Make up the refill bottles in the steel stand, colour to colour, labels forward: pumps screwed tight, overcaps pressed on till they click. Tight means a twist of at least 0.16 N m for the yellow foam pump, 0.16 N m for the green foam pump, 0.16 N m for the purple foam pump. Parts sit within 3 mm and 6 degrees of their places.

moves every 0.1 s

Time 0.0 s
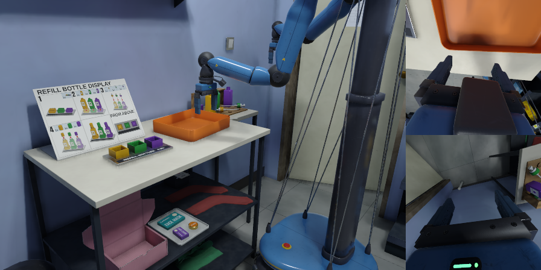C519 R622552792500600500428500431094e649505718 L503590601500600500572500569094e578544577

hold
L499496500501500503500
L498489500503500507500
L498483501504500512500
L497478501505500516500
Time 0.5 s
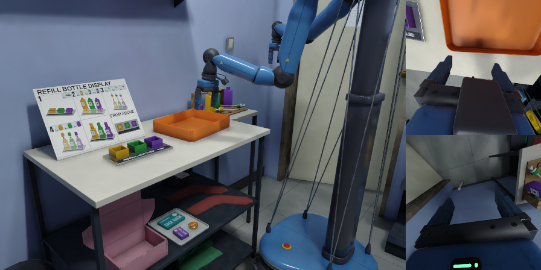C519 R622552792500600500428500431094e649505718 L502584602486599504571507570094e583545576

L497480501505500514500
L498487500503500508500
L499494500501500503500
hold
hold
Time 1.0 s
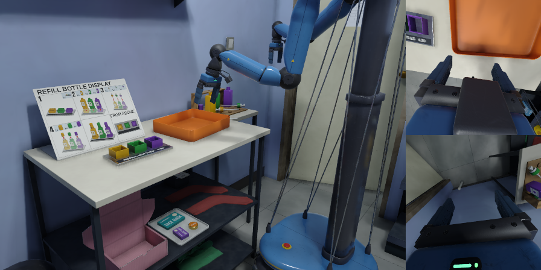C519 R622552792500600500428500431094e649505718 L501579602475597508570512570094e589546574

hold
L500500500
R501502499 L500502500
R501509499e500510500 L500509500e501509500
R500517500e500518500 L501518500e501518499
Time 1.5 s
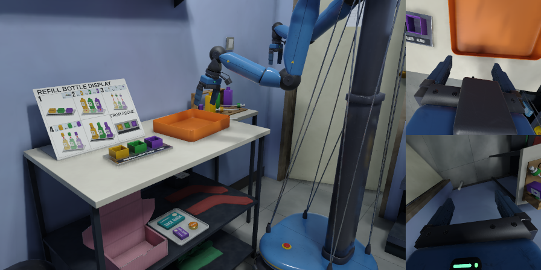C519 R622555792500600500428500431094e649507718 L501583602475597508570512570094e589547574

R500521500e500522500 L501522500500500500500e501522499
R499519501e500520500 L499519500e500521500
R500514500e500516500 L499514500e499517500
hold
hold
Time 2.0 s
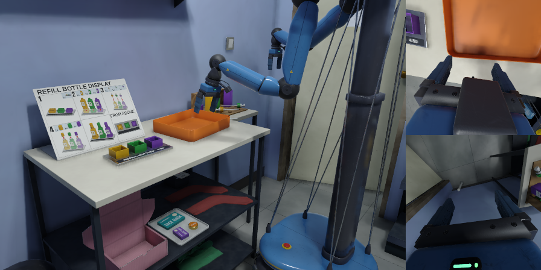C519 R622563792500600500428500431094e649516718 L501590602475597508570513570094e589556574

hold
R500501499
R500501500
R498501500500500500482
R492501497501499501500
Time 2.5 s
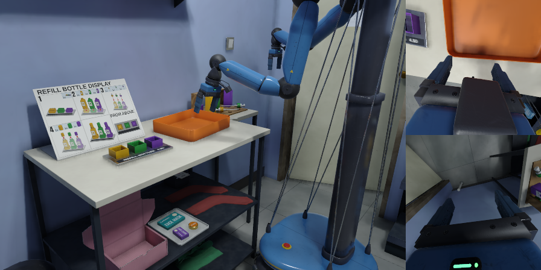C519 R621563792500600500428500430094e649516718 L501590602475597508570513570094e589556574

R483502493501498502500
R470505486502496504500
R457507481504494505500
R448509477505493506500
R444509476506493508500
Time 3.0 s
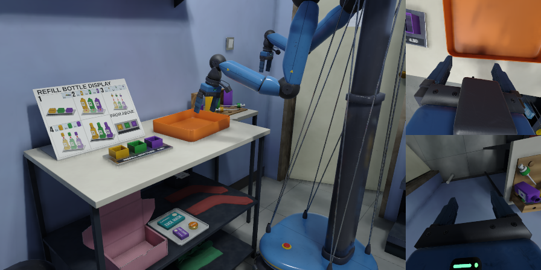C519 R600567782490599506436498424076e643522710 L501590602475597508570513570094e589556574

R444510475506493508500
R445510475506493509500
R445509475507494509500
R445509475508494509500
R445510475508494510500
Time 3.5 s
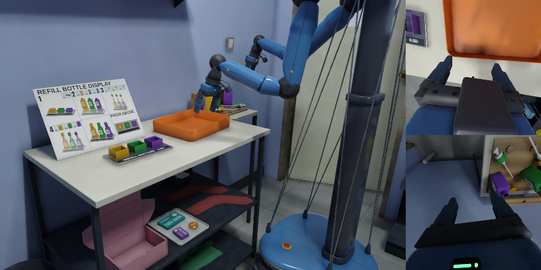C519 R569572767473595516446499416076e635530697 L501590602475597508570513570094e589556574

R446512476507494510500
R451513480506495509500
R458515483506496508500
R467516487505497507500
R476517492503497505500
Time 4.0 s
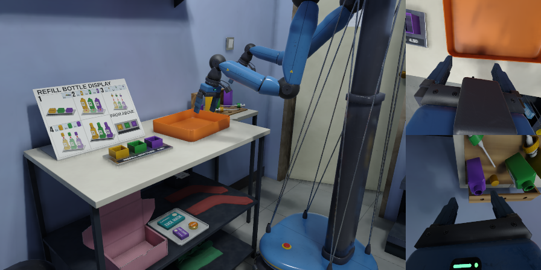C519 R546580756458588523453500412076e630532689 L501590602475597508570513570094e589556574

R485514496
R491510499501499501500
R496507500
R499503500
hold
hold
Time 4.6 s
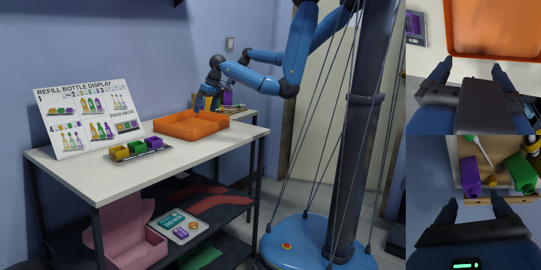C519 R543584756456587523454500411076e628531689 L501590602475597508570513570094e589556574

hold
hold
R500504501
R498509501
R496515502500499501500
R495521503
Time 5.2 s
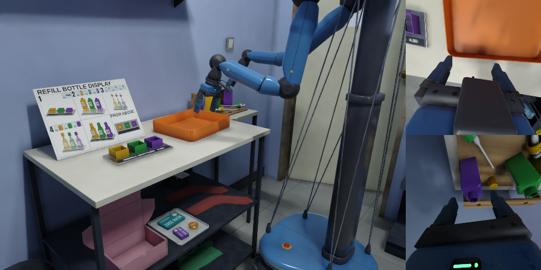C519 R542589756455587522455500411076e627530690 L501590602475597508570513570094e589556574

R495523504
R495521503500499500500
R496517502
R497513501
R499507500
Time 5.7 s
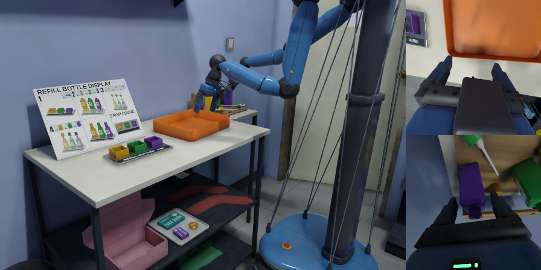C519 R539599758455587522456500410076e622522694 L501590602475597508570513570094e589556574

R500503500
hold
hold
R500500500
R500500500500500500460
R500500500500500500460
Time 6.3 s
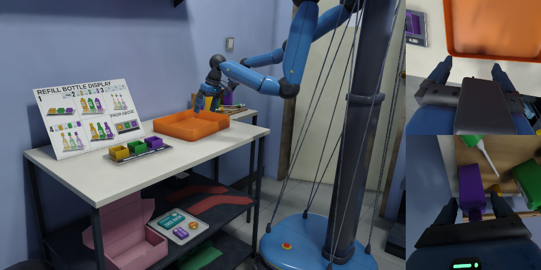C519 R539600758455587522456500410076e621521695 L501590602475597508570513570094e589556574

R500500500500500500460
R500499500500500500460
R500499500500500500460
R500499500500500500490
R500499500500500500490
R500500500500500500490
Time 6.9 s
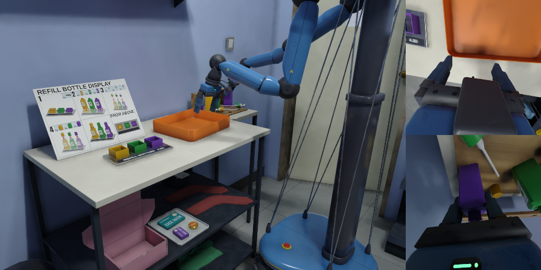C519 R539600758455587522456500410051e621520695 L501590602475597508570513570094e589556574

hold
hold
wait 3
R500497500
R500495500
R500489500
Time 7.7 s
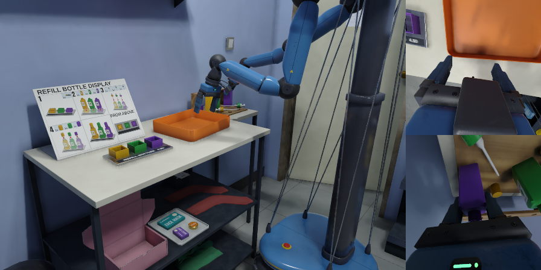C519 R539599758455587522456500410051e621521695 L501590602475597508570513570094e589556574

R501482497499501500500
R500474489498505499500
R499468479498509498500
R498464469497514499500
R498464461496519499500
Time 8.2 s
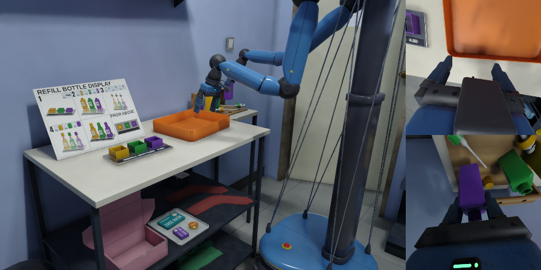C519 R539585750459588525444497417051e625531685 L501590602475597508570513570094e589556574

R497466456494523499500
R497469454492526501500
R497470454490528502500
R497472454488529502500
R498475457487528503500
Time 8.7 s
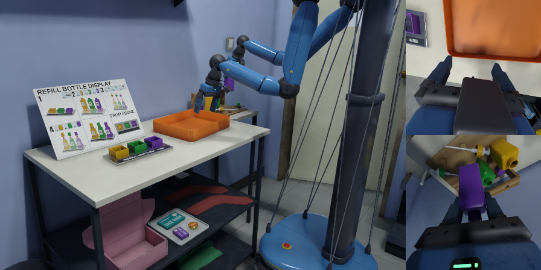C519 R538567725471592527412486455051e623536673 L501590602475597508570513570094e589556574

R498479463487525503500
R498486474491517502500
R499492486495509501500
R500497494497504500500
R500499499
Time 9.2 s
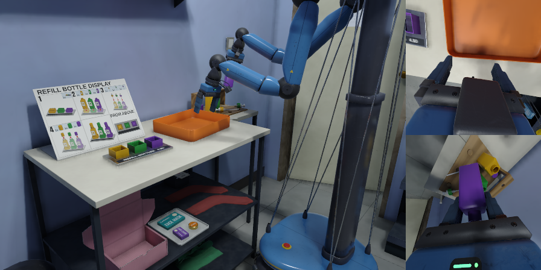C519 R538561713476595521404479484051e621535670 L501590602475597508570512570094e589556574

hold
hold
hold
B500505504
B500513510
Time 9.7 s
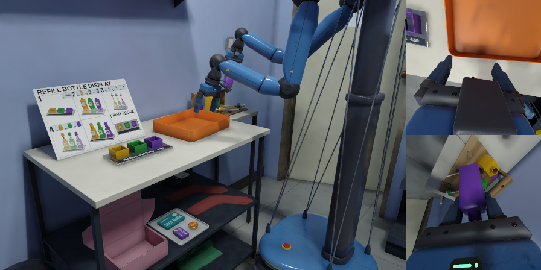C519 R537561711475595520404479483051e620534670 L501590600475597507570513571094e588556573

B500523516
B500531522
B500539528
B500545533
B500550536
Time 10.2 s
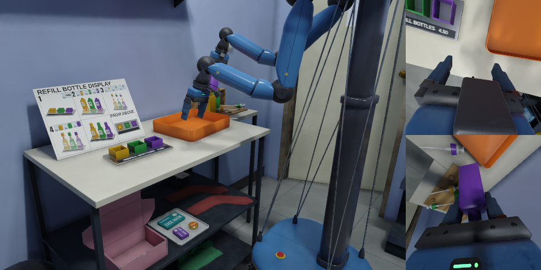C519 R510561684474595518406479473051e600534654 L486590570475597505562513577094e578556555

B500553538
B499554539
B499553540
B499551538
B500548536
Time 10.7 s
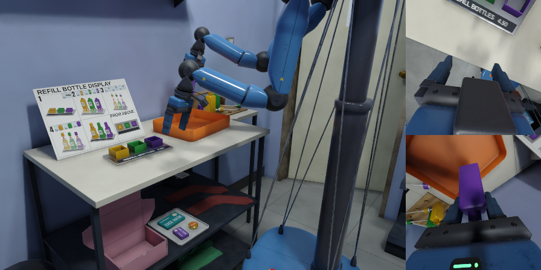C519 R479561641471595514411479459051e571534624 L471590524474597501550512586094e564556523

R501499501500500501500 B500544532
B500537527
B500529521
B500520515
R503499503 B500511508
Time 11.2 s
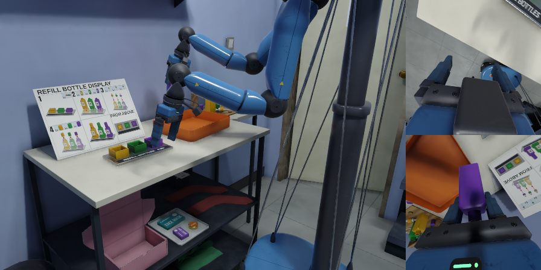C519 R463561614470595512415479452051e556535603 L466590497474597499543512590094e558556502

B501506506
B504512515
B507526531
B510539546
B512549558
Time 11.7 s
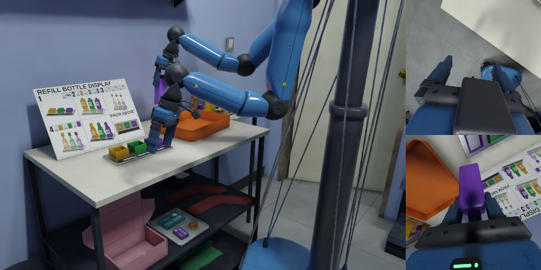C519 R449560590468594507421477443051e544535590 L464589474474596495532514594094e555556489

B513554564
L499502495 B513555564
B512550559
B510540549
B507528536
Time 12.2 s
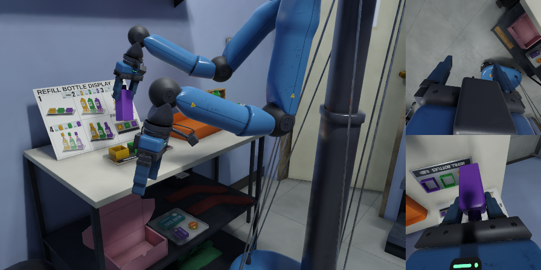C519 R425561532468595502434479428051e517535551 L464591422476597492513512598094e551556455

B503514519
hold
hold
hold
hold
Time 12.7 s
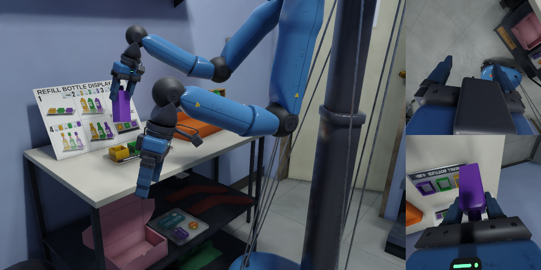C519 R424560526467595500437478426051e515535545 L467590417476597490509513599094e552556451

hold
hold
hold
hold
hold
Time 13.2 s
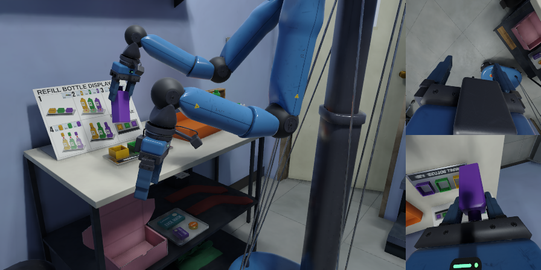C519 R424561525467595501437479426051e515535545 L467590416476597490509512599094e552556451

R502502506501504499500
R504505510502509497500
R507509517504516495500
R510512525506523494500
R513516531507529493500
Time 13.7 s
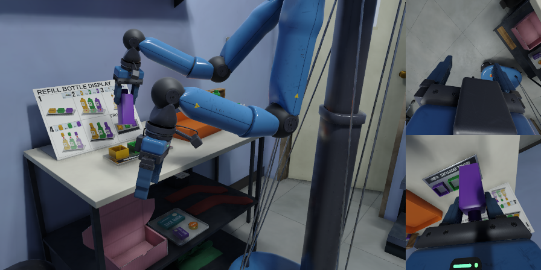C519 R427565533475596513420487442051e514534545 L467590416476597490509512599094e552556451

R514517534507532494500
R515517535507533495500
R516517534507533495500
R517517533507534496500
R517517531507533497500
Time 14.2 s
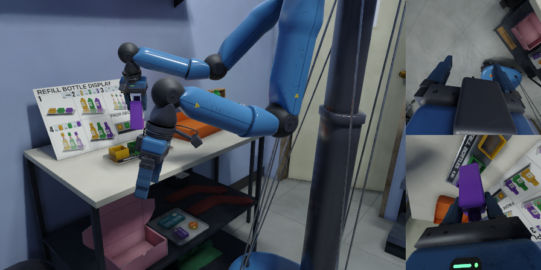C519 R436575553503594535400501507051e511533548 L467590416476597490509513599094e552556451

R517517530507533498500
R517516527506532498500
R517516524506529498500
R515516521505525499500
R514514516504520499500
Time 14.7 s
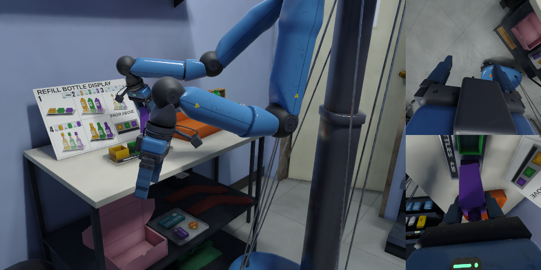C519 R444585567527589537419500558051e508530554 L467590416476597490509513599094e552556451

R512512511503516498500
R510510507503512498500
R507508505502508498500
R504506502
R501502501500501500500
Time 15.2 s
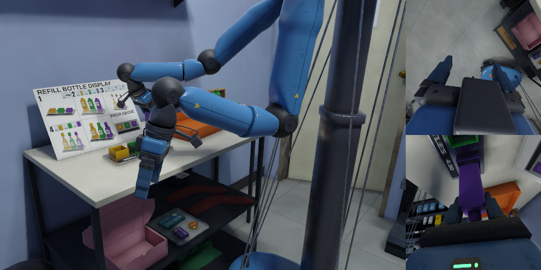C519 R448590570535587535429500571051e506529556 L467590416476597490509512599094e552556451

hold
R500500500
hold
hold
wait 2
R500499499
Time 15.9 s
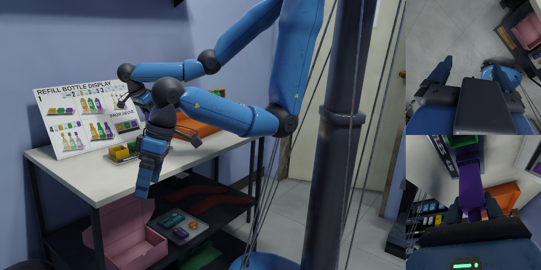C519 R448590570535587535429500571051e506529556 L467590416476597490509513599094e552556451

hold
hold
hold
R500501500500500499500
R499502499
R499504499500500499500
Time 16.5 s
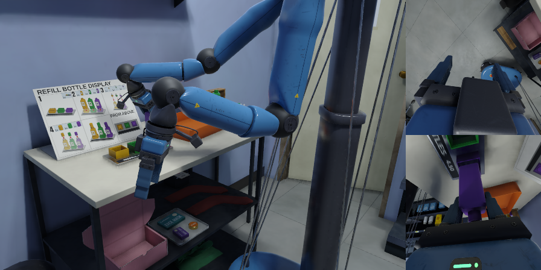C519 R447590570536586535429500571051e505527556 L467590416476597490509513599094e552556451

R500507500
R500511500
R500513500
R500513500
R500512499
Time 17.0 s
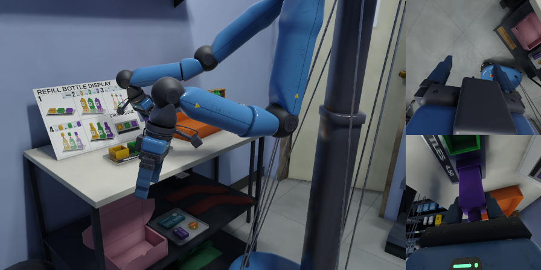C519 R447596570537586536430501571051e503525556 L467590416476597490509513599094e552556451

R500509499
R500505499
R500502500
hold
hold
R501500499500500500513
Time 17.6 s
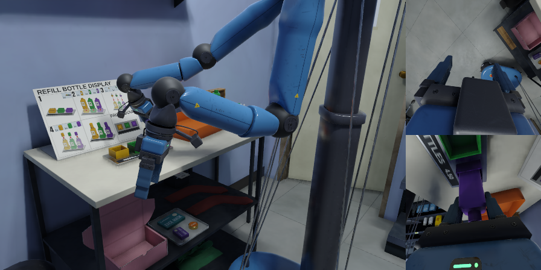C519 R447599570537586536429501571051e502523556 L467590416476597490509513599094e552556451

hold
hold
hold
hold
hold
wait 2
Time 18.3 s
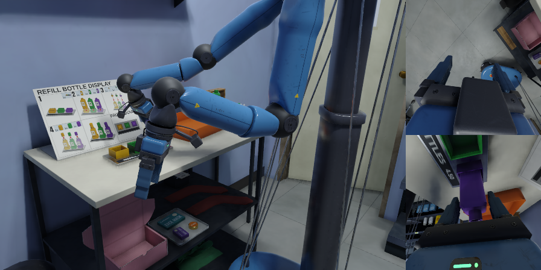C519 R448599570537586536429501571064e502524555 L467590416476597490509512599094e552556451

R500496500
R501491500
R501483500
R501476503500499498512
R500473517498493492500
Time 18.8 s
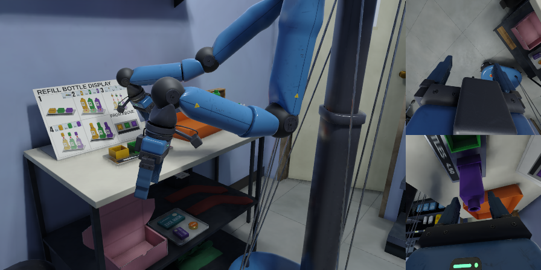C519 R448594570537586536429501571064e504526556 L467590416476597490509512599094e552556451

R500474533495488487500
R502481547496495491500
R505489555498507498500
R508494558500516504500
R509495558501522508500
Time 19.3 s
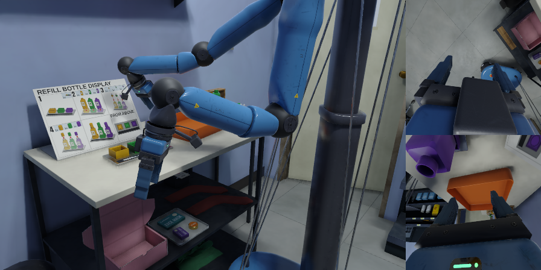C519 R449583596546584530431512572076e501522569 L466590416476597490509512599094e552556451

R510495557502525510500
R510494556502526512500
R510495556502527512500
R511495555503528512500
R511494553503527512500
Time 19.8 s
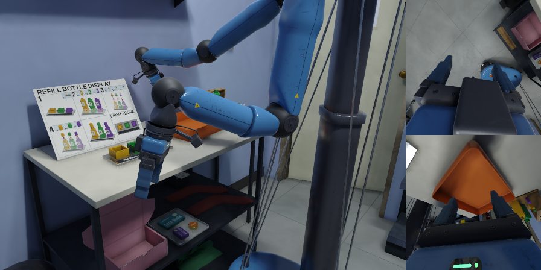C519 R453581624538591512469500595076e505521590 L467590416476597490509512599094e552556451

R511495549502525511500
R508497534501517508500
R504498519501509505500
R501498507501504502500
hold
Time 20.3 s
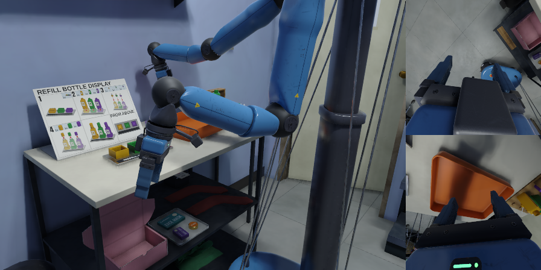C519 R456579644526596503503496600076e509519600 L467590416476597490509513599094e552556451

hold
hold
R500501500
R500505500e500505500 L501504500e500505500
R500512500e500513500 L500512500e500512500
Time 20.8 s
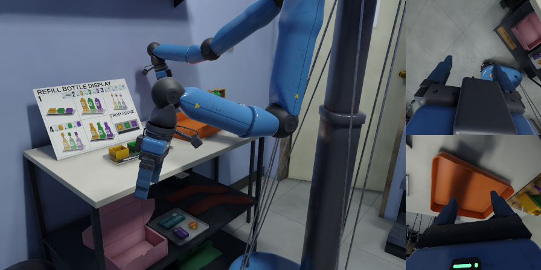C519 R456580643526596504503495600076e509520600 L467591416476597490509513599094e552557451

R501519500e500519500 L500519500e500519500
R500524500e500521500 L500524500e501521500
R500526500e500521500 L500527500e502521501
R500523500e500520500 L500524500e501520500
R500519500e500520500 L500519500e500520500
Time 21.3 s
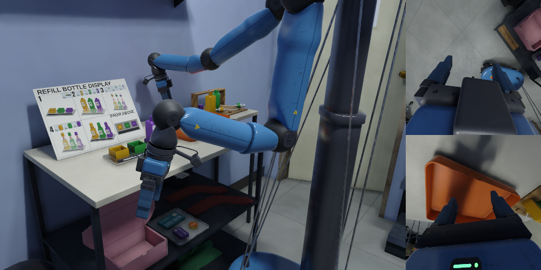C519 R456593643527596504503495600076e509531600 L467604416476597490509512599094e552568451

R500519500e500520500 L500518500e500520500
R500517500e500520500 L500517500e499520500
R500513500e500521499 L500513500e498520499
hold
hold
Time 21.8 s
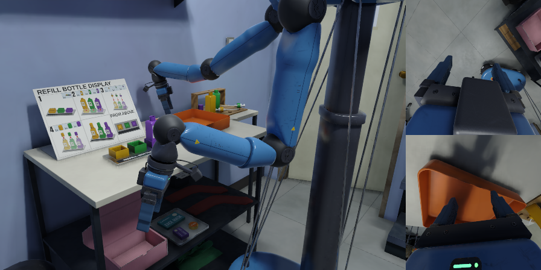C519 R456601643527596504503495600076e509541600 L467611416476597490509513599094e552578451

hold
hold
hold
R505498505500502500500
R511495512500505500500
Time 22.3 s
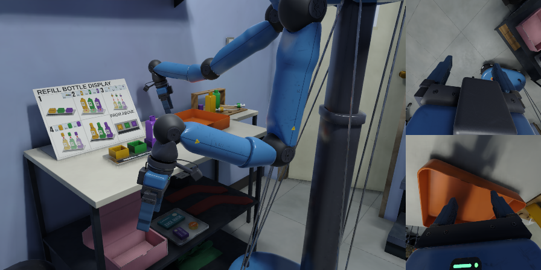C519 R456600644526596504503495600076e509540600 L467611416476597490509513599094e552577451

R521491523499509501500
R529487534499513501500
R535484540500515502500
R538482542501516503500
R539483543501516503500
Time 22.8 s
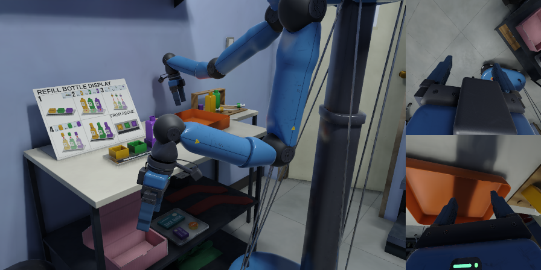C519 R472593663523597497528496596076e518541611 L467611416476597490509512599094e552577451

R539483543501516504500
R539483543502516505500
R539484543503516505500
R538484543503516505500
R538486541503515506500
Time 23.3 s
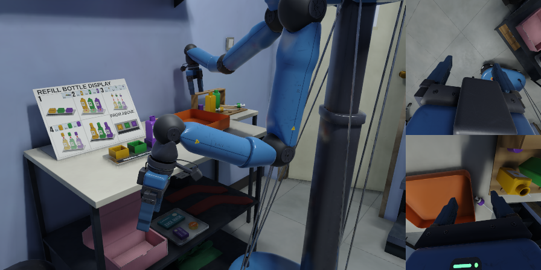C519 R493584688512599494557498582076e529536625 L467611416476597490509512599094e552577451

R536489538504514506500
R533492535505512506500
R527498530504510505500
R521504523503508504500
R514508515502505502500
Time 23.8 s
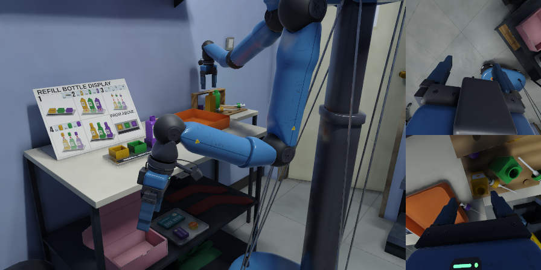C519 R509581706501600499573500568076e540532634 L467611416476597490509512599094e552577451

R508509509501503501500
R503506504
R501503501
hold
hold
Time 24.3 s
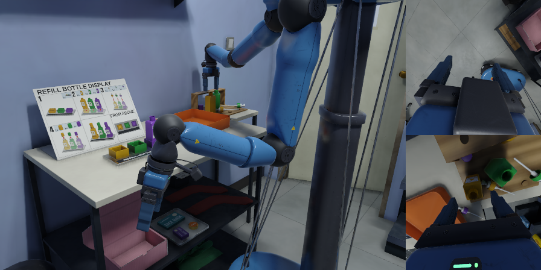C519 R511584708500600500575500566076e541531635 L467611416476597490509513599094e552577451

hold
R499499500500496500500
R499498500501490499500
R499496500501481498500
R500494499501473497500
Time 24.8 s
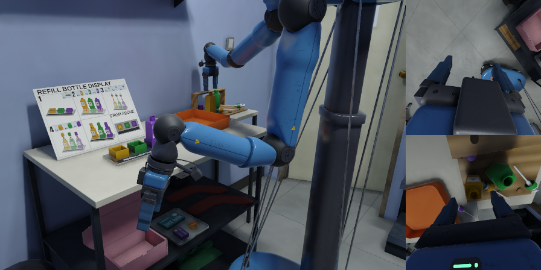C519 R511584708502600501564498577076e541531635 L467611416476597490509513599094e552577451

R500493500501467497500
R499493500501464496500
R499493500501464495500
R499494499500464495500
R499495500500464495500
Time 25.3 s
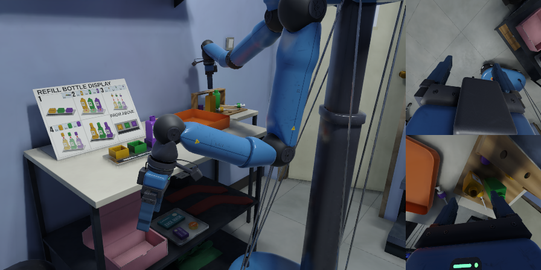C519 R510580708508600506495494600076e539532633 L467611416476597490509513599094e552577451

R499496500500465495500
R500499500500468495500
R500502500499471495500
R500505501499476496500
R500508501499481496500
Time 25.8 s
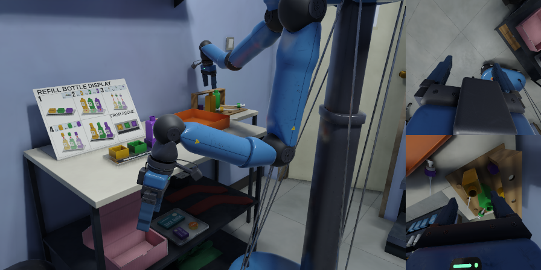C519 R510581709512599511443498582076e538534631 L467611416476597490509513599094e552577451

R501511501499487497500
R501511501500492498500
R501507501500496499500
R500503500
hold
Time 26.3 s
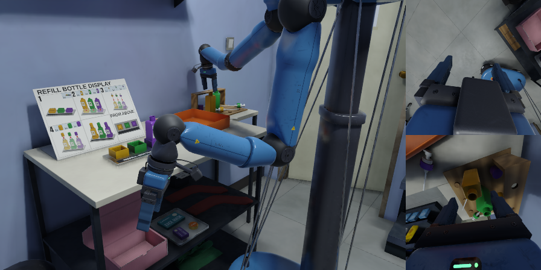C519 R510585709513598512435500576076e538534631 L467611416476597490509513599094e552577451

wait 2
R500503500
R500507500
R501513500
R501517501
R501518501500499500500
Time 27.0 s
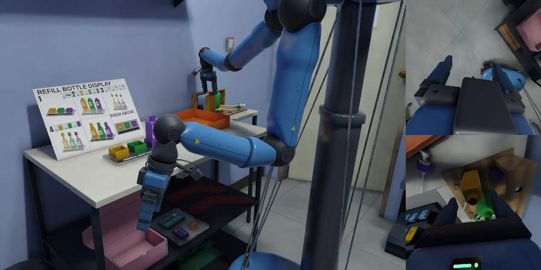C519 R510590709513598511435500576076e538535631 L467611416476597490509513599094e552577451

R501516501
R501514500
R501511500
R501507500
hold
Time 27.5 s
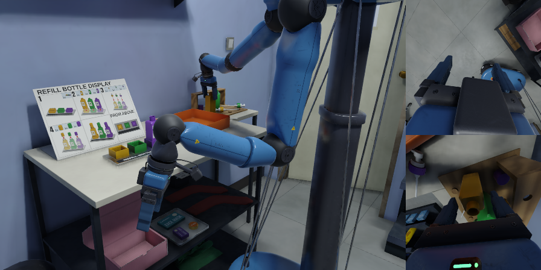C519 R511597710513598512434500575076e538535631 L467611416476597490509513599094e552577451

R500501500
R500500500500499500460
R500499500500499500460
R500500500500500500460
hold
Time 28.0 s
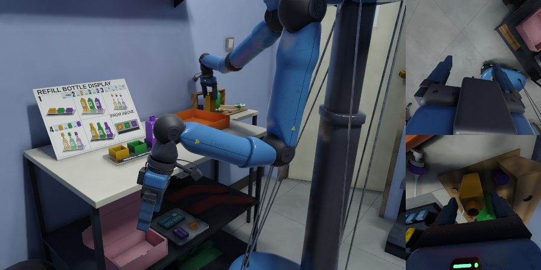C519 R511598710513598512434500575075e538535631 L467611416476597490509513599094e552577451

hold
R500499500500500500460
R500499500500500500460
R500499500500500500490
R500499500500500500490
R500499500500500500490
hold
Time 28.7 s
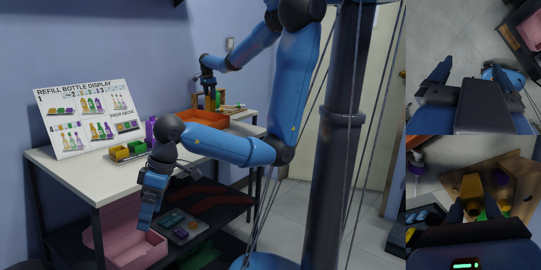C519 R511597710513598511434500575047e538534631 L467611416476597490509513599094e552577451

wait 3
R500497500
R499493500
R497487498500499500500
R494481495499497500500
R483476488498492500500
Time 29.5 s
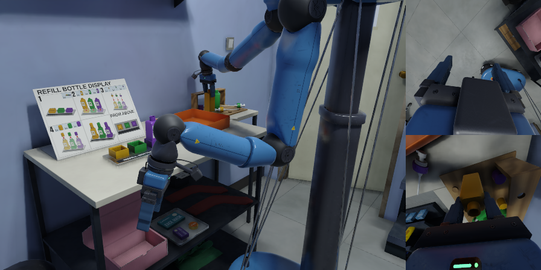C519 R509592709513599511432500573047e537535630 L467611416476597490509513599094e552577451

R471473480496486500500
R461475472494480500500
R455479468494477500500
R453485464494475500500
R454490462495474500500
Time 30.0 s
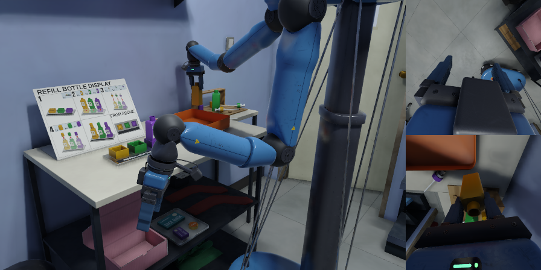C519 R488580693510599507410506542047e528535624 L467611416476597490509513599094e552577451

R455494461496473500500
R456497460496473500500
R457499458496472500500
R459500457497472501500
R460501455498472501500
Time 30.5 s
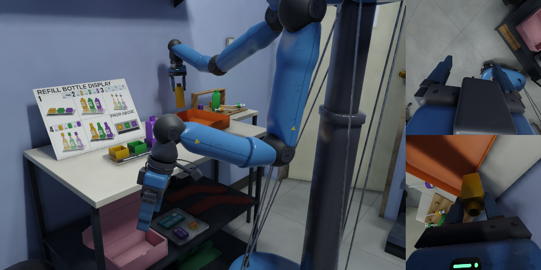C519 R467578672507600504400507496047e517538613 L467611416476597490509513599094e552577451

R461500454499471501500
R463500453499471502500
R465500451498472502500
R467499450498472502500
R468498449499472502500
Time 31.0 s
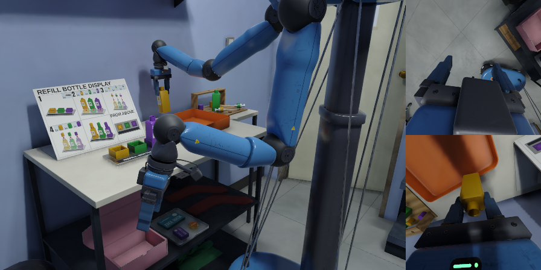C519 R445579642501600504421504439047e510542599 L467611416476597490509513599094e552577451

R471499448499472502500
R473499446498472502500
R475499445498472503500
R477500445499472503500
R479500444499473502500
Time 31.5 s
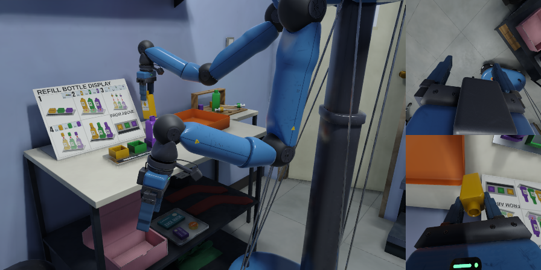C519 R433578615496600502459500409047e506545585 L467611416476597490509513599094e552577451

R481500443499473502500
R482500442499473503500
R483500442499473503500
R484500442499473503500
R485500442499473503500
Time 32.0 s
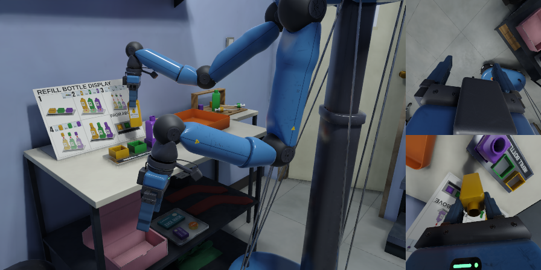C519 R423579579491600496516498401047e503546571 L467611416476597490509513599094e552577451

R486501443499473503500
R487503444499474503500
R489505449499477504500
R490506454499480504500
R492509463500483503500
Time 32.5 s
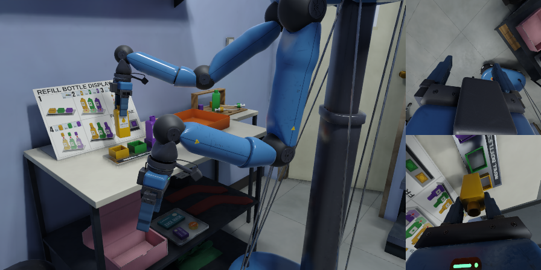C519 R417581552489599491555499417047e501544559 L467611416476597490509513599094e552577451

R494511473500487502500
R497510482499492502500
R498508489499495502500
R499506495
hold
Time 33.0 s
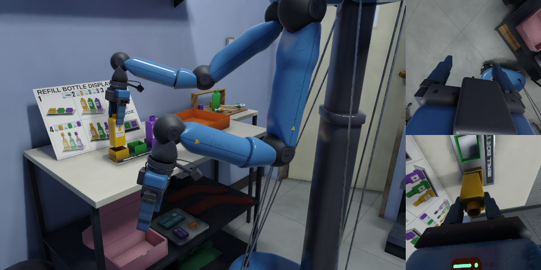C519 R415587540487598488570500429047e501543555 L467611416476597490509513599094e552577451

R500500500500500500500
hold
hold
R501501498500499500500
R502503497
R502506497
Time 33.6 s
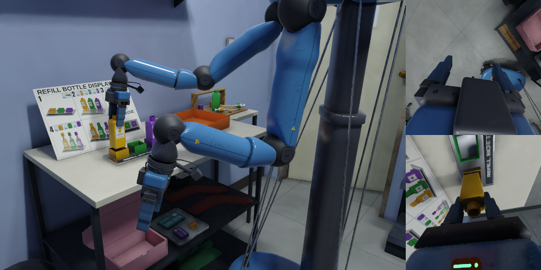C519 R415588539487598488571500429047e501544554 L467611416476597490509513599094e552577451

R501508499499500499500
R500512500
R500514500500500500500
R500514501
R500512501
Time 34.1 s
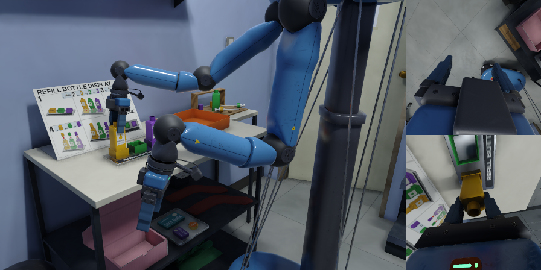C519 R415595539488598487571499429047e501544554 L467611416476597490509512599094e552577451

R499509501
R499506501
hold
hold
R500500501501500501517
hold
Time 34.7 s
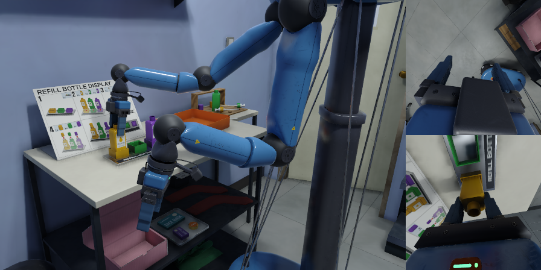C519 R415597539488598487571499429047e502545554 L467611416476597490509512599094e552577451

hold
hold
hold
hold
R500500500
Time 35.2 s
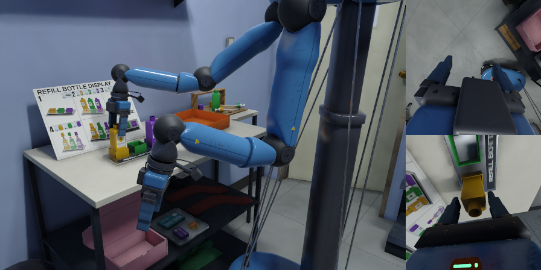C519 R415597539488598487571500429064e502545555 L467611416476597490509513599094e552577451

hold
hold
R500496500
R499492501
R499484501
R501476504500501499512
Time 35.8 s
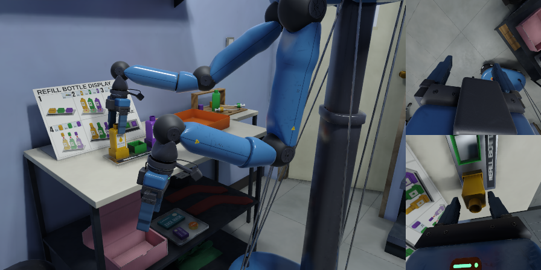C519 R415595539488598487571500429064e501544554 L467611416476597490509513599094e552577451

R507472518499506496500
R512473534499512493500
R515483548500516491500
R516494557500519491500
R516502560501520492500
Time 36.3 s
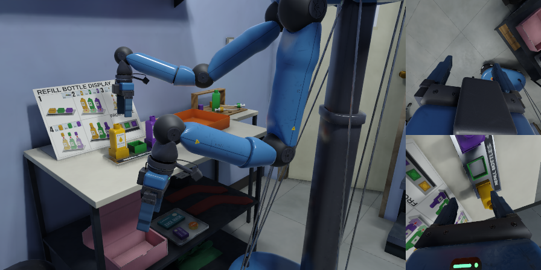C519 R420583556496599489555493417076e500543564 L467611416476597490509512599094e552577451

R517505559502519493500
R518506558502519494500
R518506557502520495500
R520506557503520495500
R521506558503520495500
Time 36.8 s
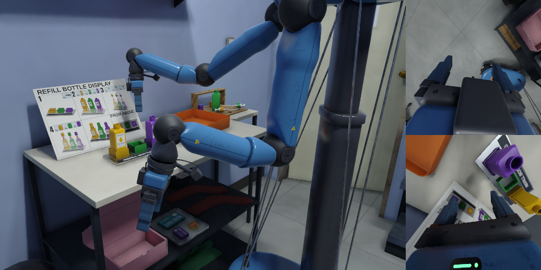C519 R429586592504600492515492402076e503544578 L467611416476597490509512599094e552577451

R523505557503520496500
R524504556503519497500
R525503555503519497500
R526502554503520498500
R528501554504520498500
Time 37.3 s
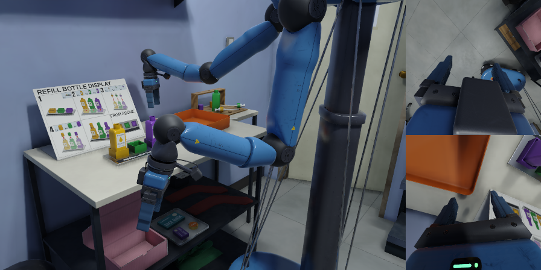C519 R441588624508600495477497403076e508544592 L467611416476597490509512599094e552577451

R530501554504520498500
R531500552504520499500
R532499551504519500500
R533497551504519500500
R535496550505519500500
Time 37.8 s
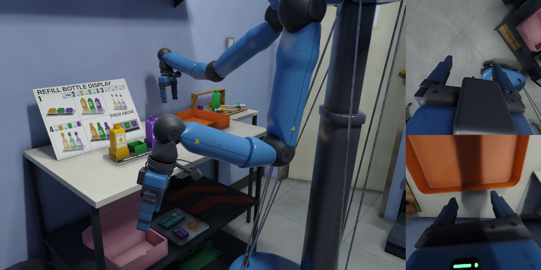C519 R458588653508600499443504418076e515543605 L467611416476597490509512599094e552577451

R536496549505519501500
R537496548505519501500
R538494548506519501500
R539494547507519502500
R540493546507519502500
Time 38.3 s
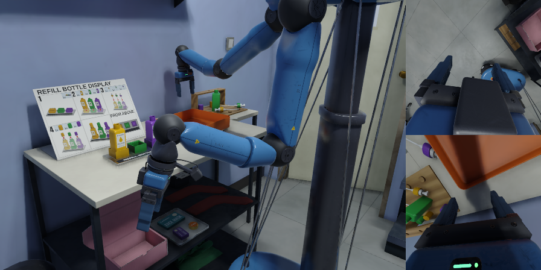C519 R476586678507600506419509442076e525542617 L467611416476597490509512599094e552577451

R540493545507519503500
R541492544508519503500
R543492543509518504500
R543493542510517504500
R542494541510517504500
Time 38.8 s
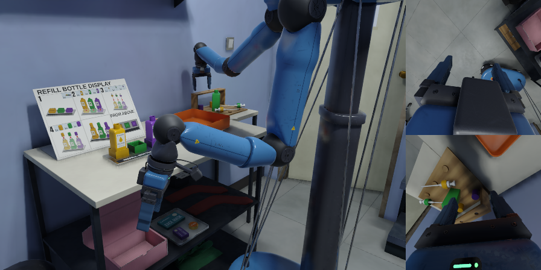C519 R500582706504598520403508479076e536540626 L467611416476597490509512599094e552577451

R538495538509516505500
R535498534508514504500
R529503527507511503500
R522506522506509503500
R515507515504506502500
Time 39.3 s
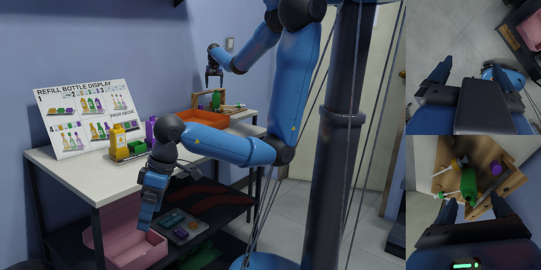C519 R517582724502595532400501504076e544538631 L467611416476597490509513599094e552577451

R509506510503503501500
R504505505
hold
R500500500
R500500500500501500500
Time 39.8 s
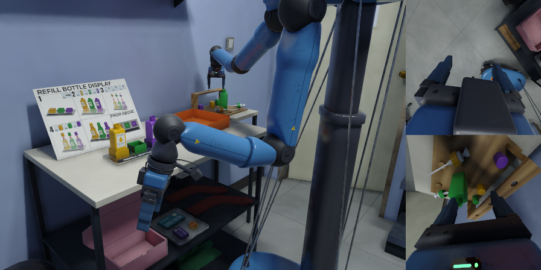C519 R520584727502594534400500507076e546538632 L467611416476597490509513599094e552577451

hold
R500499500500500500500
R502499500
R509498503
R518497506
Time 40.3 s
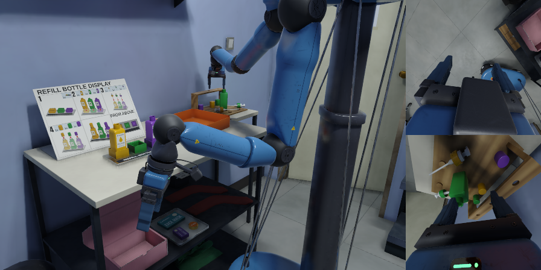C519 R520584727503594534400500508076e546538632 L467611416476597490509513599094e552577451

R526498509
R529500511
R521503508
R509504504
hold
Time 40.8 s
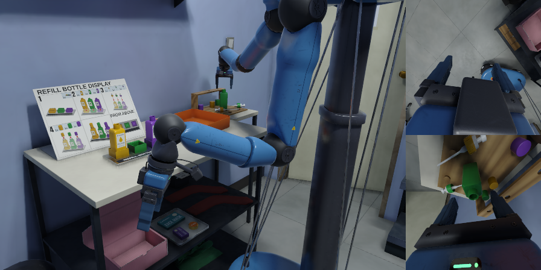C519 R532585732502594534400500508076e552536635 L467611416476597490509513599094e552577451

hold
hold
hold
R500504501
R500508502
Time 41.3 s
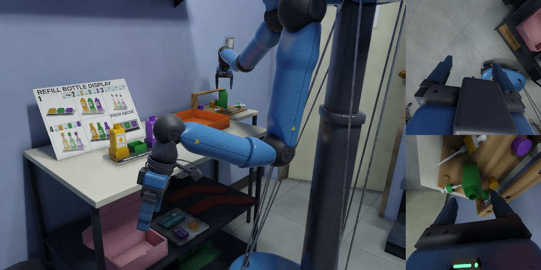C519 R532586732503594534400500508076e552536635 L467611416476597490509513599094e552577451

R500516503
R500522504
R500524504
R500522504
R500517504
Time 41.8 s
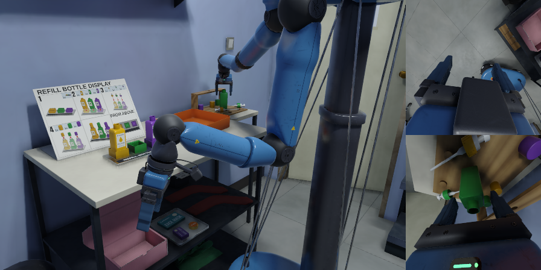C519 R532597734503594534400500508076e551532638 L467611416476597490509513599094e552577451

R500513502
R499507501
R499504500500499500500
hold
hold
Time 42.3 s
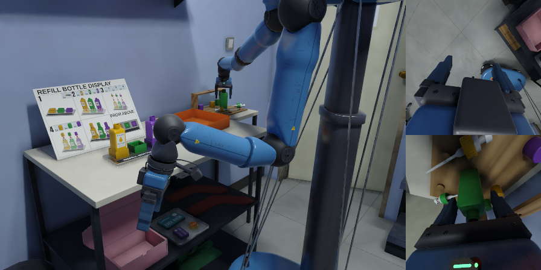C519 R532601735502594534400500507076e551528639 L467611416476597490509513599094e552577451

R501500500500500500460
R501500500500500500460
R500500500500500500460
R500500500500500500460
R500499500500500500460
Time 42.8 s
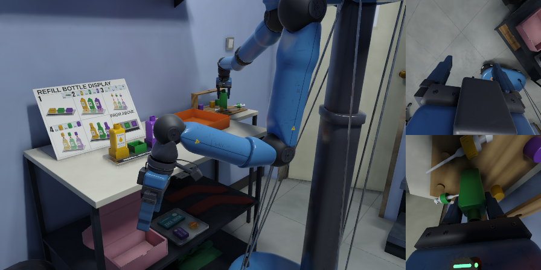C519 R532601735503594534400500507052e551528640 L467611416476597490509513599094e552577451

R500499500500500500490
R500500500500500500490
R500500500500500500490
hold
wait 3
R500497500
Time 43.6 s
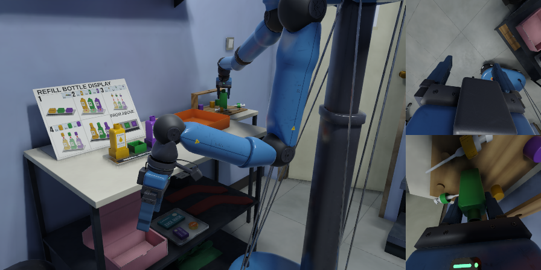C519 R532601735503594534400500507052e551528640 L467611416476597490509513599094e552577451

R500494500
R500489500
R501484500
R501477500
R500473499
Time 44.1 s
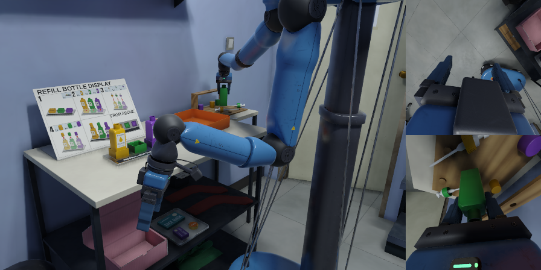C519 R532592735502594534400500507052e551531638 L467611416476597490509513599094e552577451

R500478499
R500487500
R500494500
hold
hold
hold
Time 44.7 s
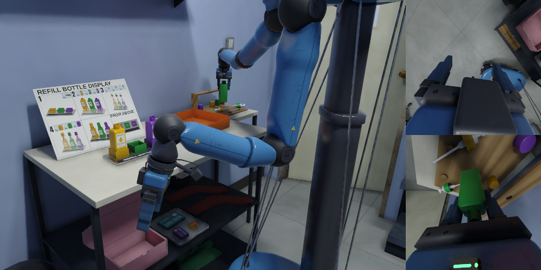C519 R532587735503594534400500507052e551532638 L467611416476597490509513599094e552577451

L500499499
R500494500e500495500 L500494499e500495500
R500486500e500486500 L500487500e500486500
R501479500e500480500 L500481500e500480500
R501479500e500479500 L501480500e500479500
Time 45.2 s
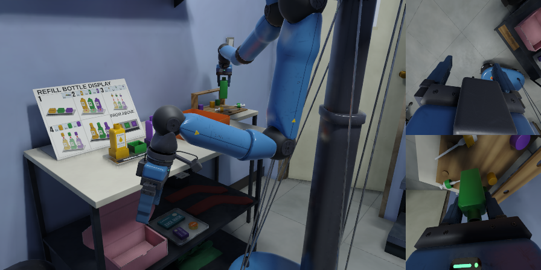C519 R532582735503594534400500507052e551527638 L466606416476597490509513599094e552572451

R500483500e500482500 L501483500e501482500
R500490500e500490500 L500490500e500489500
R500497500
hold
hold
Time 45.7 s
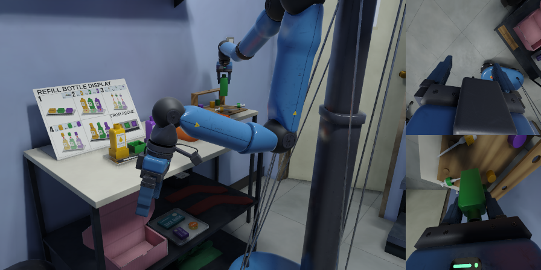C519 R532578735503594534400500507052e551522638 L467601416476597490509513599094e552567451

hold
R495499494499496500500
R487500487498491499500
R476502478496482498500
R466503469494474498500
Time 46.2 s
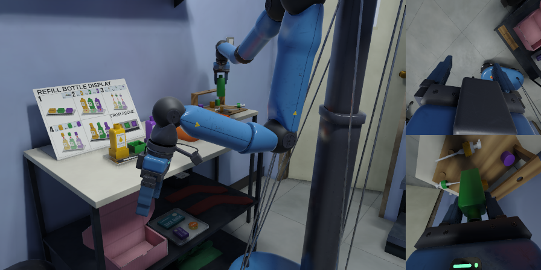C519 R524578728498595530401502486052e550526635 L467601416476597490509513599094e552567451

R459503462494469499500
R457503459494466499500
R457503457495465499500
R458503457496465500500
R458502457496464500500
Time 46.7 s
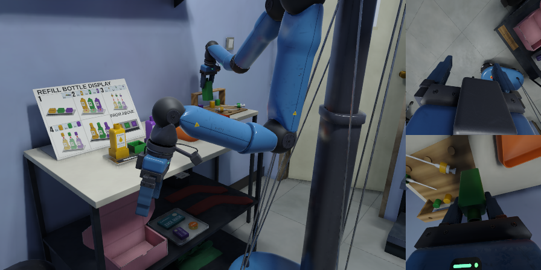C519 R502580704485598516429500429052e544536624 L467601416476597490509513599094e552567451

R459502457496464500500
R459502457496464500500
R460502457497464500500
R461502456497465500500
R462502455496465500500
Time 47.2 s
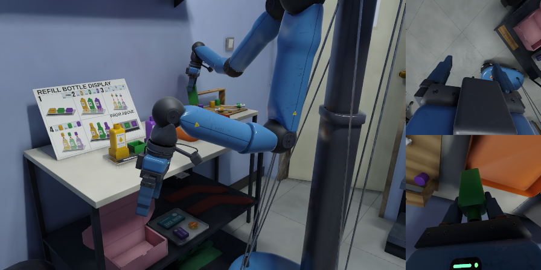C519 R480581679481598497490495401052e536540617 L467601416476597490509513599094e552567451

R463500455496465500500
R464500455495465500500
R464501454495465500500
R465501454495465500500
R466500452494465500500
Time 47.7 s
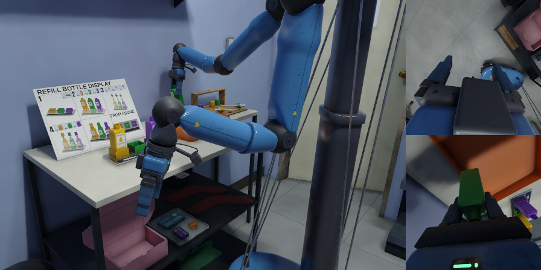C519 R461582653490597478555487418052e524537611 L467601416476597490509513599094e552567451

R467499451494466500500
R467499450495467501500
R468500449495467502500
R471500448495469503500
R472499448496471504500
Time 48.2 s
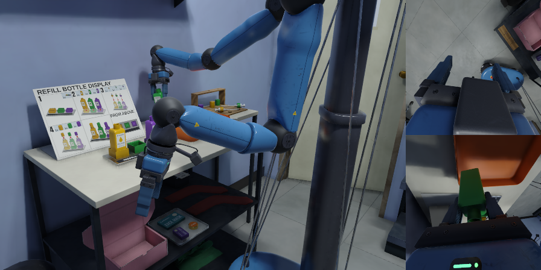C519 R445582624506594467593483467052e510530602 L467601416476597490509513599094e552567451

R473499448497472506500
R475499447498472507500
R477499446499473508500
R478500445499474509500
R480500445500475509500
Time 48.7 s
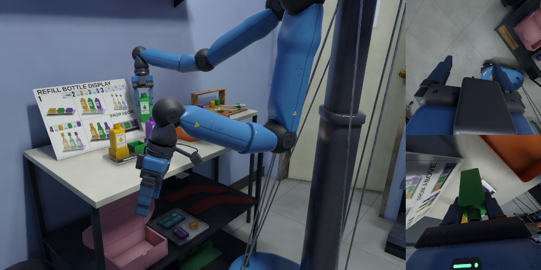C519 R432582594509594469598497519052e502530588 L467601416476597490509513599094e552567451

R483501444500475508500
R487502443500476507500
R491503445500478505500
R498505450499480502500
R504507456499483498500
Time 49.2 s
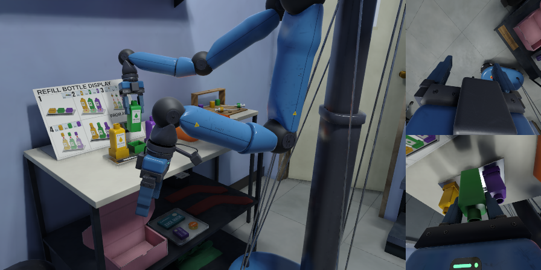C519 R428584564514595473581505558052e500532572 L467601416476597490509513599094e552567451

R508509465499486496500
R508510474500489496500
R507510483500493497500
R504509490500496498500
R502506495
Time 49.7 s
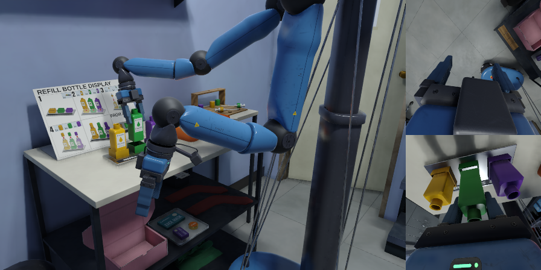C519 R432589554524594476571500570052e498530564 L467601416476597490509513599094e552567451

R501502498
R501501499500500500500
hold
R500499500
hold
hold
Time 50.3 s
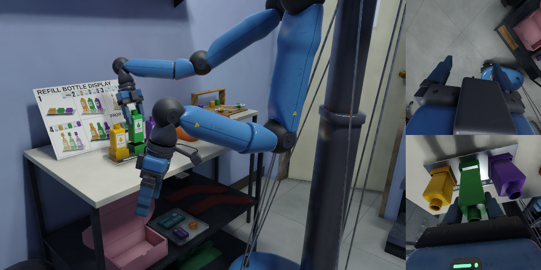C519 R432590553524594476571500570052e498530564 L467601416476597490509512599094e552567451

R501501500500499499500
R501503499
R501506499499499500500
R500509500
R500512500500500500500
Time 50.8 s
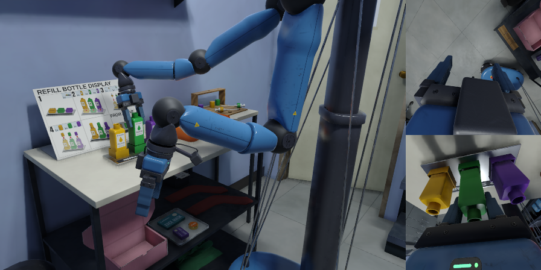C519 R432594553525594475570500571052e497529564 L467601416476597490509512599094e552567451

R500513500
R500513500
R500512500
R500509500
R500505500
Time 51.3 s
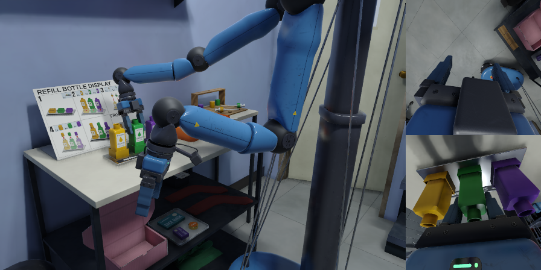C519 R432600553525594476570500571052e496527564 L467601416476597490509513599094e552567451

R500502500
hold
hold
R501500500500500500512
hold
hold
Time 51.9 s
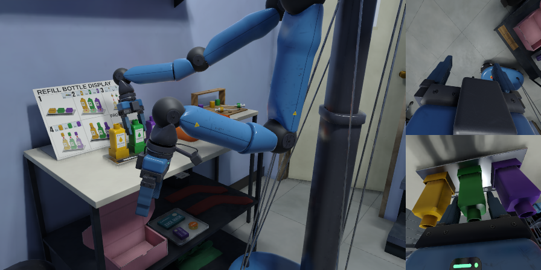C519 R432600553525594476570500571064e496527564 L467601416476597490509513599094e552567451

hold
hold
hold
R500496500
R500491501
R500483501
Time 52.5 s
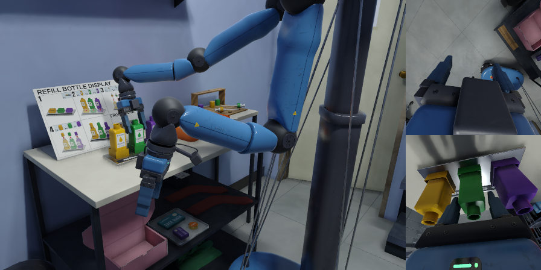C519 R432598553525594476570500571064e496528564 L467601416476597490509512599094e552567451

R500475502500502499491
R498470513501512498500
R495470525503524496500
R498480534505530494500
R502490539506533492500
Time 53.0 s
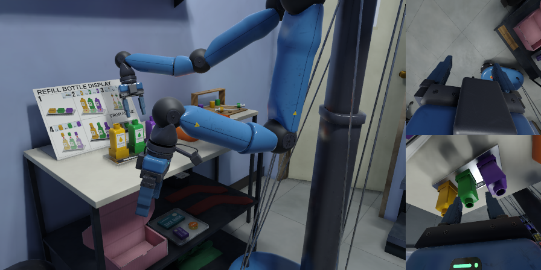C519 R431585562522594473588493546055e497529569 L467601416476597490509512599094e552567451

R507499541506534490500
R510502541507534489500
R513505540507533489500
R515507539507533489500
R517509539507534489500
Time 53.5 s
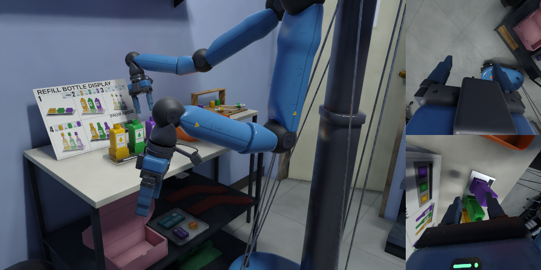C519 R437587587522593471592471475055e500529581 L467601416476597490509512599094e552567451

R518509540508534489500
R520509541508534490500
R521509540508534490500
R522509540508534490500
R522508540507533491500
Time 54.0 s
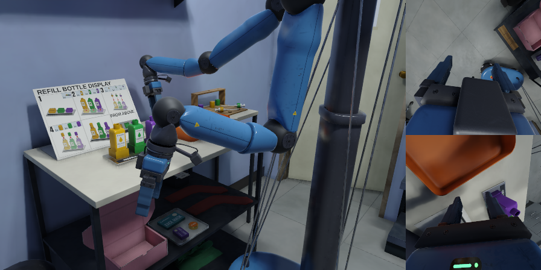C519 R447592610521593471550464421055e506533591 L467601416476597490509512599094e552567451

R523508540507533491500
R525507540508534491500
R526507540508534491500
R526507539507534492500
R527506539507535493500
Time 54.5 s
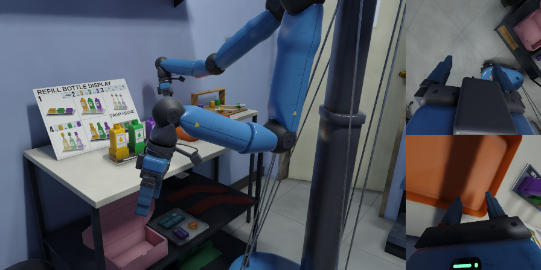C519 R460596632517594472485474405055e514535601 L467601416476597490509512599094e552567451

R528506539508535493500
R528505539508534493500
R528505538507534494500
R529504538508535495500
R530504538508535495500
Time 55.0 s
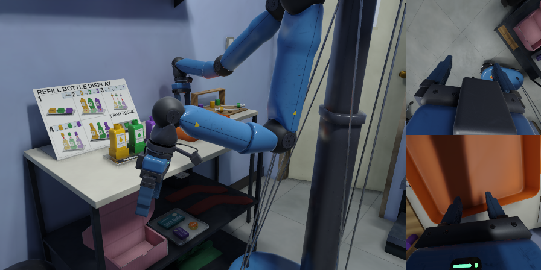C519 R475599654510597477426492433055e524537609 L467601416476597490509512599094e552567451

R530503536508534496500
R530502536508535496500
R531502536508535497500
R531501535508535498500
R532501534508535499500
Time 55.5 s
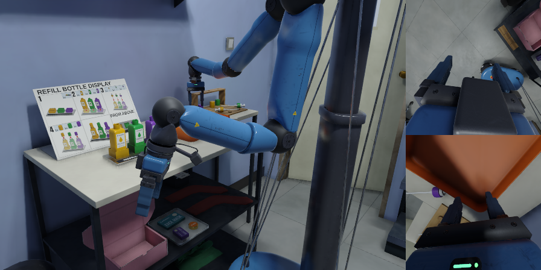C519 R492600675503599487400502494055e534539616 L467601416476597490509512599094e552567451

R531501533509535499500
R531500532509535500500
R531500532509534501500
R532500531509534502500
R532500530509535503500
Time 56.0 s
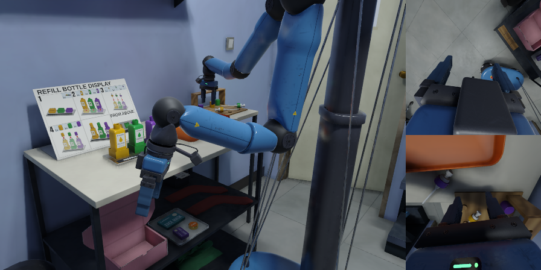C519 R507601691498600502414497552055e544542618 L467601416476597490509512599094e552567451

R531501529509534504500
R529502528509533504500
R527503526508531505500
R524505523507527505500
R520507519505522504500
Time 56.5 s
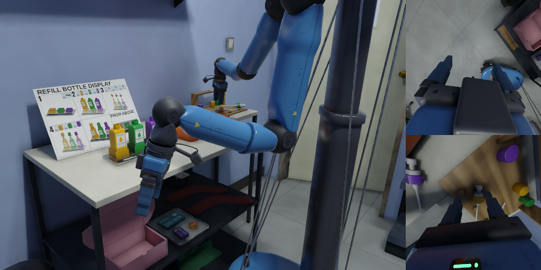C519 R523603708495598520464480591055e551543620 L467601416476597490509512599094e552567451

R515508516504518504500
R510508513504513503500
R507507509503508502500
R504504505501504501500
R501502502
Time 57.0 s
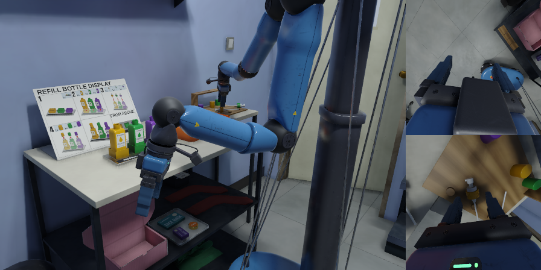C519 R527606713495597525482475595055e553542622 L467601416476597490509513599094e552567451

R500501500500501500500
R500500500
hold
hold
R500504501
R500509502
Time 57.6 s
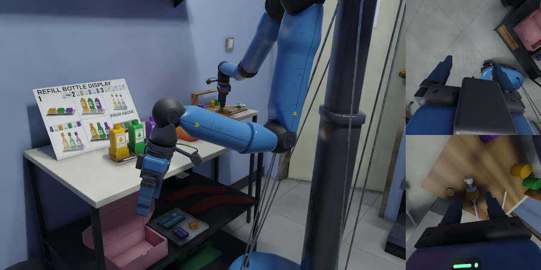C519 R527607714495597525483475595055e553541623 L467601416476597490509513599094e552567451

R500514504
R500519505501500499500
R501518505
R501514503
R501508502
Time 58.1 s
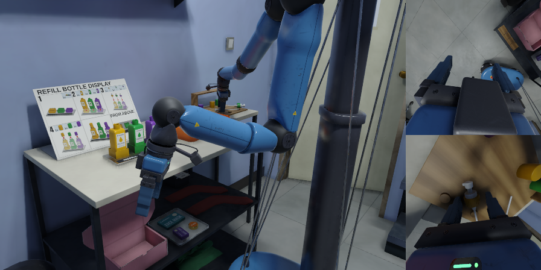C519 R527616716496597526483474595055e552536628 L467601416476597490509513599094e552567451

R500505501
hold
hold
hold
R500500499500501500460
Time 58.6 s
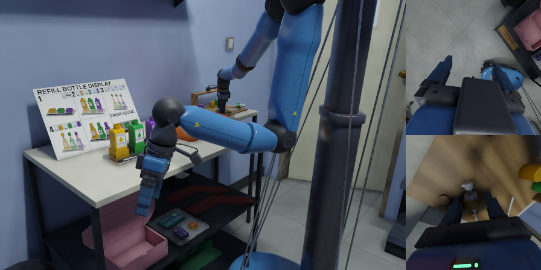C519 R527617716496597526483474595055e551534629 L467601416476597490509513599094e552567451

R500500500500501500460
R500500500500500500460
hold
hold
hold
hold
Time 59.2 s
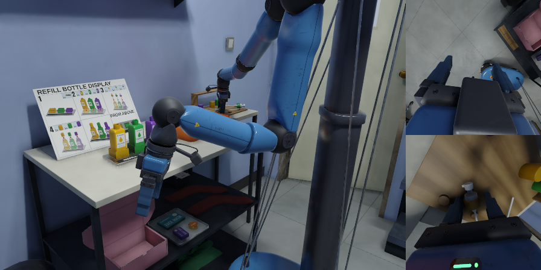C519 R527618716496597526483474595043e551534629 L467601416476597490509513599094e552567451

R500500500500500500460
R500500500500500500490
R500500500500500500490
R500500500500500500490
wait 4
R500497500
R499493500500499500500
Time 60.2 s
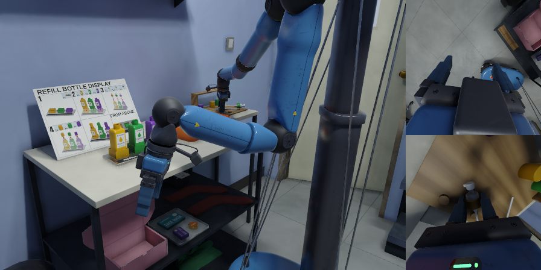C519 R527617716496597526483474595034e551535629 L467601416476597490509513599094e552567451

R497486498500497499500
R495480494501494497500
R489477485503487493500
R482476475505479490500
R477478467506474486500
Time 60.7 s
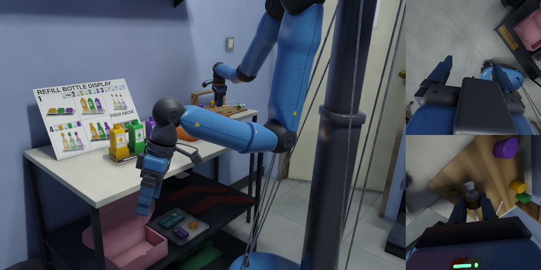C519 R521605708501595531457472586034e551545617 L467601416476597490509513599094e552567451

R474480463506471484500
R472483461507469483500
R472485461507468483500
R471485460507469482500
R471485460507469482500
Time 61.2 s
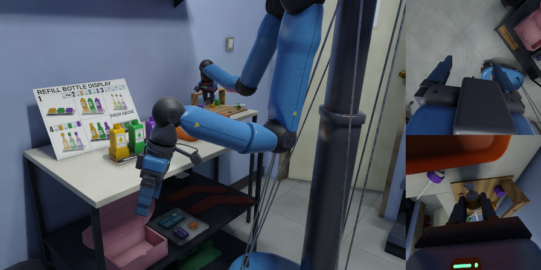C519 R506596686507588547411485542034e548558596 L467601416476597490509513599094e552567451

R471486460508469482500
R471486460508470481500
R471486460508470481500
R471486460508470481500
R471486460509471480500
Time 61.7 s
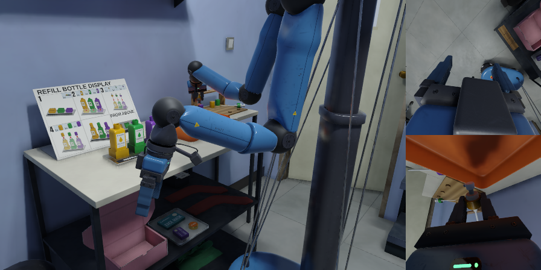C519 R491588663504576565403517485034e550564579 L467601416476597490509513599094e552567451

R471486460509472480500
R471486460510472480500
R471486460510472480500
R471486459511472480500
R471485459511473480500
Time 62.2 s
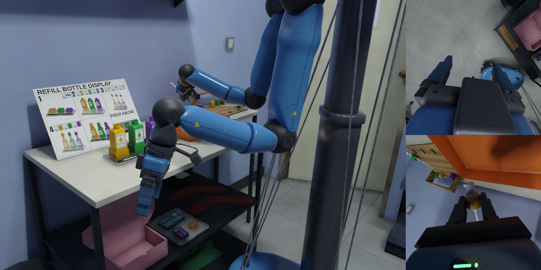C519 R476580640491561579436557448034e553566568 L467601416476597490509513599094e552567451

R471485459512474479500
R470485459513474479500
R470485458514474479500
R471485458515475479500
R471485458515476479500
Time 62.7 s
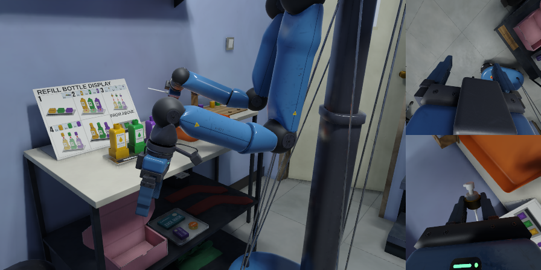C519 R460572616472545585492587451034e554566563 L467601416476597490509513599094e552567451

R470485457516476479500
R470485456517477479500
R470486456519478479500
R470485456520479478500
R471485456521480478500
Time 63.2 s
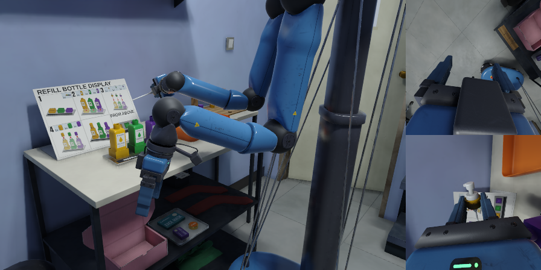C519 R445563591452530582543590493034e550565557 L467601416476597490509513599094e552567451

R471485455522481479500
R472486455522482479500
R471485455524483479500
R472486455525484480500
R473488456525485481500
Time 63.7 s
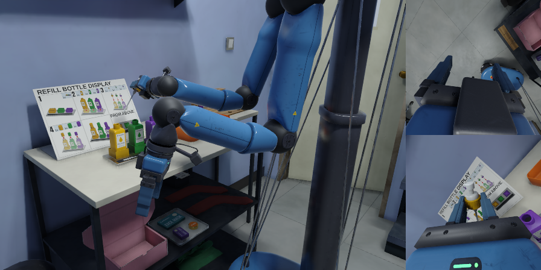C519 R430556565435515574566558547034e542562550 L467601416476597490509513599094e552567451

R473489457526486482500
R475491460525487483500
R478494463523489485500
R482498469520491488500
R486502476516493491500
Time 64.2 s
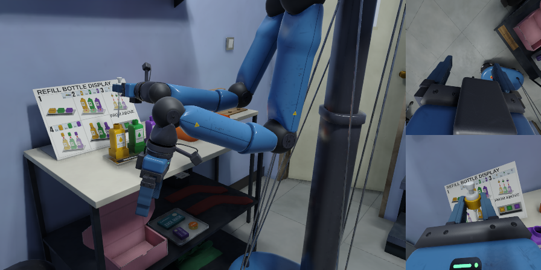C519 R419553546424504564564515575034e535558543 L467601416476597490509513599094e552567451

R490505482512495494500
R493507488508497496500
R496505494504499498500
R498502497502499499500
hold
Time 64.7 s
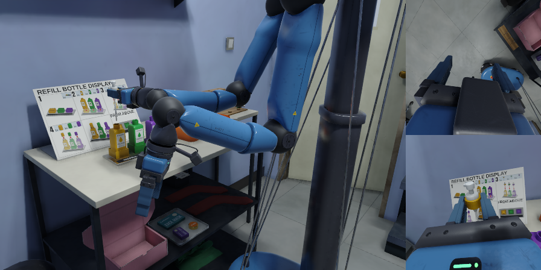C519 R415555540420500560560500580034e533557541 L467601416476597490509513599094e552567451

hold
hold
R499502501
R498505501500501500500
R499509501
R500514500
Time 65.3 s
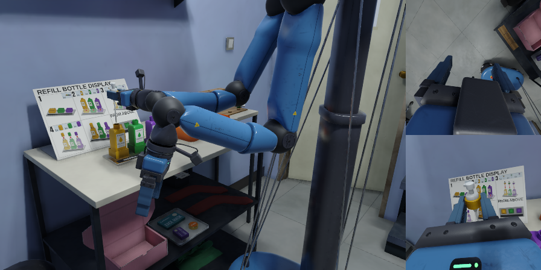C519 R415557540421500561561500579034e532556541 L467601416476597490509513599094e552567451

R500520500
R500523500
R500526500
R500528500
R500528500
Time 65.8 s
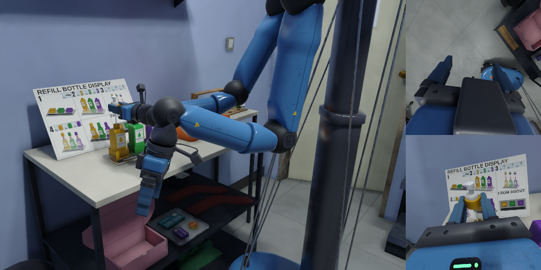C519 R415569540421500561561500579034e531555540 L467601416476597490509513599094e552567451

R500526500
R501523500
R501520500
R500516500
R500512500
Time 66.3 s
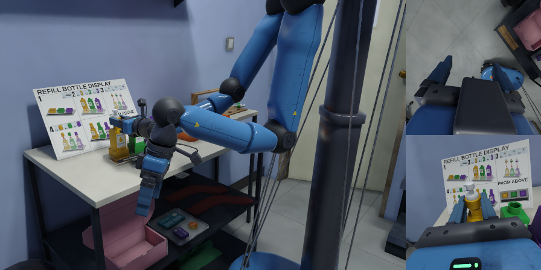C519 R415583540421500561561500579034e527553538 L467601416476597490509513599094e552567451

R500508500499500500500
R500506500
R500504500
R500502500
hold
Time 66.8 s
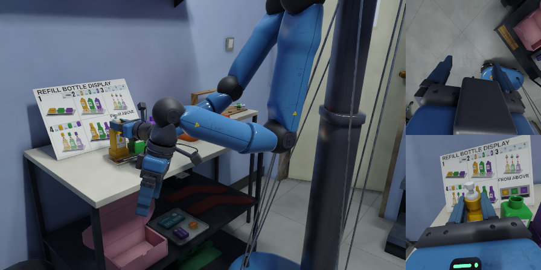C519 R415586540421500561561500579034e525551537 L467601416476597490509513599094e552567451

hold
R500501500500500500514 L500500500
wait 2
L500500500
hold
R500500501
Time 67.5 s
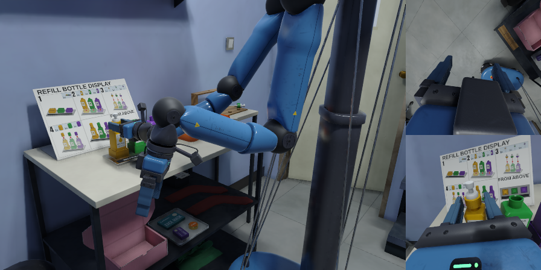C519 R415586540421500561561500579048e525551537 L467601416476597490509513599094e552567451

hold
hold
hold
R501500500498500498500
R501500500495500495500
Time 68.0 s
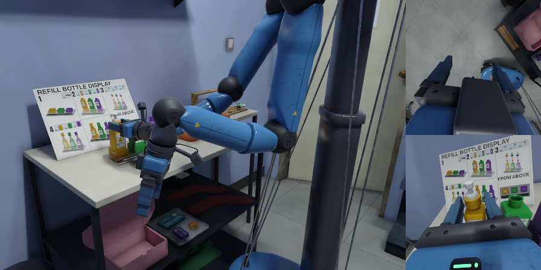C519 R415587540421503561561500579048e526552538 L467601416476597490509512599094e552567451

R500500501492500489500
R500500501488500484500
R501499500484500481500
R500499500481499478500
R500501500481496475500
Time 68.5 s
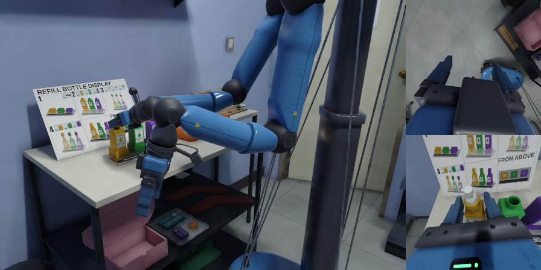C519 R415586540429546553560500580048e530555541 L467601416476597490509512599094e552567451

R500501499481493474500
R501502499482489473500
R501502498483486473500
R501502498484484473500
R501502499486483473500
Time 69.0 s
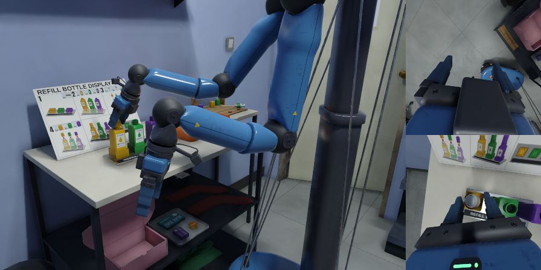C519 R415587540456588519539500592048e519550547 L467601416476597490509513599094e552567451

R501502499489483473500
R501502499491484474500
R501502499493487477500
R502501500495491482500
R502500500497494488500
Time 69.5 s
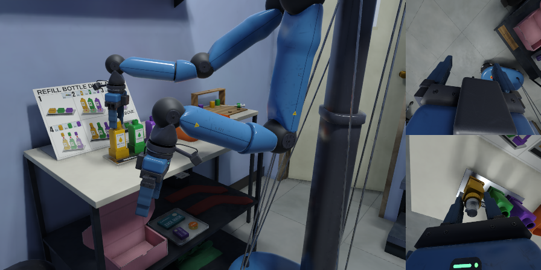C519 R416589539494600501515500599048e499531550 L466601416476597490509513599094e552567451

R502499500499496493500
R501499500500498496500
hold
hold
hold
R501500500500500500482
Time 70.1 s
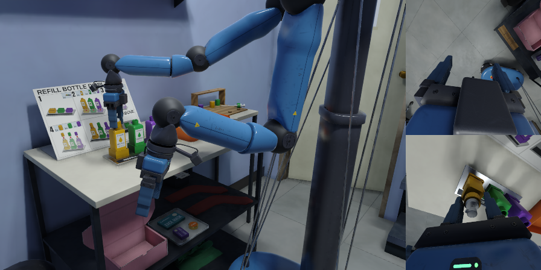C519 R416588539500600500513500599048e495525550 L467601416476597490509512599094e552567451

R501500499500502500500
R501500499500511500500
R500500499499523500500
R500500500499538500500
R500499501500549500500
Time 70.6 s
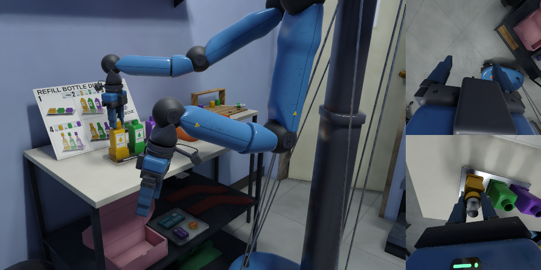C519 R416589539500600500546500589034e495525550 L467601416476597490509512599094e552567451

R500500500500553500500
R500500500500554500494
R500500501500554500500
R500500501500555500500
R501500501500555499500
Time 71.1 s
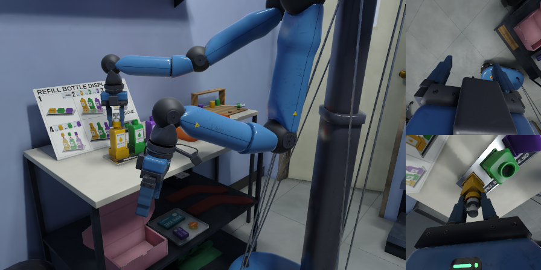C519 R416589539499600499600501507034e495525551 L467601416476597490509512599094e552567451

R501500501500554499500
R501500501501554499500
R501500500501555499500
R501500500500554500500
R501500500500554500500
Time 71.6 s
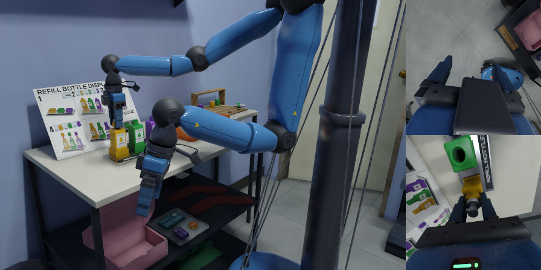C519 R416589539499600500557500418034e495525550 L467601416476597490509512599094e552567451

R501500500500555499500
R501500500500554499500
R501500500500554499500
R501500500500554500500
R502500500500554500500
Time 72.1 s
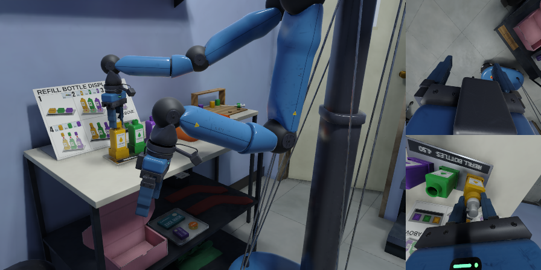C519 R416589539500600500458500409034e495525550 L467601416476597490509512599094e552567451

R501500500500554500500
R501500500499555499500
R501500500499555499500
R501500500499554500500
R501500500500554500500
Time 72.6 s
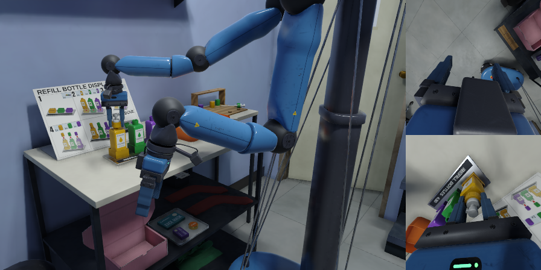C519 R416589539499600500401499490034e495526550 L467601416476597490509513599094e552567451

R501500500500555499500
R501500500500555499500
R501500500500554500500
R501500500500552500510
R501500500500543500509
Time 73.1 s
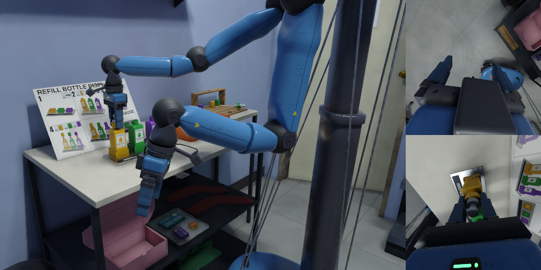C519 R416589539500600500440500580034e495525550 L467601416476597490509512599094e552567451

R500499500500529500500
R500499500500505499500
R500499500500481500500
R500500500500462500500
R500500500500451500500
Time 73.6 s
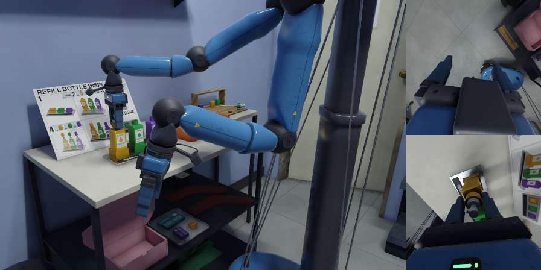C519 R416589539500600500435500576043e495525550 L467601416476597490509512599094e552567451

R500499500500446500500
R501500500500445500500
R501500500500446500500
R500500500500445500500
R500499500500445500500
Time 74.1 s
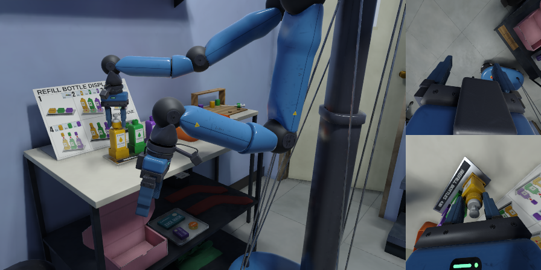C519 R416589539500600500402500483043e495525550 L467601416476597490509513599094e552567451

R500499500500445500500
R500500500500445500500
R500500500500446500500
R501500500500446500500
R501499500501445500500
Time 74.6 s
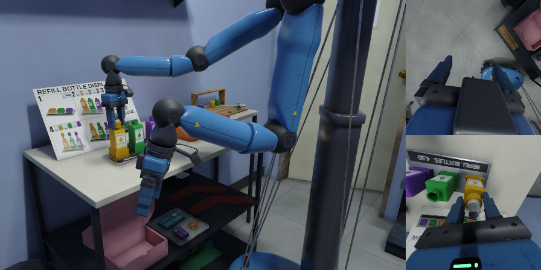C519 R416589539500600500465500406043e495525550 L467601416476597490509513599094e552567451

R500499500501445500500
R500500500500445500500
R500500500500445500500
R500500500500445500500
R500499500500446500500
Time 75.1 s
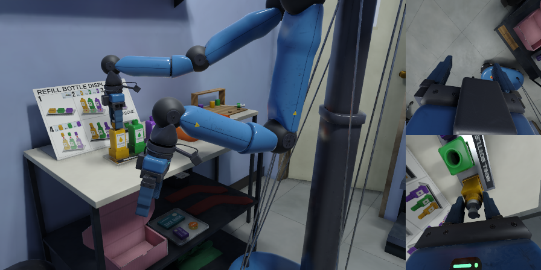C519 R416589539500600500564500424043e495525550 L467601416476597490509513599094e552567451

R501499500500446500500
R501500500500445500500
R500500500500445500500
R500500500500445500500
R500500500500445500500
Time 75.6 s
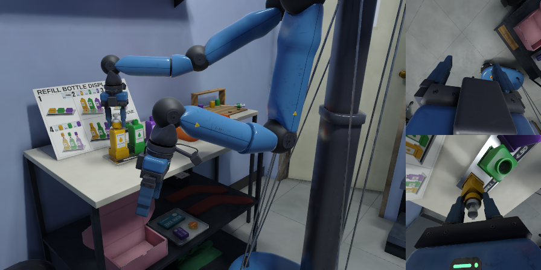C519 R416589539500600500598500517043e495525550 L467601416476597490509513599094e552567451

R500499500500445501500
R500499500500446501500
R501500500501445500500
R500500500501447500487
R500500500500457500500
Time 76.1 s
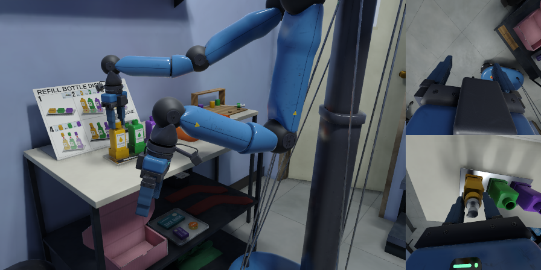C519 R416589539500600500535500594043e495525550 L467601416476597490509513599094e552567451

R500499500500469500500
R500499500500483500500
hold
hold
R501500500500500500495
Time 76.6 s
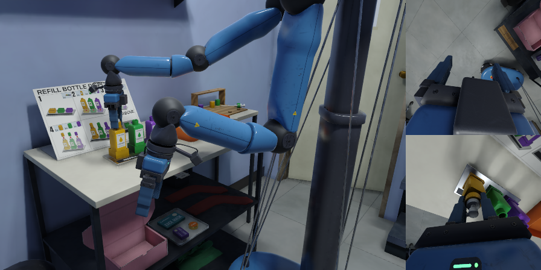C519 R416589539500600500506500600034e495525550 L467601416476597490509513599094e552567451

hold
hold
hold
R500500500500512500500
R500500500499526500500
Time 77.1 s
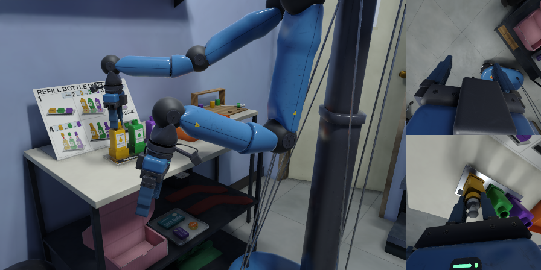C519 R416589539500600500514500599034e495525550 L467601416476597490509513599094e552567451

R501500500499539500500
R501500500500549500500
R500500500500554500500
R500500500500555500500
R500500500500555500500
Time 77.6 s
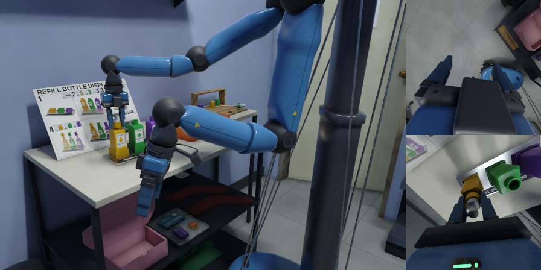C519 R416589539500600500591500541034e495525550 L467601416476597490509512599094e552567451

R501500500500554500500
R501500501500554500500
R501500501500555499500
R501500501500555499500
R501500500500555500500
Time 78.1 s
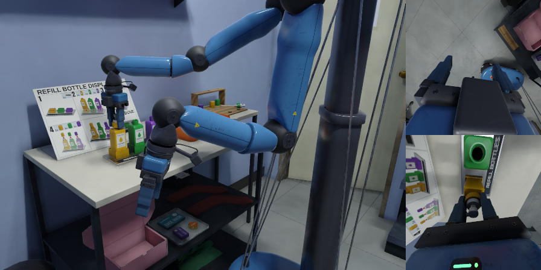C519 R416589539500600500581500442034e495525550 L467601416476597490509512599094e552567451

R501500500500555500500
R501500500500555499500
R501500500500555499500
R501500500500554500500
R501500500500555500500
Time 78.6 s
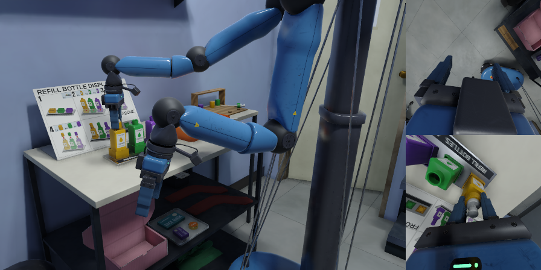C519 R416590539499600500490500400034e495525550 L467601416476597490509512599094e552567451

R501500500500555499500
R501500500500555499500
R501500501500555500500
R501500501500555500500
R501500501500555500500
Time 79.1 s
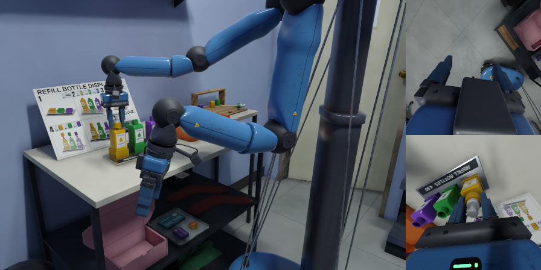C519 R416590539500600500409500459034e495525550 L467601416476597490509512599094e552567451

R501500500500555500500
R501500500500555500500
R500500500500554499500
R500500500500555499500
R501500500500555499500
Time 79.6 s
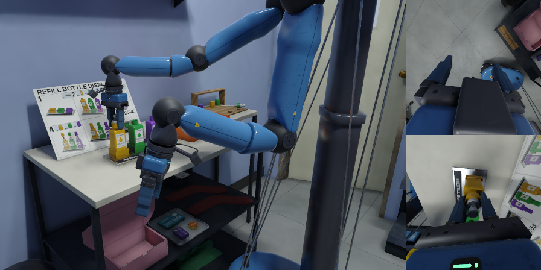C519 R416590539500600500419500558034e495525550 L467601416476597490509513599094e552567451

R501500500500553500510
R501500500500543500509
R501500500500529500500
R501500500500505499500
R500499500500481499500
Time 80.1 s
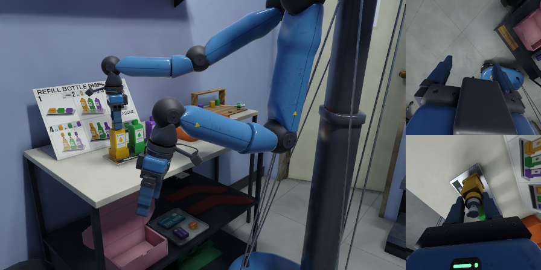C519 R416590539500600500454500589043e495525550 L467601416476597490509513599094e552567451

R500499500500462500500
R500499500500451500500
R500500500500446500500
R500499500500445500500
R501500500500445500500
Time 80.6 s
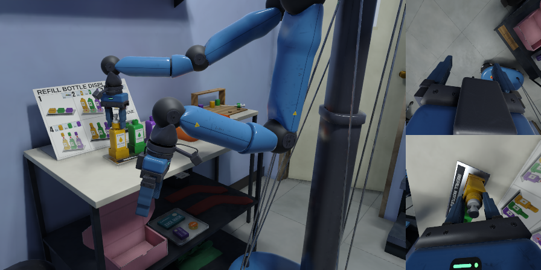C519 R416590539500600500401500514043e495525550 L467601416476597490509513599094e552567451

R500500500500445500500
R500500500500445500500
R500499500500446500500
R501499500500446500500
R500499500500445500500
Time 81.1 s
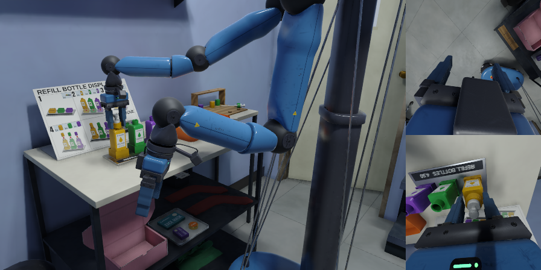C519 R416590539500600500430500428043e495525550 L467601416476597490509513599094e552567451

R500500500500445500500
R500500500500445500500
R500500500500445500500
R500500500500445500500
R501499501500446500500
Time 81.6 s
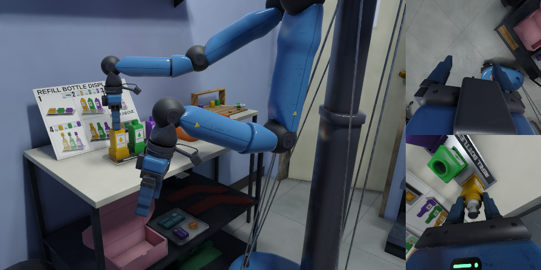C519 R416590539500600500538500407043e495525550 L467601416476597490509512599094e552567451

R501499501500446500500
R500500500500445500500
R500500499500445500500
R500499500500445500500
R500499500501445501500
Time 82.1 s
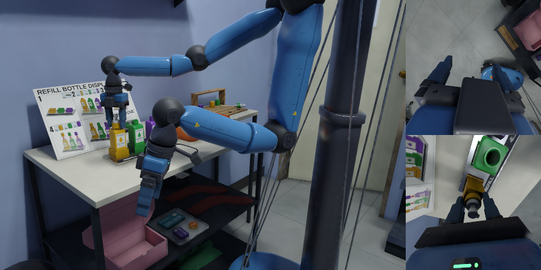C519 R416590539500600500599500486043e495524550 L467601416476597490509512599094e552567451

R500500500500446501500
R501500500500446500500
R500500500500445500500
R500500500500445500500
R500499500500445500500
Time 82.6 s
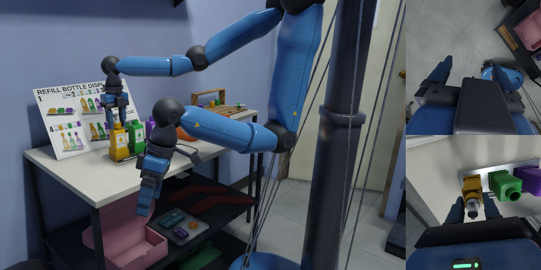C519 R416590539500600500562500579043e495525550 L467601416476597490509513599094e552567451

R500499500500447500487
R500500500500457500500
R501500500500469501500
R501499500500484501500
R500500500500495500500
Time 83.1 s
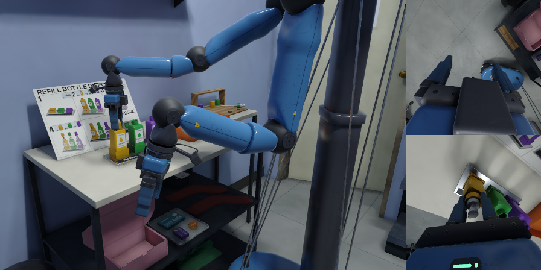C519 R416590539500600500507500600034e495526550 L467601416476597490509513599094e552567451

R500500500
hold
R500500500500500500495
hold
hold
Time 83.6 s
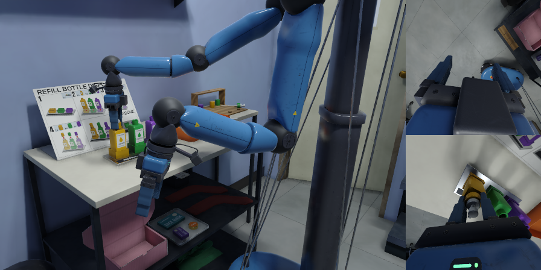C519 R416590539500600500506500600034e495525550 L467601416476597490509512599094e552567451

R500500500500512500500
R500500500500526500500
R501500500500539500500
R501500500500549500500
R501500500500553500500
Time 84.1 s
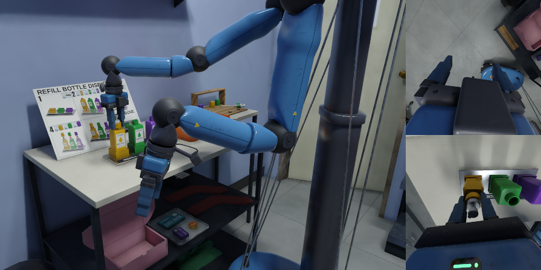C519 R416590539500600500566500575034e495525550 L467601416476597490509512599094e552567451

R501500500500554500500
R501500501500555499500
R501500501500555499500
R501500500500555499500
R501500500500555500500
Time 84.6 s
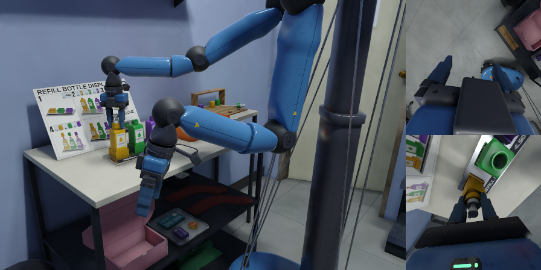C519 R416590539500600500598500480034e495525550 L467601416476597490509512599094e552567451

R501500500500555500500
R501500501500555499500
R501500501500555499500
R501500500500555499500
R501500500500554500500
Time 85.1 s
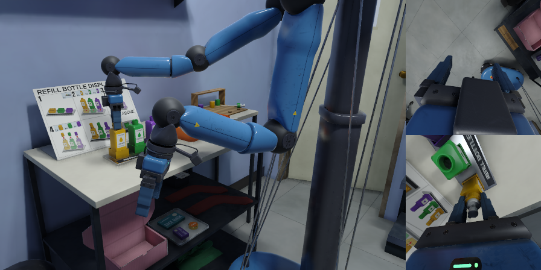C519 R416590539500600500531500405034e495525550 L467601416476597490509512599094e552567451

R501500500500554500500
R501500500500555500500
R500500500500555500500
R500500500500555500500
R500500500499555500500
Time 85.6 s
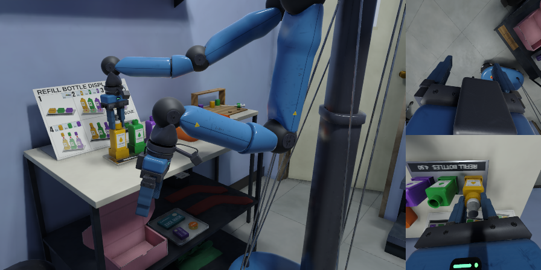C519 R416590539500600500434500425034e495525550 L467601416476597490509512599094e552567451

R501500500499555500500
R501500500500555500500
R501500500500555500500
R501500500500554500500
R500500500500555499500
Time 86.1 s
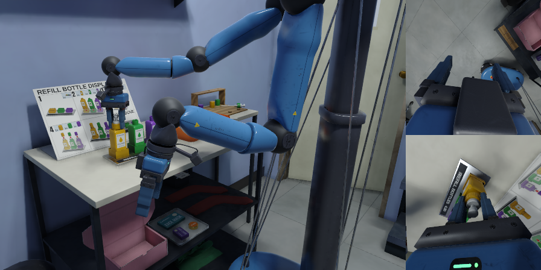C519 R416590539499600500402499520034e496526550 L467601416476597490509512599094e552567451

R500500500500555499500
R501500500500555500500
R501500500500553500510
R501500500500543500509
R501500500500529500500
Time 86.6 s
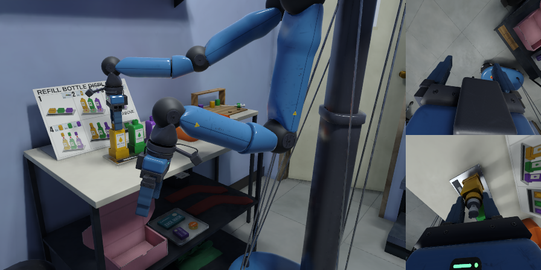C519 R416591539500600500457500590044e495525550 L467601416476597490509513599094e552567451

R501500500500504500500
R500499500500480500500
R500499500500461500500
R500499500500448500500
R500500501500444500500
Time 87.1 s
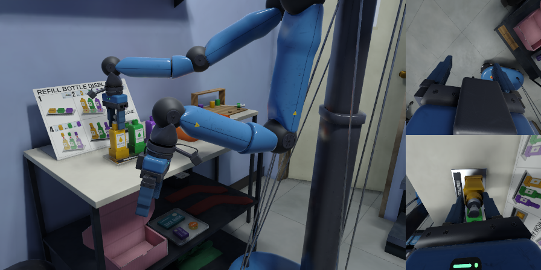C519 R416591539500600500420500559043e495525550 L467601416476597490509513599094e552567451

R500500501500443500500
R500500500500443500500
R500500499501443500500
R500499500501443500500
R501499500500443500500
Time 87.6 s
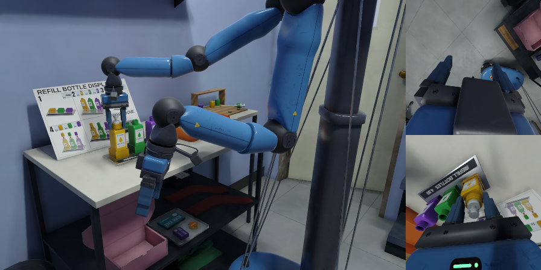C519 R416591539500600500410500456043e495525550 L467601416476597490509513599094e552567451

R501500500500443500500
R500500500500445500487
R500499500500455500500
R500499500500468500500
R500500500500483500500
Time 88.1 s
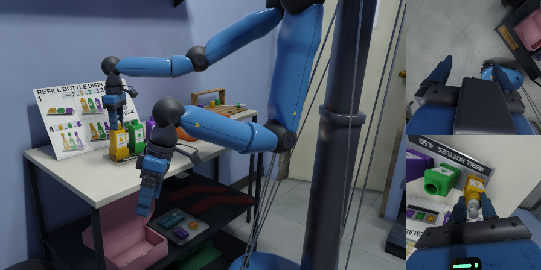C519 R416591539500600500478500402034e495525550 L467601416476597490509513599094e552567451

R500500500500494500500
hold
R501500500500500500494
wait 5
R501501500
hold
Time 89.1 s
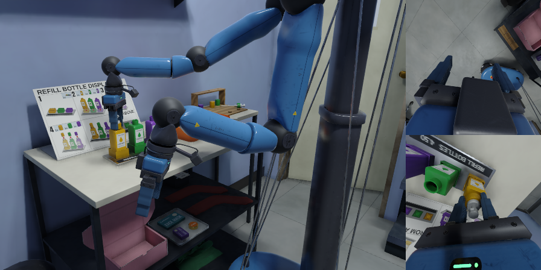C519 R416591539499600500484500401034e495525550 L467601416476597490509513599094e552567451

hold
R501501500500512499500
R501501500500525499500
R501501500500538500500
R501501500500547500500
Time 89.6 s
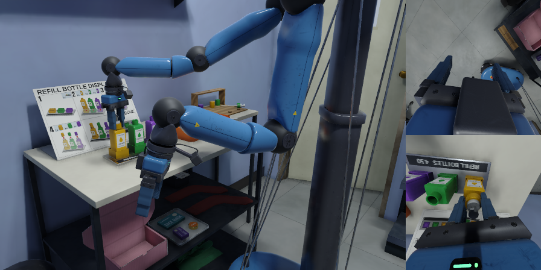C519 R416591539500600500443500418034e495525550 L467601416476597490509512599094e552567451

R501501500500544500500
R501501500500536500500
R501501501500523500500
R500501501500512499500
R500501501500507499500
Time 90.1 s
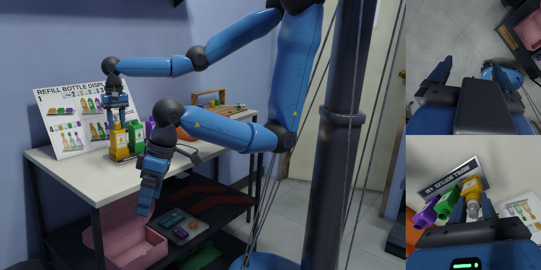C519 R416591539500600500411500454034e495525550 L467601416476597490509512599094e552567451

R501501500500506500500
R501501500500506500500
R501501501500507500500
R501501501500511500500
R501501501500516500500
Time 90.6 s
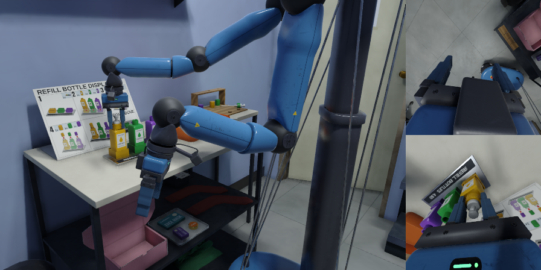C519 R416591539499600500405499470034e495525550 L467601416476597490509512599094e552567451

R501501500500518499500
R501501500500518499500
R501501500500518500500
R501501501500518500500
R501501501500518499500
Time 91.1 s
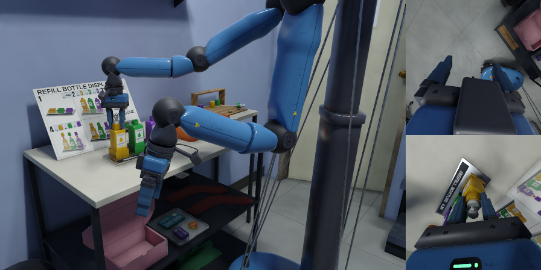C519 R416591539499600500400499504034e495526550 L467601416476597490509512599094e552567451

R501501501500517499500
R501501500500513499500
R501501500500509500500
R501501500500507500500
R501501501500506499500
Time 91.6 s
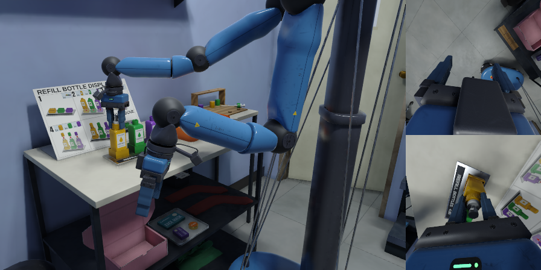C519 R416591539499600500403499525034e495525550 L467601416476597490509512599094e552567451

R501501501500505499500
R501501500500506500500
R501501500500506500500
R501501500500506499500
R501501501500506499500
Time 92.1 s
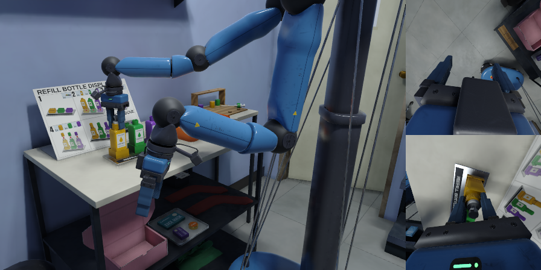C519 R416591539500600500407500536034e495525550 L467601416476597490509513599094e552567451

R501501500500506500500
R501501500500506500500
R501501500500506499500
R501501501500507499500
R501501501500509500500
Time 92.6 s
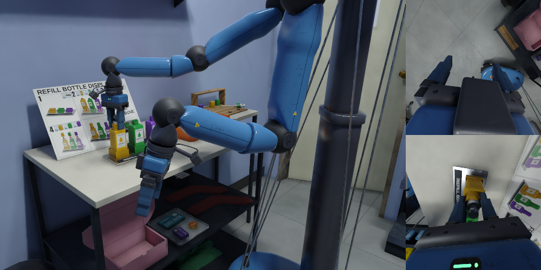C519 R416591539499600500412500547034e495525550 L467601416476597490509512599094e552567451

R502501500500509500500
R502501500500509499500
R500500500500498500500
hold
hold
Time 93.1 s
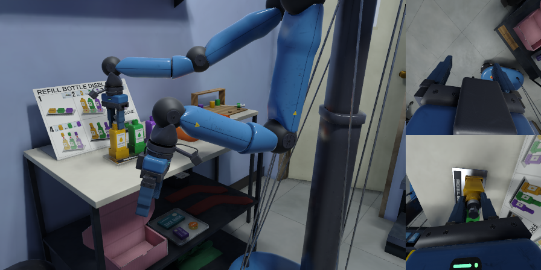C519 R416591539499600500413499550034e495526550 L467601416476597490509512599094e552567451

R500500500500499500500
hold
R500500500500501500500
R500500500500504500500
R500500500500508500500
R500500500500509500500
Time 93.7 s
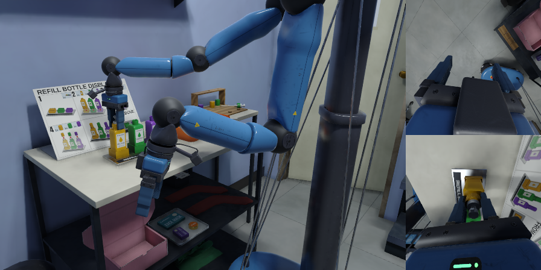C519 R416591539499600500418499557034e495525550 L467601416476597490509513599094e552567451

R501500500500508500500
hold
hold
R500500500500501500516
hold
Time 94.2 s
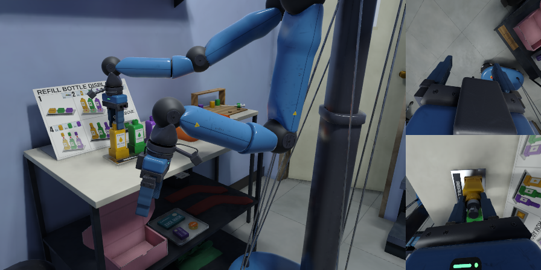C519 R416591539499600500421499561034e495525550 L467601416476597490509513599094e552567451

hold
hold
hold
hold
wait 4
R500499501
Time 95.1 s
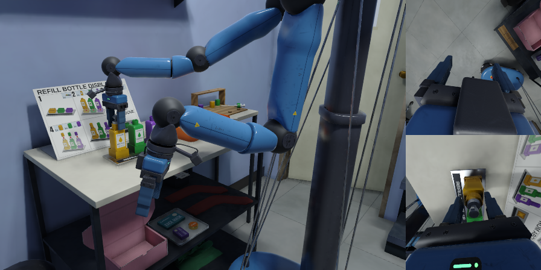C519 R416591539499600500421499561050e495525550 L467601416476597490509513599094e552567451

hold
hold
hold
R500496500
R500492500
R501484500
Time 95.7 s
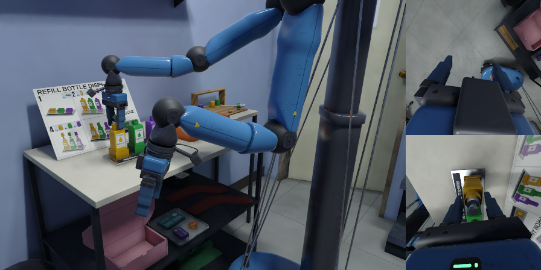C519 R416589539499600500421499561050e495525551 L467601416476597490509513599094e552567451

R501475502500500500494
R503468512499501498500
R506467525499502496500
R509481542499504494500
R512498554500506493500
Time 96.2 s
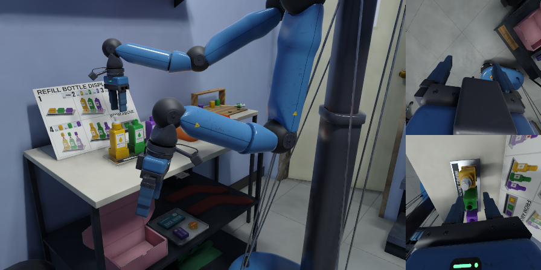C519 R418575550504600499423504564044e495525556 L467601416476597490509512599094e552567451

R516508559500507493500
R518511558499508494500
R520511556499508495500
R522510555500508495500
R524510554500508494500
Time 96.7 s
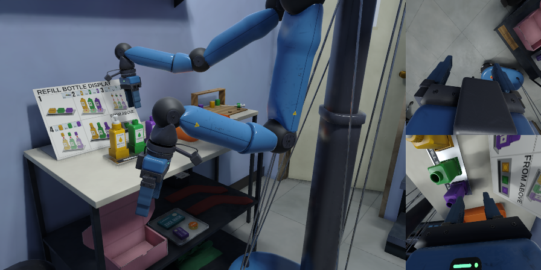C519 R426580579514599496433512573044e497528572 L467601416476597490509512599094e552567451

R526510553499508494500
R528510552499508495500
R530510551499508496500
R532509551499508497500
R533509549499509497500
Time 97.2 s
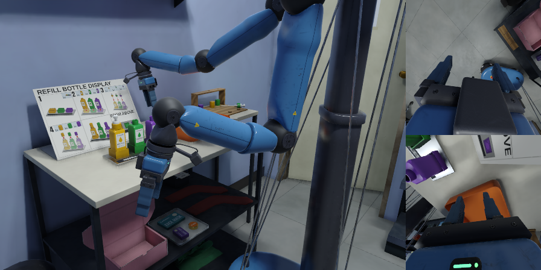C519 R442586611522597491448520583044e503531588 L467601416476597490509512599094e552567451

R534509547499509497500
R536510546499509497500
R538510545499509497500
R540510543499509498500
R542509541499509498500
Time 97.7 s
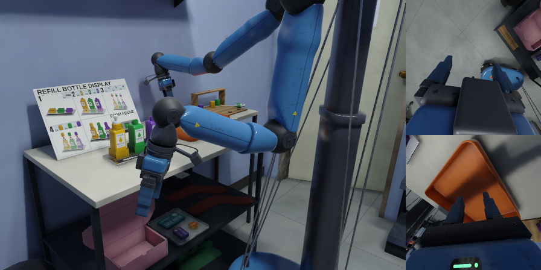C519 R461592637525596484465524590044e513534601 L467601416476597490509512599094e552567451

R543508540499509498500
R545508538499509498500
R547508536499509499500
R548508534499509499500
R549508532500509499500
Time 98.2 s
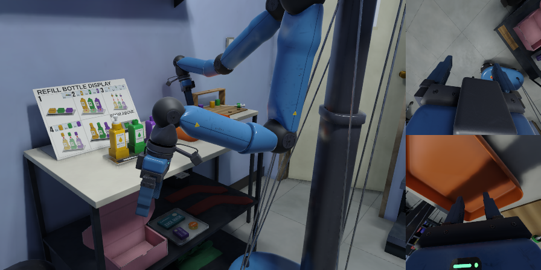C519 R486596659524594478482527595044e525536613 L467601416476597490509512599094e552567451

R550508529500509500500
R549509527500509500500
R545511523500508501500
R540512518501506501500
R533514512501505501500
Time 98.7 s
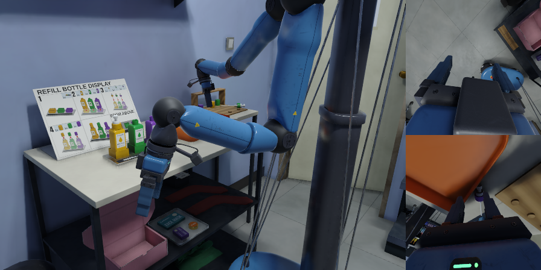C519 R511602673519595474496527596044e539539619 L467601416476597490509512599094e552567451

R525515508501504500500
R517514504501502500500
R509511501501501500500
R504506500
R502503500
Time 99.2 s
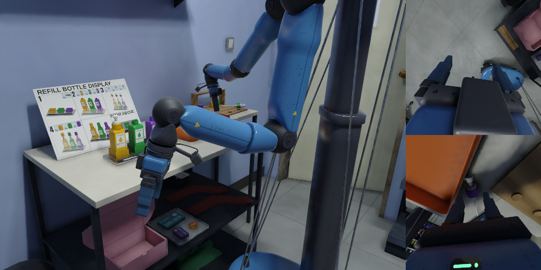C519 R519609676517595474500526597044e544541620 L467601416476597490509513599094e552567451

hold
hold
hold
R500504499
R501509497
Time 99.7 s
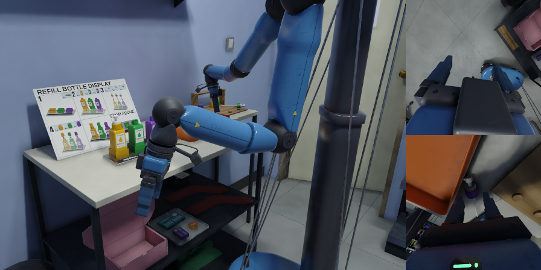C519 R520610675518595474500526597044e544541620 L467601416476597490509513599094e552567451

R501514496
R502518495
R502517495
R501514496
R500509497
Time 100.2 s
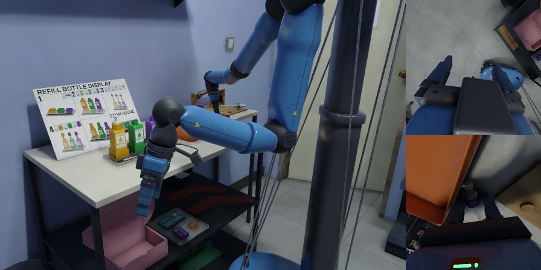C519 R520619673518595474500526597044e544542619 L467601416476597490509513599094e552567451

R500505498
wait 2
R501500500500500500460
R501500500500500500460
R500500500500501500460
hold
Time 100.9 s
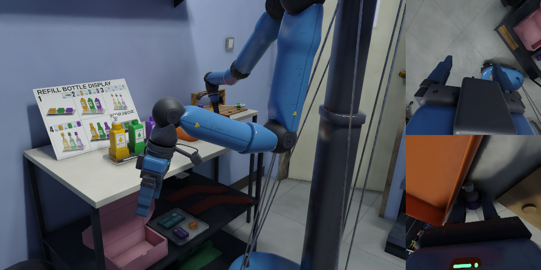C519 R521620673517595474500526597037e544542619 L467601416476597490509513599094e552567451

R500499500500500500490
R500499500500499500490
R500500500500500500490
hold
hold
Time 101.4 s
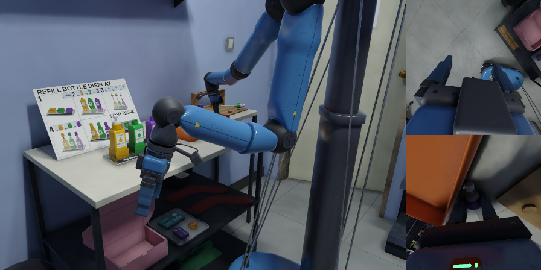C519 R521620673517595474501526597034e544542619 L467601416476597490509513599094e552567451

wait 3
R500497500
R500493500
R500487502
R499479503499501502500
R492468505498502506500
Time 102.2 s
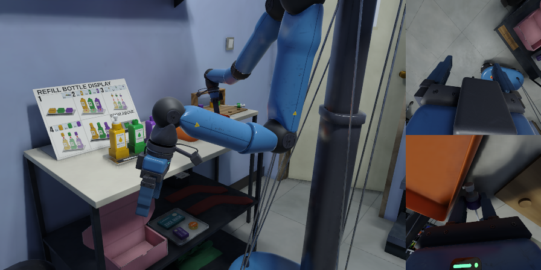C519 R520614673516595474501526596034e545543618 L467601416476597490509513599094e552567451

R482461506496501510500
R467461499493499514500
R454466490491497518500
R446472483492495519500
R444475479493494519500
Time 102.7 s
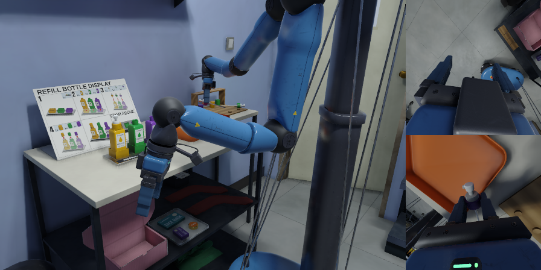C519 R500595670492592462489537592034e541538621 L467601416476597490509513599094e552567451

R446477475494493518500
R448477472495492518500
R450476469495492518500
R452475467495492517500
R454474465496492515500
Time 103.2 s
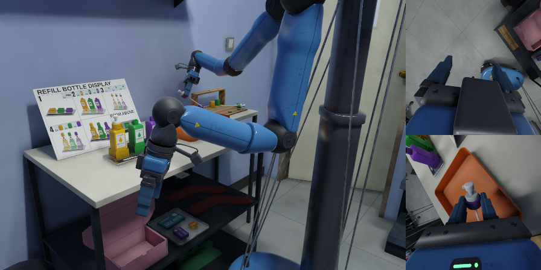C519 R475583656471582451466539586034e535539617 L467601416476597490509513599094e552567451

R456473463496491514500
R460471462496490514500
R462469461496490514500
R463469461496490513500
R464469461496491513500
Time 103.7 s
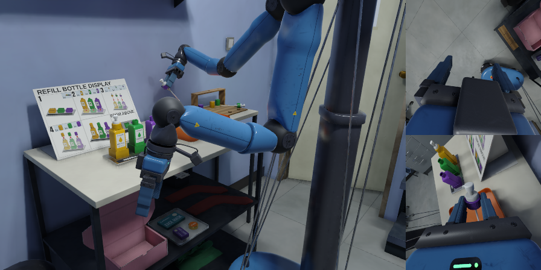C519 R453567634462569439442533574034e527539611 L467601416476597490509513599094e552567451

R465468460496492513500
R466468460496492513500
R466467459496492514500
R467467460496493513500
R467466460495495513500
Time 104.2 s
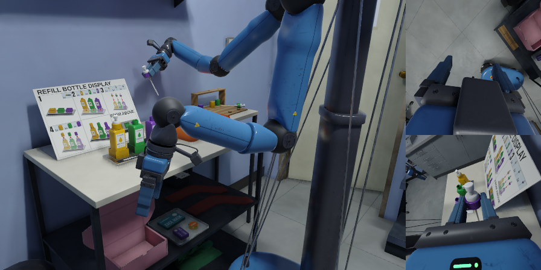C519 R433548609457553427423520560034e518537604 L467601416476597490509513599094e552567451

R467466460495496513500
R468467460494496513500
R468466460494496513500
R469466460494498512500
R470466460493499512500
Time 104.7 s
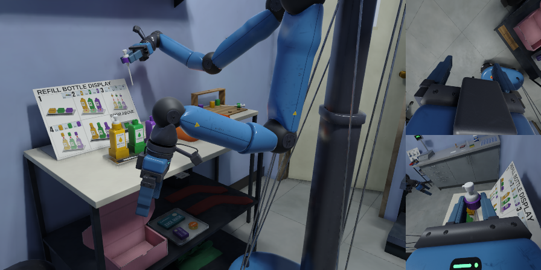C519 R415529586452533419415507553034e510534596 L467601416476597490509513599094e552567451

R471467462493499511500
R474470465494499509500
R482479476496500506500
R490488488497500504500
R496495496
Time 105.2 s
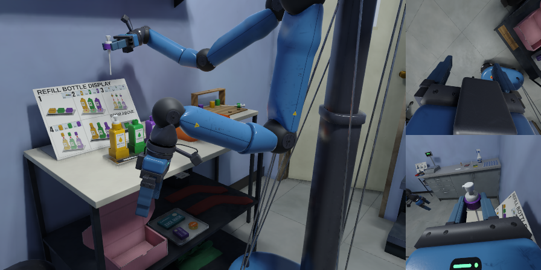C519 R404516570450518415414500551034e503530590 L467601416476597490509512599094e552567451

hold
hold
R501500500
hold
B497496500
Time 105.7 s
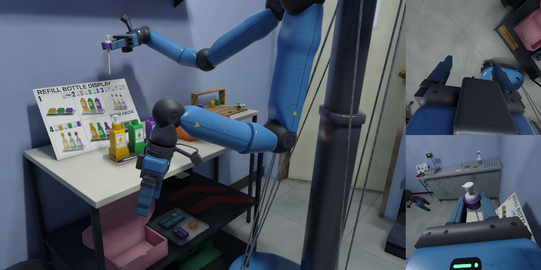C519 R404515570450517415414500551034e503530590 L467601416476597490509512599094e552567451

B492489500
B487482500
B482475500
B477469500
B474464500
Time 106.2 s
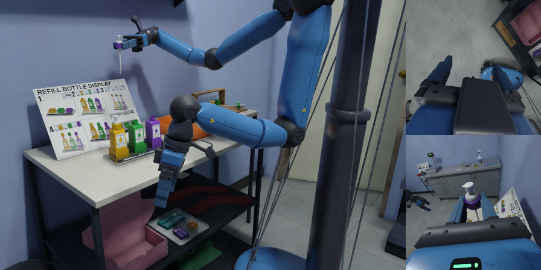C519 R412516580450517415414500551034e513530600 L476602426476597490509512599094e561567461

B472462500
B471461500
B471460500
B472461500
B474464500
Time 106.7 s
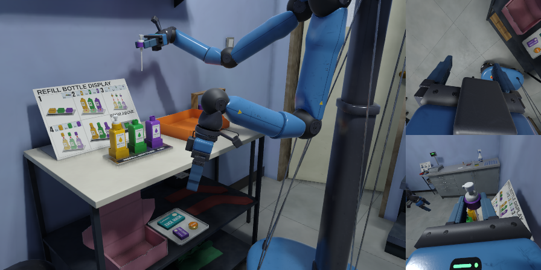C519 R433515602450517415414500551034e531530620 L496601448476597490509513599094e579567481

B477469499
B481474499
B485480500
B491487500
B496494500
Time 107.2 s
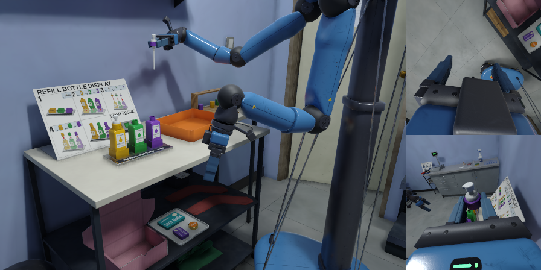C519 R443515613450517415414500551034e542530632 L505601459476596490510513599094e590567493

hold
hold
hold
hold
hold
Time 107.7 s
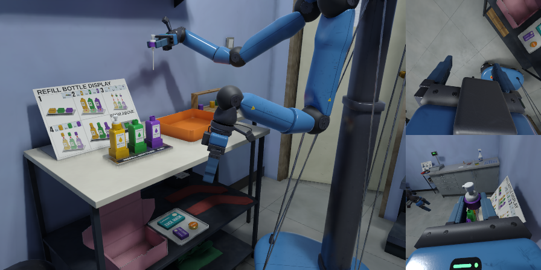C519 R442516612450517415414500551034e542530632 L505601458476597490510512599094e590567493

hold
hold
hold
hold
hold
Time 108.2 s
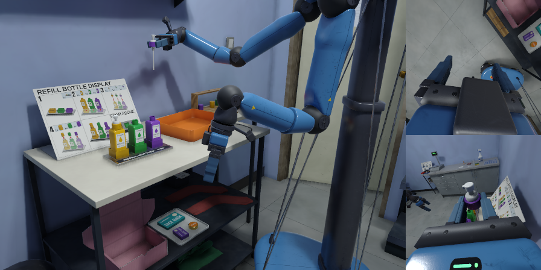C519 R442516612450517415414500551034e542530632 L505601458476597490510512599094e590567493

R501502500 L501502500
R501508501e500508500 L501508500e500508500
R500514501e500516500 L500514500e499517500
R500520500e500521500 L500520500e499521500
R499524499e501522499 L499524500e501521500
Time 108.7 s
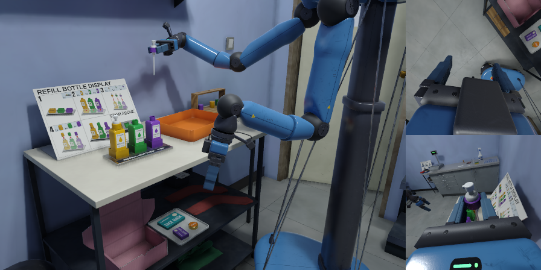C519 R442523613450517415414500551034e542536632 L505609458476597490510513599094e590573493

R500525499e501522499 L500526500e501521501
R501522500e500521500 L500522500e501521500
R501519501e500520500 L501519500e500520500
R501519500e500520500 L500519500e500520500
R500520500e500520500 L500520500e500520500
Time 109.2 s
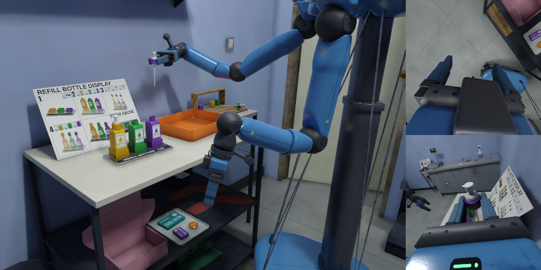C519 R442536612450517415414500551034e542547632 L505621458476597490510513599094e590585493

R500520500e500520500 L500520500e500520500
R500519500e500520500 L500519500e500520500
R500519500e500520500 L500519500e500520500
R500520500e500520500 L500520500e500520500
R500519500e500520500 L500520500e500520500
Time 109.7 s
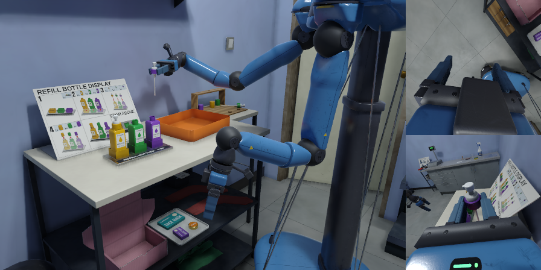C519 R442547613450517415414500551034e542558632 L505633458476597490510513599094e590596493

R500519500e500520500 L500519500e500520500
R500519500e500520500 L500519500e500520500
R501517500e500520500 L500517500e499520500
R501511500e499517500 L501511500e498519499
R500505500 L501505500
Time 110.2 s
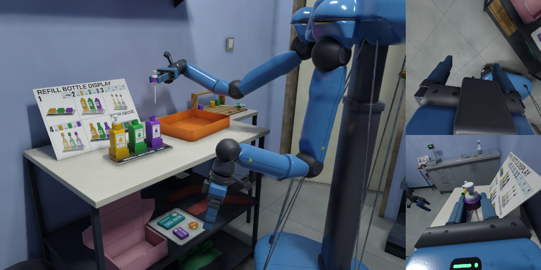C519 R442555613450517415414500551034e542569632 L505641458476597490510513599094e590607493

hold
hold
hold
L500500500
R500500499
R501499494500499500500
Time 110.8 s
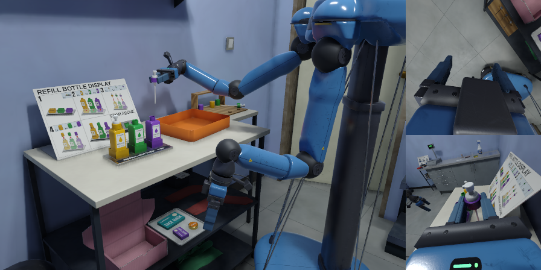C519 R442555612450517415414500551034e542569632 L505641458476597490510513599094e590607493

R501498486500498500500
R501495472500495500500
R502493459500493500500
R502492449500491501500
R503493445500491501500
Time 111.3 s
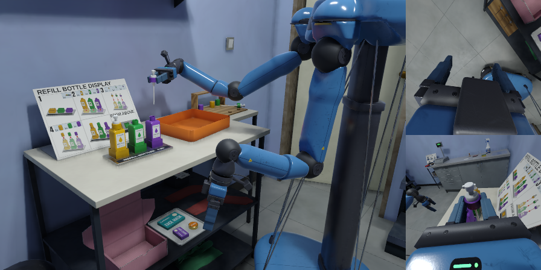C519 R443553595459517411409500542034e540570625 L505641458476597490510513599094e590607493

R503495447500491500500
R503498453500492500500
R502501461500494500500
R502506469500496500500
R502508479500497500500
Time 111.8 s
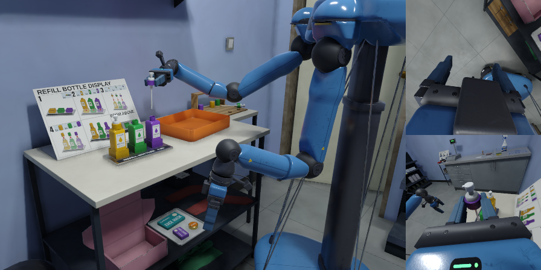C519 R445553571471517406405500530034e537570615 L505641458476597490510513599094e590607493

R501508489500498500500
R500506495
R500504498
hold
hold
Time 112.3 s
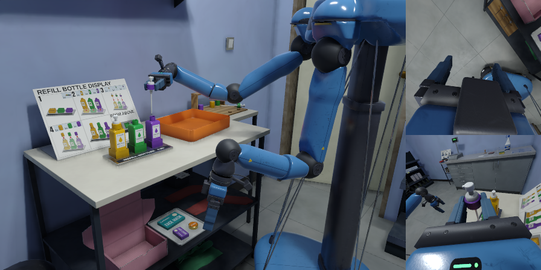C519 R446556567472517405404500528034e537570613 L505641458476597490510513599094e590607493

hold
R500502501500499499500
R500505501500499498500
R500509501
R501514500
R501519500
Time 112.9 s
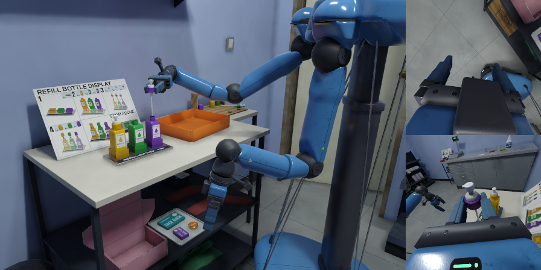C519 R446560568474518405404501527034e538571613 L505641458476597490510513599094e590607493

R500523500
R500526500
R500528500
R500528500
R500527500
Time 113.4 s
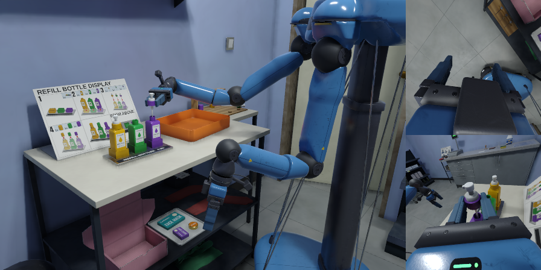C519 R446574567474518405404502527034e540574613 L505641458476597490510513599094e590607493

R501524500500501500500
R501520500
R500515500
R500511500
R500508500
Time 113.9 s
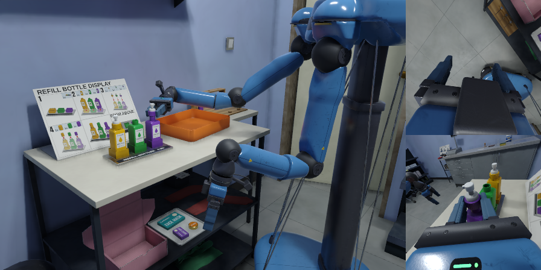C519 R446585567473517405404502528034e541575613 L505641458476597490510513599094e590607493

R500507500
R500504501
R500502501
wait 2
R500501500500500500514
hold
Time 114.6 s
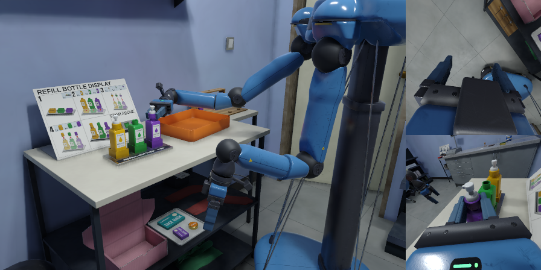C519 R446587568473517405404501528034e541575613 L505641458476597490510512599094e590607493

hold
hold
hold
hold
hold
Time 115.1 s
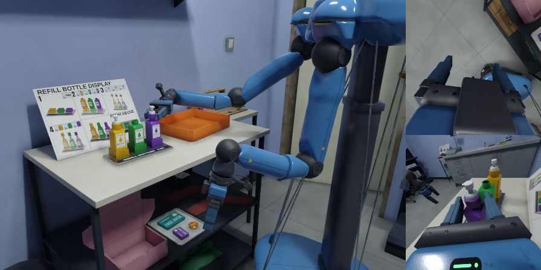C519 R446587568473517405404502528048e541575613 L505641458476597490510513599094e590607493

hold
R501499500504499499500
R501499500508499497500
R500499500515500495500
R500500500522500493500
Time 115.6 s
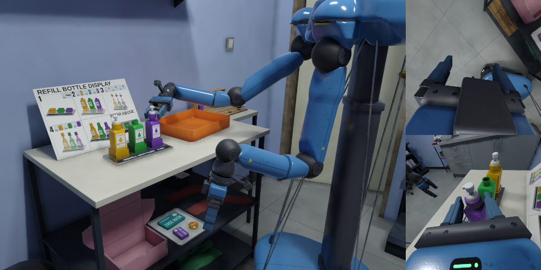C519 R446587568475531408404502527048e540574612 L505641458476597490510513599094e590607493

R500499500528499492500
R501499500531497491500
R501500501531494492500
R500500502531490493500
R501501502530487494500
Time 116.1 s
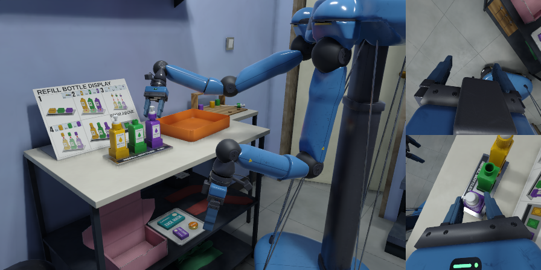C519 R446587568491581442401500516048e530560604 L505641458476597490510513599094e590607493

R501501501530485495500
R501501501529485497500
R501501501526486499500
R501502501523488501500
R500501501519490502500
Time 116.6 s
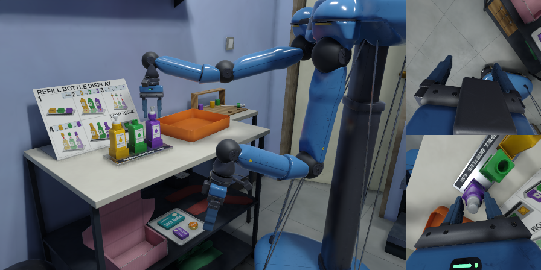C519 R446588569501599487400500490048e524542591 L505641458476597490510513599094e590607493

R500500501514493501500
R500501501510496501500
R500500501506498501500
R500500500
R500500500501499500500
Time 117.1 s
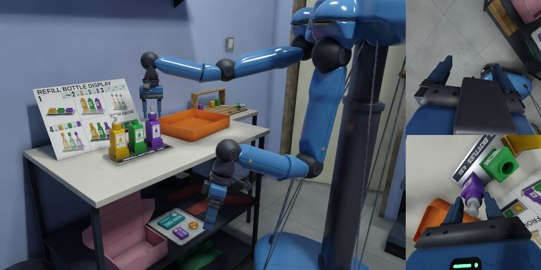C519 R446588569500600500401500485048e524540586 L505641458476597490510512599094e590607493

R500500500
R500500500500500500500
hold
hold
hold
R500499499500489500495
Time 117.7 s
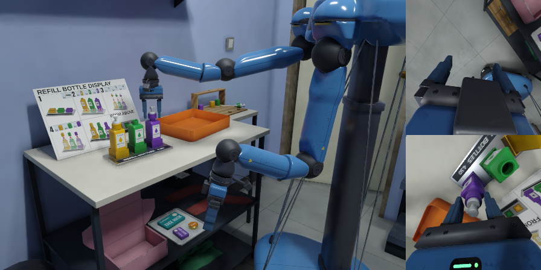C519 R446588569500600500402500482048e524539585 L505641458476597490510513599094e590607493

R500499498500475500500
R500500498500462500500
R501500499500451500500
R500499500500447500500
R500500500500446500500
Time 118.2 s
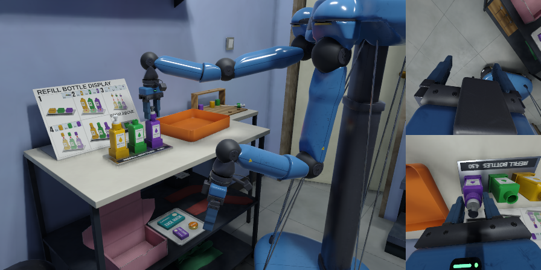C519 R446588569500600500439500421043e524539585 L505641458476597490510512599094e590607493

R500500500500446500500
R501500500500446500500
R501499500500446500500
R500500500500446500500
R500499500501446500500
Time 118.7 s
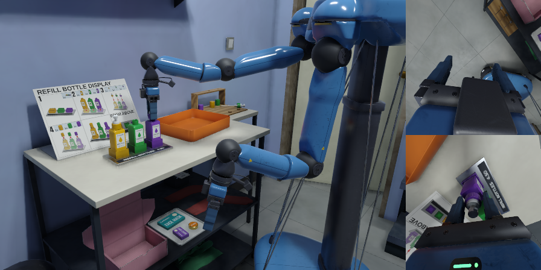C519 R446588569500600500537500407043e524539585 L505641458476597490510512599094e590607493

R500499501501446500500
R501500500500446500500
R500500500500446500500
R500500500500446500500
R500499500500446500500
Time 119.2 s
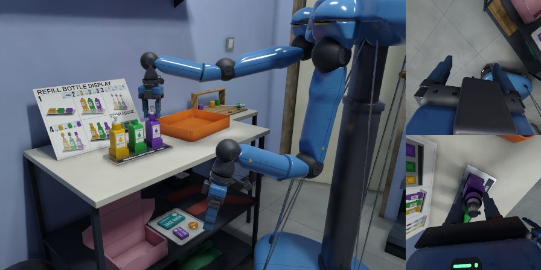C519 R446588569500600500600500494043e524539585 L505641458476597490510513599094e590607493

R501500500500446500500
R500500500500446500500
R500500500501446500500
R500499500500446500500
R500499500500446500500
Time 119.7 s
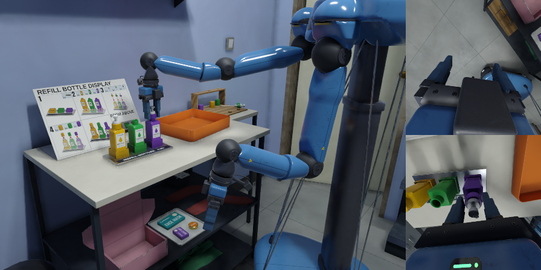C519 R446588569500600500556500583043e524538585 L505641458476597490510512599094e590607493

R500499500500448500487
R501500500500457500500
R500499500500471501500
R500500500500496500500
R501500500500519500500
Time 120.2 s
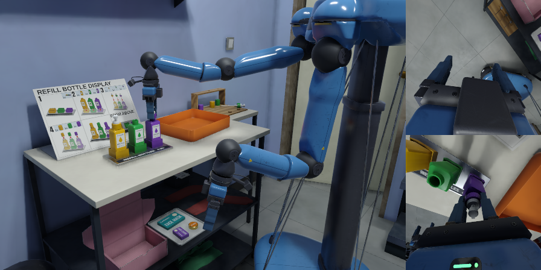C519 R446588569500600500509500600034e524539585 L505641458476597490510513599094e590607493

R501500500500537500500
R500500500500549500500
R500500500500554500495
R500500500500555500500
R500500500499555500500
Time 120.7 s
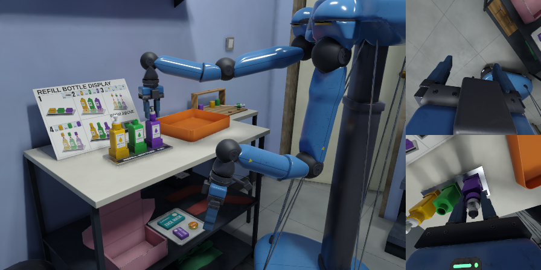C519 R446588569500600500588500547034e524539585 L505641458476597490510513599094e590607493

R501500500499555500500
R501500499500555500500
R500500499500555500500
R500500499500555500500
R500500500499555500500
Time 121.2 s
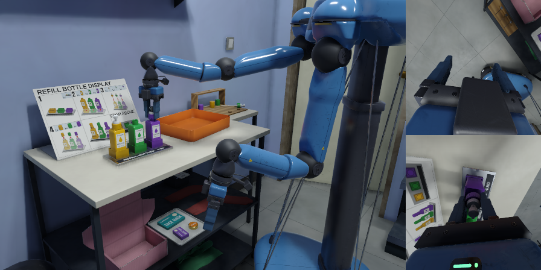C519 R446588569500600501585500447034e524538585 L505641458476597490510513599094e590607493

R500501500499555500500
R500501500499555500500
R500500499500554500500
R500500499500555500500
R500500500500555501500
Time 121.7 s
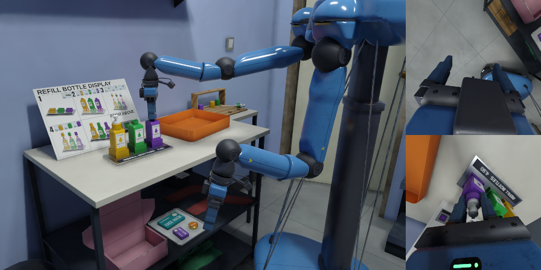C519 R446589569500600501496501400034e524538585 L505641458476597490510513599094e590607493

R500501500499555501500
R500501500499555500500
R500500500500555500500
R500500500500555500500
R500500500500555500500
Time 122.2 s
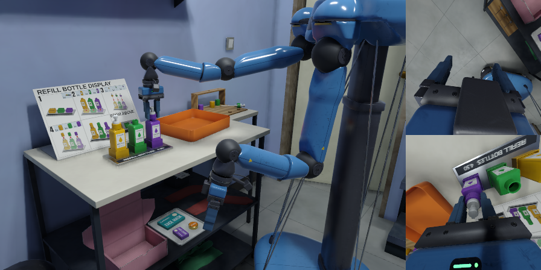C519 R446589569500600500417500445034e524538585 L505641458476597490510513599094e590607493

R500500500500554501500
R500500500500555501500
R500500500500555500500
R500500500500555500500
R500500500500555500500
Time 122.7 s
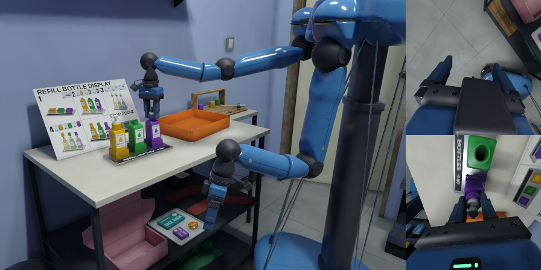C519 R446589569500600500416500554034e524539585 L505641458476597490510513599094e590607493

R500500500500553500510
R500500500500543500509
R501500500500531500500
R501500500500516500500
R500500500500505500500
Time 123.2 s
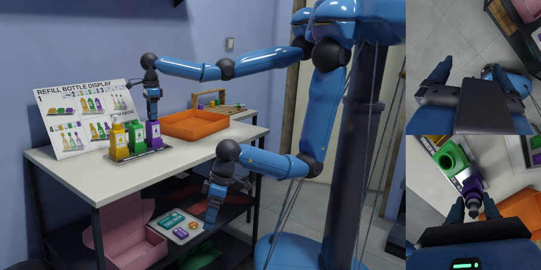C519 R446589569500600500459500591043e524539585 L505641458476597490510513599094e590607493

hold
hold
hold
hold
R501500500500488500500
R501500500500475500500
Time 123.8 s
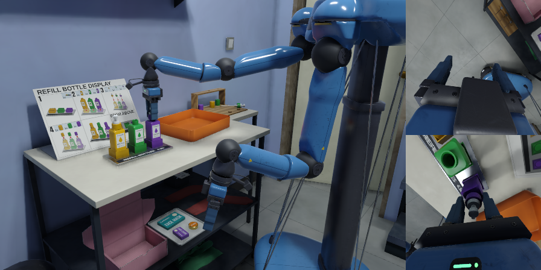C519 R446589569500600500449500586043e524539585 L505641458476597490510513599094e590607493

R500500500500461500500
R500499500500451500500
R500499500500447500500
R500500500500445500500
R500500500500445500500
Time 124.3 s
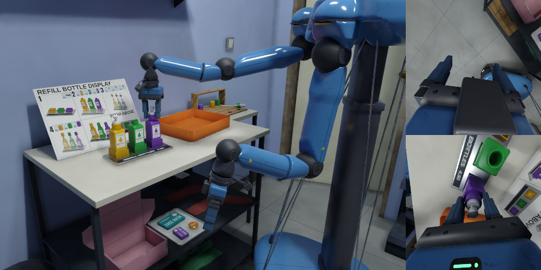C519 R446589569500600500402500518043e524539585 L505641458476597490510513599094e590607493

R501500500500446500500
R501500500500445500500
R500500500500445500500
R500499500500446500500
R500499500500446500500
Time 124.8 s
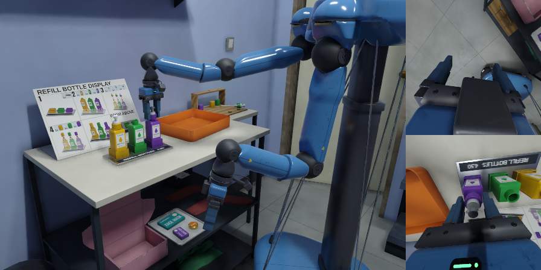C519 R446589569500600500435500424043e524539585 L505641458476597490510513599094e590607493

R501500500500445500500
R501500500500445500500
R500500500500445500500
R500499500500445500500
R500499500501445500500
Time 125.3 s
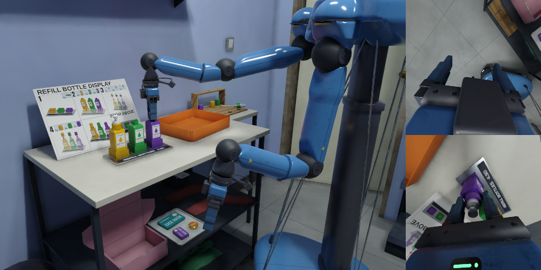C519 R446589569500600500544500410043e524539585 L505641458476597490510513599094e590607493

R500500500501446500500
R500500500500446500500
R501499500500445500500
R501499500500445500500
R500500500500445500500
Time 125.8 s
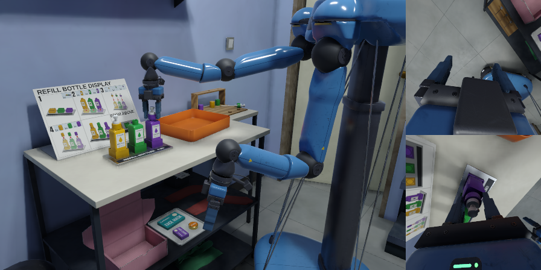C519 R446589569500600500600500492043e524539585 L505641458476597490510513599094e590607493

R500500500500446500500
R500500500500445500500
R500500500500445500500
R500499500500446500500
R500499500500445500500
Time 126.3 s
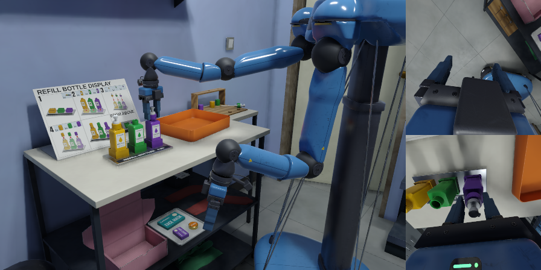C519 R446589569500600500557500582043e524538585 L505641458476597490510513599094e590607493

R500499500500447501487
R500500500500457501500
R501500500500471500500
R501500500500495500500
R500500500500519500500
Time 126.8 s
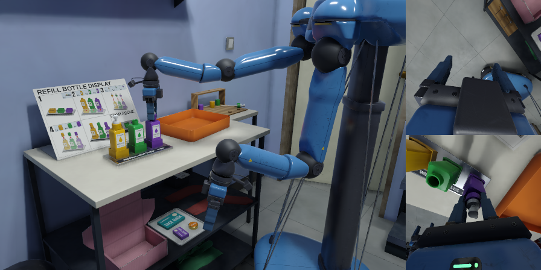C519 R446589569500600500513500599034e524540585 L505641458476597490510513599094e590607493

R500499500500538500500
R500500500500550500495
R500500500500554500500
R501500500500554500500
R501500500500555500500
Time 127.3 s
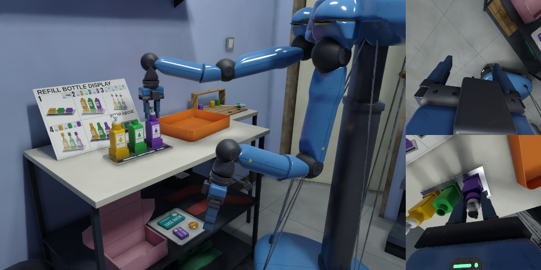C519 R446589569499600500588500547034e524540585 L505641458476597490510513599094e590607493

R501500500500555500500
R500500500500555500500
R500500500499555500500
R501499500499555500500
R501499500499555500500
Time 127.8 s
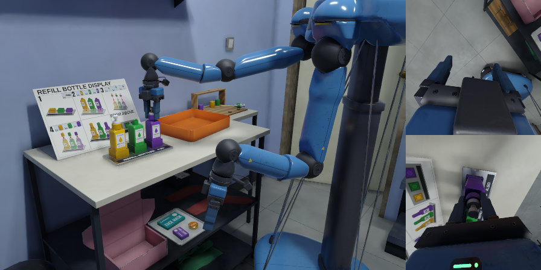C519 R446589569499600500585501447034e524540585 L505641458476597490510513599094e590607493

R500500499499555500500
R500500499499555500500
R500499499499554500500
R500500499499554500500
R500500499499555500500
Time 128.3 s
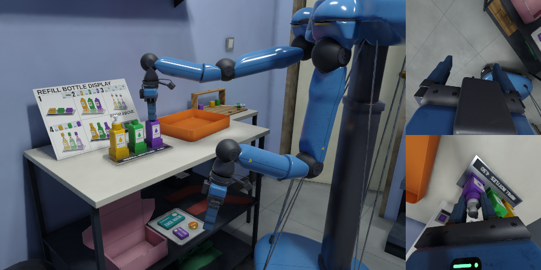C519 R446589569500600501496501400034e524539585 L505641458476597490510513599094e590607493

R500499500499555500500
R500499500499555500500
R500500500499555500500
R500500499500555501500
R500500499500555501500
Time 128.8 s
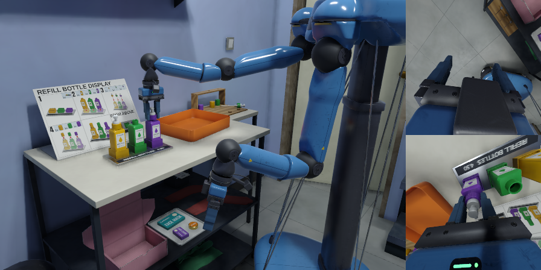C519 R446590569500600501411501453034e524539585 L505641458476597490510513599094e590607493

R500500500499554501500
R500500500499555501500
R500500500500555500500
R499500500500555500500
R500500500500555501500
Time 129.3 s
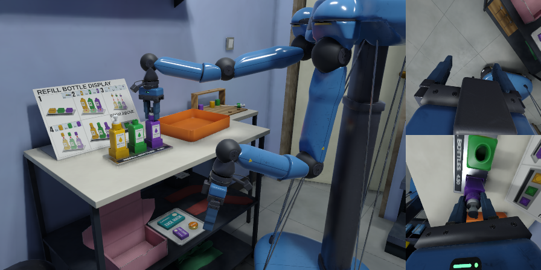C519 R446590569500600500410500544034e524539585 L505641458476597490510513599094e590607493

R500500500500553501510
R500500500500543500509
R500500500500531500500
R500499500500517500500
hold
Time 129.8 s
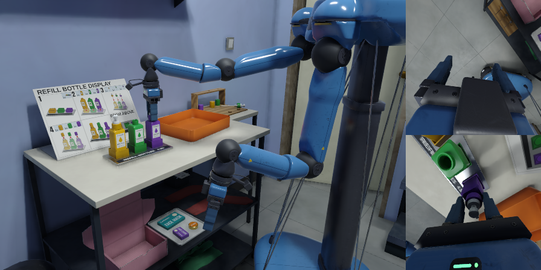C519 R446590569500600500460500592043e524539585 L505641458476597490510513599094e590607493

hold
hold
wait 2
R500500500500488500500
R500500500500475500500
R500500500500461500500
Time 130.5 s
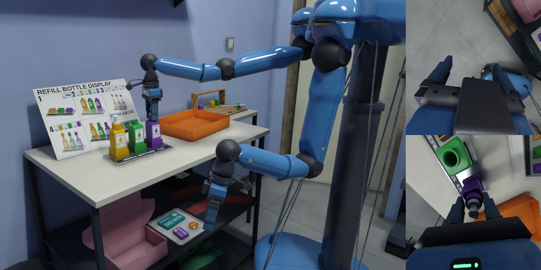C519 R446590569500600500444500583043e524539585 L505641458476597490510513599094e590607493

R501500500500451500500
R501499500500447500500
R500500500500445500500
R500500500500445500500
R500499500500445500500
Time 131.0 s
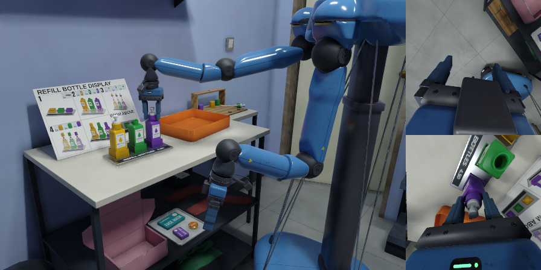C519 R446590569500600500400500497043e524539585 L505641458476597490510513599094e590607493

R500499500500445500500
R500499500500445500500
R501500500500446500500
R501500500500446500500
R500500500500445500500
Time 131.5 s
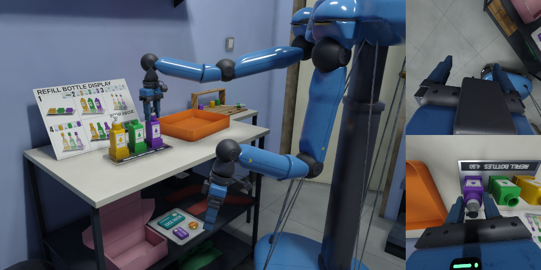C519 R446590569500600500443500418043e524540585 L505641458476597490510512599094e590607493

R500499500500445500500
R500499500500445500500
R500500500500445500500
R500500500501445500500
R501500500501445500500
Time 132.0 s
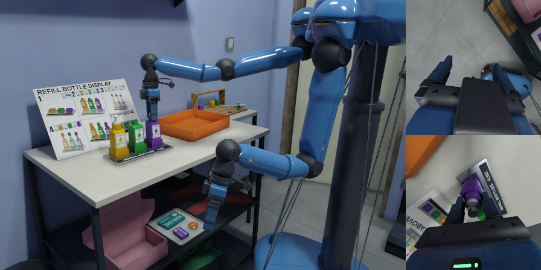C519 R446590569500600500543500410043e524539585 L505641458476597490510512599094e590607493

R501499500500445500500
R500500501500445500500
R500500501500446500500
R500499500500445500500
R500499500500445500500
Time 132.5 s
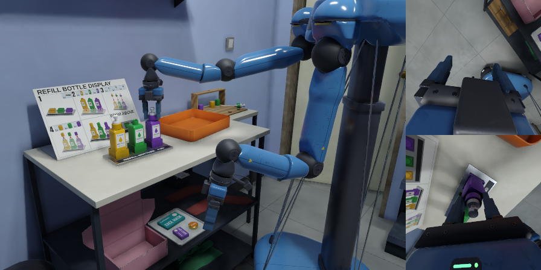C519 R446590569500600500600500503043e524539585 L505641458476597490510513599094e590607493

R500500500500446500500
R500500500500446500500
R500499500500445500500
R501499500500445500500
R501500500500447500487
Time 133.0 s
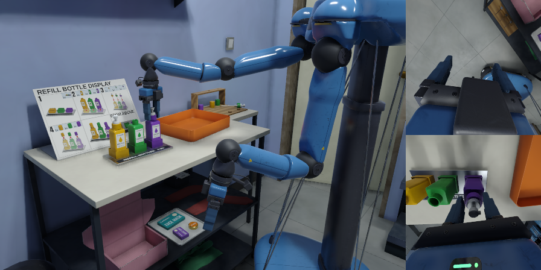C519 R446590569500600500548500588043e524539585 L505641458476597490510513599094e590607493

R500500500500457500500
R500500499500471501500
R500500500500495501500
R501500500500519500500
R500501500500538500500
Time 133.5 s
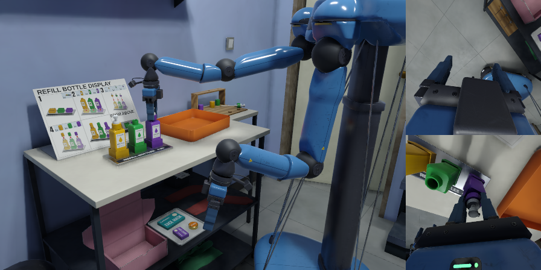C519 R446590569500600500519500598034e524540585 L505641458476597490510513599094e590607493

R500501500500549500494
R500501500500554500500
R500501500500555500500
R500501500500555500500
R500501500500555500500
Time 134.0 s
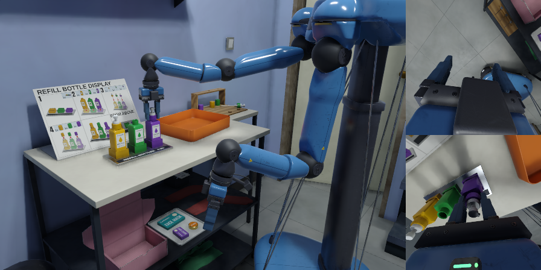C519 R446590569500600500588500547034e524539585 L505641458476597490510513599094e590607493

R500501500500555500500
R500501500500555500500
R500501500500555500500
R500501499500555500500
R500501499499555500500
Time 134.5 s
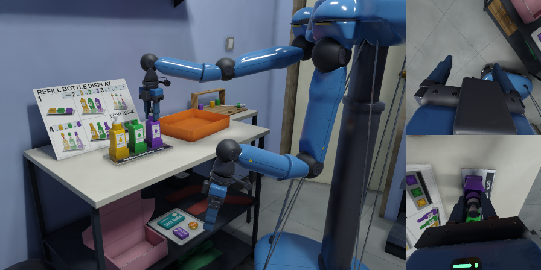C519 R446590569500600501578500438034e524539585 L505641458476597490510513599094e590607493

R501501500499554500500
R500501500499555500500
R500501499500555500500
R500501499500555500500
R500501500499555500500
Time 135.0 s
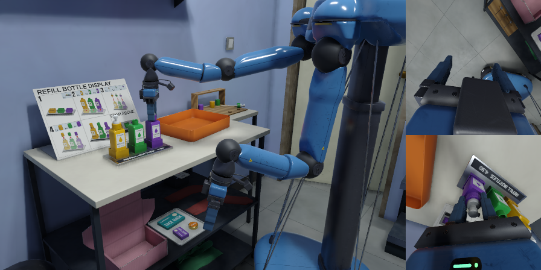C519 R446590569500600501496501400034e524539585 L505641458476597490510513599094e590607493

R500501500499555500500
R500501500500554500500
R500501499500555500500
R500501499500555501500
R500501500500555501500
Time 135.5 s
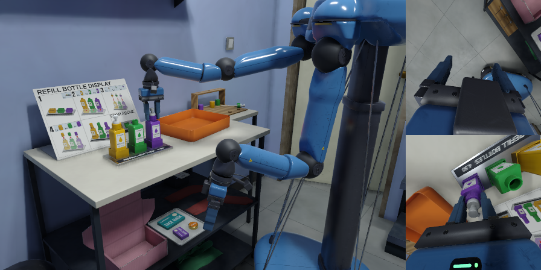C519 R446590569500600501407500463034e524539585 L505641458476597490510513599094e590607493

R500501500499555500500
R500501500499555500500
R500501500500555500500
R500501500500555500500
R500501500500553500510
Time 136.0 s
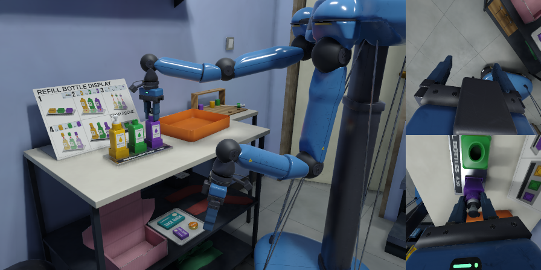C519 R446590569500600500421500562034e524539585 L505641458476597490510513599094e590607493

R500501500500543500509
R500500500500529500500
R500500500500505500500
R500500500500481500500
R500500500500461500500
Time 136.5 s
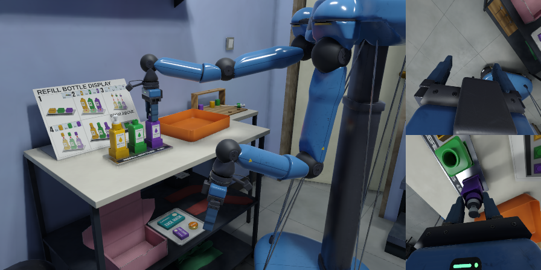C519 R446590569500600500449500586043e524539585 L505641458476597490510513599094e590607493

R501499500500450500500
R501499500500445501500
R500500500500444500500
R500500500500444500500
R500499500500444500500
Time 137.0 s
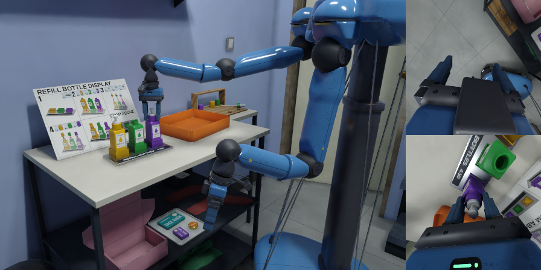C519 R446590569500600500400500495043e524540585 L505641458476597490510513599094e590607493

R500500500500444500500
R500499500500444500500
R501499500500444500500
R500499500500446500487
R500500500500456500500
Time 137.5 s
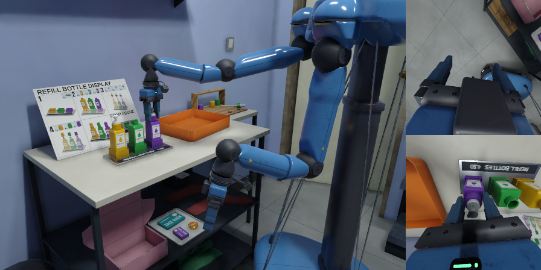C519 R446590569500600500447500415043e524540585 L505641458476597490510512599094e590607493

R500500500500469500500
R501500500500483500500
hold
hold
R500499500
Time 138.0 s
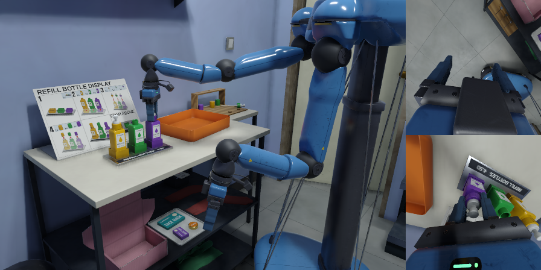C519 R446591569500600500484500401034e524540585 L505641458476597490510513599094e590607493

R500499500500500500494
hold
hold
R500499500500512500500
R500499500500525500500
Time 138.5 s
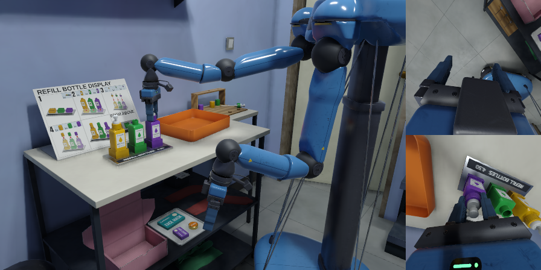C519 R446590569500600500472500404034e524540585 L505641458476597490510513599094e590607493

R500500500500538500500
R501500500500546500500
R501500500500542500500
R501500500500533500500
R500499500500526500500
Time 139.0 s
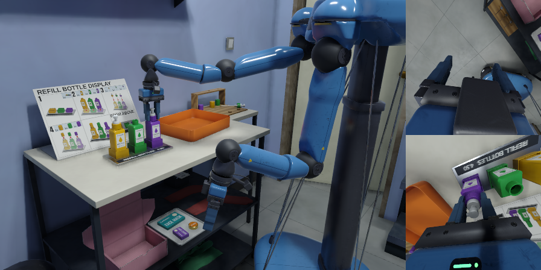C519 R446591569500600500416500446034e524540585 L505641458476597490510513599094e590607493

R500499500500520500500
R501499500500513500500
R501499500500508500500
R501500500500506500500
R500500500500506499500
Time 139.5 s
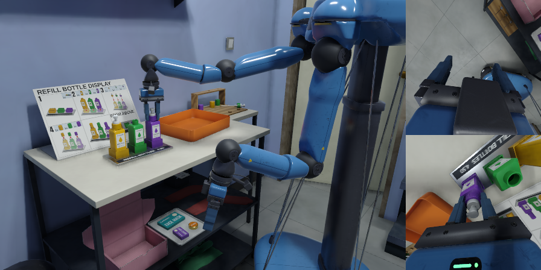C519 R446591569499600500407500464034e524540585 L505641458476597490510513599094e590607493

R500499500500506499500
R501499500500507500500
R501500500500511500500
R501500500500516500500
R501499500500518500500
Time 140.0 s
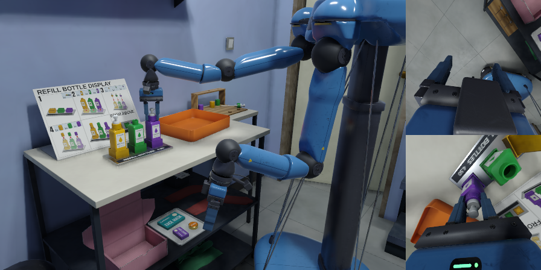C519 R446591569500600500401500487034e524540585 L505641458476597490510513599094e590607493

R501499500500518500500
R501499500499518500500
R501499500499518500500
R500499500500519499500
R500499500500518499500
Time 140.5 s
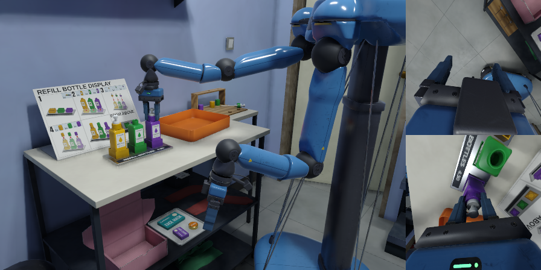C519 R446591569500600500402500521034e524539585 L505641458476597490510513599094e590607493

R501499500500513500500
R501499500500509500500
R501499500500507500500
R501499500500498500500
R501499501500496500500
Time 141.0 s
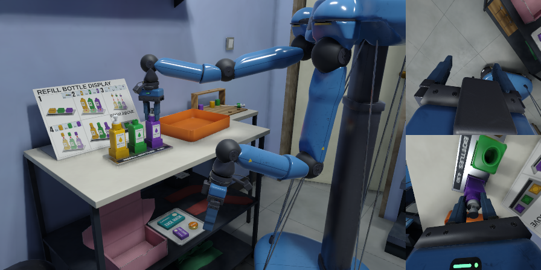C519 R446591569500600500404500528034e524540585 L505641458476597490510512599094e590607493

hold
R500500500
hold
hold
R500499500500502500500
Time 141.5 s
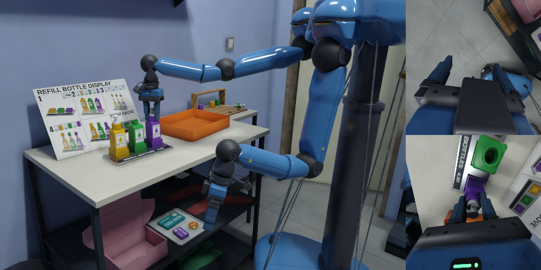C519 R446591569500600500404500529034e524539585 L505641458476597490510513599094e590607493

R500499500500506500500
R501499500500509500500
R501500501500509500500
R501500500500507500500
R501500500500504500500
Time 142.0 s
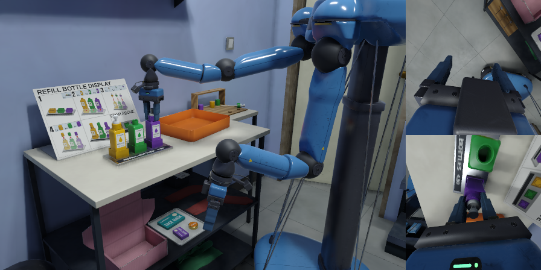C519 R446591569500600500408500540034e524539585 L505641458476597490510512599094e590607493

hold
hold
R500500500500501500516
hold
hold
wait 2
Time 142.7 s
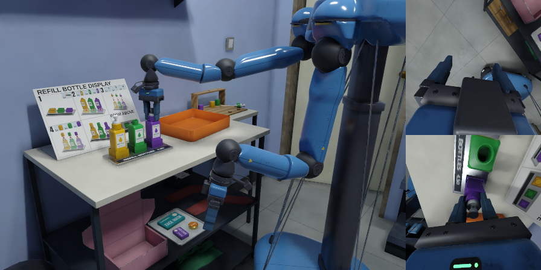C519 R446591569500600500409500541034e524539585 L505641458476597490510512599094e590607493

hold
hold
hold
hold
R501499500
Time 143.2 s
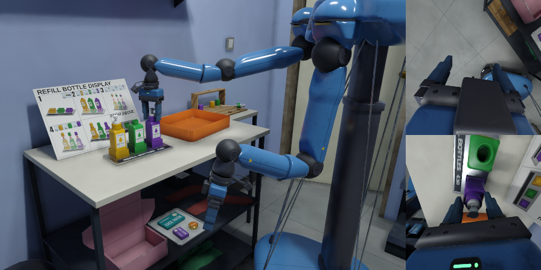C519 R446591569500600500409500541050e524539585 L505641458476597490510513599094e590607493

hold
hold
R500499500
R500496500
R500492500
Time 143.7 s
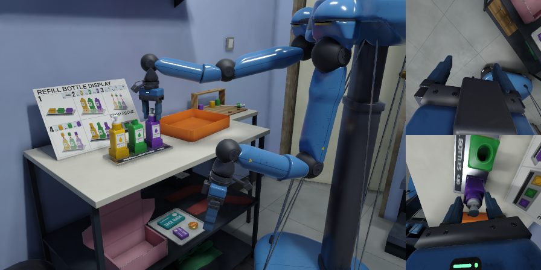C519 R446590569500600500409500541050e524540585 L505641458476597490510513599094e590607493

R500484500
R500475502500499500505
R501468512498495499500
R502467526496490497500
R502479542494485497500
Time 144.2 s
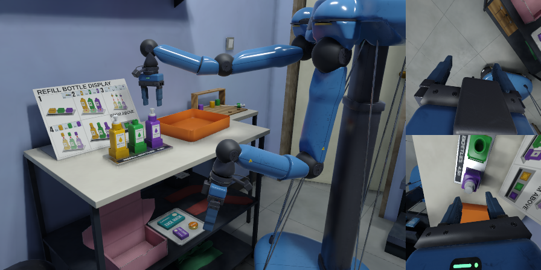C519 R446575576503600496405504531055e522535589 L505641458476597490510512599094e590607493

R503495553492481498500
R503505558491481500500
R504508558491482501500
R506509557492483502500
R508509556492485503500
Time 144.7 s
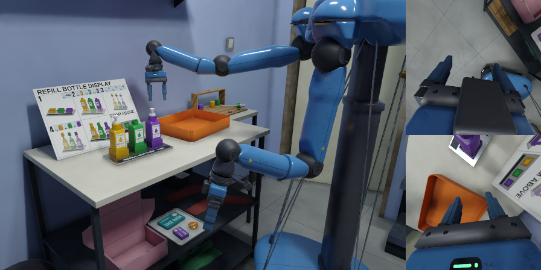C519 R447578608505598481400505496055e522538610 L505641458476597490510512599094e590607493

R510509556492486505500
R512510556493487506500
R514510555494488506500
R516508555494488507500
R519508554494488508500
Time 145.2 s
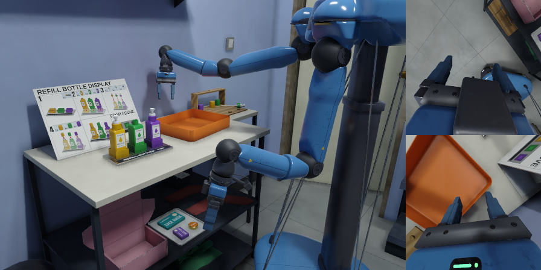C519 R454583639500595468404491472055e527543630 L505641458476597490510512599094e590607493

R520508554495489509500
R522508553495489509500
R524507552496489510500
R527506551497490511500
R529505550497490511500
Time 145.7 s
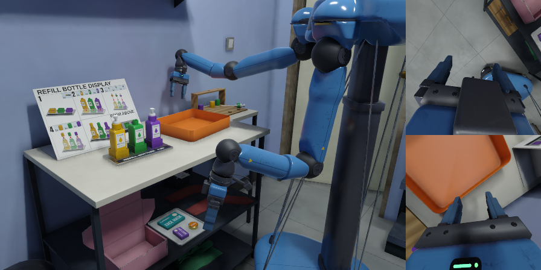C519 R466588668490591459416470455055e537548648 L505641458476597490510512599094e590607493

R531505549498490512500
R532504548499490512500
R535504547499491512500
R536503545500491513500
R539504543501491513500
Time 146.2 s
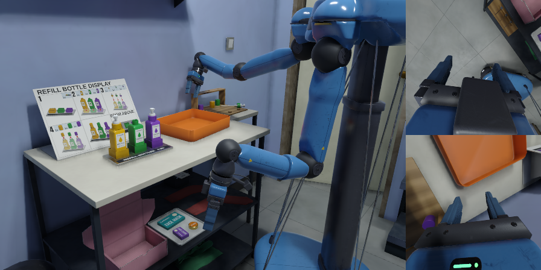C519 R484590695476585454435451442055e551551663 L505641458476597490510512599094e590607493

R540503542502492513500
R541503541503492513500
R543504540504493514500
R544505537505493515500
R545505535506493515500
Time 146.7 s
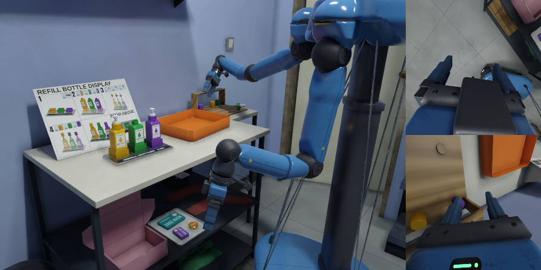C519 R505592716462580454457440432055e568554675 L505641458476597490510512599094e590607493

R547505534508494516500
R549506531510495516500
R550507529511495515500
R550507527512495515500
R550507525513495515500
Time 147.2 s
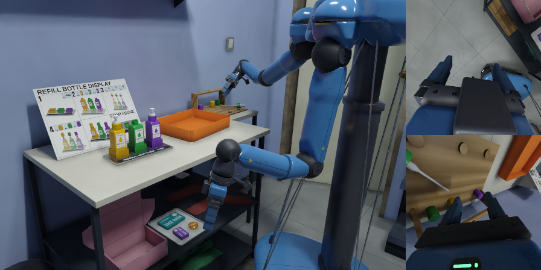C519 R534596735441572464485446417055e588561680 L505641458476597490510512599094e590607493

R550507523514496514500
R546508520515497513500
R541509516514497512500
R533510512513497510500
R526511509511498507500
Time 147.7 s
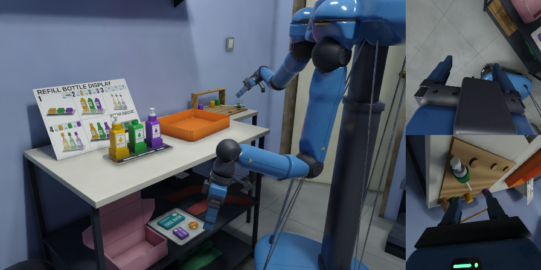C519 R556601745427564477502468405055e604567679 L505641458476597490510512599094e590607493

R517511505508499505500
R509510502505499503500
R504507501
R501502501501500501500
R500500500
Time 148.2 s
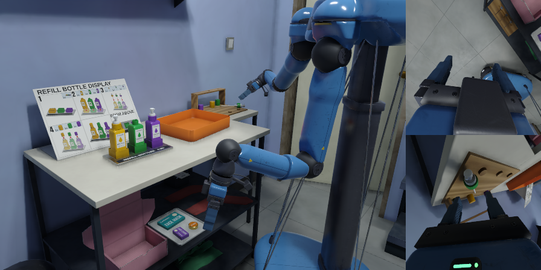C519 R560604746424562480504474404055e608568678 L505641458476597490510513599094e590607493

hold
hold
R499503499
R496508498
R493514496
R491517495
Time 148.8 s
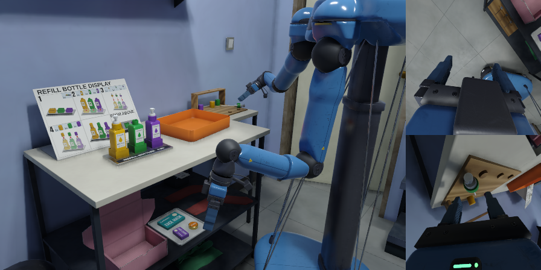C519 R558608745424562480504474404055e607570677 L505641458476597490510513599094e590607493

R492517496
R494514497
R496509498
R498504498
hold
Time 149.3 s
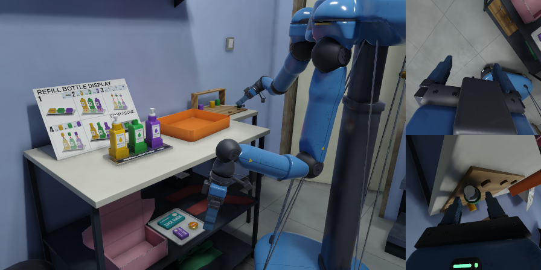C519 R555614744424562480504474404055e605572676 L505641458476597490510513599094e590607493

R500500500
R500500500500499500460
R500500500500499500460
R500500500500500500460
hold
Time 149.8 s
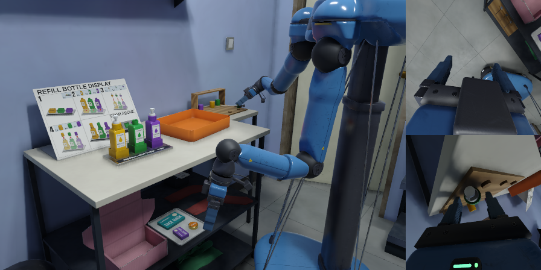C519 R555615744424562480505474404055e605571676 L505641458476597490510513599094e590607493

hold
R500500500500500500460
R500500500500500499490
R500500500500500499490
R500500500500500500490
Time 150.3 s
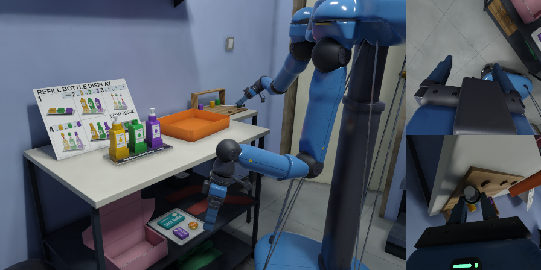C519 R555615744424562480504474404034e605571676 L505641458476597490510513599094e590607493

hold
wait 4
R501496500
R500492500
R497487498501499500500
R492482496502496499500
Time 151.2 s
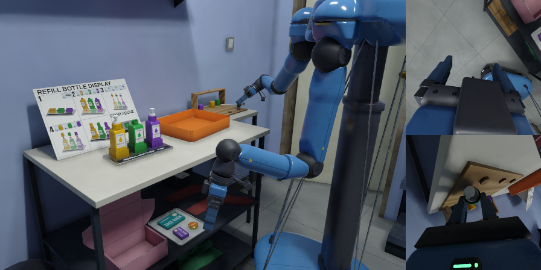C519 R555612744424562480504474403034e605572676 L505641458476597490510513599094e590607493

R478479492505491498500
R464478486509485497500
R454482481511482497500
R449486478511481497500
R448488475510481497500
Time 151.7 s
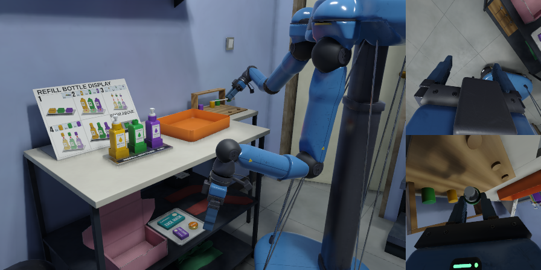C519 R535602735434570471530490405034e593571674 L505641458476597490510513599094e590607493

R449489474510481498500
R450489471509481499500
R451489468509481500500
R453488465509482500500
R455488463509482501500
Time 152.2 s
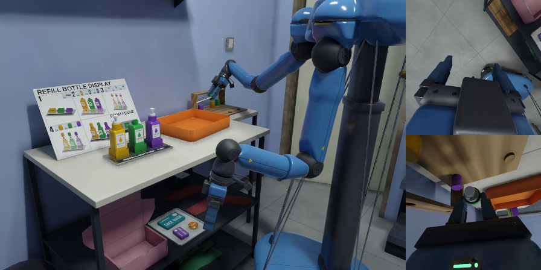C519 R511596719446576464559504420034e575568670 L505641458476597490510513599094e590607493

R458487461509481502500
R459486459509481503500
R460486458509482503500
R461487458509483504500
R463486457509484504500
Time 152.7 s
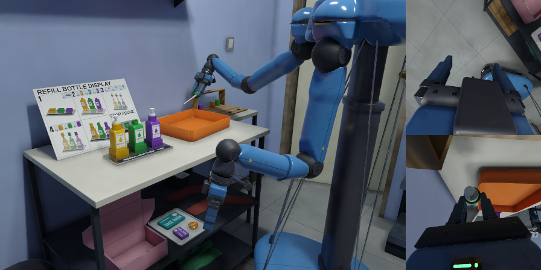C519 R488589696456581461583519447034e561568660 L505641458476597490510513599094e590607493

R464485455509485504500
R466484454510486504500
R468484453510486505500
R470483451509486505500
R472483451509486505500
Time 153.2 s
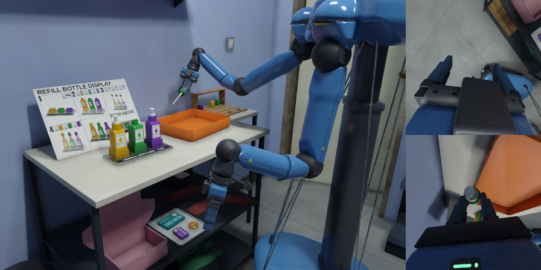C519 R468580667460584464591535480034e549568647 L505641458476597490510513599094e590607493

R473482450509486506500
R475481449509486506500
R477480448509487506500
R479481447509487507500
R481480447508486507500
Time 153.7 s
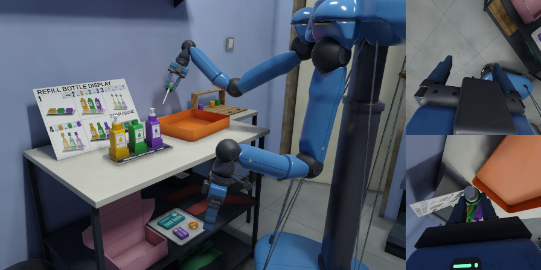C519 R456570638458585469588547511034e540567632 L505641458476597490510513599094e590607493

R483479447508487507500
R484479447508488508500
R485480446508488508500
R486480448508488508500
R487481453507490507500
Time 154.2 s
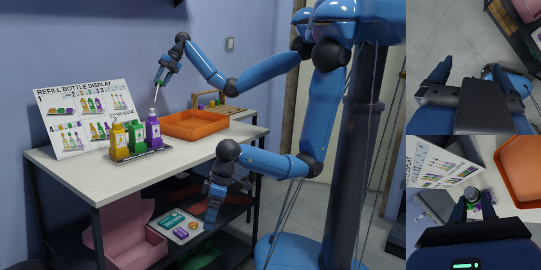C519 R448559609453583471574555539034e533564616 L505641458476597490510513599094e590607493

R491486467504493505500
R496493482502496504500
R499498494
R500499499
hold
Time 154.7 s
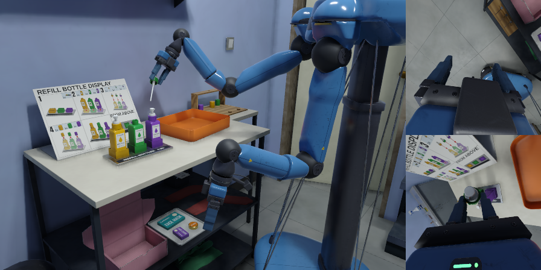C519 R445555599450582471567558546034e532563610 L505641458476597490510513599094e590607493

hold
B501501500
B505507500
B512518500
B520528500
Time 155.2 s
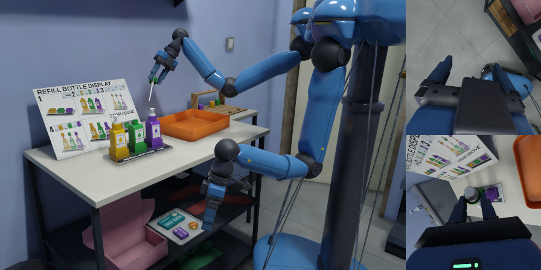C519 R444554597449581471567558546034e529563607 L503640456476596490510513599094e587607490

R496502495501500499500 B524534501
B524533501
R499500499 B519527500
B511516500
hold
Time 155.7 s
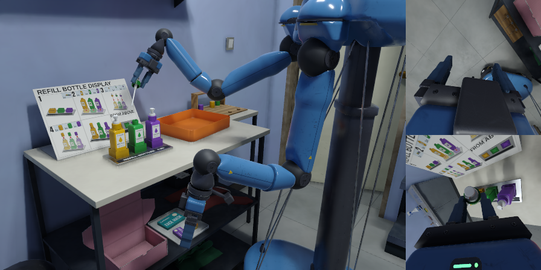C519 R429556580451582472568556547034e516562593 L489642440477597491509512599094e575607475

hold
hold
hold
hold
hold
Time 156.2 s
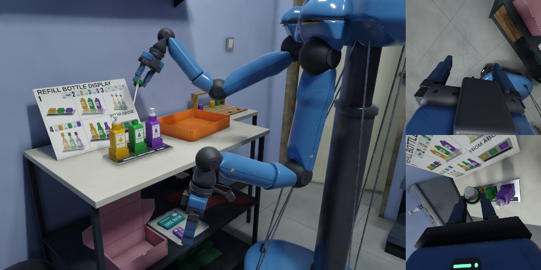C519 R430555582450582472568557546034e517562593 L490641441476597490509513599094e575607476

hold
hold
hold
hold
R500500496503498501500
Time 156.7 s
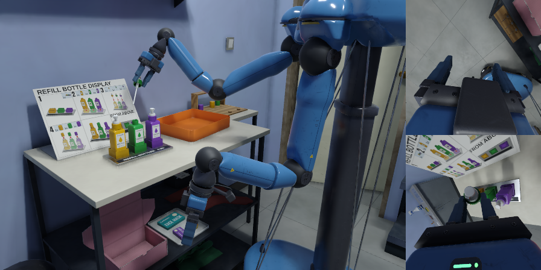C519 R430555582450582471568557546034e517562593 L490641441476597490509513599094e575607476

R500499492507496502500
R501497485512492504500
R502496480518488506500
R502497475523485508500
R502497471525483508500
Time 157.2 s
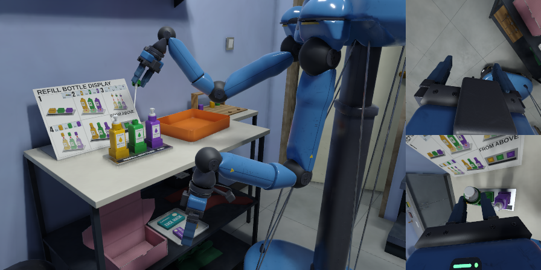C519 R431554573446583484551547572034e517564584 L490641441476597490509513599094e575607476

R501497471525483507500
R501498473524484505500
R502500477522486504500
R502503480519488504500
R502505484516490503500
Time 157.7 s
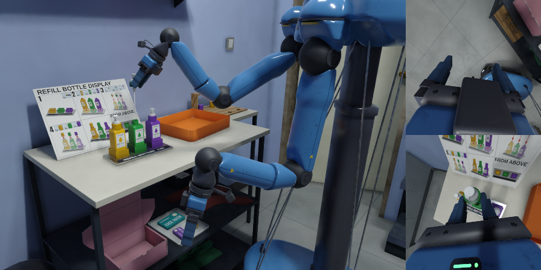C519 R432553560439579502525517595034e521567569 L490641441476597490509513599094e575607476

R502507487512492502500
R501508491508494501500
R500507495505497500500
R500505498503498500500
hold
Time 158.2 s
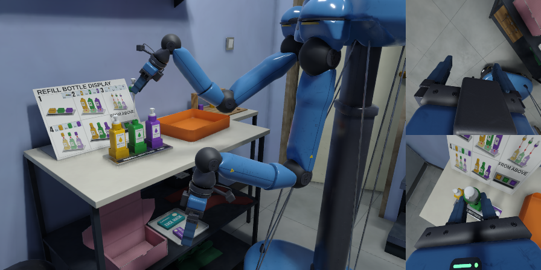C519 R433557554436577508513500599034e524569565 L490641441476597490509513599094e575607476

hold
R500500500
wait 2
R500501498
R500504497500500499500
R500508498
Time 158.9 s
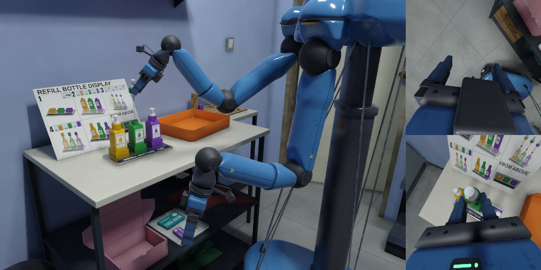C519 R432559554437577508513500599034e524570565 L490641441476597490509513599094e575607476

R500512500
R500517500
R500522500
R501526500
R500528500
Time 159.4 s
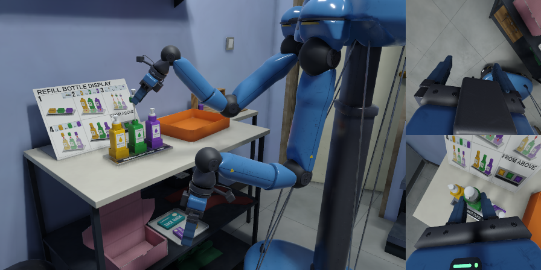C519 R432568554437577508513500599034e528575566 L490641441476597490509513599094e575607476

R500528500
R501527500
R501523500
R500519500
R500515500
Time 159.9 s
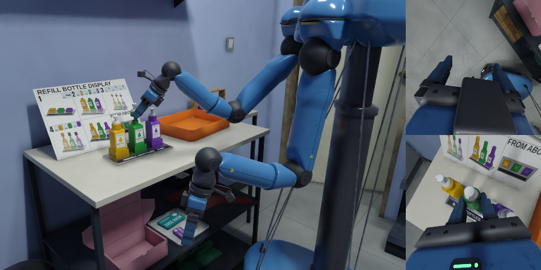C519 R432583554437577508513500599034e534581568 L490641441476597490509513599094e575607476

R500512500
R500508500
R501506500
R501504500
R500502500
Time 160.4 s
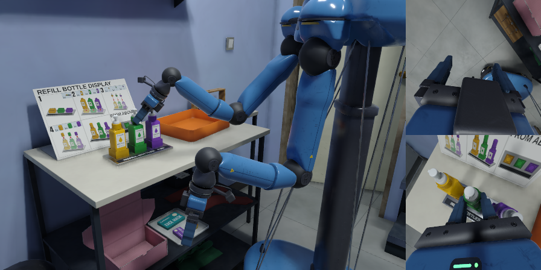C519 R432588554437577508513500599034e535583569 L490641441476597490509513599094e575607476

R500501500
hold
hold
hold
R500499500500500500514
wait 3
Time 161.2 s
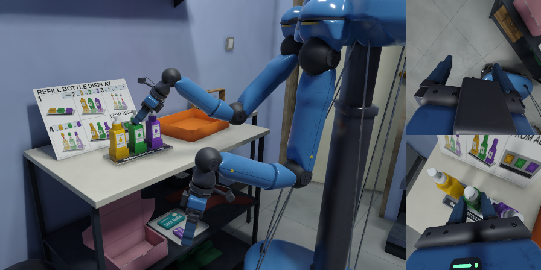C519 R432588554437577508513500599034e535583569 L490641441476597490509512599094e575607476

hold
hold
hold
hold
R500498500499500496500
R499497500498500490500
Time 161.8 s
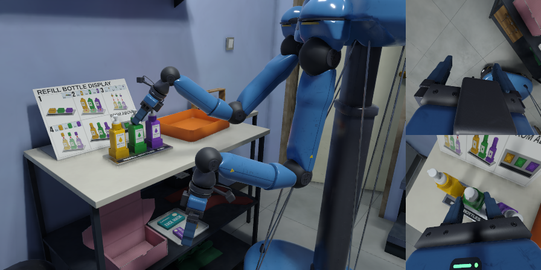C519 R432588554440580508513500599048e534582568 L490641441476597490509513599094e575607476

R498498500497500481500
R498498501496499474500
R498498501496498473500
R498500501496498475500
R499501501497498478500
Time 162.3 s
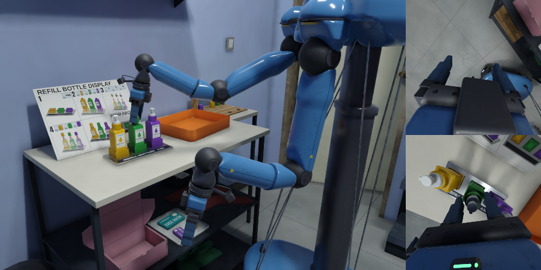C519 R431587554482598502510500599048e517560569 L490641441476597490509513599094e575607476

R500501501498497483500
R501501501498498488500
R501501500499499492500
R500501500499500496500
R500500500
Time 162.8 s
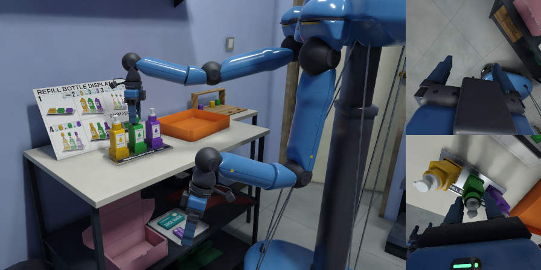C519 R431588554499600500508500600048e509541569 L490641441476597490509513599094e575607476

R500500501500500500500
hold
hold
R500500500500500500482
hold
R500499500
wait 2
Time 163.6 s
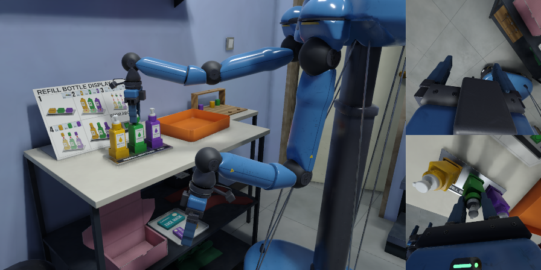C519 R431588554500600500508500600036e509541570 L490641441476597490509513599094e575607476

hold
hold
R500500500500507500494
R500500500500518500500
R500500500500532500500
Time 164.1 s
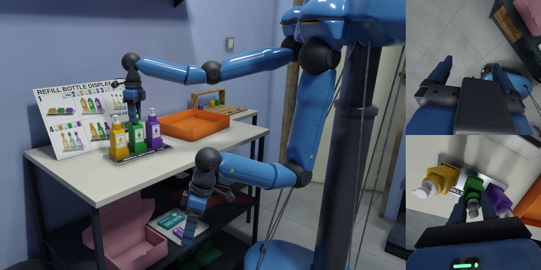C519 R431588554500600500527500596034e509540570 L490641441476597490509513599094e575607476

R500500500500545500500
R500500500500552500500
R500500500500554500500
R500500500500554500500
R500500500500555501500
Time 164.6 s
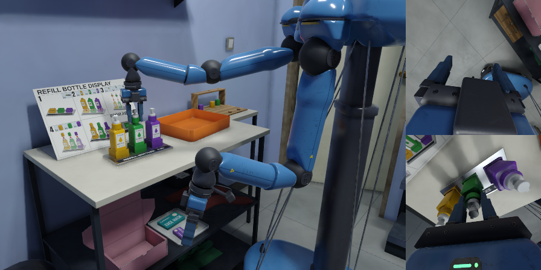C519 R431588554501600500592499540034e508540569 L490641441476597490509512599094e575607476

R499500500500555501500
R499500500500554501500
R499500500500554501500
R499500501500554501500
R499500501500554501500
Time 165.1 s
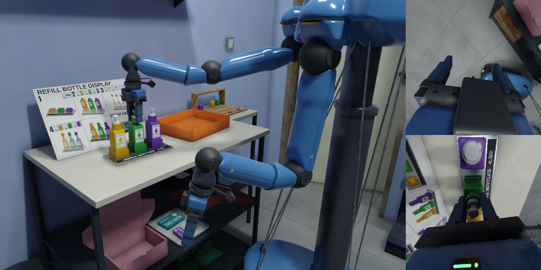C519 R431588554500600499575499434034e509540570 L490641441476597490509512599094e575607476

R499500501500554501500
R499500501501555500500
R499500501501555500500
R499500501501554501500
R500500501501554501500
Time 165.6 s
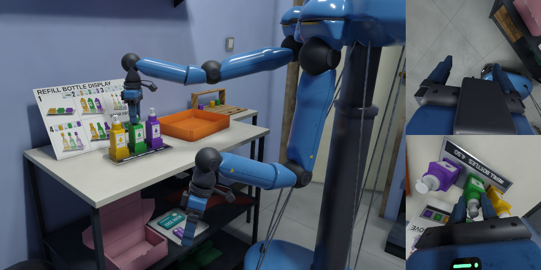C519 R431589554500600499481499402034e509540570 L490641441476597490509512599094e575607476

R500500501500555500500
R500500501500555500500
R500500501501554500500
R500500500501554500500
R500500500500554500500
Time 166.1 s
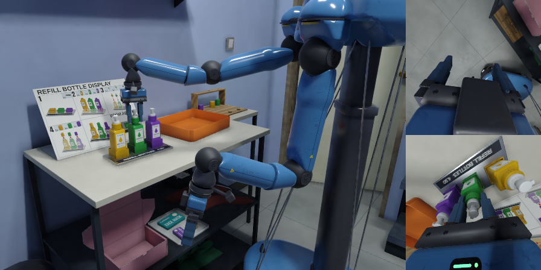C519 R431589554500600500406500467034e509540570 L490641441476597490509512599094e575607476

R500500500500554500500
R500500501500555500500
R501500501500554500500
R501500500500554500500
R500500500500554500510
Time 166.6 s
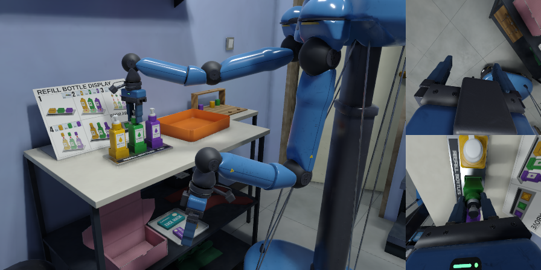C519 R431589554500600500417500556034e509541570 L490641441476597490509512599094e575607476

R500500500500547500509
R500500500500536500500
R500500500500515500500
R500500500500491500500
R500499500500469500500
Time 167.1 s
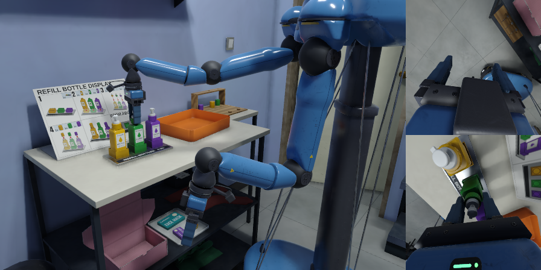C519 R431589554500600500444500583043e509541570 L490641441476597490509513599094e575607476

R500499500500454500500
R501499500500447500500
R501500500500445500500
R500500500500445500500
R500500500500446500500
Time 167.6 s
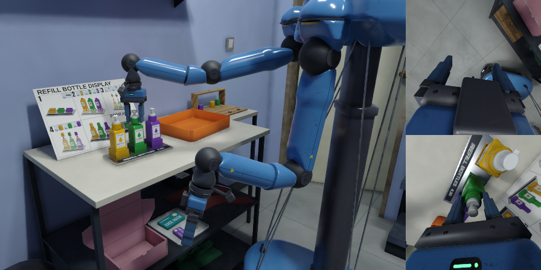C519 R431589554500600500400500496043e509540570 L490641441476597490509513599094e575607476

R500499500500445501500
R500499500500445501500
R500500500501445500500
R500500500501446500500
R501500500500445500500
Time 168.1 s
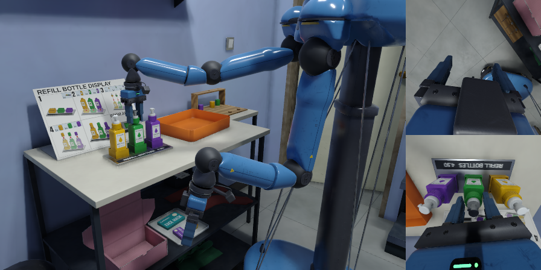C519 R431589554499600500453500412043e509541569 L490641441476597490509512599094e575607476

R501500500500445500500
R500500500500445500500
R500499500500445500500
R501499501501446500500
R501500500501445500500
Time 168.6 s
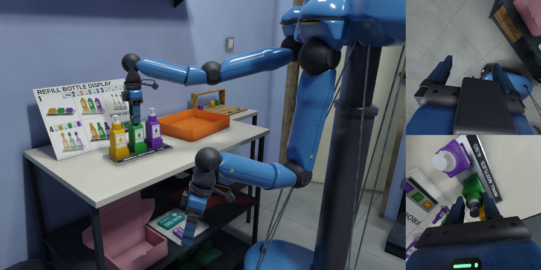C519 R431589554500600500553500415043e509541570 L490641441476597490509513599094e575607476

R500500500500445500500
R500499500500445500500
R500499500500445500500
R500500500500445500500
R500500500501446500500
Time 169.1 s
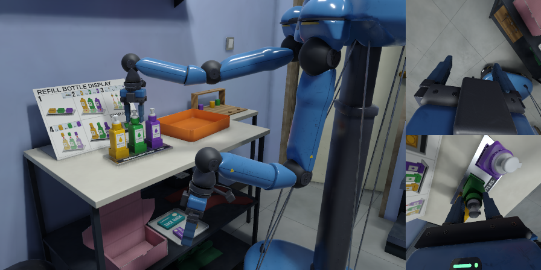C519 R431589554500600500600500504043e509540570 L490641441476597490509513599094e575607476

R500499500501446501500
R500499500500445500500
R501500500500445500500
R500499500500445500500
R500500500500446500487
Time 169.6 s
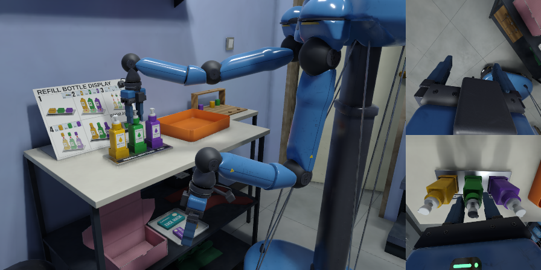C519 R431589554500600500546500589043e509540570 L490641441476597490509513599094e575607476

R500500500500453500500
R501500500500464500500
R500499500500478500500
R500499500500491500500
hold
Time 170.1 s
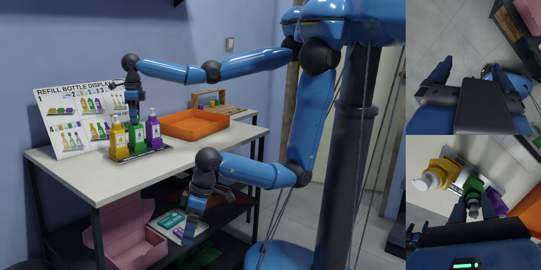C519 R431589554500600500501500600034e509540570 L490641441476597490509513599094e575607476

hold
R500500500500500500495
hold
hold
R500500500500512501500
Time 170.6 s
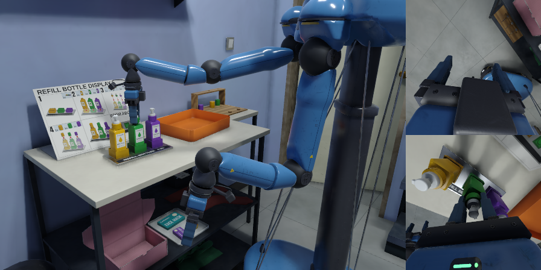C519 R431589554500600500504500600034e508540569 L490641441476597490509512599094e575607476

R500500500500525500500
R501500500500539500500
R500500500500549500500
R500500500500554500500
R500500500500555500500
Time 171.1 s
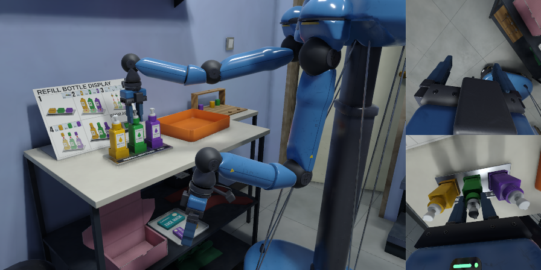C519 R431589554500600500578500563034e509540569 L490641441476597490509512599094e575607476

R500500501500555501500
R500500501500555501500
R499500500500555500500
R499500500500554500500
R500500500500555501500
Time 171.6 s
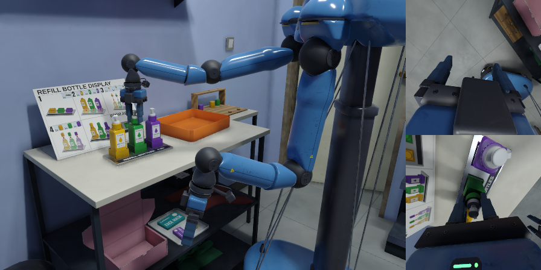C519 R431589554500600500594499465034e508540570 L490641441476597490509512599094e575607476

R499500500500555501500
R499500501500555500500
R499500501500555500500
R499500501501555501500
R500500501501554501500
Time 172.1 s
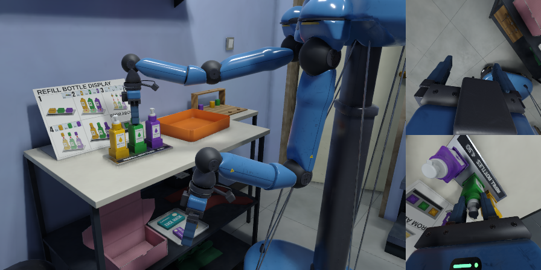C519 R431589554500600500516500401034e509540570 L490641441476597490509512599094e575607476

R500500501500555500500
R499500501500555500500
R500500500501555500500
R500500500501555500500
R500500501500555500500
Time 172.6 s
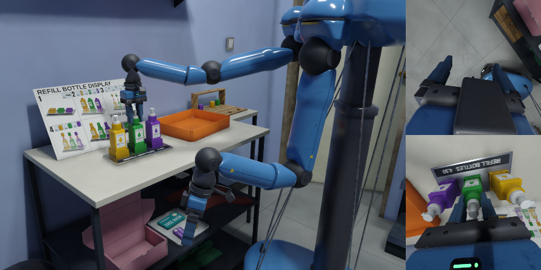C519 R431589554500600500422500437034e509540570 L490641441476597490509512599094e575607476

R500500501500555500500
R500500501500554500500
R500500500501555500500
R500500500501555500500
R500500500500555500500
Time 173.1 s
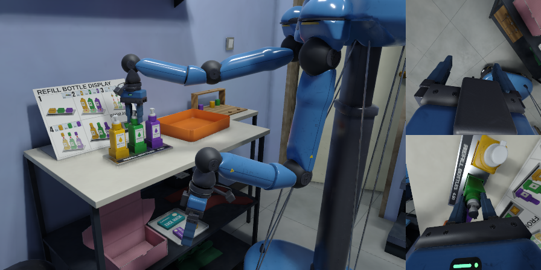C519 R431589554500600500406500535034e509540570 L490641441476597490509512599094e575607476

R500500501500555500500
R500500501500553500510
R500500500500543500509
R500500500500529500500
R500499500500505500500
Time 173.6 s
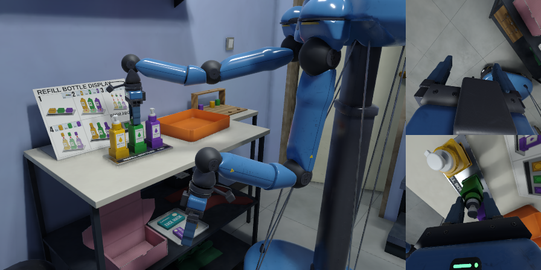C519 R431590554500600500456501590043e509540570 L490641441476597490509513599094e575607476

R501499500500482501500
R501500500500462501500
R501500500501450500500
R500499500501446500500
R500500499500445500500
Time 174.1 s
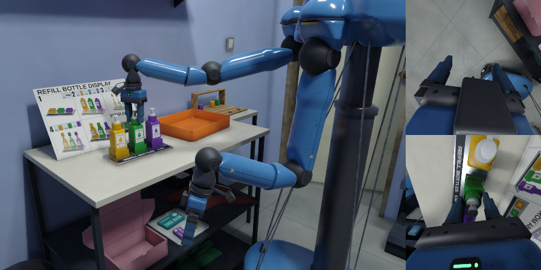C519 R431589554500600500404500529043e509541570 L490641441476597490509513599094e575607476

R500500500500445500500
R500500500500445500500
R501500500500445500500
R501499500500446500500
R500500500501446500500
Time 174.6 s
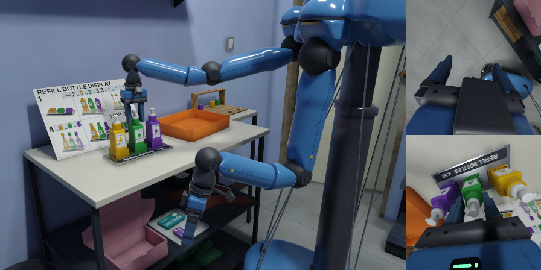C519 R431589554500600499420499440043e509541570 L490641441476597490509513599094e575607476

R500500500501445500500
R500500500500445500500
R500499500500445500500
R501499500500445500500
R501499500500445500500
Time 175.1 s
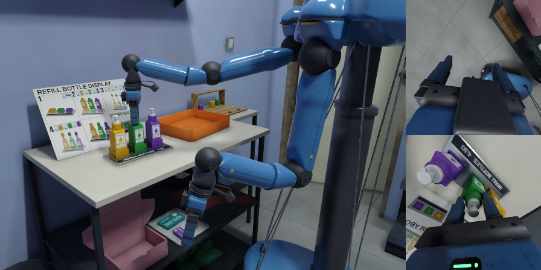C519 R431589554500600499523500403043e509541570 L490641441476597490509513599094e575607476

R500500501501446500500
R500500500501446500500
R500500500500445500500
R500499500500445500500
R500499500500445500500
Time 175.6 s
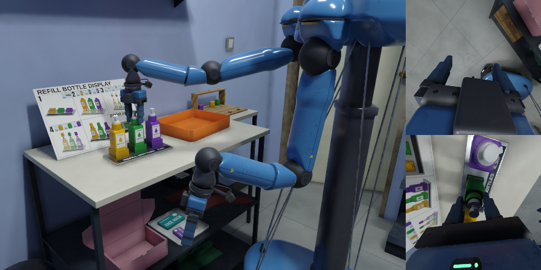C519 R431589554500600500596500471043e509541570 L490641441476597490509513599094e575607476

R501500500500445500500
R500500500500446500500
R500499500500446500500
R500499500500445501500
R500500500500445501500
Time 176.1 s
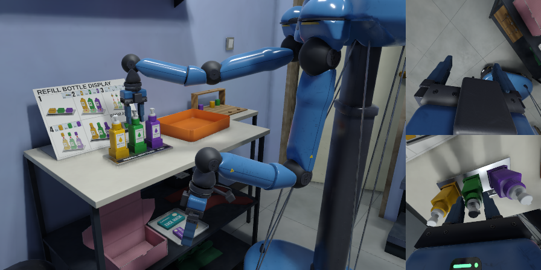C519 R431589554500600500580500560043e509541570 L490641441476597490509512599094e575607476

R500500500501445500500
R501500500501447500487
R501499500500457500500
R500499500500469500500
R500500500500484500500
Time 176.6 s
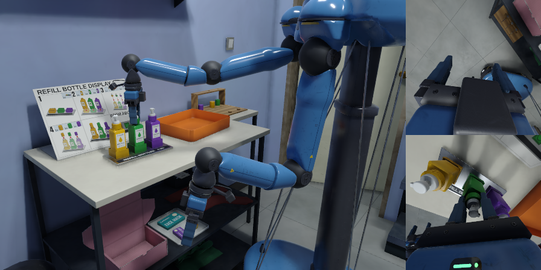C519 R431589554500600500503500600034e509541569 L490641441476597490509512599094e575607476

R500500500500495500500
hold
R500500500500500500495
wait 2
R500500501500512500500
R500500501500526500500
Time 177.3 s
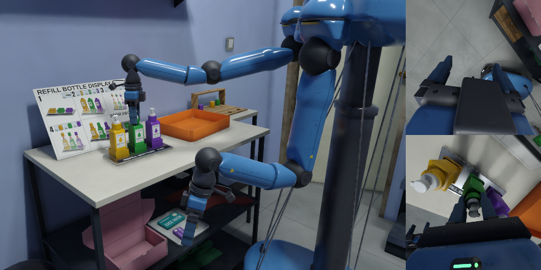C519 R431589554500600500504500600034e509540569 L490641441476597490509512599094e575607476

R500500500500539500500
R500500500500549500500
R500500500500553500500
R500500500500555500500
R500500500500555501500
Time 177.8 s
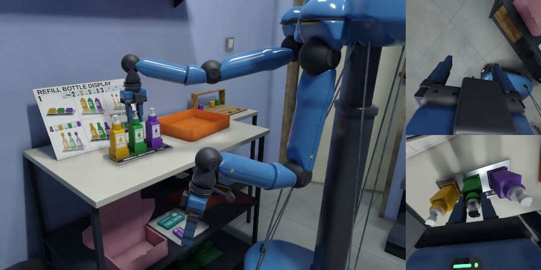C519 R431590554500600500584500555034e509540569 L490641441476597490509512599094e575607476

R500500501500555501500
R500500501500555500500
R499500500500555500500
R499500500500555501500
R500500501500555501500
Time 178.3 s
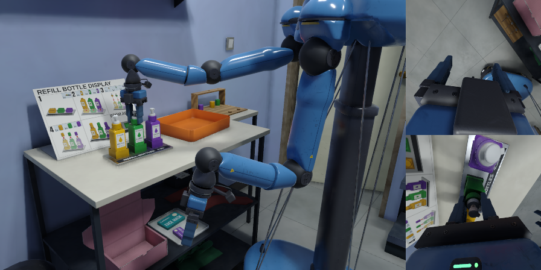C519 R431590554500600500589500455034e509540570 L490641441476597490509512599094e575607476

R499500501500555500500
R499500501500554500500
R500500501501555501500
R500500500501555501500
R499500500500555500500
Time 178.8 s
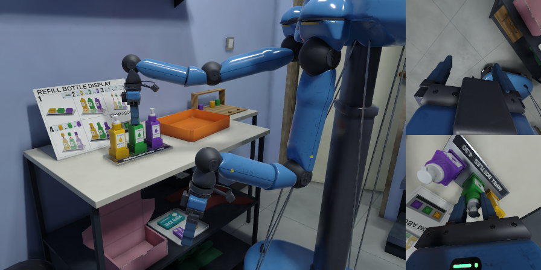C519 R431590554500600500516500401034e509541570 L490641441476597490509512599094e575607476

R500500501500555500500
R500500501500555500500
R500500501500555500500
R500500500500555500500
R500500500500555500500
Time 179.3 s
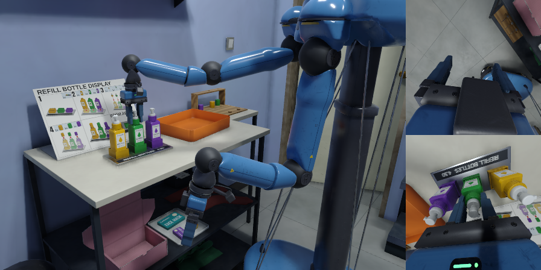C519 R431590554500600499423499437034e509541570 L490641441476597490509512599094e575607476

R500500500500555500500
R500500500500554500500
R500500500500555500500
R500500500500555500500
R500500500500555500500
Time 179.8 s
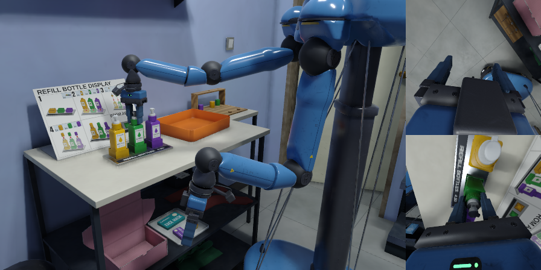C519 R431590554500600500411500545034e509541570 L490641441476597490509512599094e575607476

R500500500500553500510
R500500501500543500509
R500500501500529500500
R500500500500504500500
R500500499500480500500
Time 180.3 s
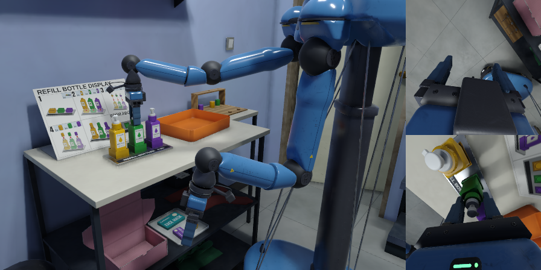C519 R431590554500600500453500588044e509541570 L490641441476597490509513599094e575607476

R500499500500461501500
R500499500500448501500
R500500500500444500500
R501500500501443500500
R501500500501443500500
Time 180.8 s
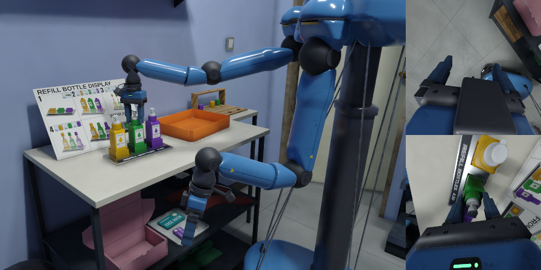C519 R431590554500600500401500515043e509541570 L490641441476597490509513599094e575607476

R500500500500443500500
R500500500500443500500
R501500500500442500500
R501500500500442500500
R500499500500445500487
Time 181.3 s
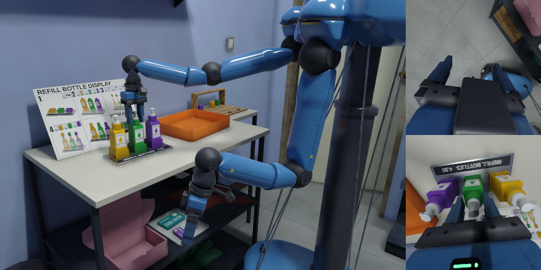C519 R431590554500600500441499419043e509542570 L490641441476597490509513599094e575607476

R500499500501455500500
R500499500501468500500
R501500500500483500500
R500500500500494500500
hold
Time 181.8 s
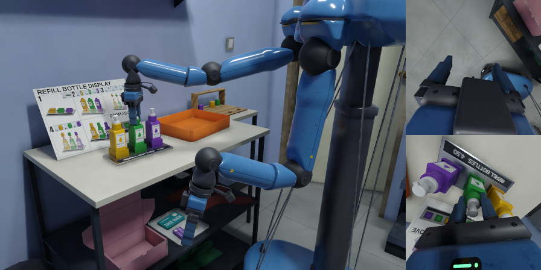C519 R431590554500600500489500401034e509541570 L490641441476597490509512599094e575607476

R500500500500500500494
hold
hold
R500500500500512500500
R500500500500526500500
R501500500500538500500
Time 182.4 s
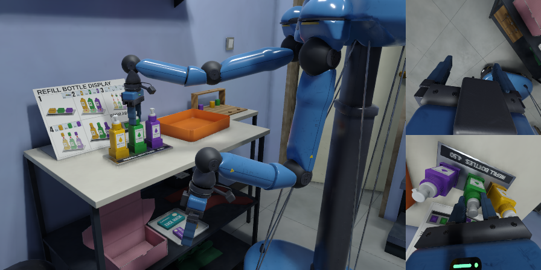C519 R431590554500600500476500403034e509541569 L490641441476597490509512599094e575607476

R501500500499546500500
R500500500499544500500
R500500500500537500500
R500500500500528500500
R500500500500521500500
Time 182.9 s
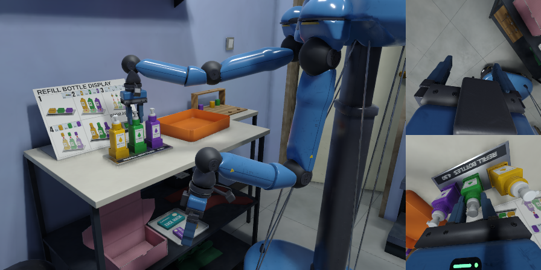C519 R431590554500600500414500449034e509541569 L490641441476597490509513599094e575607476

R500500500500519500500
R500500500500518501500
R500500500500518501500
R499500500500518500500
R499500500500518500500
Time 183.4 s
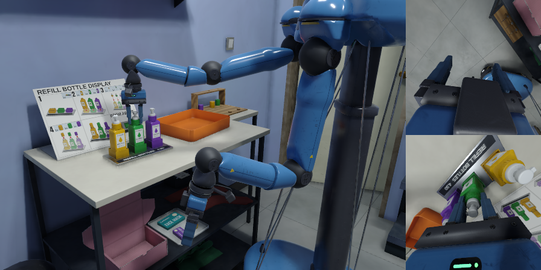C519 R431590554500600500402500482034e509540569 L490641441476597490509513599094e575607476

R500500500500518501500
R500500501500518501500
R499500501500518501500
R499500500500518501500
R499500500500518501500
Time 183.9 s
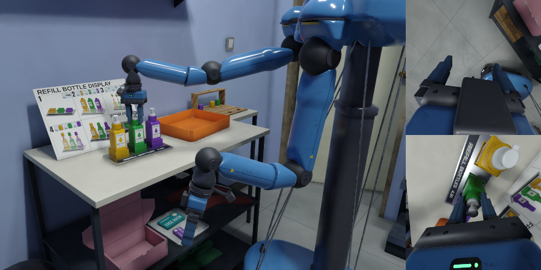C519 R431590554500600500401500516034e509541570 L490641441476597490509512599094e575607476

R499500500500518501500
R499500500500519501500
R499500500500522500500
R499500500500525500500
R499500501500527501500
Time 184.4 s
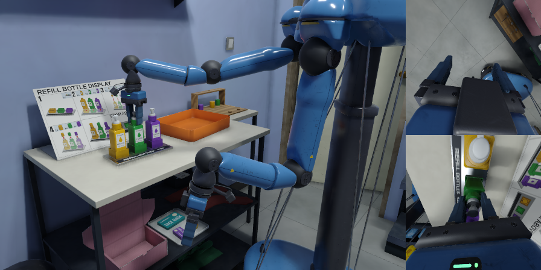C519 R431590554501600500413501549034e509540570 L490641441476597490509513599094e575607476

R500500501500527501500
R500500500500489500500
hold
hold
hold
hold
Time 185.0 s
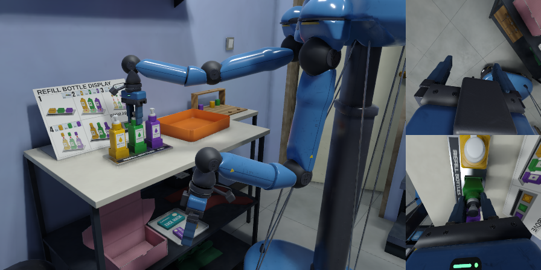C519 R431590554500600500416500555034e509541570 L490641441476597490509513599094e575607476

R500500500500503500500
R500500500500507500500
R500500500500509500500
R500500500500509500500
R500500500
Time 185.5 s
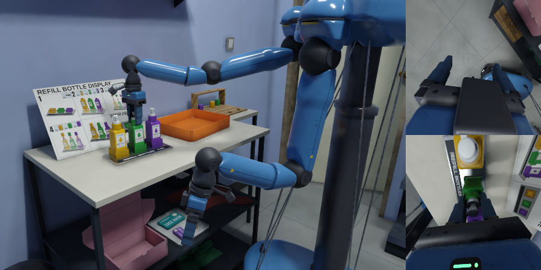C519 R431590554500600500423500564034e509541570 L490641441476597490509513599094e575607476

hold
hold
R500500500500502500516
hold
hold
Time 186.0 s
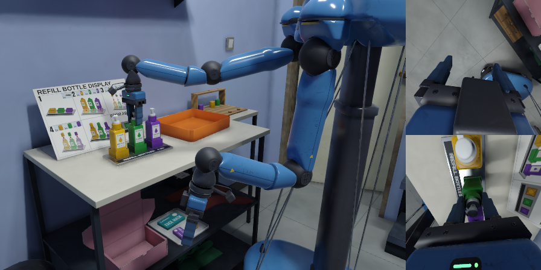C519 R431590554500600500424500565047e509541570 L490641441476597490509513599094e575607476

hold
R500499500500500500500
hold
hold
hold
R500497500
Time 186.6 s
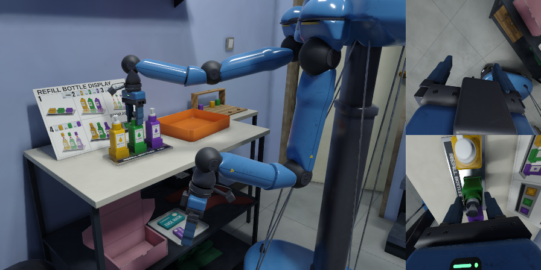C519 R431590554500600500424500565050e509540570 L490641441476597490509513599094e575607476

R500492500
R500482500
R501474502499500499496
R502467512496500498500
R503467526493500498500
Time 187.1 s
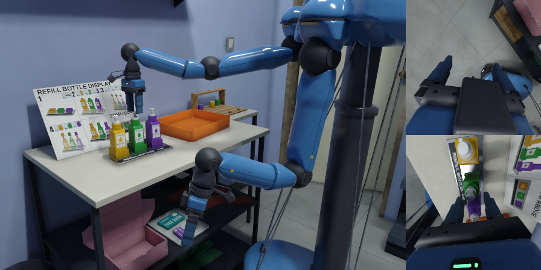C519 R431577558502600496424504565046e507536571 L490641441476597490509512599094e575607476

R502482542489501498500
R503501553487502498500
R504512557487502499500
R505514556487503501500
R508515555488504502500
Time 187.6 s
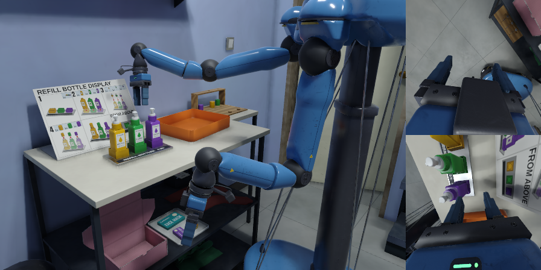C519 R432579584503597474427520565046e508541593 L490641441476597490509513599094e575607476

R511515555489504503500
R514514554490504505500
R517514554490505505500
R519513554491505505500
R521512553492505506500
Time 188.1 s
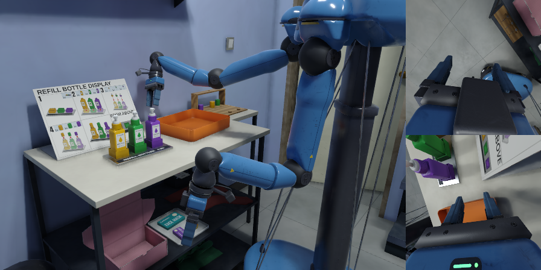C519 R440587617491589455431527567046e516553614 L490641441476597490509512599094e575607476

R525511552493505507500
R527510551494506507500
R529509550495506507500
R531509550495506507500
R533508549496507506500
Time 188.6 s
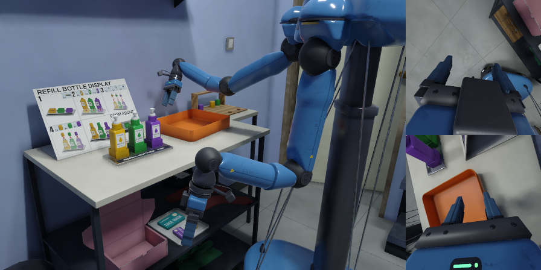C519 R455593646474581447435526572046e531564630 L490641441476597490509512599094e575607476

R534507548497507506500
R535507547497507506500
R536506547498507506500
R537505547499508506500
R538506546499509507500
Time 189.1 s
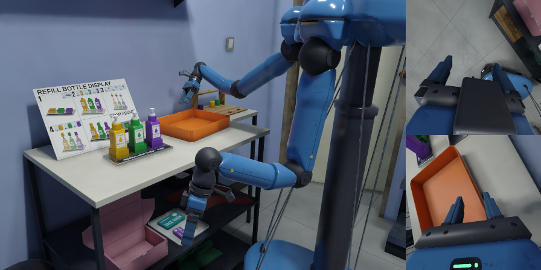C519 R472596670459575448442523579046e547570642 L490641441476597490509512599094e575607476

R538506546499510507500
R538505546500511508500
R538506546501512508500
R539506546501513508500
R538505546502514509500
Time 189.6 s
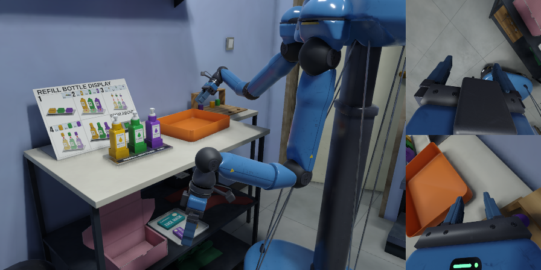C519 R494599699436566461460515591046e564574650 L490641441476597490509512599094e575607476

R537506545503515510500
R534506542503515510500
R530506538504514509500
R523507533505513508500
R517508528504512507500
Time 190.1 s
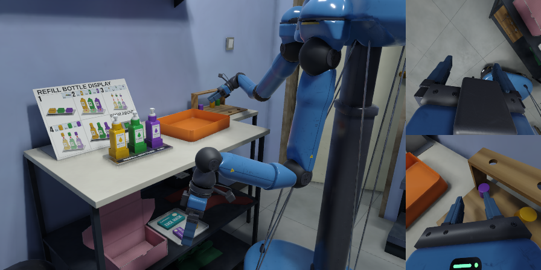C519 R510603721417554484484503599046e577576653 L490641441476597490509512599094e575607476

R508508520503510505500
R502507514503507504500
R499505507
R499502503
R499500501500501500500
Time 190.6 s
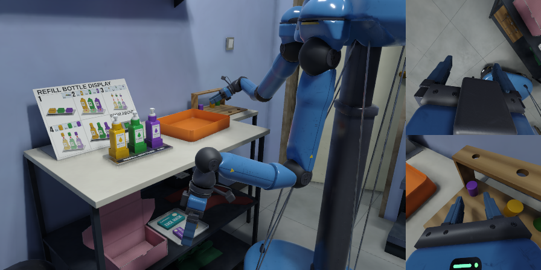C519 R511606726414550493492500600046e580577653 L490641441476597490509513599094e575607476

hold
hold
hold
R497501499
R492504499
R484508499
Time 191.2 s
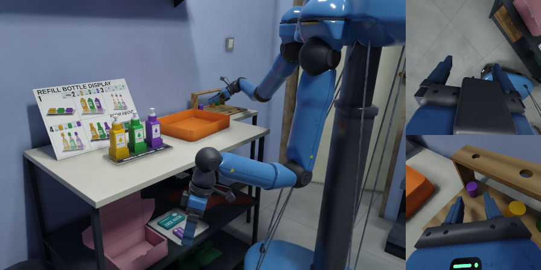C519 R509607726414550493492500600046e579577652 L490641441476597490509513599094e575607476

R478511499
R477512499
R479512499
R483509500
R487506499
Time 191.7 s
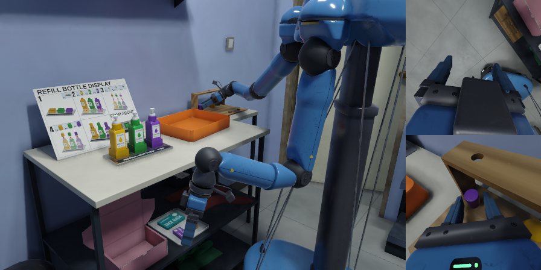C519 R497613725414550493492500600046e573574654 L490641441476597490509513599094e575607476

R493503499
R496501500
hold
hold
R500500500500500500460
R500500500500500500460
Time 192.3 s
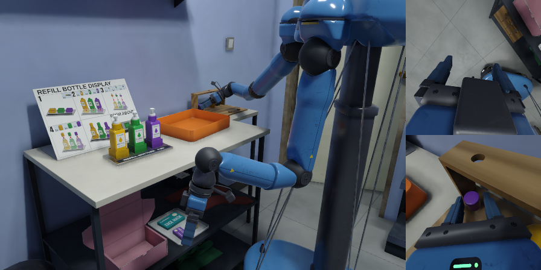C519 R495614725414550493492500600046e572573654 L490641441476597490509513599094e575607476

R500500500500500500460
R500500500500500500462
hold
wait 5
R503499500
R507498500
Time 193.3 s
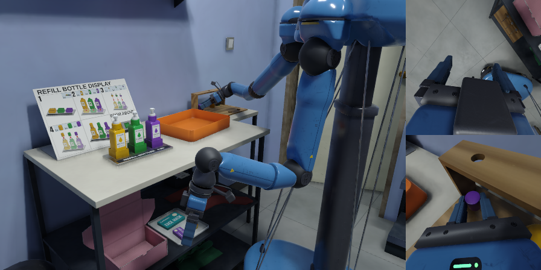C519 R495614725414550493492500600032e572573654 L490641441476597490509513599094e575607476

R513496500
R519494500
R527490495500497501500
R527485487501493501500
R507479472501487502500
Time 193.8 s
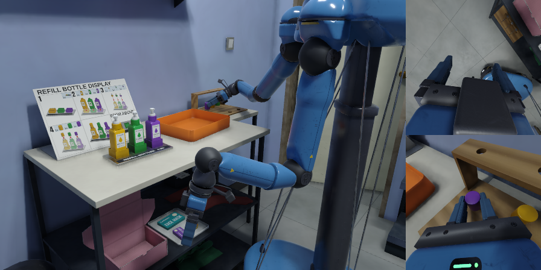C519 R506610724414550491490500599032e578578652 L490641441476597490509513599094e575607476

R483475457500482503500
R470476451498480502500
R467477451497481501500
R467478451497482501500
R467479451497482501500
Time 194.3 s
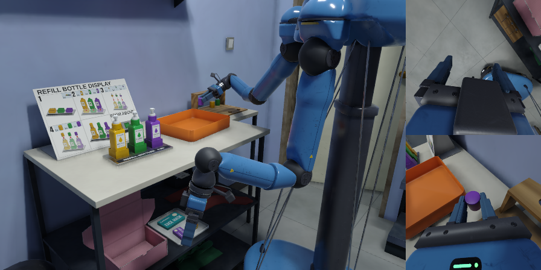C519 R494597698421547461456501590032e570580647 L490641441476597490509513599094e575607476

R468480451498482501500
R469481451499483500500
R469482451499484500500
R470482451499485501500
R472483450500486501500
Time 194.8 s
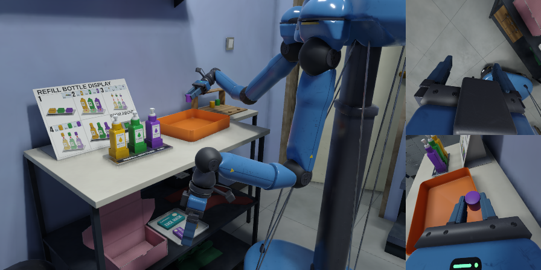C519 R478587670437545437430503572032e558578642 L490641441476597490509513599094e575607476

R473484450500486501500
R474485449500486501500
R475485449501487501500
R476485448502487501500
R477485448501488501500
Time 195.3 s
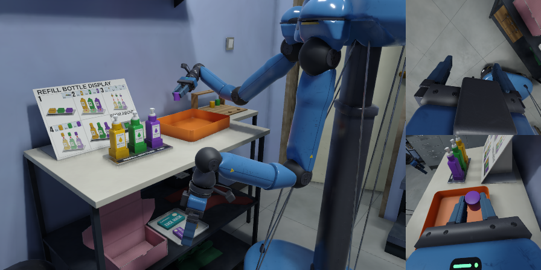C519 R464579641454546424414500552032e546577633 L490641441476597490509513599094e575607476

R479486448501489501500
R481487447501489500500
R482486446501490500500
R482486446501490501500
R483487446501491501500
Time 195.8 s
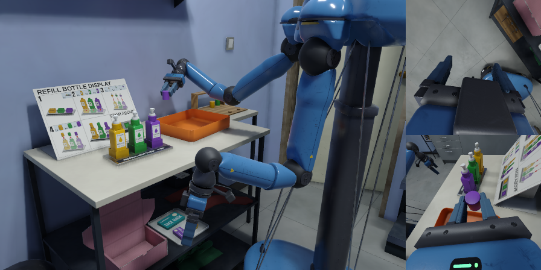C519 R454571611470548417406498533032e535575622 L490641441476597490509513599094e575607476

R485488446501492500500
R486489446501493499500
R487490448501494499500
R489493453501495499500
R490497458501496499500
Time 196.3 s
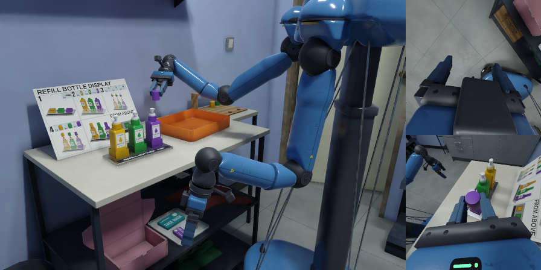C519 R448566584481550415402499521032e526572609 L490641441476597490509513599094e575607476

R492502465500497499500
R494505473
R497507483500499500500
R498507490
R499505495
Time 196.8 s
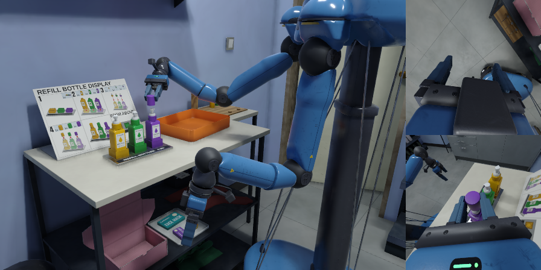C519 R445569569485550415401500517032e524572602 L490641441476597490509513599094e575607476

R500503498
hold
hold
hold
R502501501
R504503501
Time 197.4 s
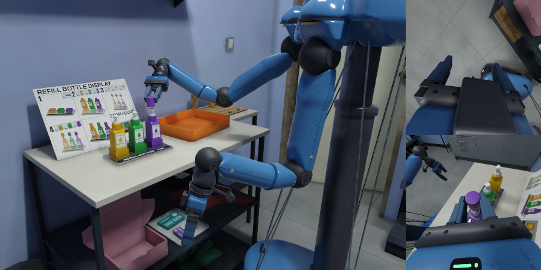C519 R445570568485550415401500517032e525573602 L490641441476597490509512599094e575607476

R503507500
R501509500
R500512500
R500513500
R500511500
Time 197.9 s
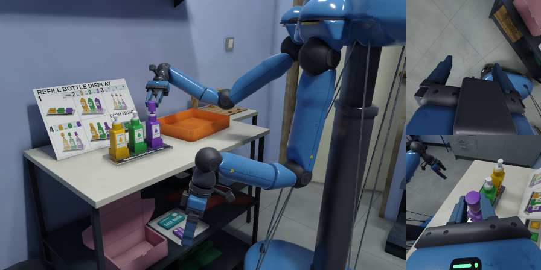C519 R446575568485550415401500517032e527575602 L490641441476597490509513599094e575607476

R500508500
R501505500
hold
hold
hold
R500501500
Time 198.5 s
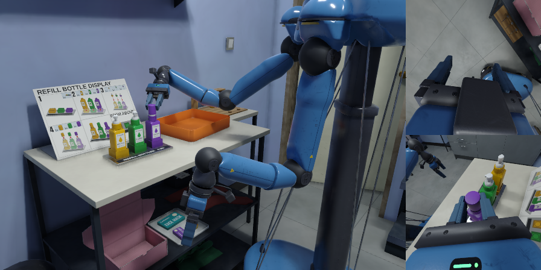C519 R446578568485550415401500517032e528576602 L490641441476597490509513599094e575607476

R500503500
R500505500
R500505500
R500505500
R500508500
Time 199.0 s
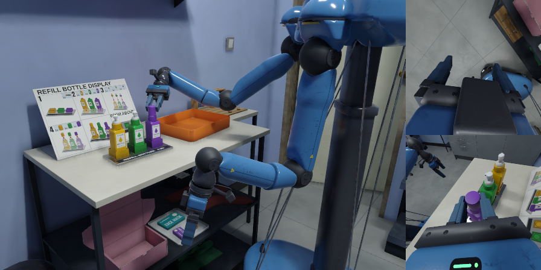C519 R446579568485550415401499517032e528576602 L490641441476597490509513599094e575607476

R500510500
R500512500
R499501500
hold
hold
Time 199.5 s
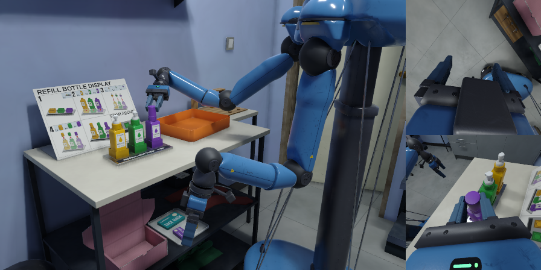C519 R446579568486550415401500517032e528576602 L490641441476597490509512599094e575607476

hold
R500501500500500501500
R500501500
R500501500500500500518
hold
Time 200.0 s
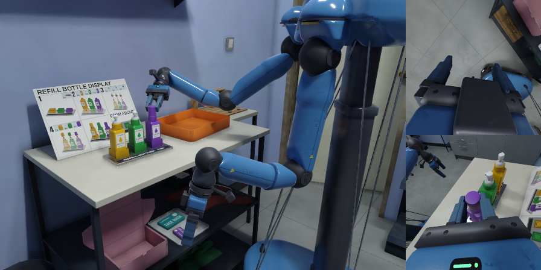C519 R446579568486550415401500517032e528576602 L490641441476597490509513599094e575607476

hold
R500501500501500500500
hold
hold
hold
hold
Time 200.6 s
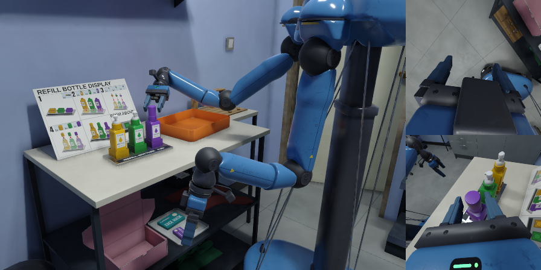C519 R446580568486551415401500517050e528576602 L490641441476597490509513599094e575607476

R501497501
R501493504
R502486508
R504480514500500500508
R508480527501503500500
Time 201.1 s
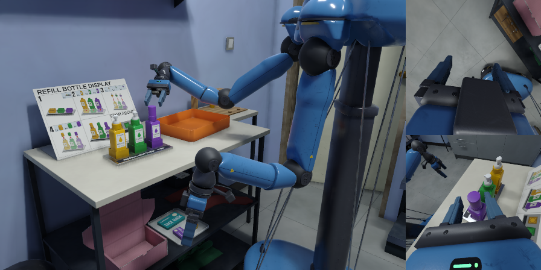C519 R447573573485551415402500517050e527575604 L490641441476597490509512599094e575607476

R514484541501507499500
R518494550502510499500
R520503554503512499500
R522510555502514498500
R522512554502515498500
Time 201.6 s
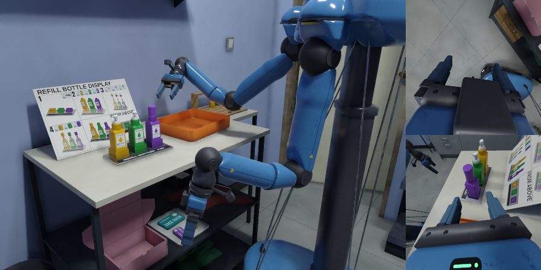C519 R457573602468555423408501539058e536580615 L490641441476597490509512599094e575607476

R522514553502515497500
R523515553502515497500
R524515553502516497500
R524515553503516496500
R525516553502516495500
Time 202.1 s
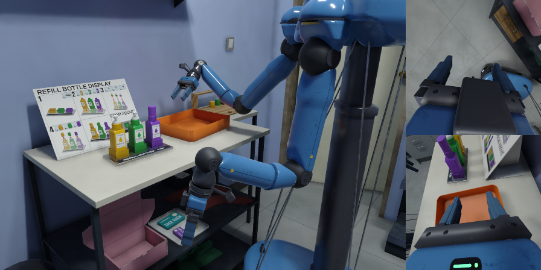C519 R469581632450560438424504565058e549586623 L490641441476597490509512599094e575607476

R526516553502516494500
R527515552502516494500
R527514552502517494500
R528515552502518494500
R529515552502518493500
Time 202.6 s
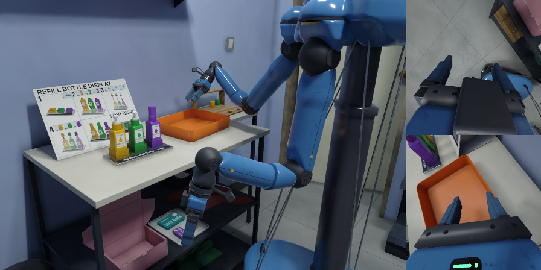C519 R483590662440568458450509586058e560588630 L490641441476597490509512599094e575607476

R529515552501519493500
R529515552501519494500
R530515552502520495500
R531514553502521496500
R531514552502522497500
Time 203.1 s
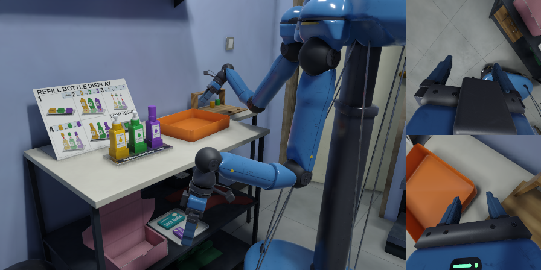C519 R499598692436575484486510599058e569588636 L490641441476597490509512599094e575607476

R531513552502523497500
R531514553503523498500
R531514553503524499500
R530513552504524501500
R528512552505523501500
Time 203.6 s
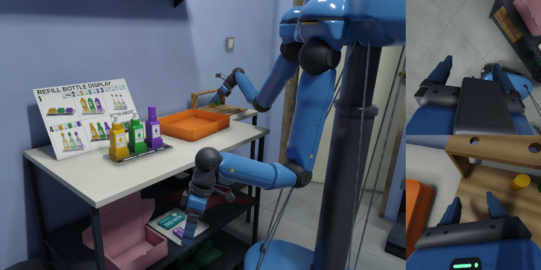C519 R513605718436576513526506596058e576588640 L490641441476597490509512599094e575607476

R523512548505521502500
R518511544505519502500
R512510537504515502500
R505509530504511502500
R500507521503507501500
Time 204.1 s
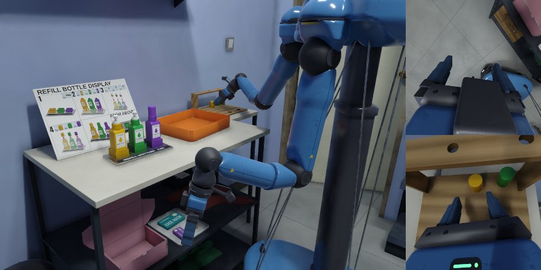C519 R522612741441572537555501584058e578585644 L490641441476597490509513599094e575607476

R497504513502504501500
R497502507
R498500503
R499499501
hold
hold
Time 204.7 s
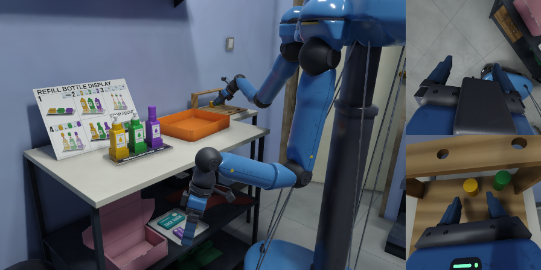C519 R521613745442571540558500582058e578584645 L490641441476597490509513599094e575607476

R496501503
R492503506
R488505509
R485506512
R486505512500501500500
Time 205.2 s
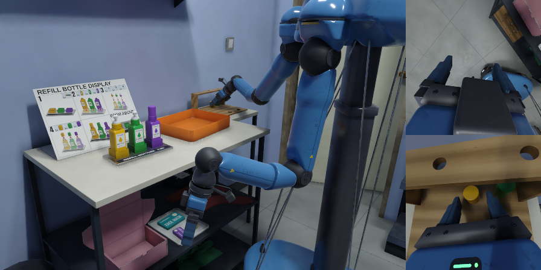C519 R516615749442571540557500582058e575579649 L490641441476597490509513599094e575607476

R489504509
R493502505
R496500503
hold
hold
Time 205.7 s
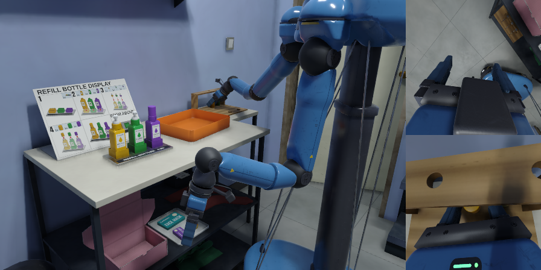C519 R512616752442571541558500581058e572575652 L490641441476597490509513599094e575607476

R500500500500500500460
R500500500500500500460
R500500500501500500460
R500500500501500500460
R500500500500500500462
hold
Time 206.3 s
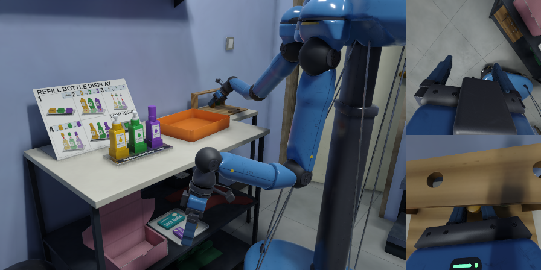C519 R512616752442571541558500581033e572575652 L490641441476597490509512599094e575607476

hold
hold
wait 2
R502499498
R505498496
R510496493
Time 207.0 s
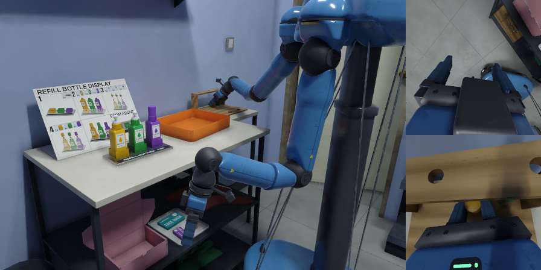C519 R513616751443571541558500581032e573577651 L490641441476597490509513599094e575607476

R515493487
R518488477499498500500
R515484466498494499500
R497484456496488498500
R476486450495483497500
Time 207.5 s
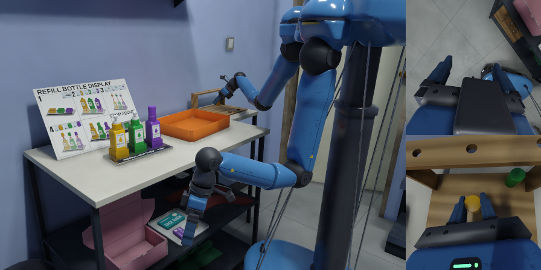C519 R519610736440573534551501586032e578587642 L490641441476597490509513599094e575607476

R464487449494481497500
R461488450494481497500
R460488451495481497500
R461487451495481498500
R461487451495481498500
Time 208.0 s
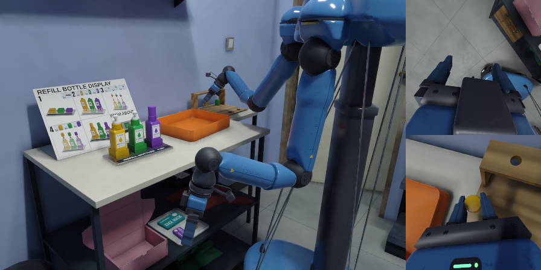C519 R498602705438578503516508598032e569587638 L490641441476597490509513599094e575607476

R462487450495481498500
R462488449496482498500
R463488450496482498500
R464487450496482498500
R465487450497482499500
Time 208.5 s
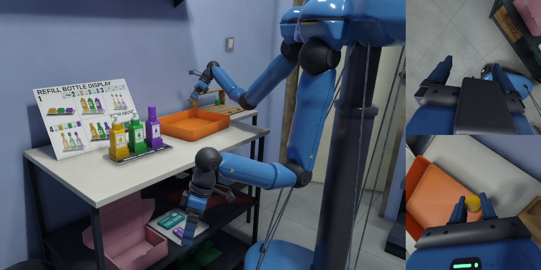C519 R479596677445580478482515597032e558584635 L490641441476597490509513599094e575607476

R467488450498483499500
R467488450498483499500
R467488449498483500500
R468488449498484500500
R470488449498485500500
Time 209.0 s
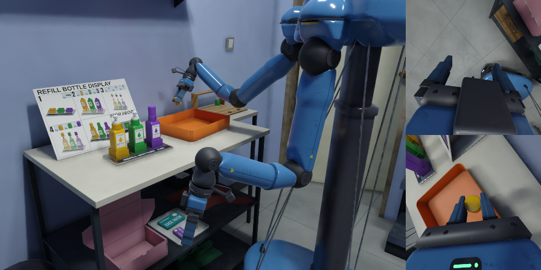C519 R462590649456580459453518586032e544579629 L490641441476597490509513599094e575607476

R470487449498486501500
R470488449499486501500
R471488449499487501500
R472488448499488501500
R473488448499488502500
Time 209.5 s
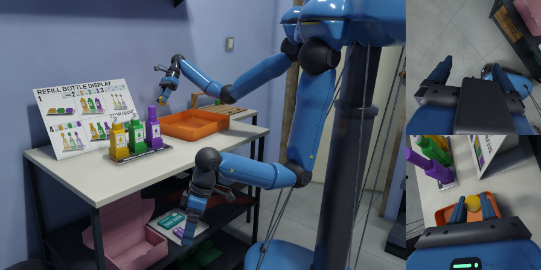C519 R446583620467579448433519571032e531573620 L490641441476597490509513599094e575607476

R473488448499489502500
R474488448500490503500
R475487448500491503500
R475487447499492503500
R476487446499492504500
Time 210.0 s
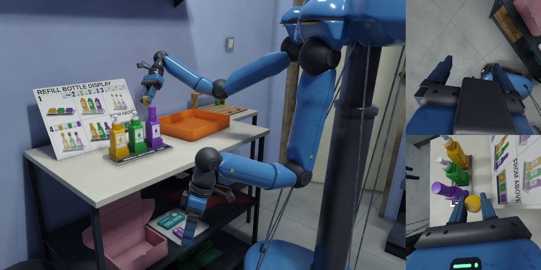C519 R433577590473577441420516557032e520565607 L490641441476597490509513599094e575607476

R477488446500493504500
R477488447500494505500
R478488446500495505500
R479489447500496506500
R480490449500497506500
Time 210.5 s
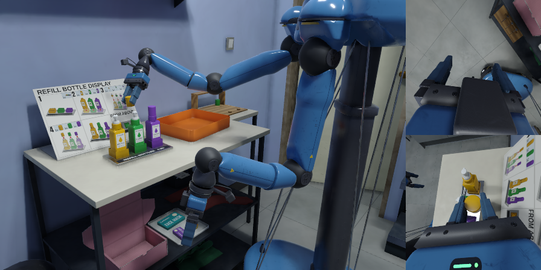C519 R423571562474574439413509549032e513555593 L490641441476597490509513599094e575607476

R481492452499498506500
R484496457500498506500
R487501465500499505500
R489504473500500504500
R493506482500500503500
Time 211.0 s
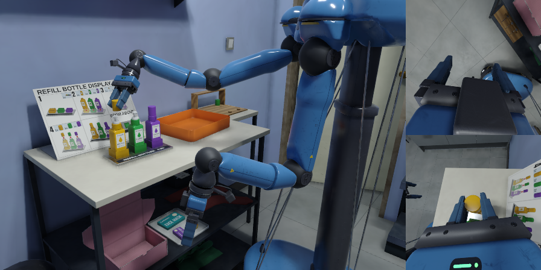C519 R415570539469571437411501546032e510549581 L490641441476597490509513599094e575607476

R496507489
R498505495499500501500
R500502498
hold
hold
hold
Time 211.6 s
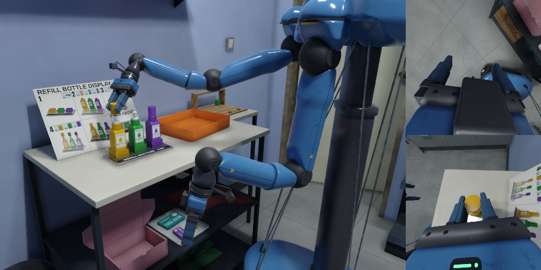C519 R414572537468570437411500546032e510550580 L490641441476597490509513599094e575607476

R499502499
R499504498
R500506498
R500509499
R500511500
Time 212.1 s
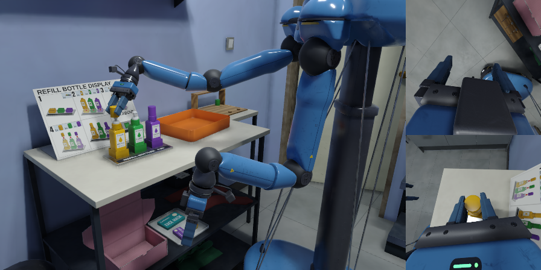C519 R414576536468570437411500546032e511550580 L490641441476597490509512599094e575607476

R500512500
R500511500
R500508500
R501504500
hold
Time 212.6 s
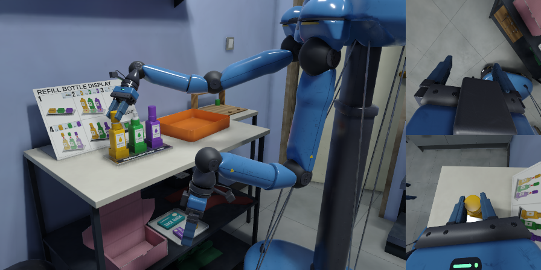C519 R414580536468570437411500546032e511552580 L490641441476597490509513599094e575607476

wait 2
R500501500
R500504500
R500505501
R500505501
R500507500
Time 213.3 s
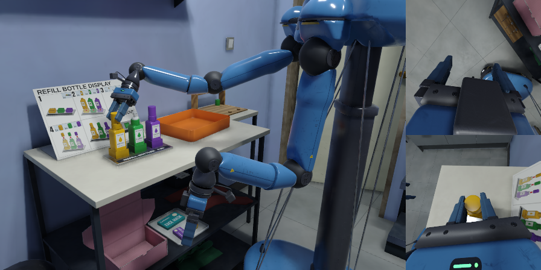C519 R414582536468570437411500546032e511552580 L490641441476597490509512599094e575607476

R500509500
R499511500
R499513500
R498502500500500500500
hold
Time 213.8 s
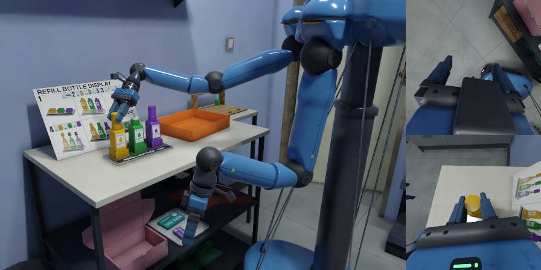C519 R414582536467570436411500546032e512553580 L491641441476597490509513599094e575607476

R497502500501500500500
hold
hold
R499502501
R499501500500500500500
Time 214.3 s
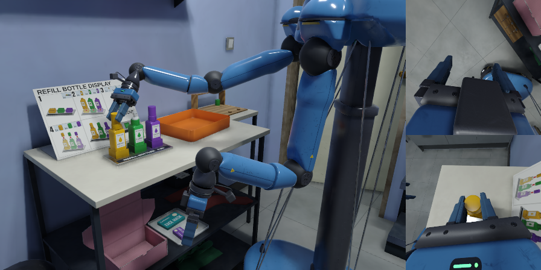C519 R414582536468570436411500545032e511552580 L490641441476597490509512599094e575607476

hold
hold
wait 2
R499501500500500500518
hold
hold
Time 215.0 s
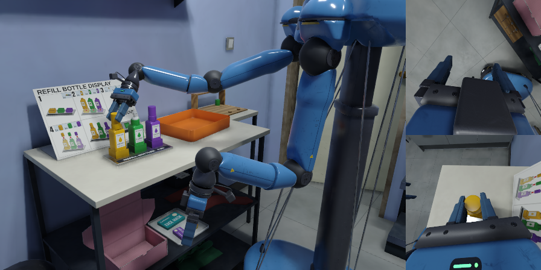C519 R414582536469570436411501545032e511551580 L490641441476597490509513599094e575607476

hold
hold
R500499500
hold
hold
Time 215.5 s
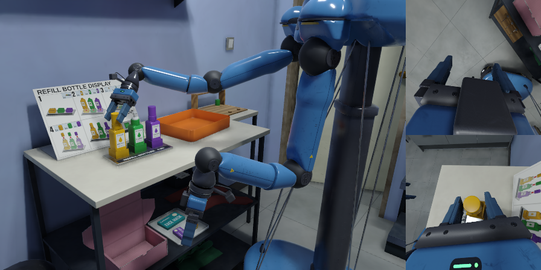C519 R413582536468570436411501545050e511552580 L490641441476597490509512599094e575607476

hold
R501497502
R502494504501500501500
R504486506
R506479510500501500490
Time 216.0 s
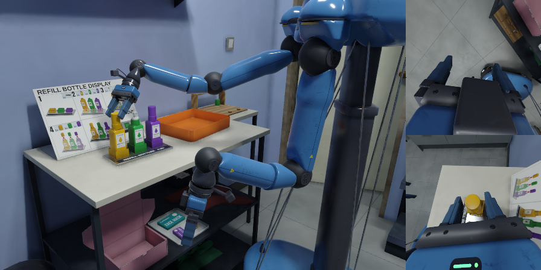C519 R415578538468571437411500546050e512553580 L490641441476597490509512599094e575607476

R511476525501503499500
R517480540502506498500
R521489551502508498500
R524498555503510498500
R525504556503512497500
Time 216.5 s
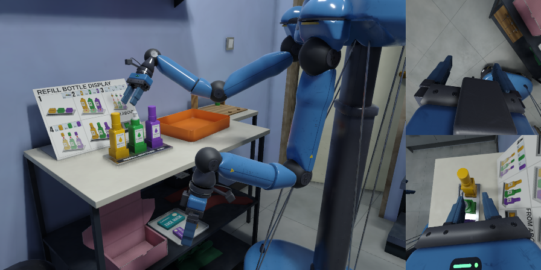C519 R423571560462574444417500556040e517564590 L490641441476597490509512599094e575607476

R526508555503512497500
R527510554503512497500
R529511554503512497500
R530512554502513498500
R531512553502514498500
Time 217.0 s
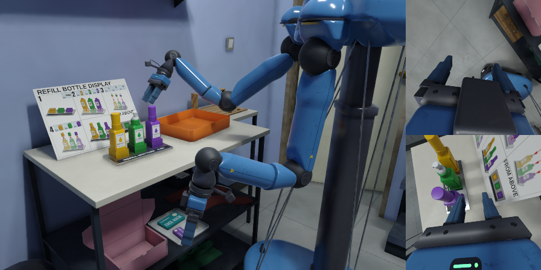C519 R439577593452578460435500576040e528577601 L490641441476597490509512599094e575607476

R531513553502514498500
R531513552502514498500
R532513552502514498500
R532512552502515498500
R532512551501516498500
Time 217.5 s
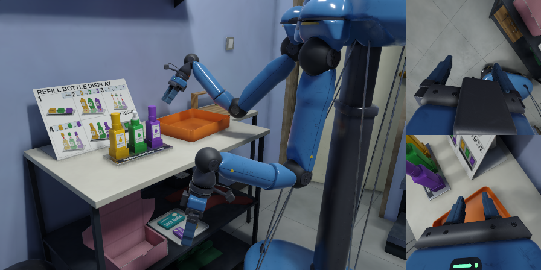C519 R455583622445580477459498591040e542587609 L490641441476597490509512599094e575607476

R532512551501516499500
R533512552501516499500
R533512552501516500500
R533512551501517500500
R533511550501517500500
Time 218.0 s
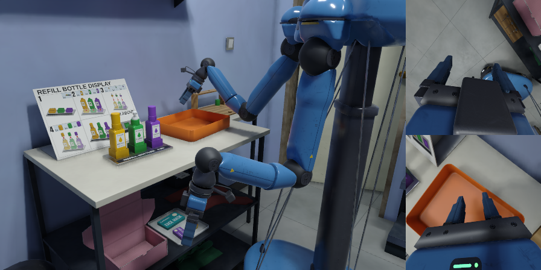C519 R471589648441581494486498599040e555593616 L490641441476597490509512599094e575607476

R533511551501517501500
R534511551500517502500
R534510550501517502500
R534511551501518502500
R534511551501518503500
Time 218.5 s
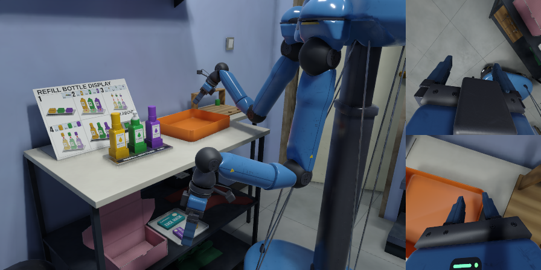C519 R491596680440578516522497597040e566596620 L490641441476597490509512599094e575607476

R534511550502517503500
R535510550502517503500
R535509551502517504500
R535510551502517504500
R534510550503517504500
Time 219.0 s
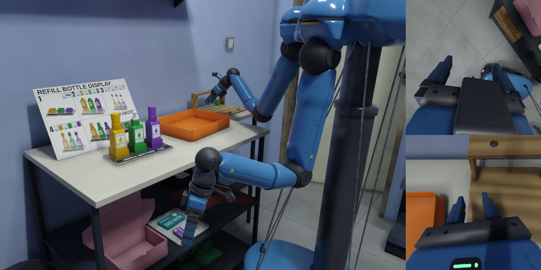C519 R509602708443573537552498585040e574597624 L490641441476597490509512599094e575607476

R534509551504517505500
R534509551504516505500
R533510550504515505500
R531510549504514505500
R527508547504513504500
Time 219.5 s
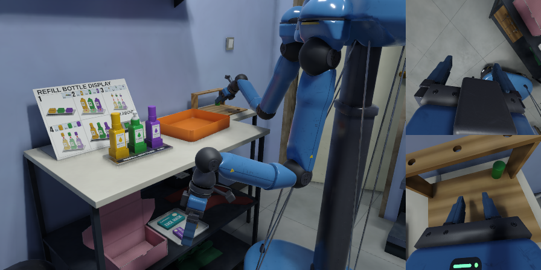C519 R526607737450565557574499567040e580595631 L490641441476597490509512599094e575607476

R522507543504511504500
R515507536504509503500
R508506529503506502500
R503504521502504502500
R501502514
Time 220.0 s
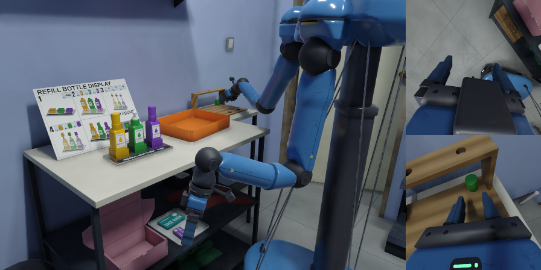C519 R532611753454560566582500557040e580590639 L490641441476597490509513599094e575607476

R499501508501501500500
R499500504501501500500
hold
hold
hold
R498500503
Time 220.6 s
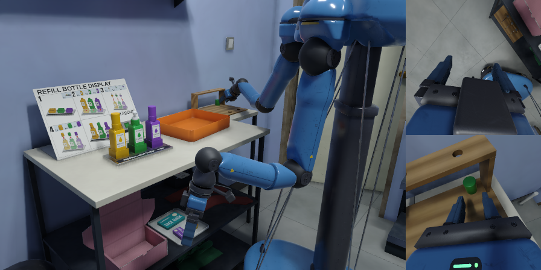C519 R532611755455559567583500556040e580589640 L490641441476597490509513599094e575607476

R495502507
R491504513
R488506518
R486506520
R487506518499500500500
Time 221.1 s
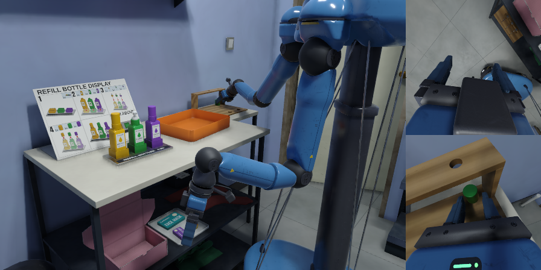C519 R526614763455559566583500556040e576582647 L490641441476597490509513599094e575607476

R490505514
R493503510
R496502506
R498500503
R499500502
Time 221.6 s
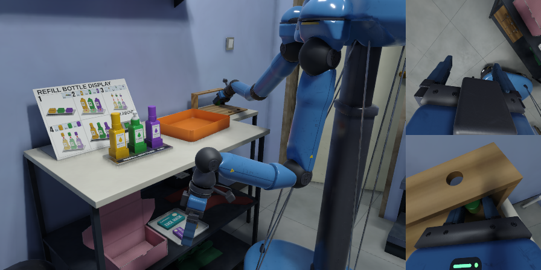C519 R522616768455560566583501556040e574575653 L490641441476597490509512599094e575607476

hold
R500500500500499499500
R501500500500499499460
R501500500500500500500
hold
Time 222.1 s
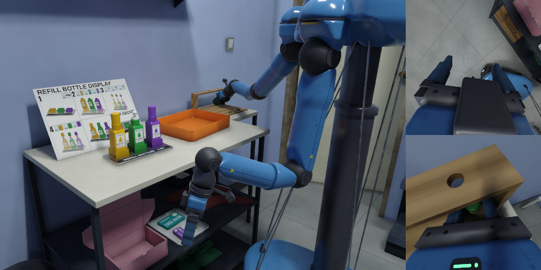C519 R522616768455560566582500557040e573574653 L490641441476597490509513599094e575607476

R500500500
hold
hold
hold
hold
R502499498
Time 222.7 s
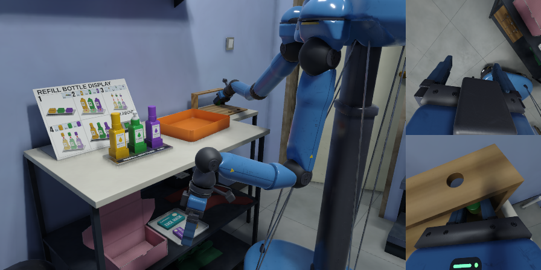C519 R522616768455560566582500557032e573574653 L490641441476597490509513599094e575607476

R504498495
R507496489
R511493483
R517491473
R519489464500499500500
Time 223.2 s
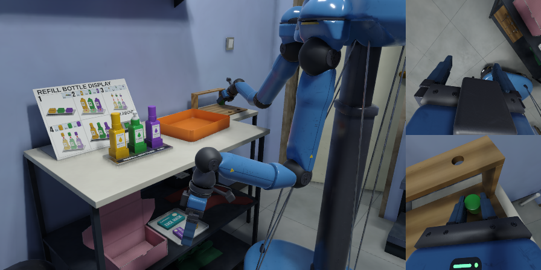C519 R529613758455560566582500557032e577584645 L490641441476597490509513599094e575607476

R508487454497494499500
R493486447494488498500
R478487445493484497500
R469489447493481497500
R465490448493479496500
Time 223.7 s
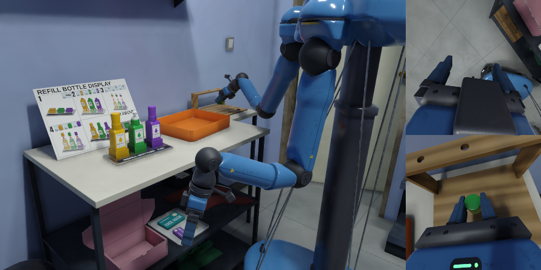C519 R522606729444568546565503576032e580594632 L490641441476597490509513599094e575607476

R463490449493478496500
R462489449494477497500
R462488449495476497500
R463487449495476497500
R463487449496476498500
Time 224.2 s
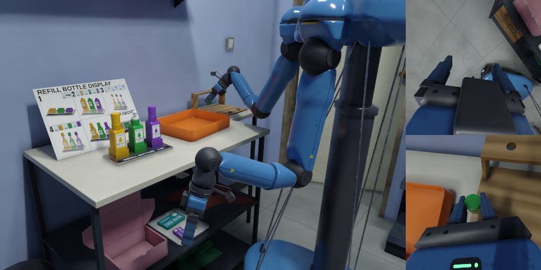C519 R503600701436576513528507596032e574594630 L490641441476597490509513599094e575607476

R463488449496476499500
R464488449497476499500
R465487449498476499500
R465486448498477500500
R466486448498477501500
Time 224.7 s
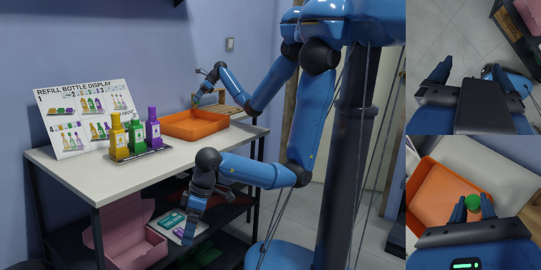C519 R485593672438577482485511598032e564591629 L490641441476597490509513599094e575607476

R466486449498477501500
R467486449498478502500
R468486449499478503500
R469486449499479503500
R470486449499480503500
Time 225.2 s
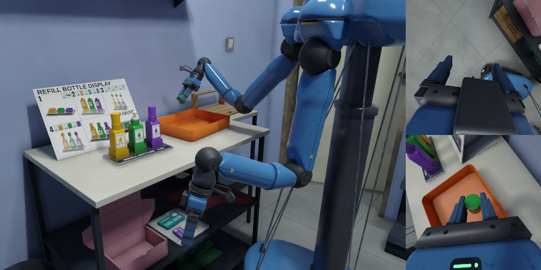C519 R468586643448574457447511584032e551586625 L490641441476597490509513599094e575607476

R471485448499481504500
R471485449499482504500
R472485449498482504500
R473485449498483504500
R474485449499484503500
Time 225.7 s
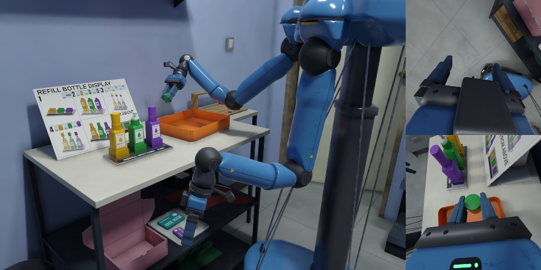C519 R453578614461569439421509560032e538580619 L490641441476597490509513599094e575607476

R475485448499484503500
R476485448499485504500
R477485448498486504500
R477485447498487504500
R477486447498488504500
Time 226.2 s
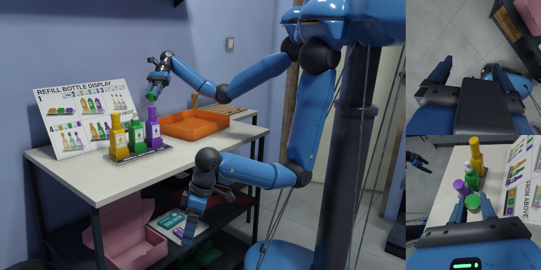C519 R442571587474566429408505538032e524570608 L490641441476597490509513599094e575607476

R479488448498490504500
R481491450498491503500
R483495453498492503500
R486499458498493503500
R490504466498495502500
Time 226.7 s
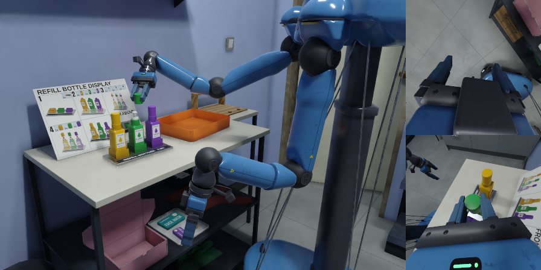C519 R432567558485561423402500520032e516561596 L490641441476597490509513599094e575607476

R492507474498496501500
R495508483
R497507490500499501500
R499505495
R500502498
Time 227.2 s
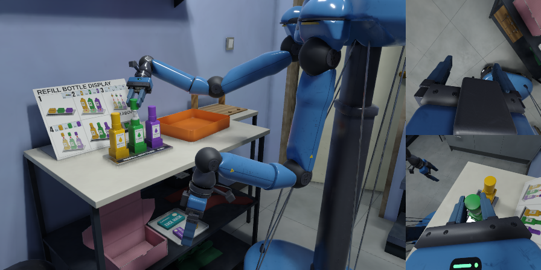C519 R430571551487560421401500517032e515559592 L490641441476597490509513599094e575607476

hold
R500500500
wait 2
R500500500
R500502499
R500506499
R500511500
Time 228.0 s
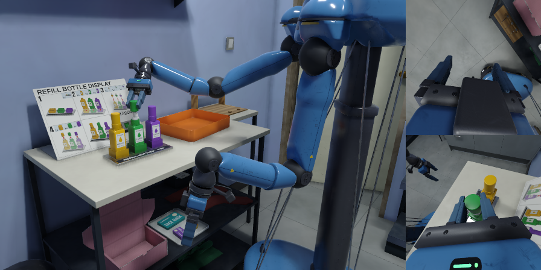C519 R430573550486560421401500517032e515560592 L490641441476597490509513599094e575607476

R501513500
R501513500
R500511500
R500509500
R500505500
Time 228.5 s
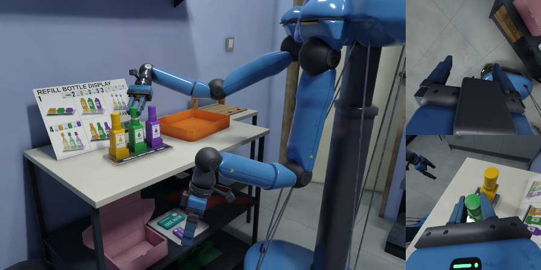C519 R430579550486560421401500517032e516562592 L490641441476597490509513599094e575607476

hold
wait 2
R500502500
R500504500
R501505500
R501506500
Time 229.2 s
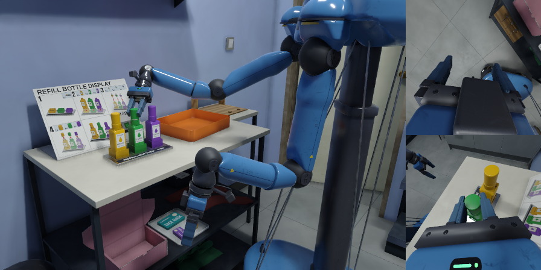C519 R430581550486560421401500517032e516562591 L490641441476597490509513599094e575607476

R500506500
R500508500
R500510500
R500512500
R500514500
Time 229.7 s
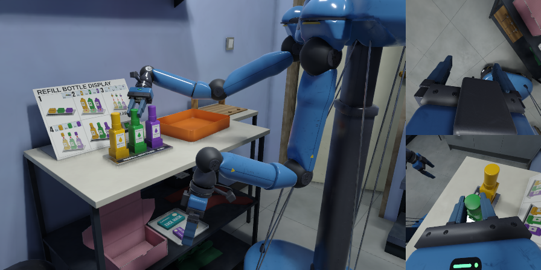C519 R430581551486560421401499517032e516562592 L490641441476597490509513599094e575607476

R499501500500500499500
hold
hold
hold
hold
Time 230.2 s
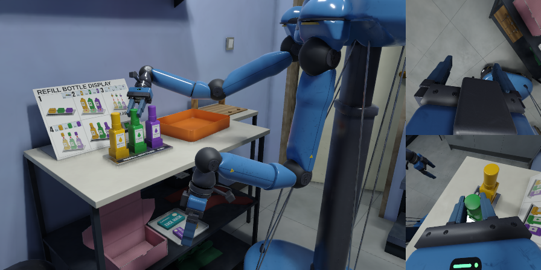C519 R430581551487560421401500517032e516562592 L490641441476597490509512599094e575607476

hold
R500501499500500500518
hold
hold
hold
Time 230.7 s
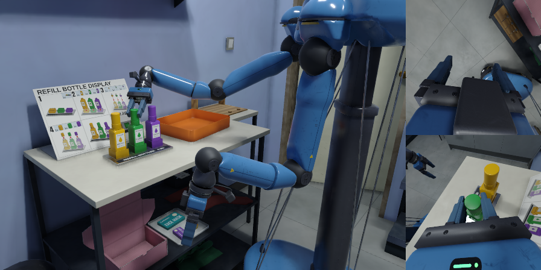C519 R430582551487560421401500517042e516562592 L490641441476597490509513599094e575607476

hold
hold
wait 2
R501497502
R501493504
R502485507
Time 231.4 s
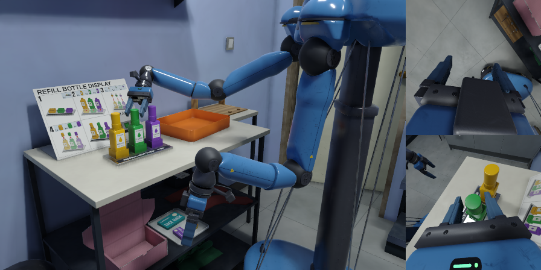C519 R430580551486560421401500517050e516562592 L490641441476597490509512599094e575607476

R504476511500499500540
R516468513500499502540
R529464513499499504540
R538470509499500505540
R542477504499500505540
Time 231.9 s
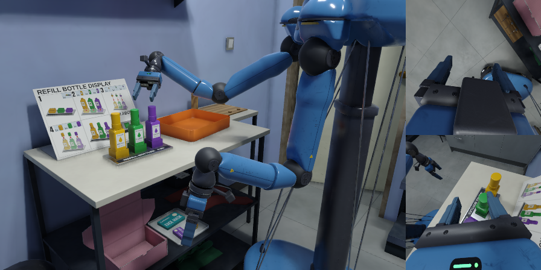C519 R439566558484559421401495516060e521568596 L490641441476597490509512599094e575607476

R538485501499499505527
R531490500499499505500
R522493499499500503500
R515496499499500502500
R509498499
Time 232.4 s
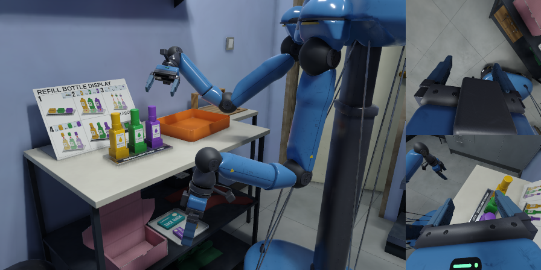C519 R456559559479556420402487517094e529578596 L490641441476597490509512599094e575607476

R504498500
hold
hold
hold
hold
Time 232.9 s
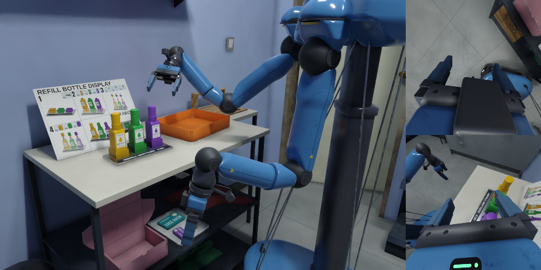C519 R457558559479556420402487516094e529578597 L490641441476597490509513599094e575607476

hold
hold
hold
hold
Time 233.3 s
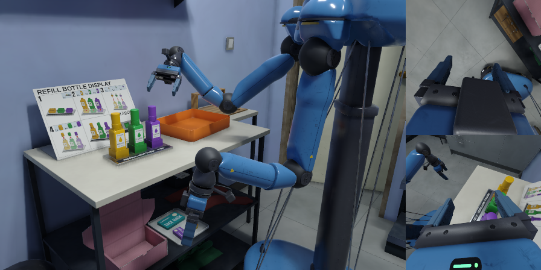C519 R457558559479556420402487516094e529578597 L490641441476597490509513599094e575607476

hold
R501500500
done
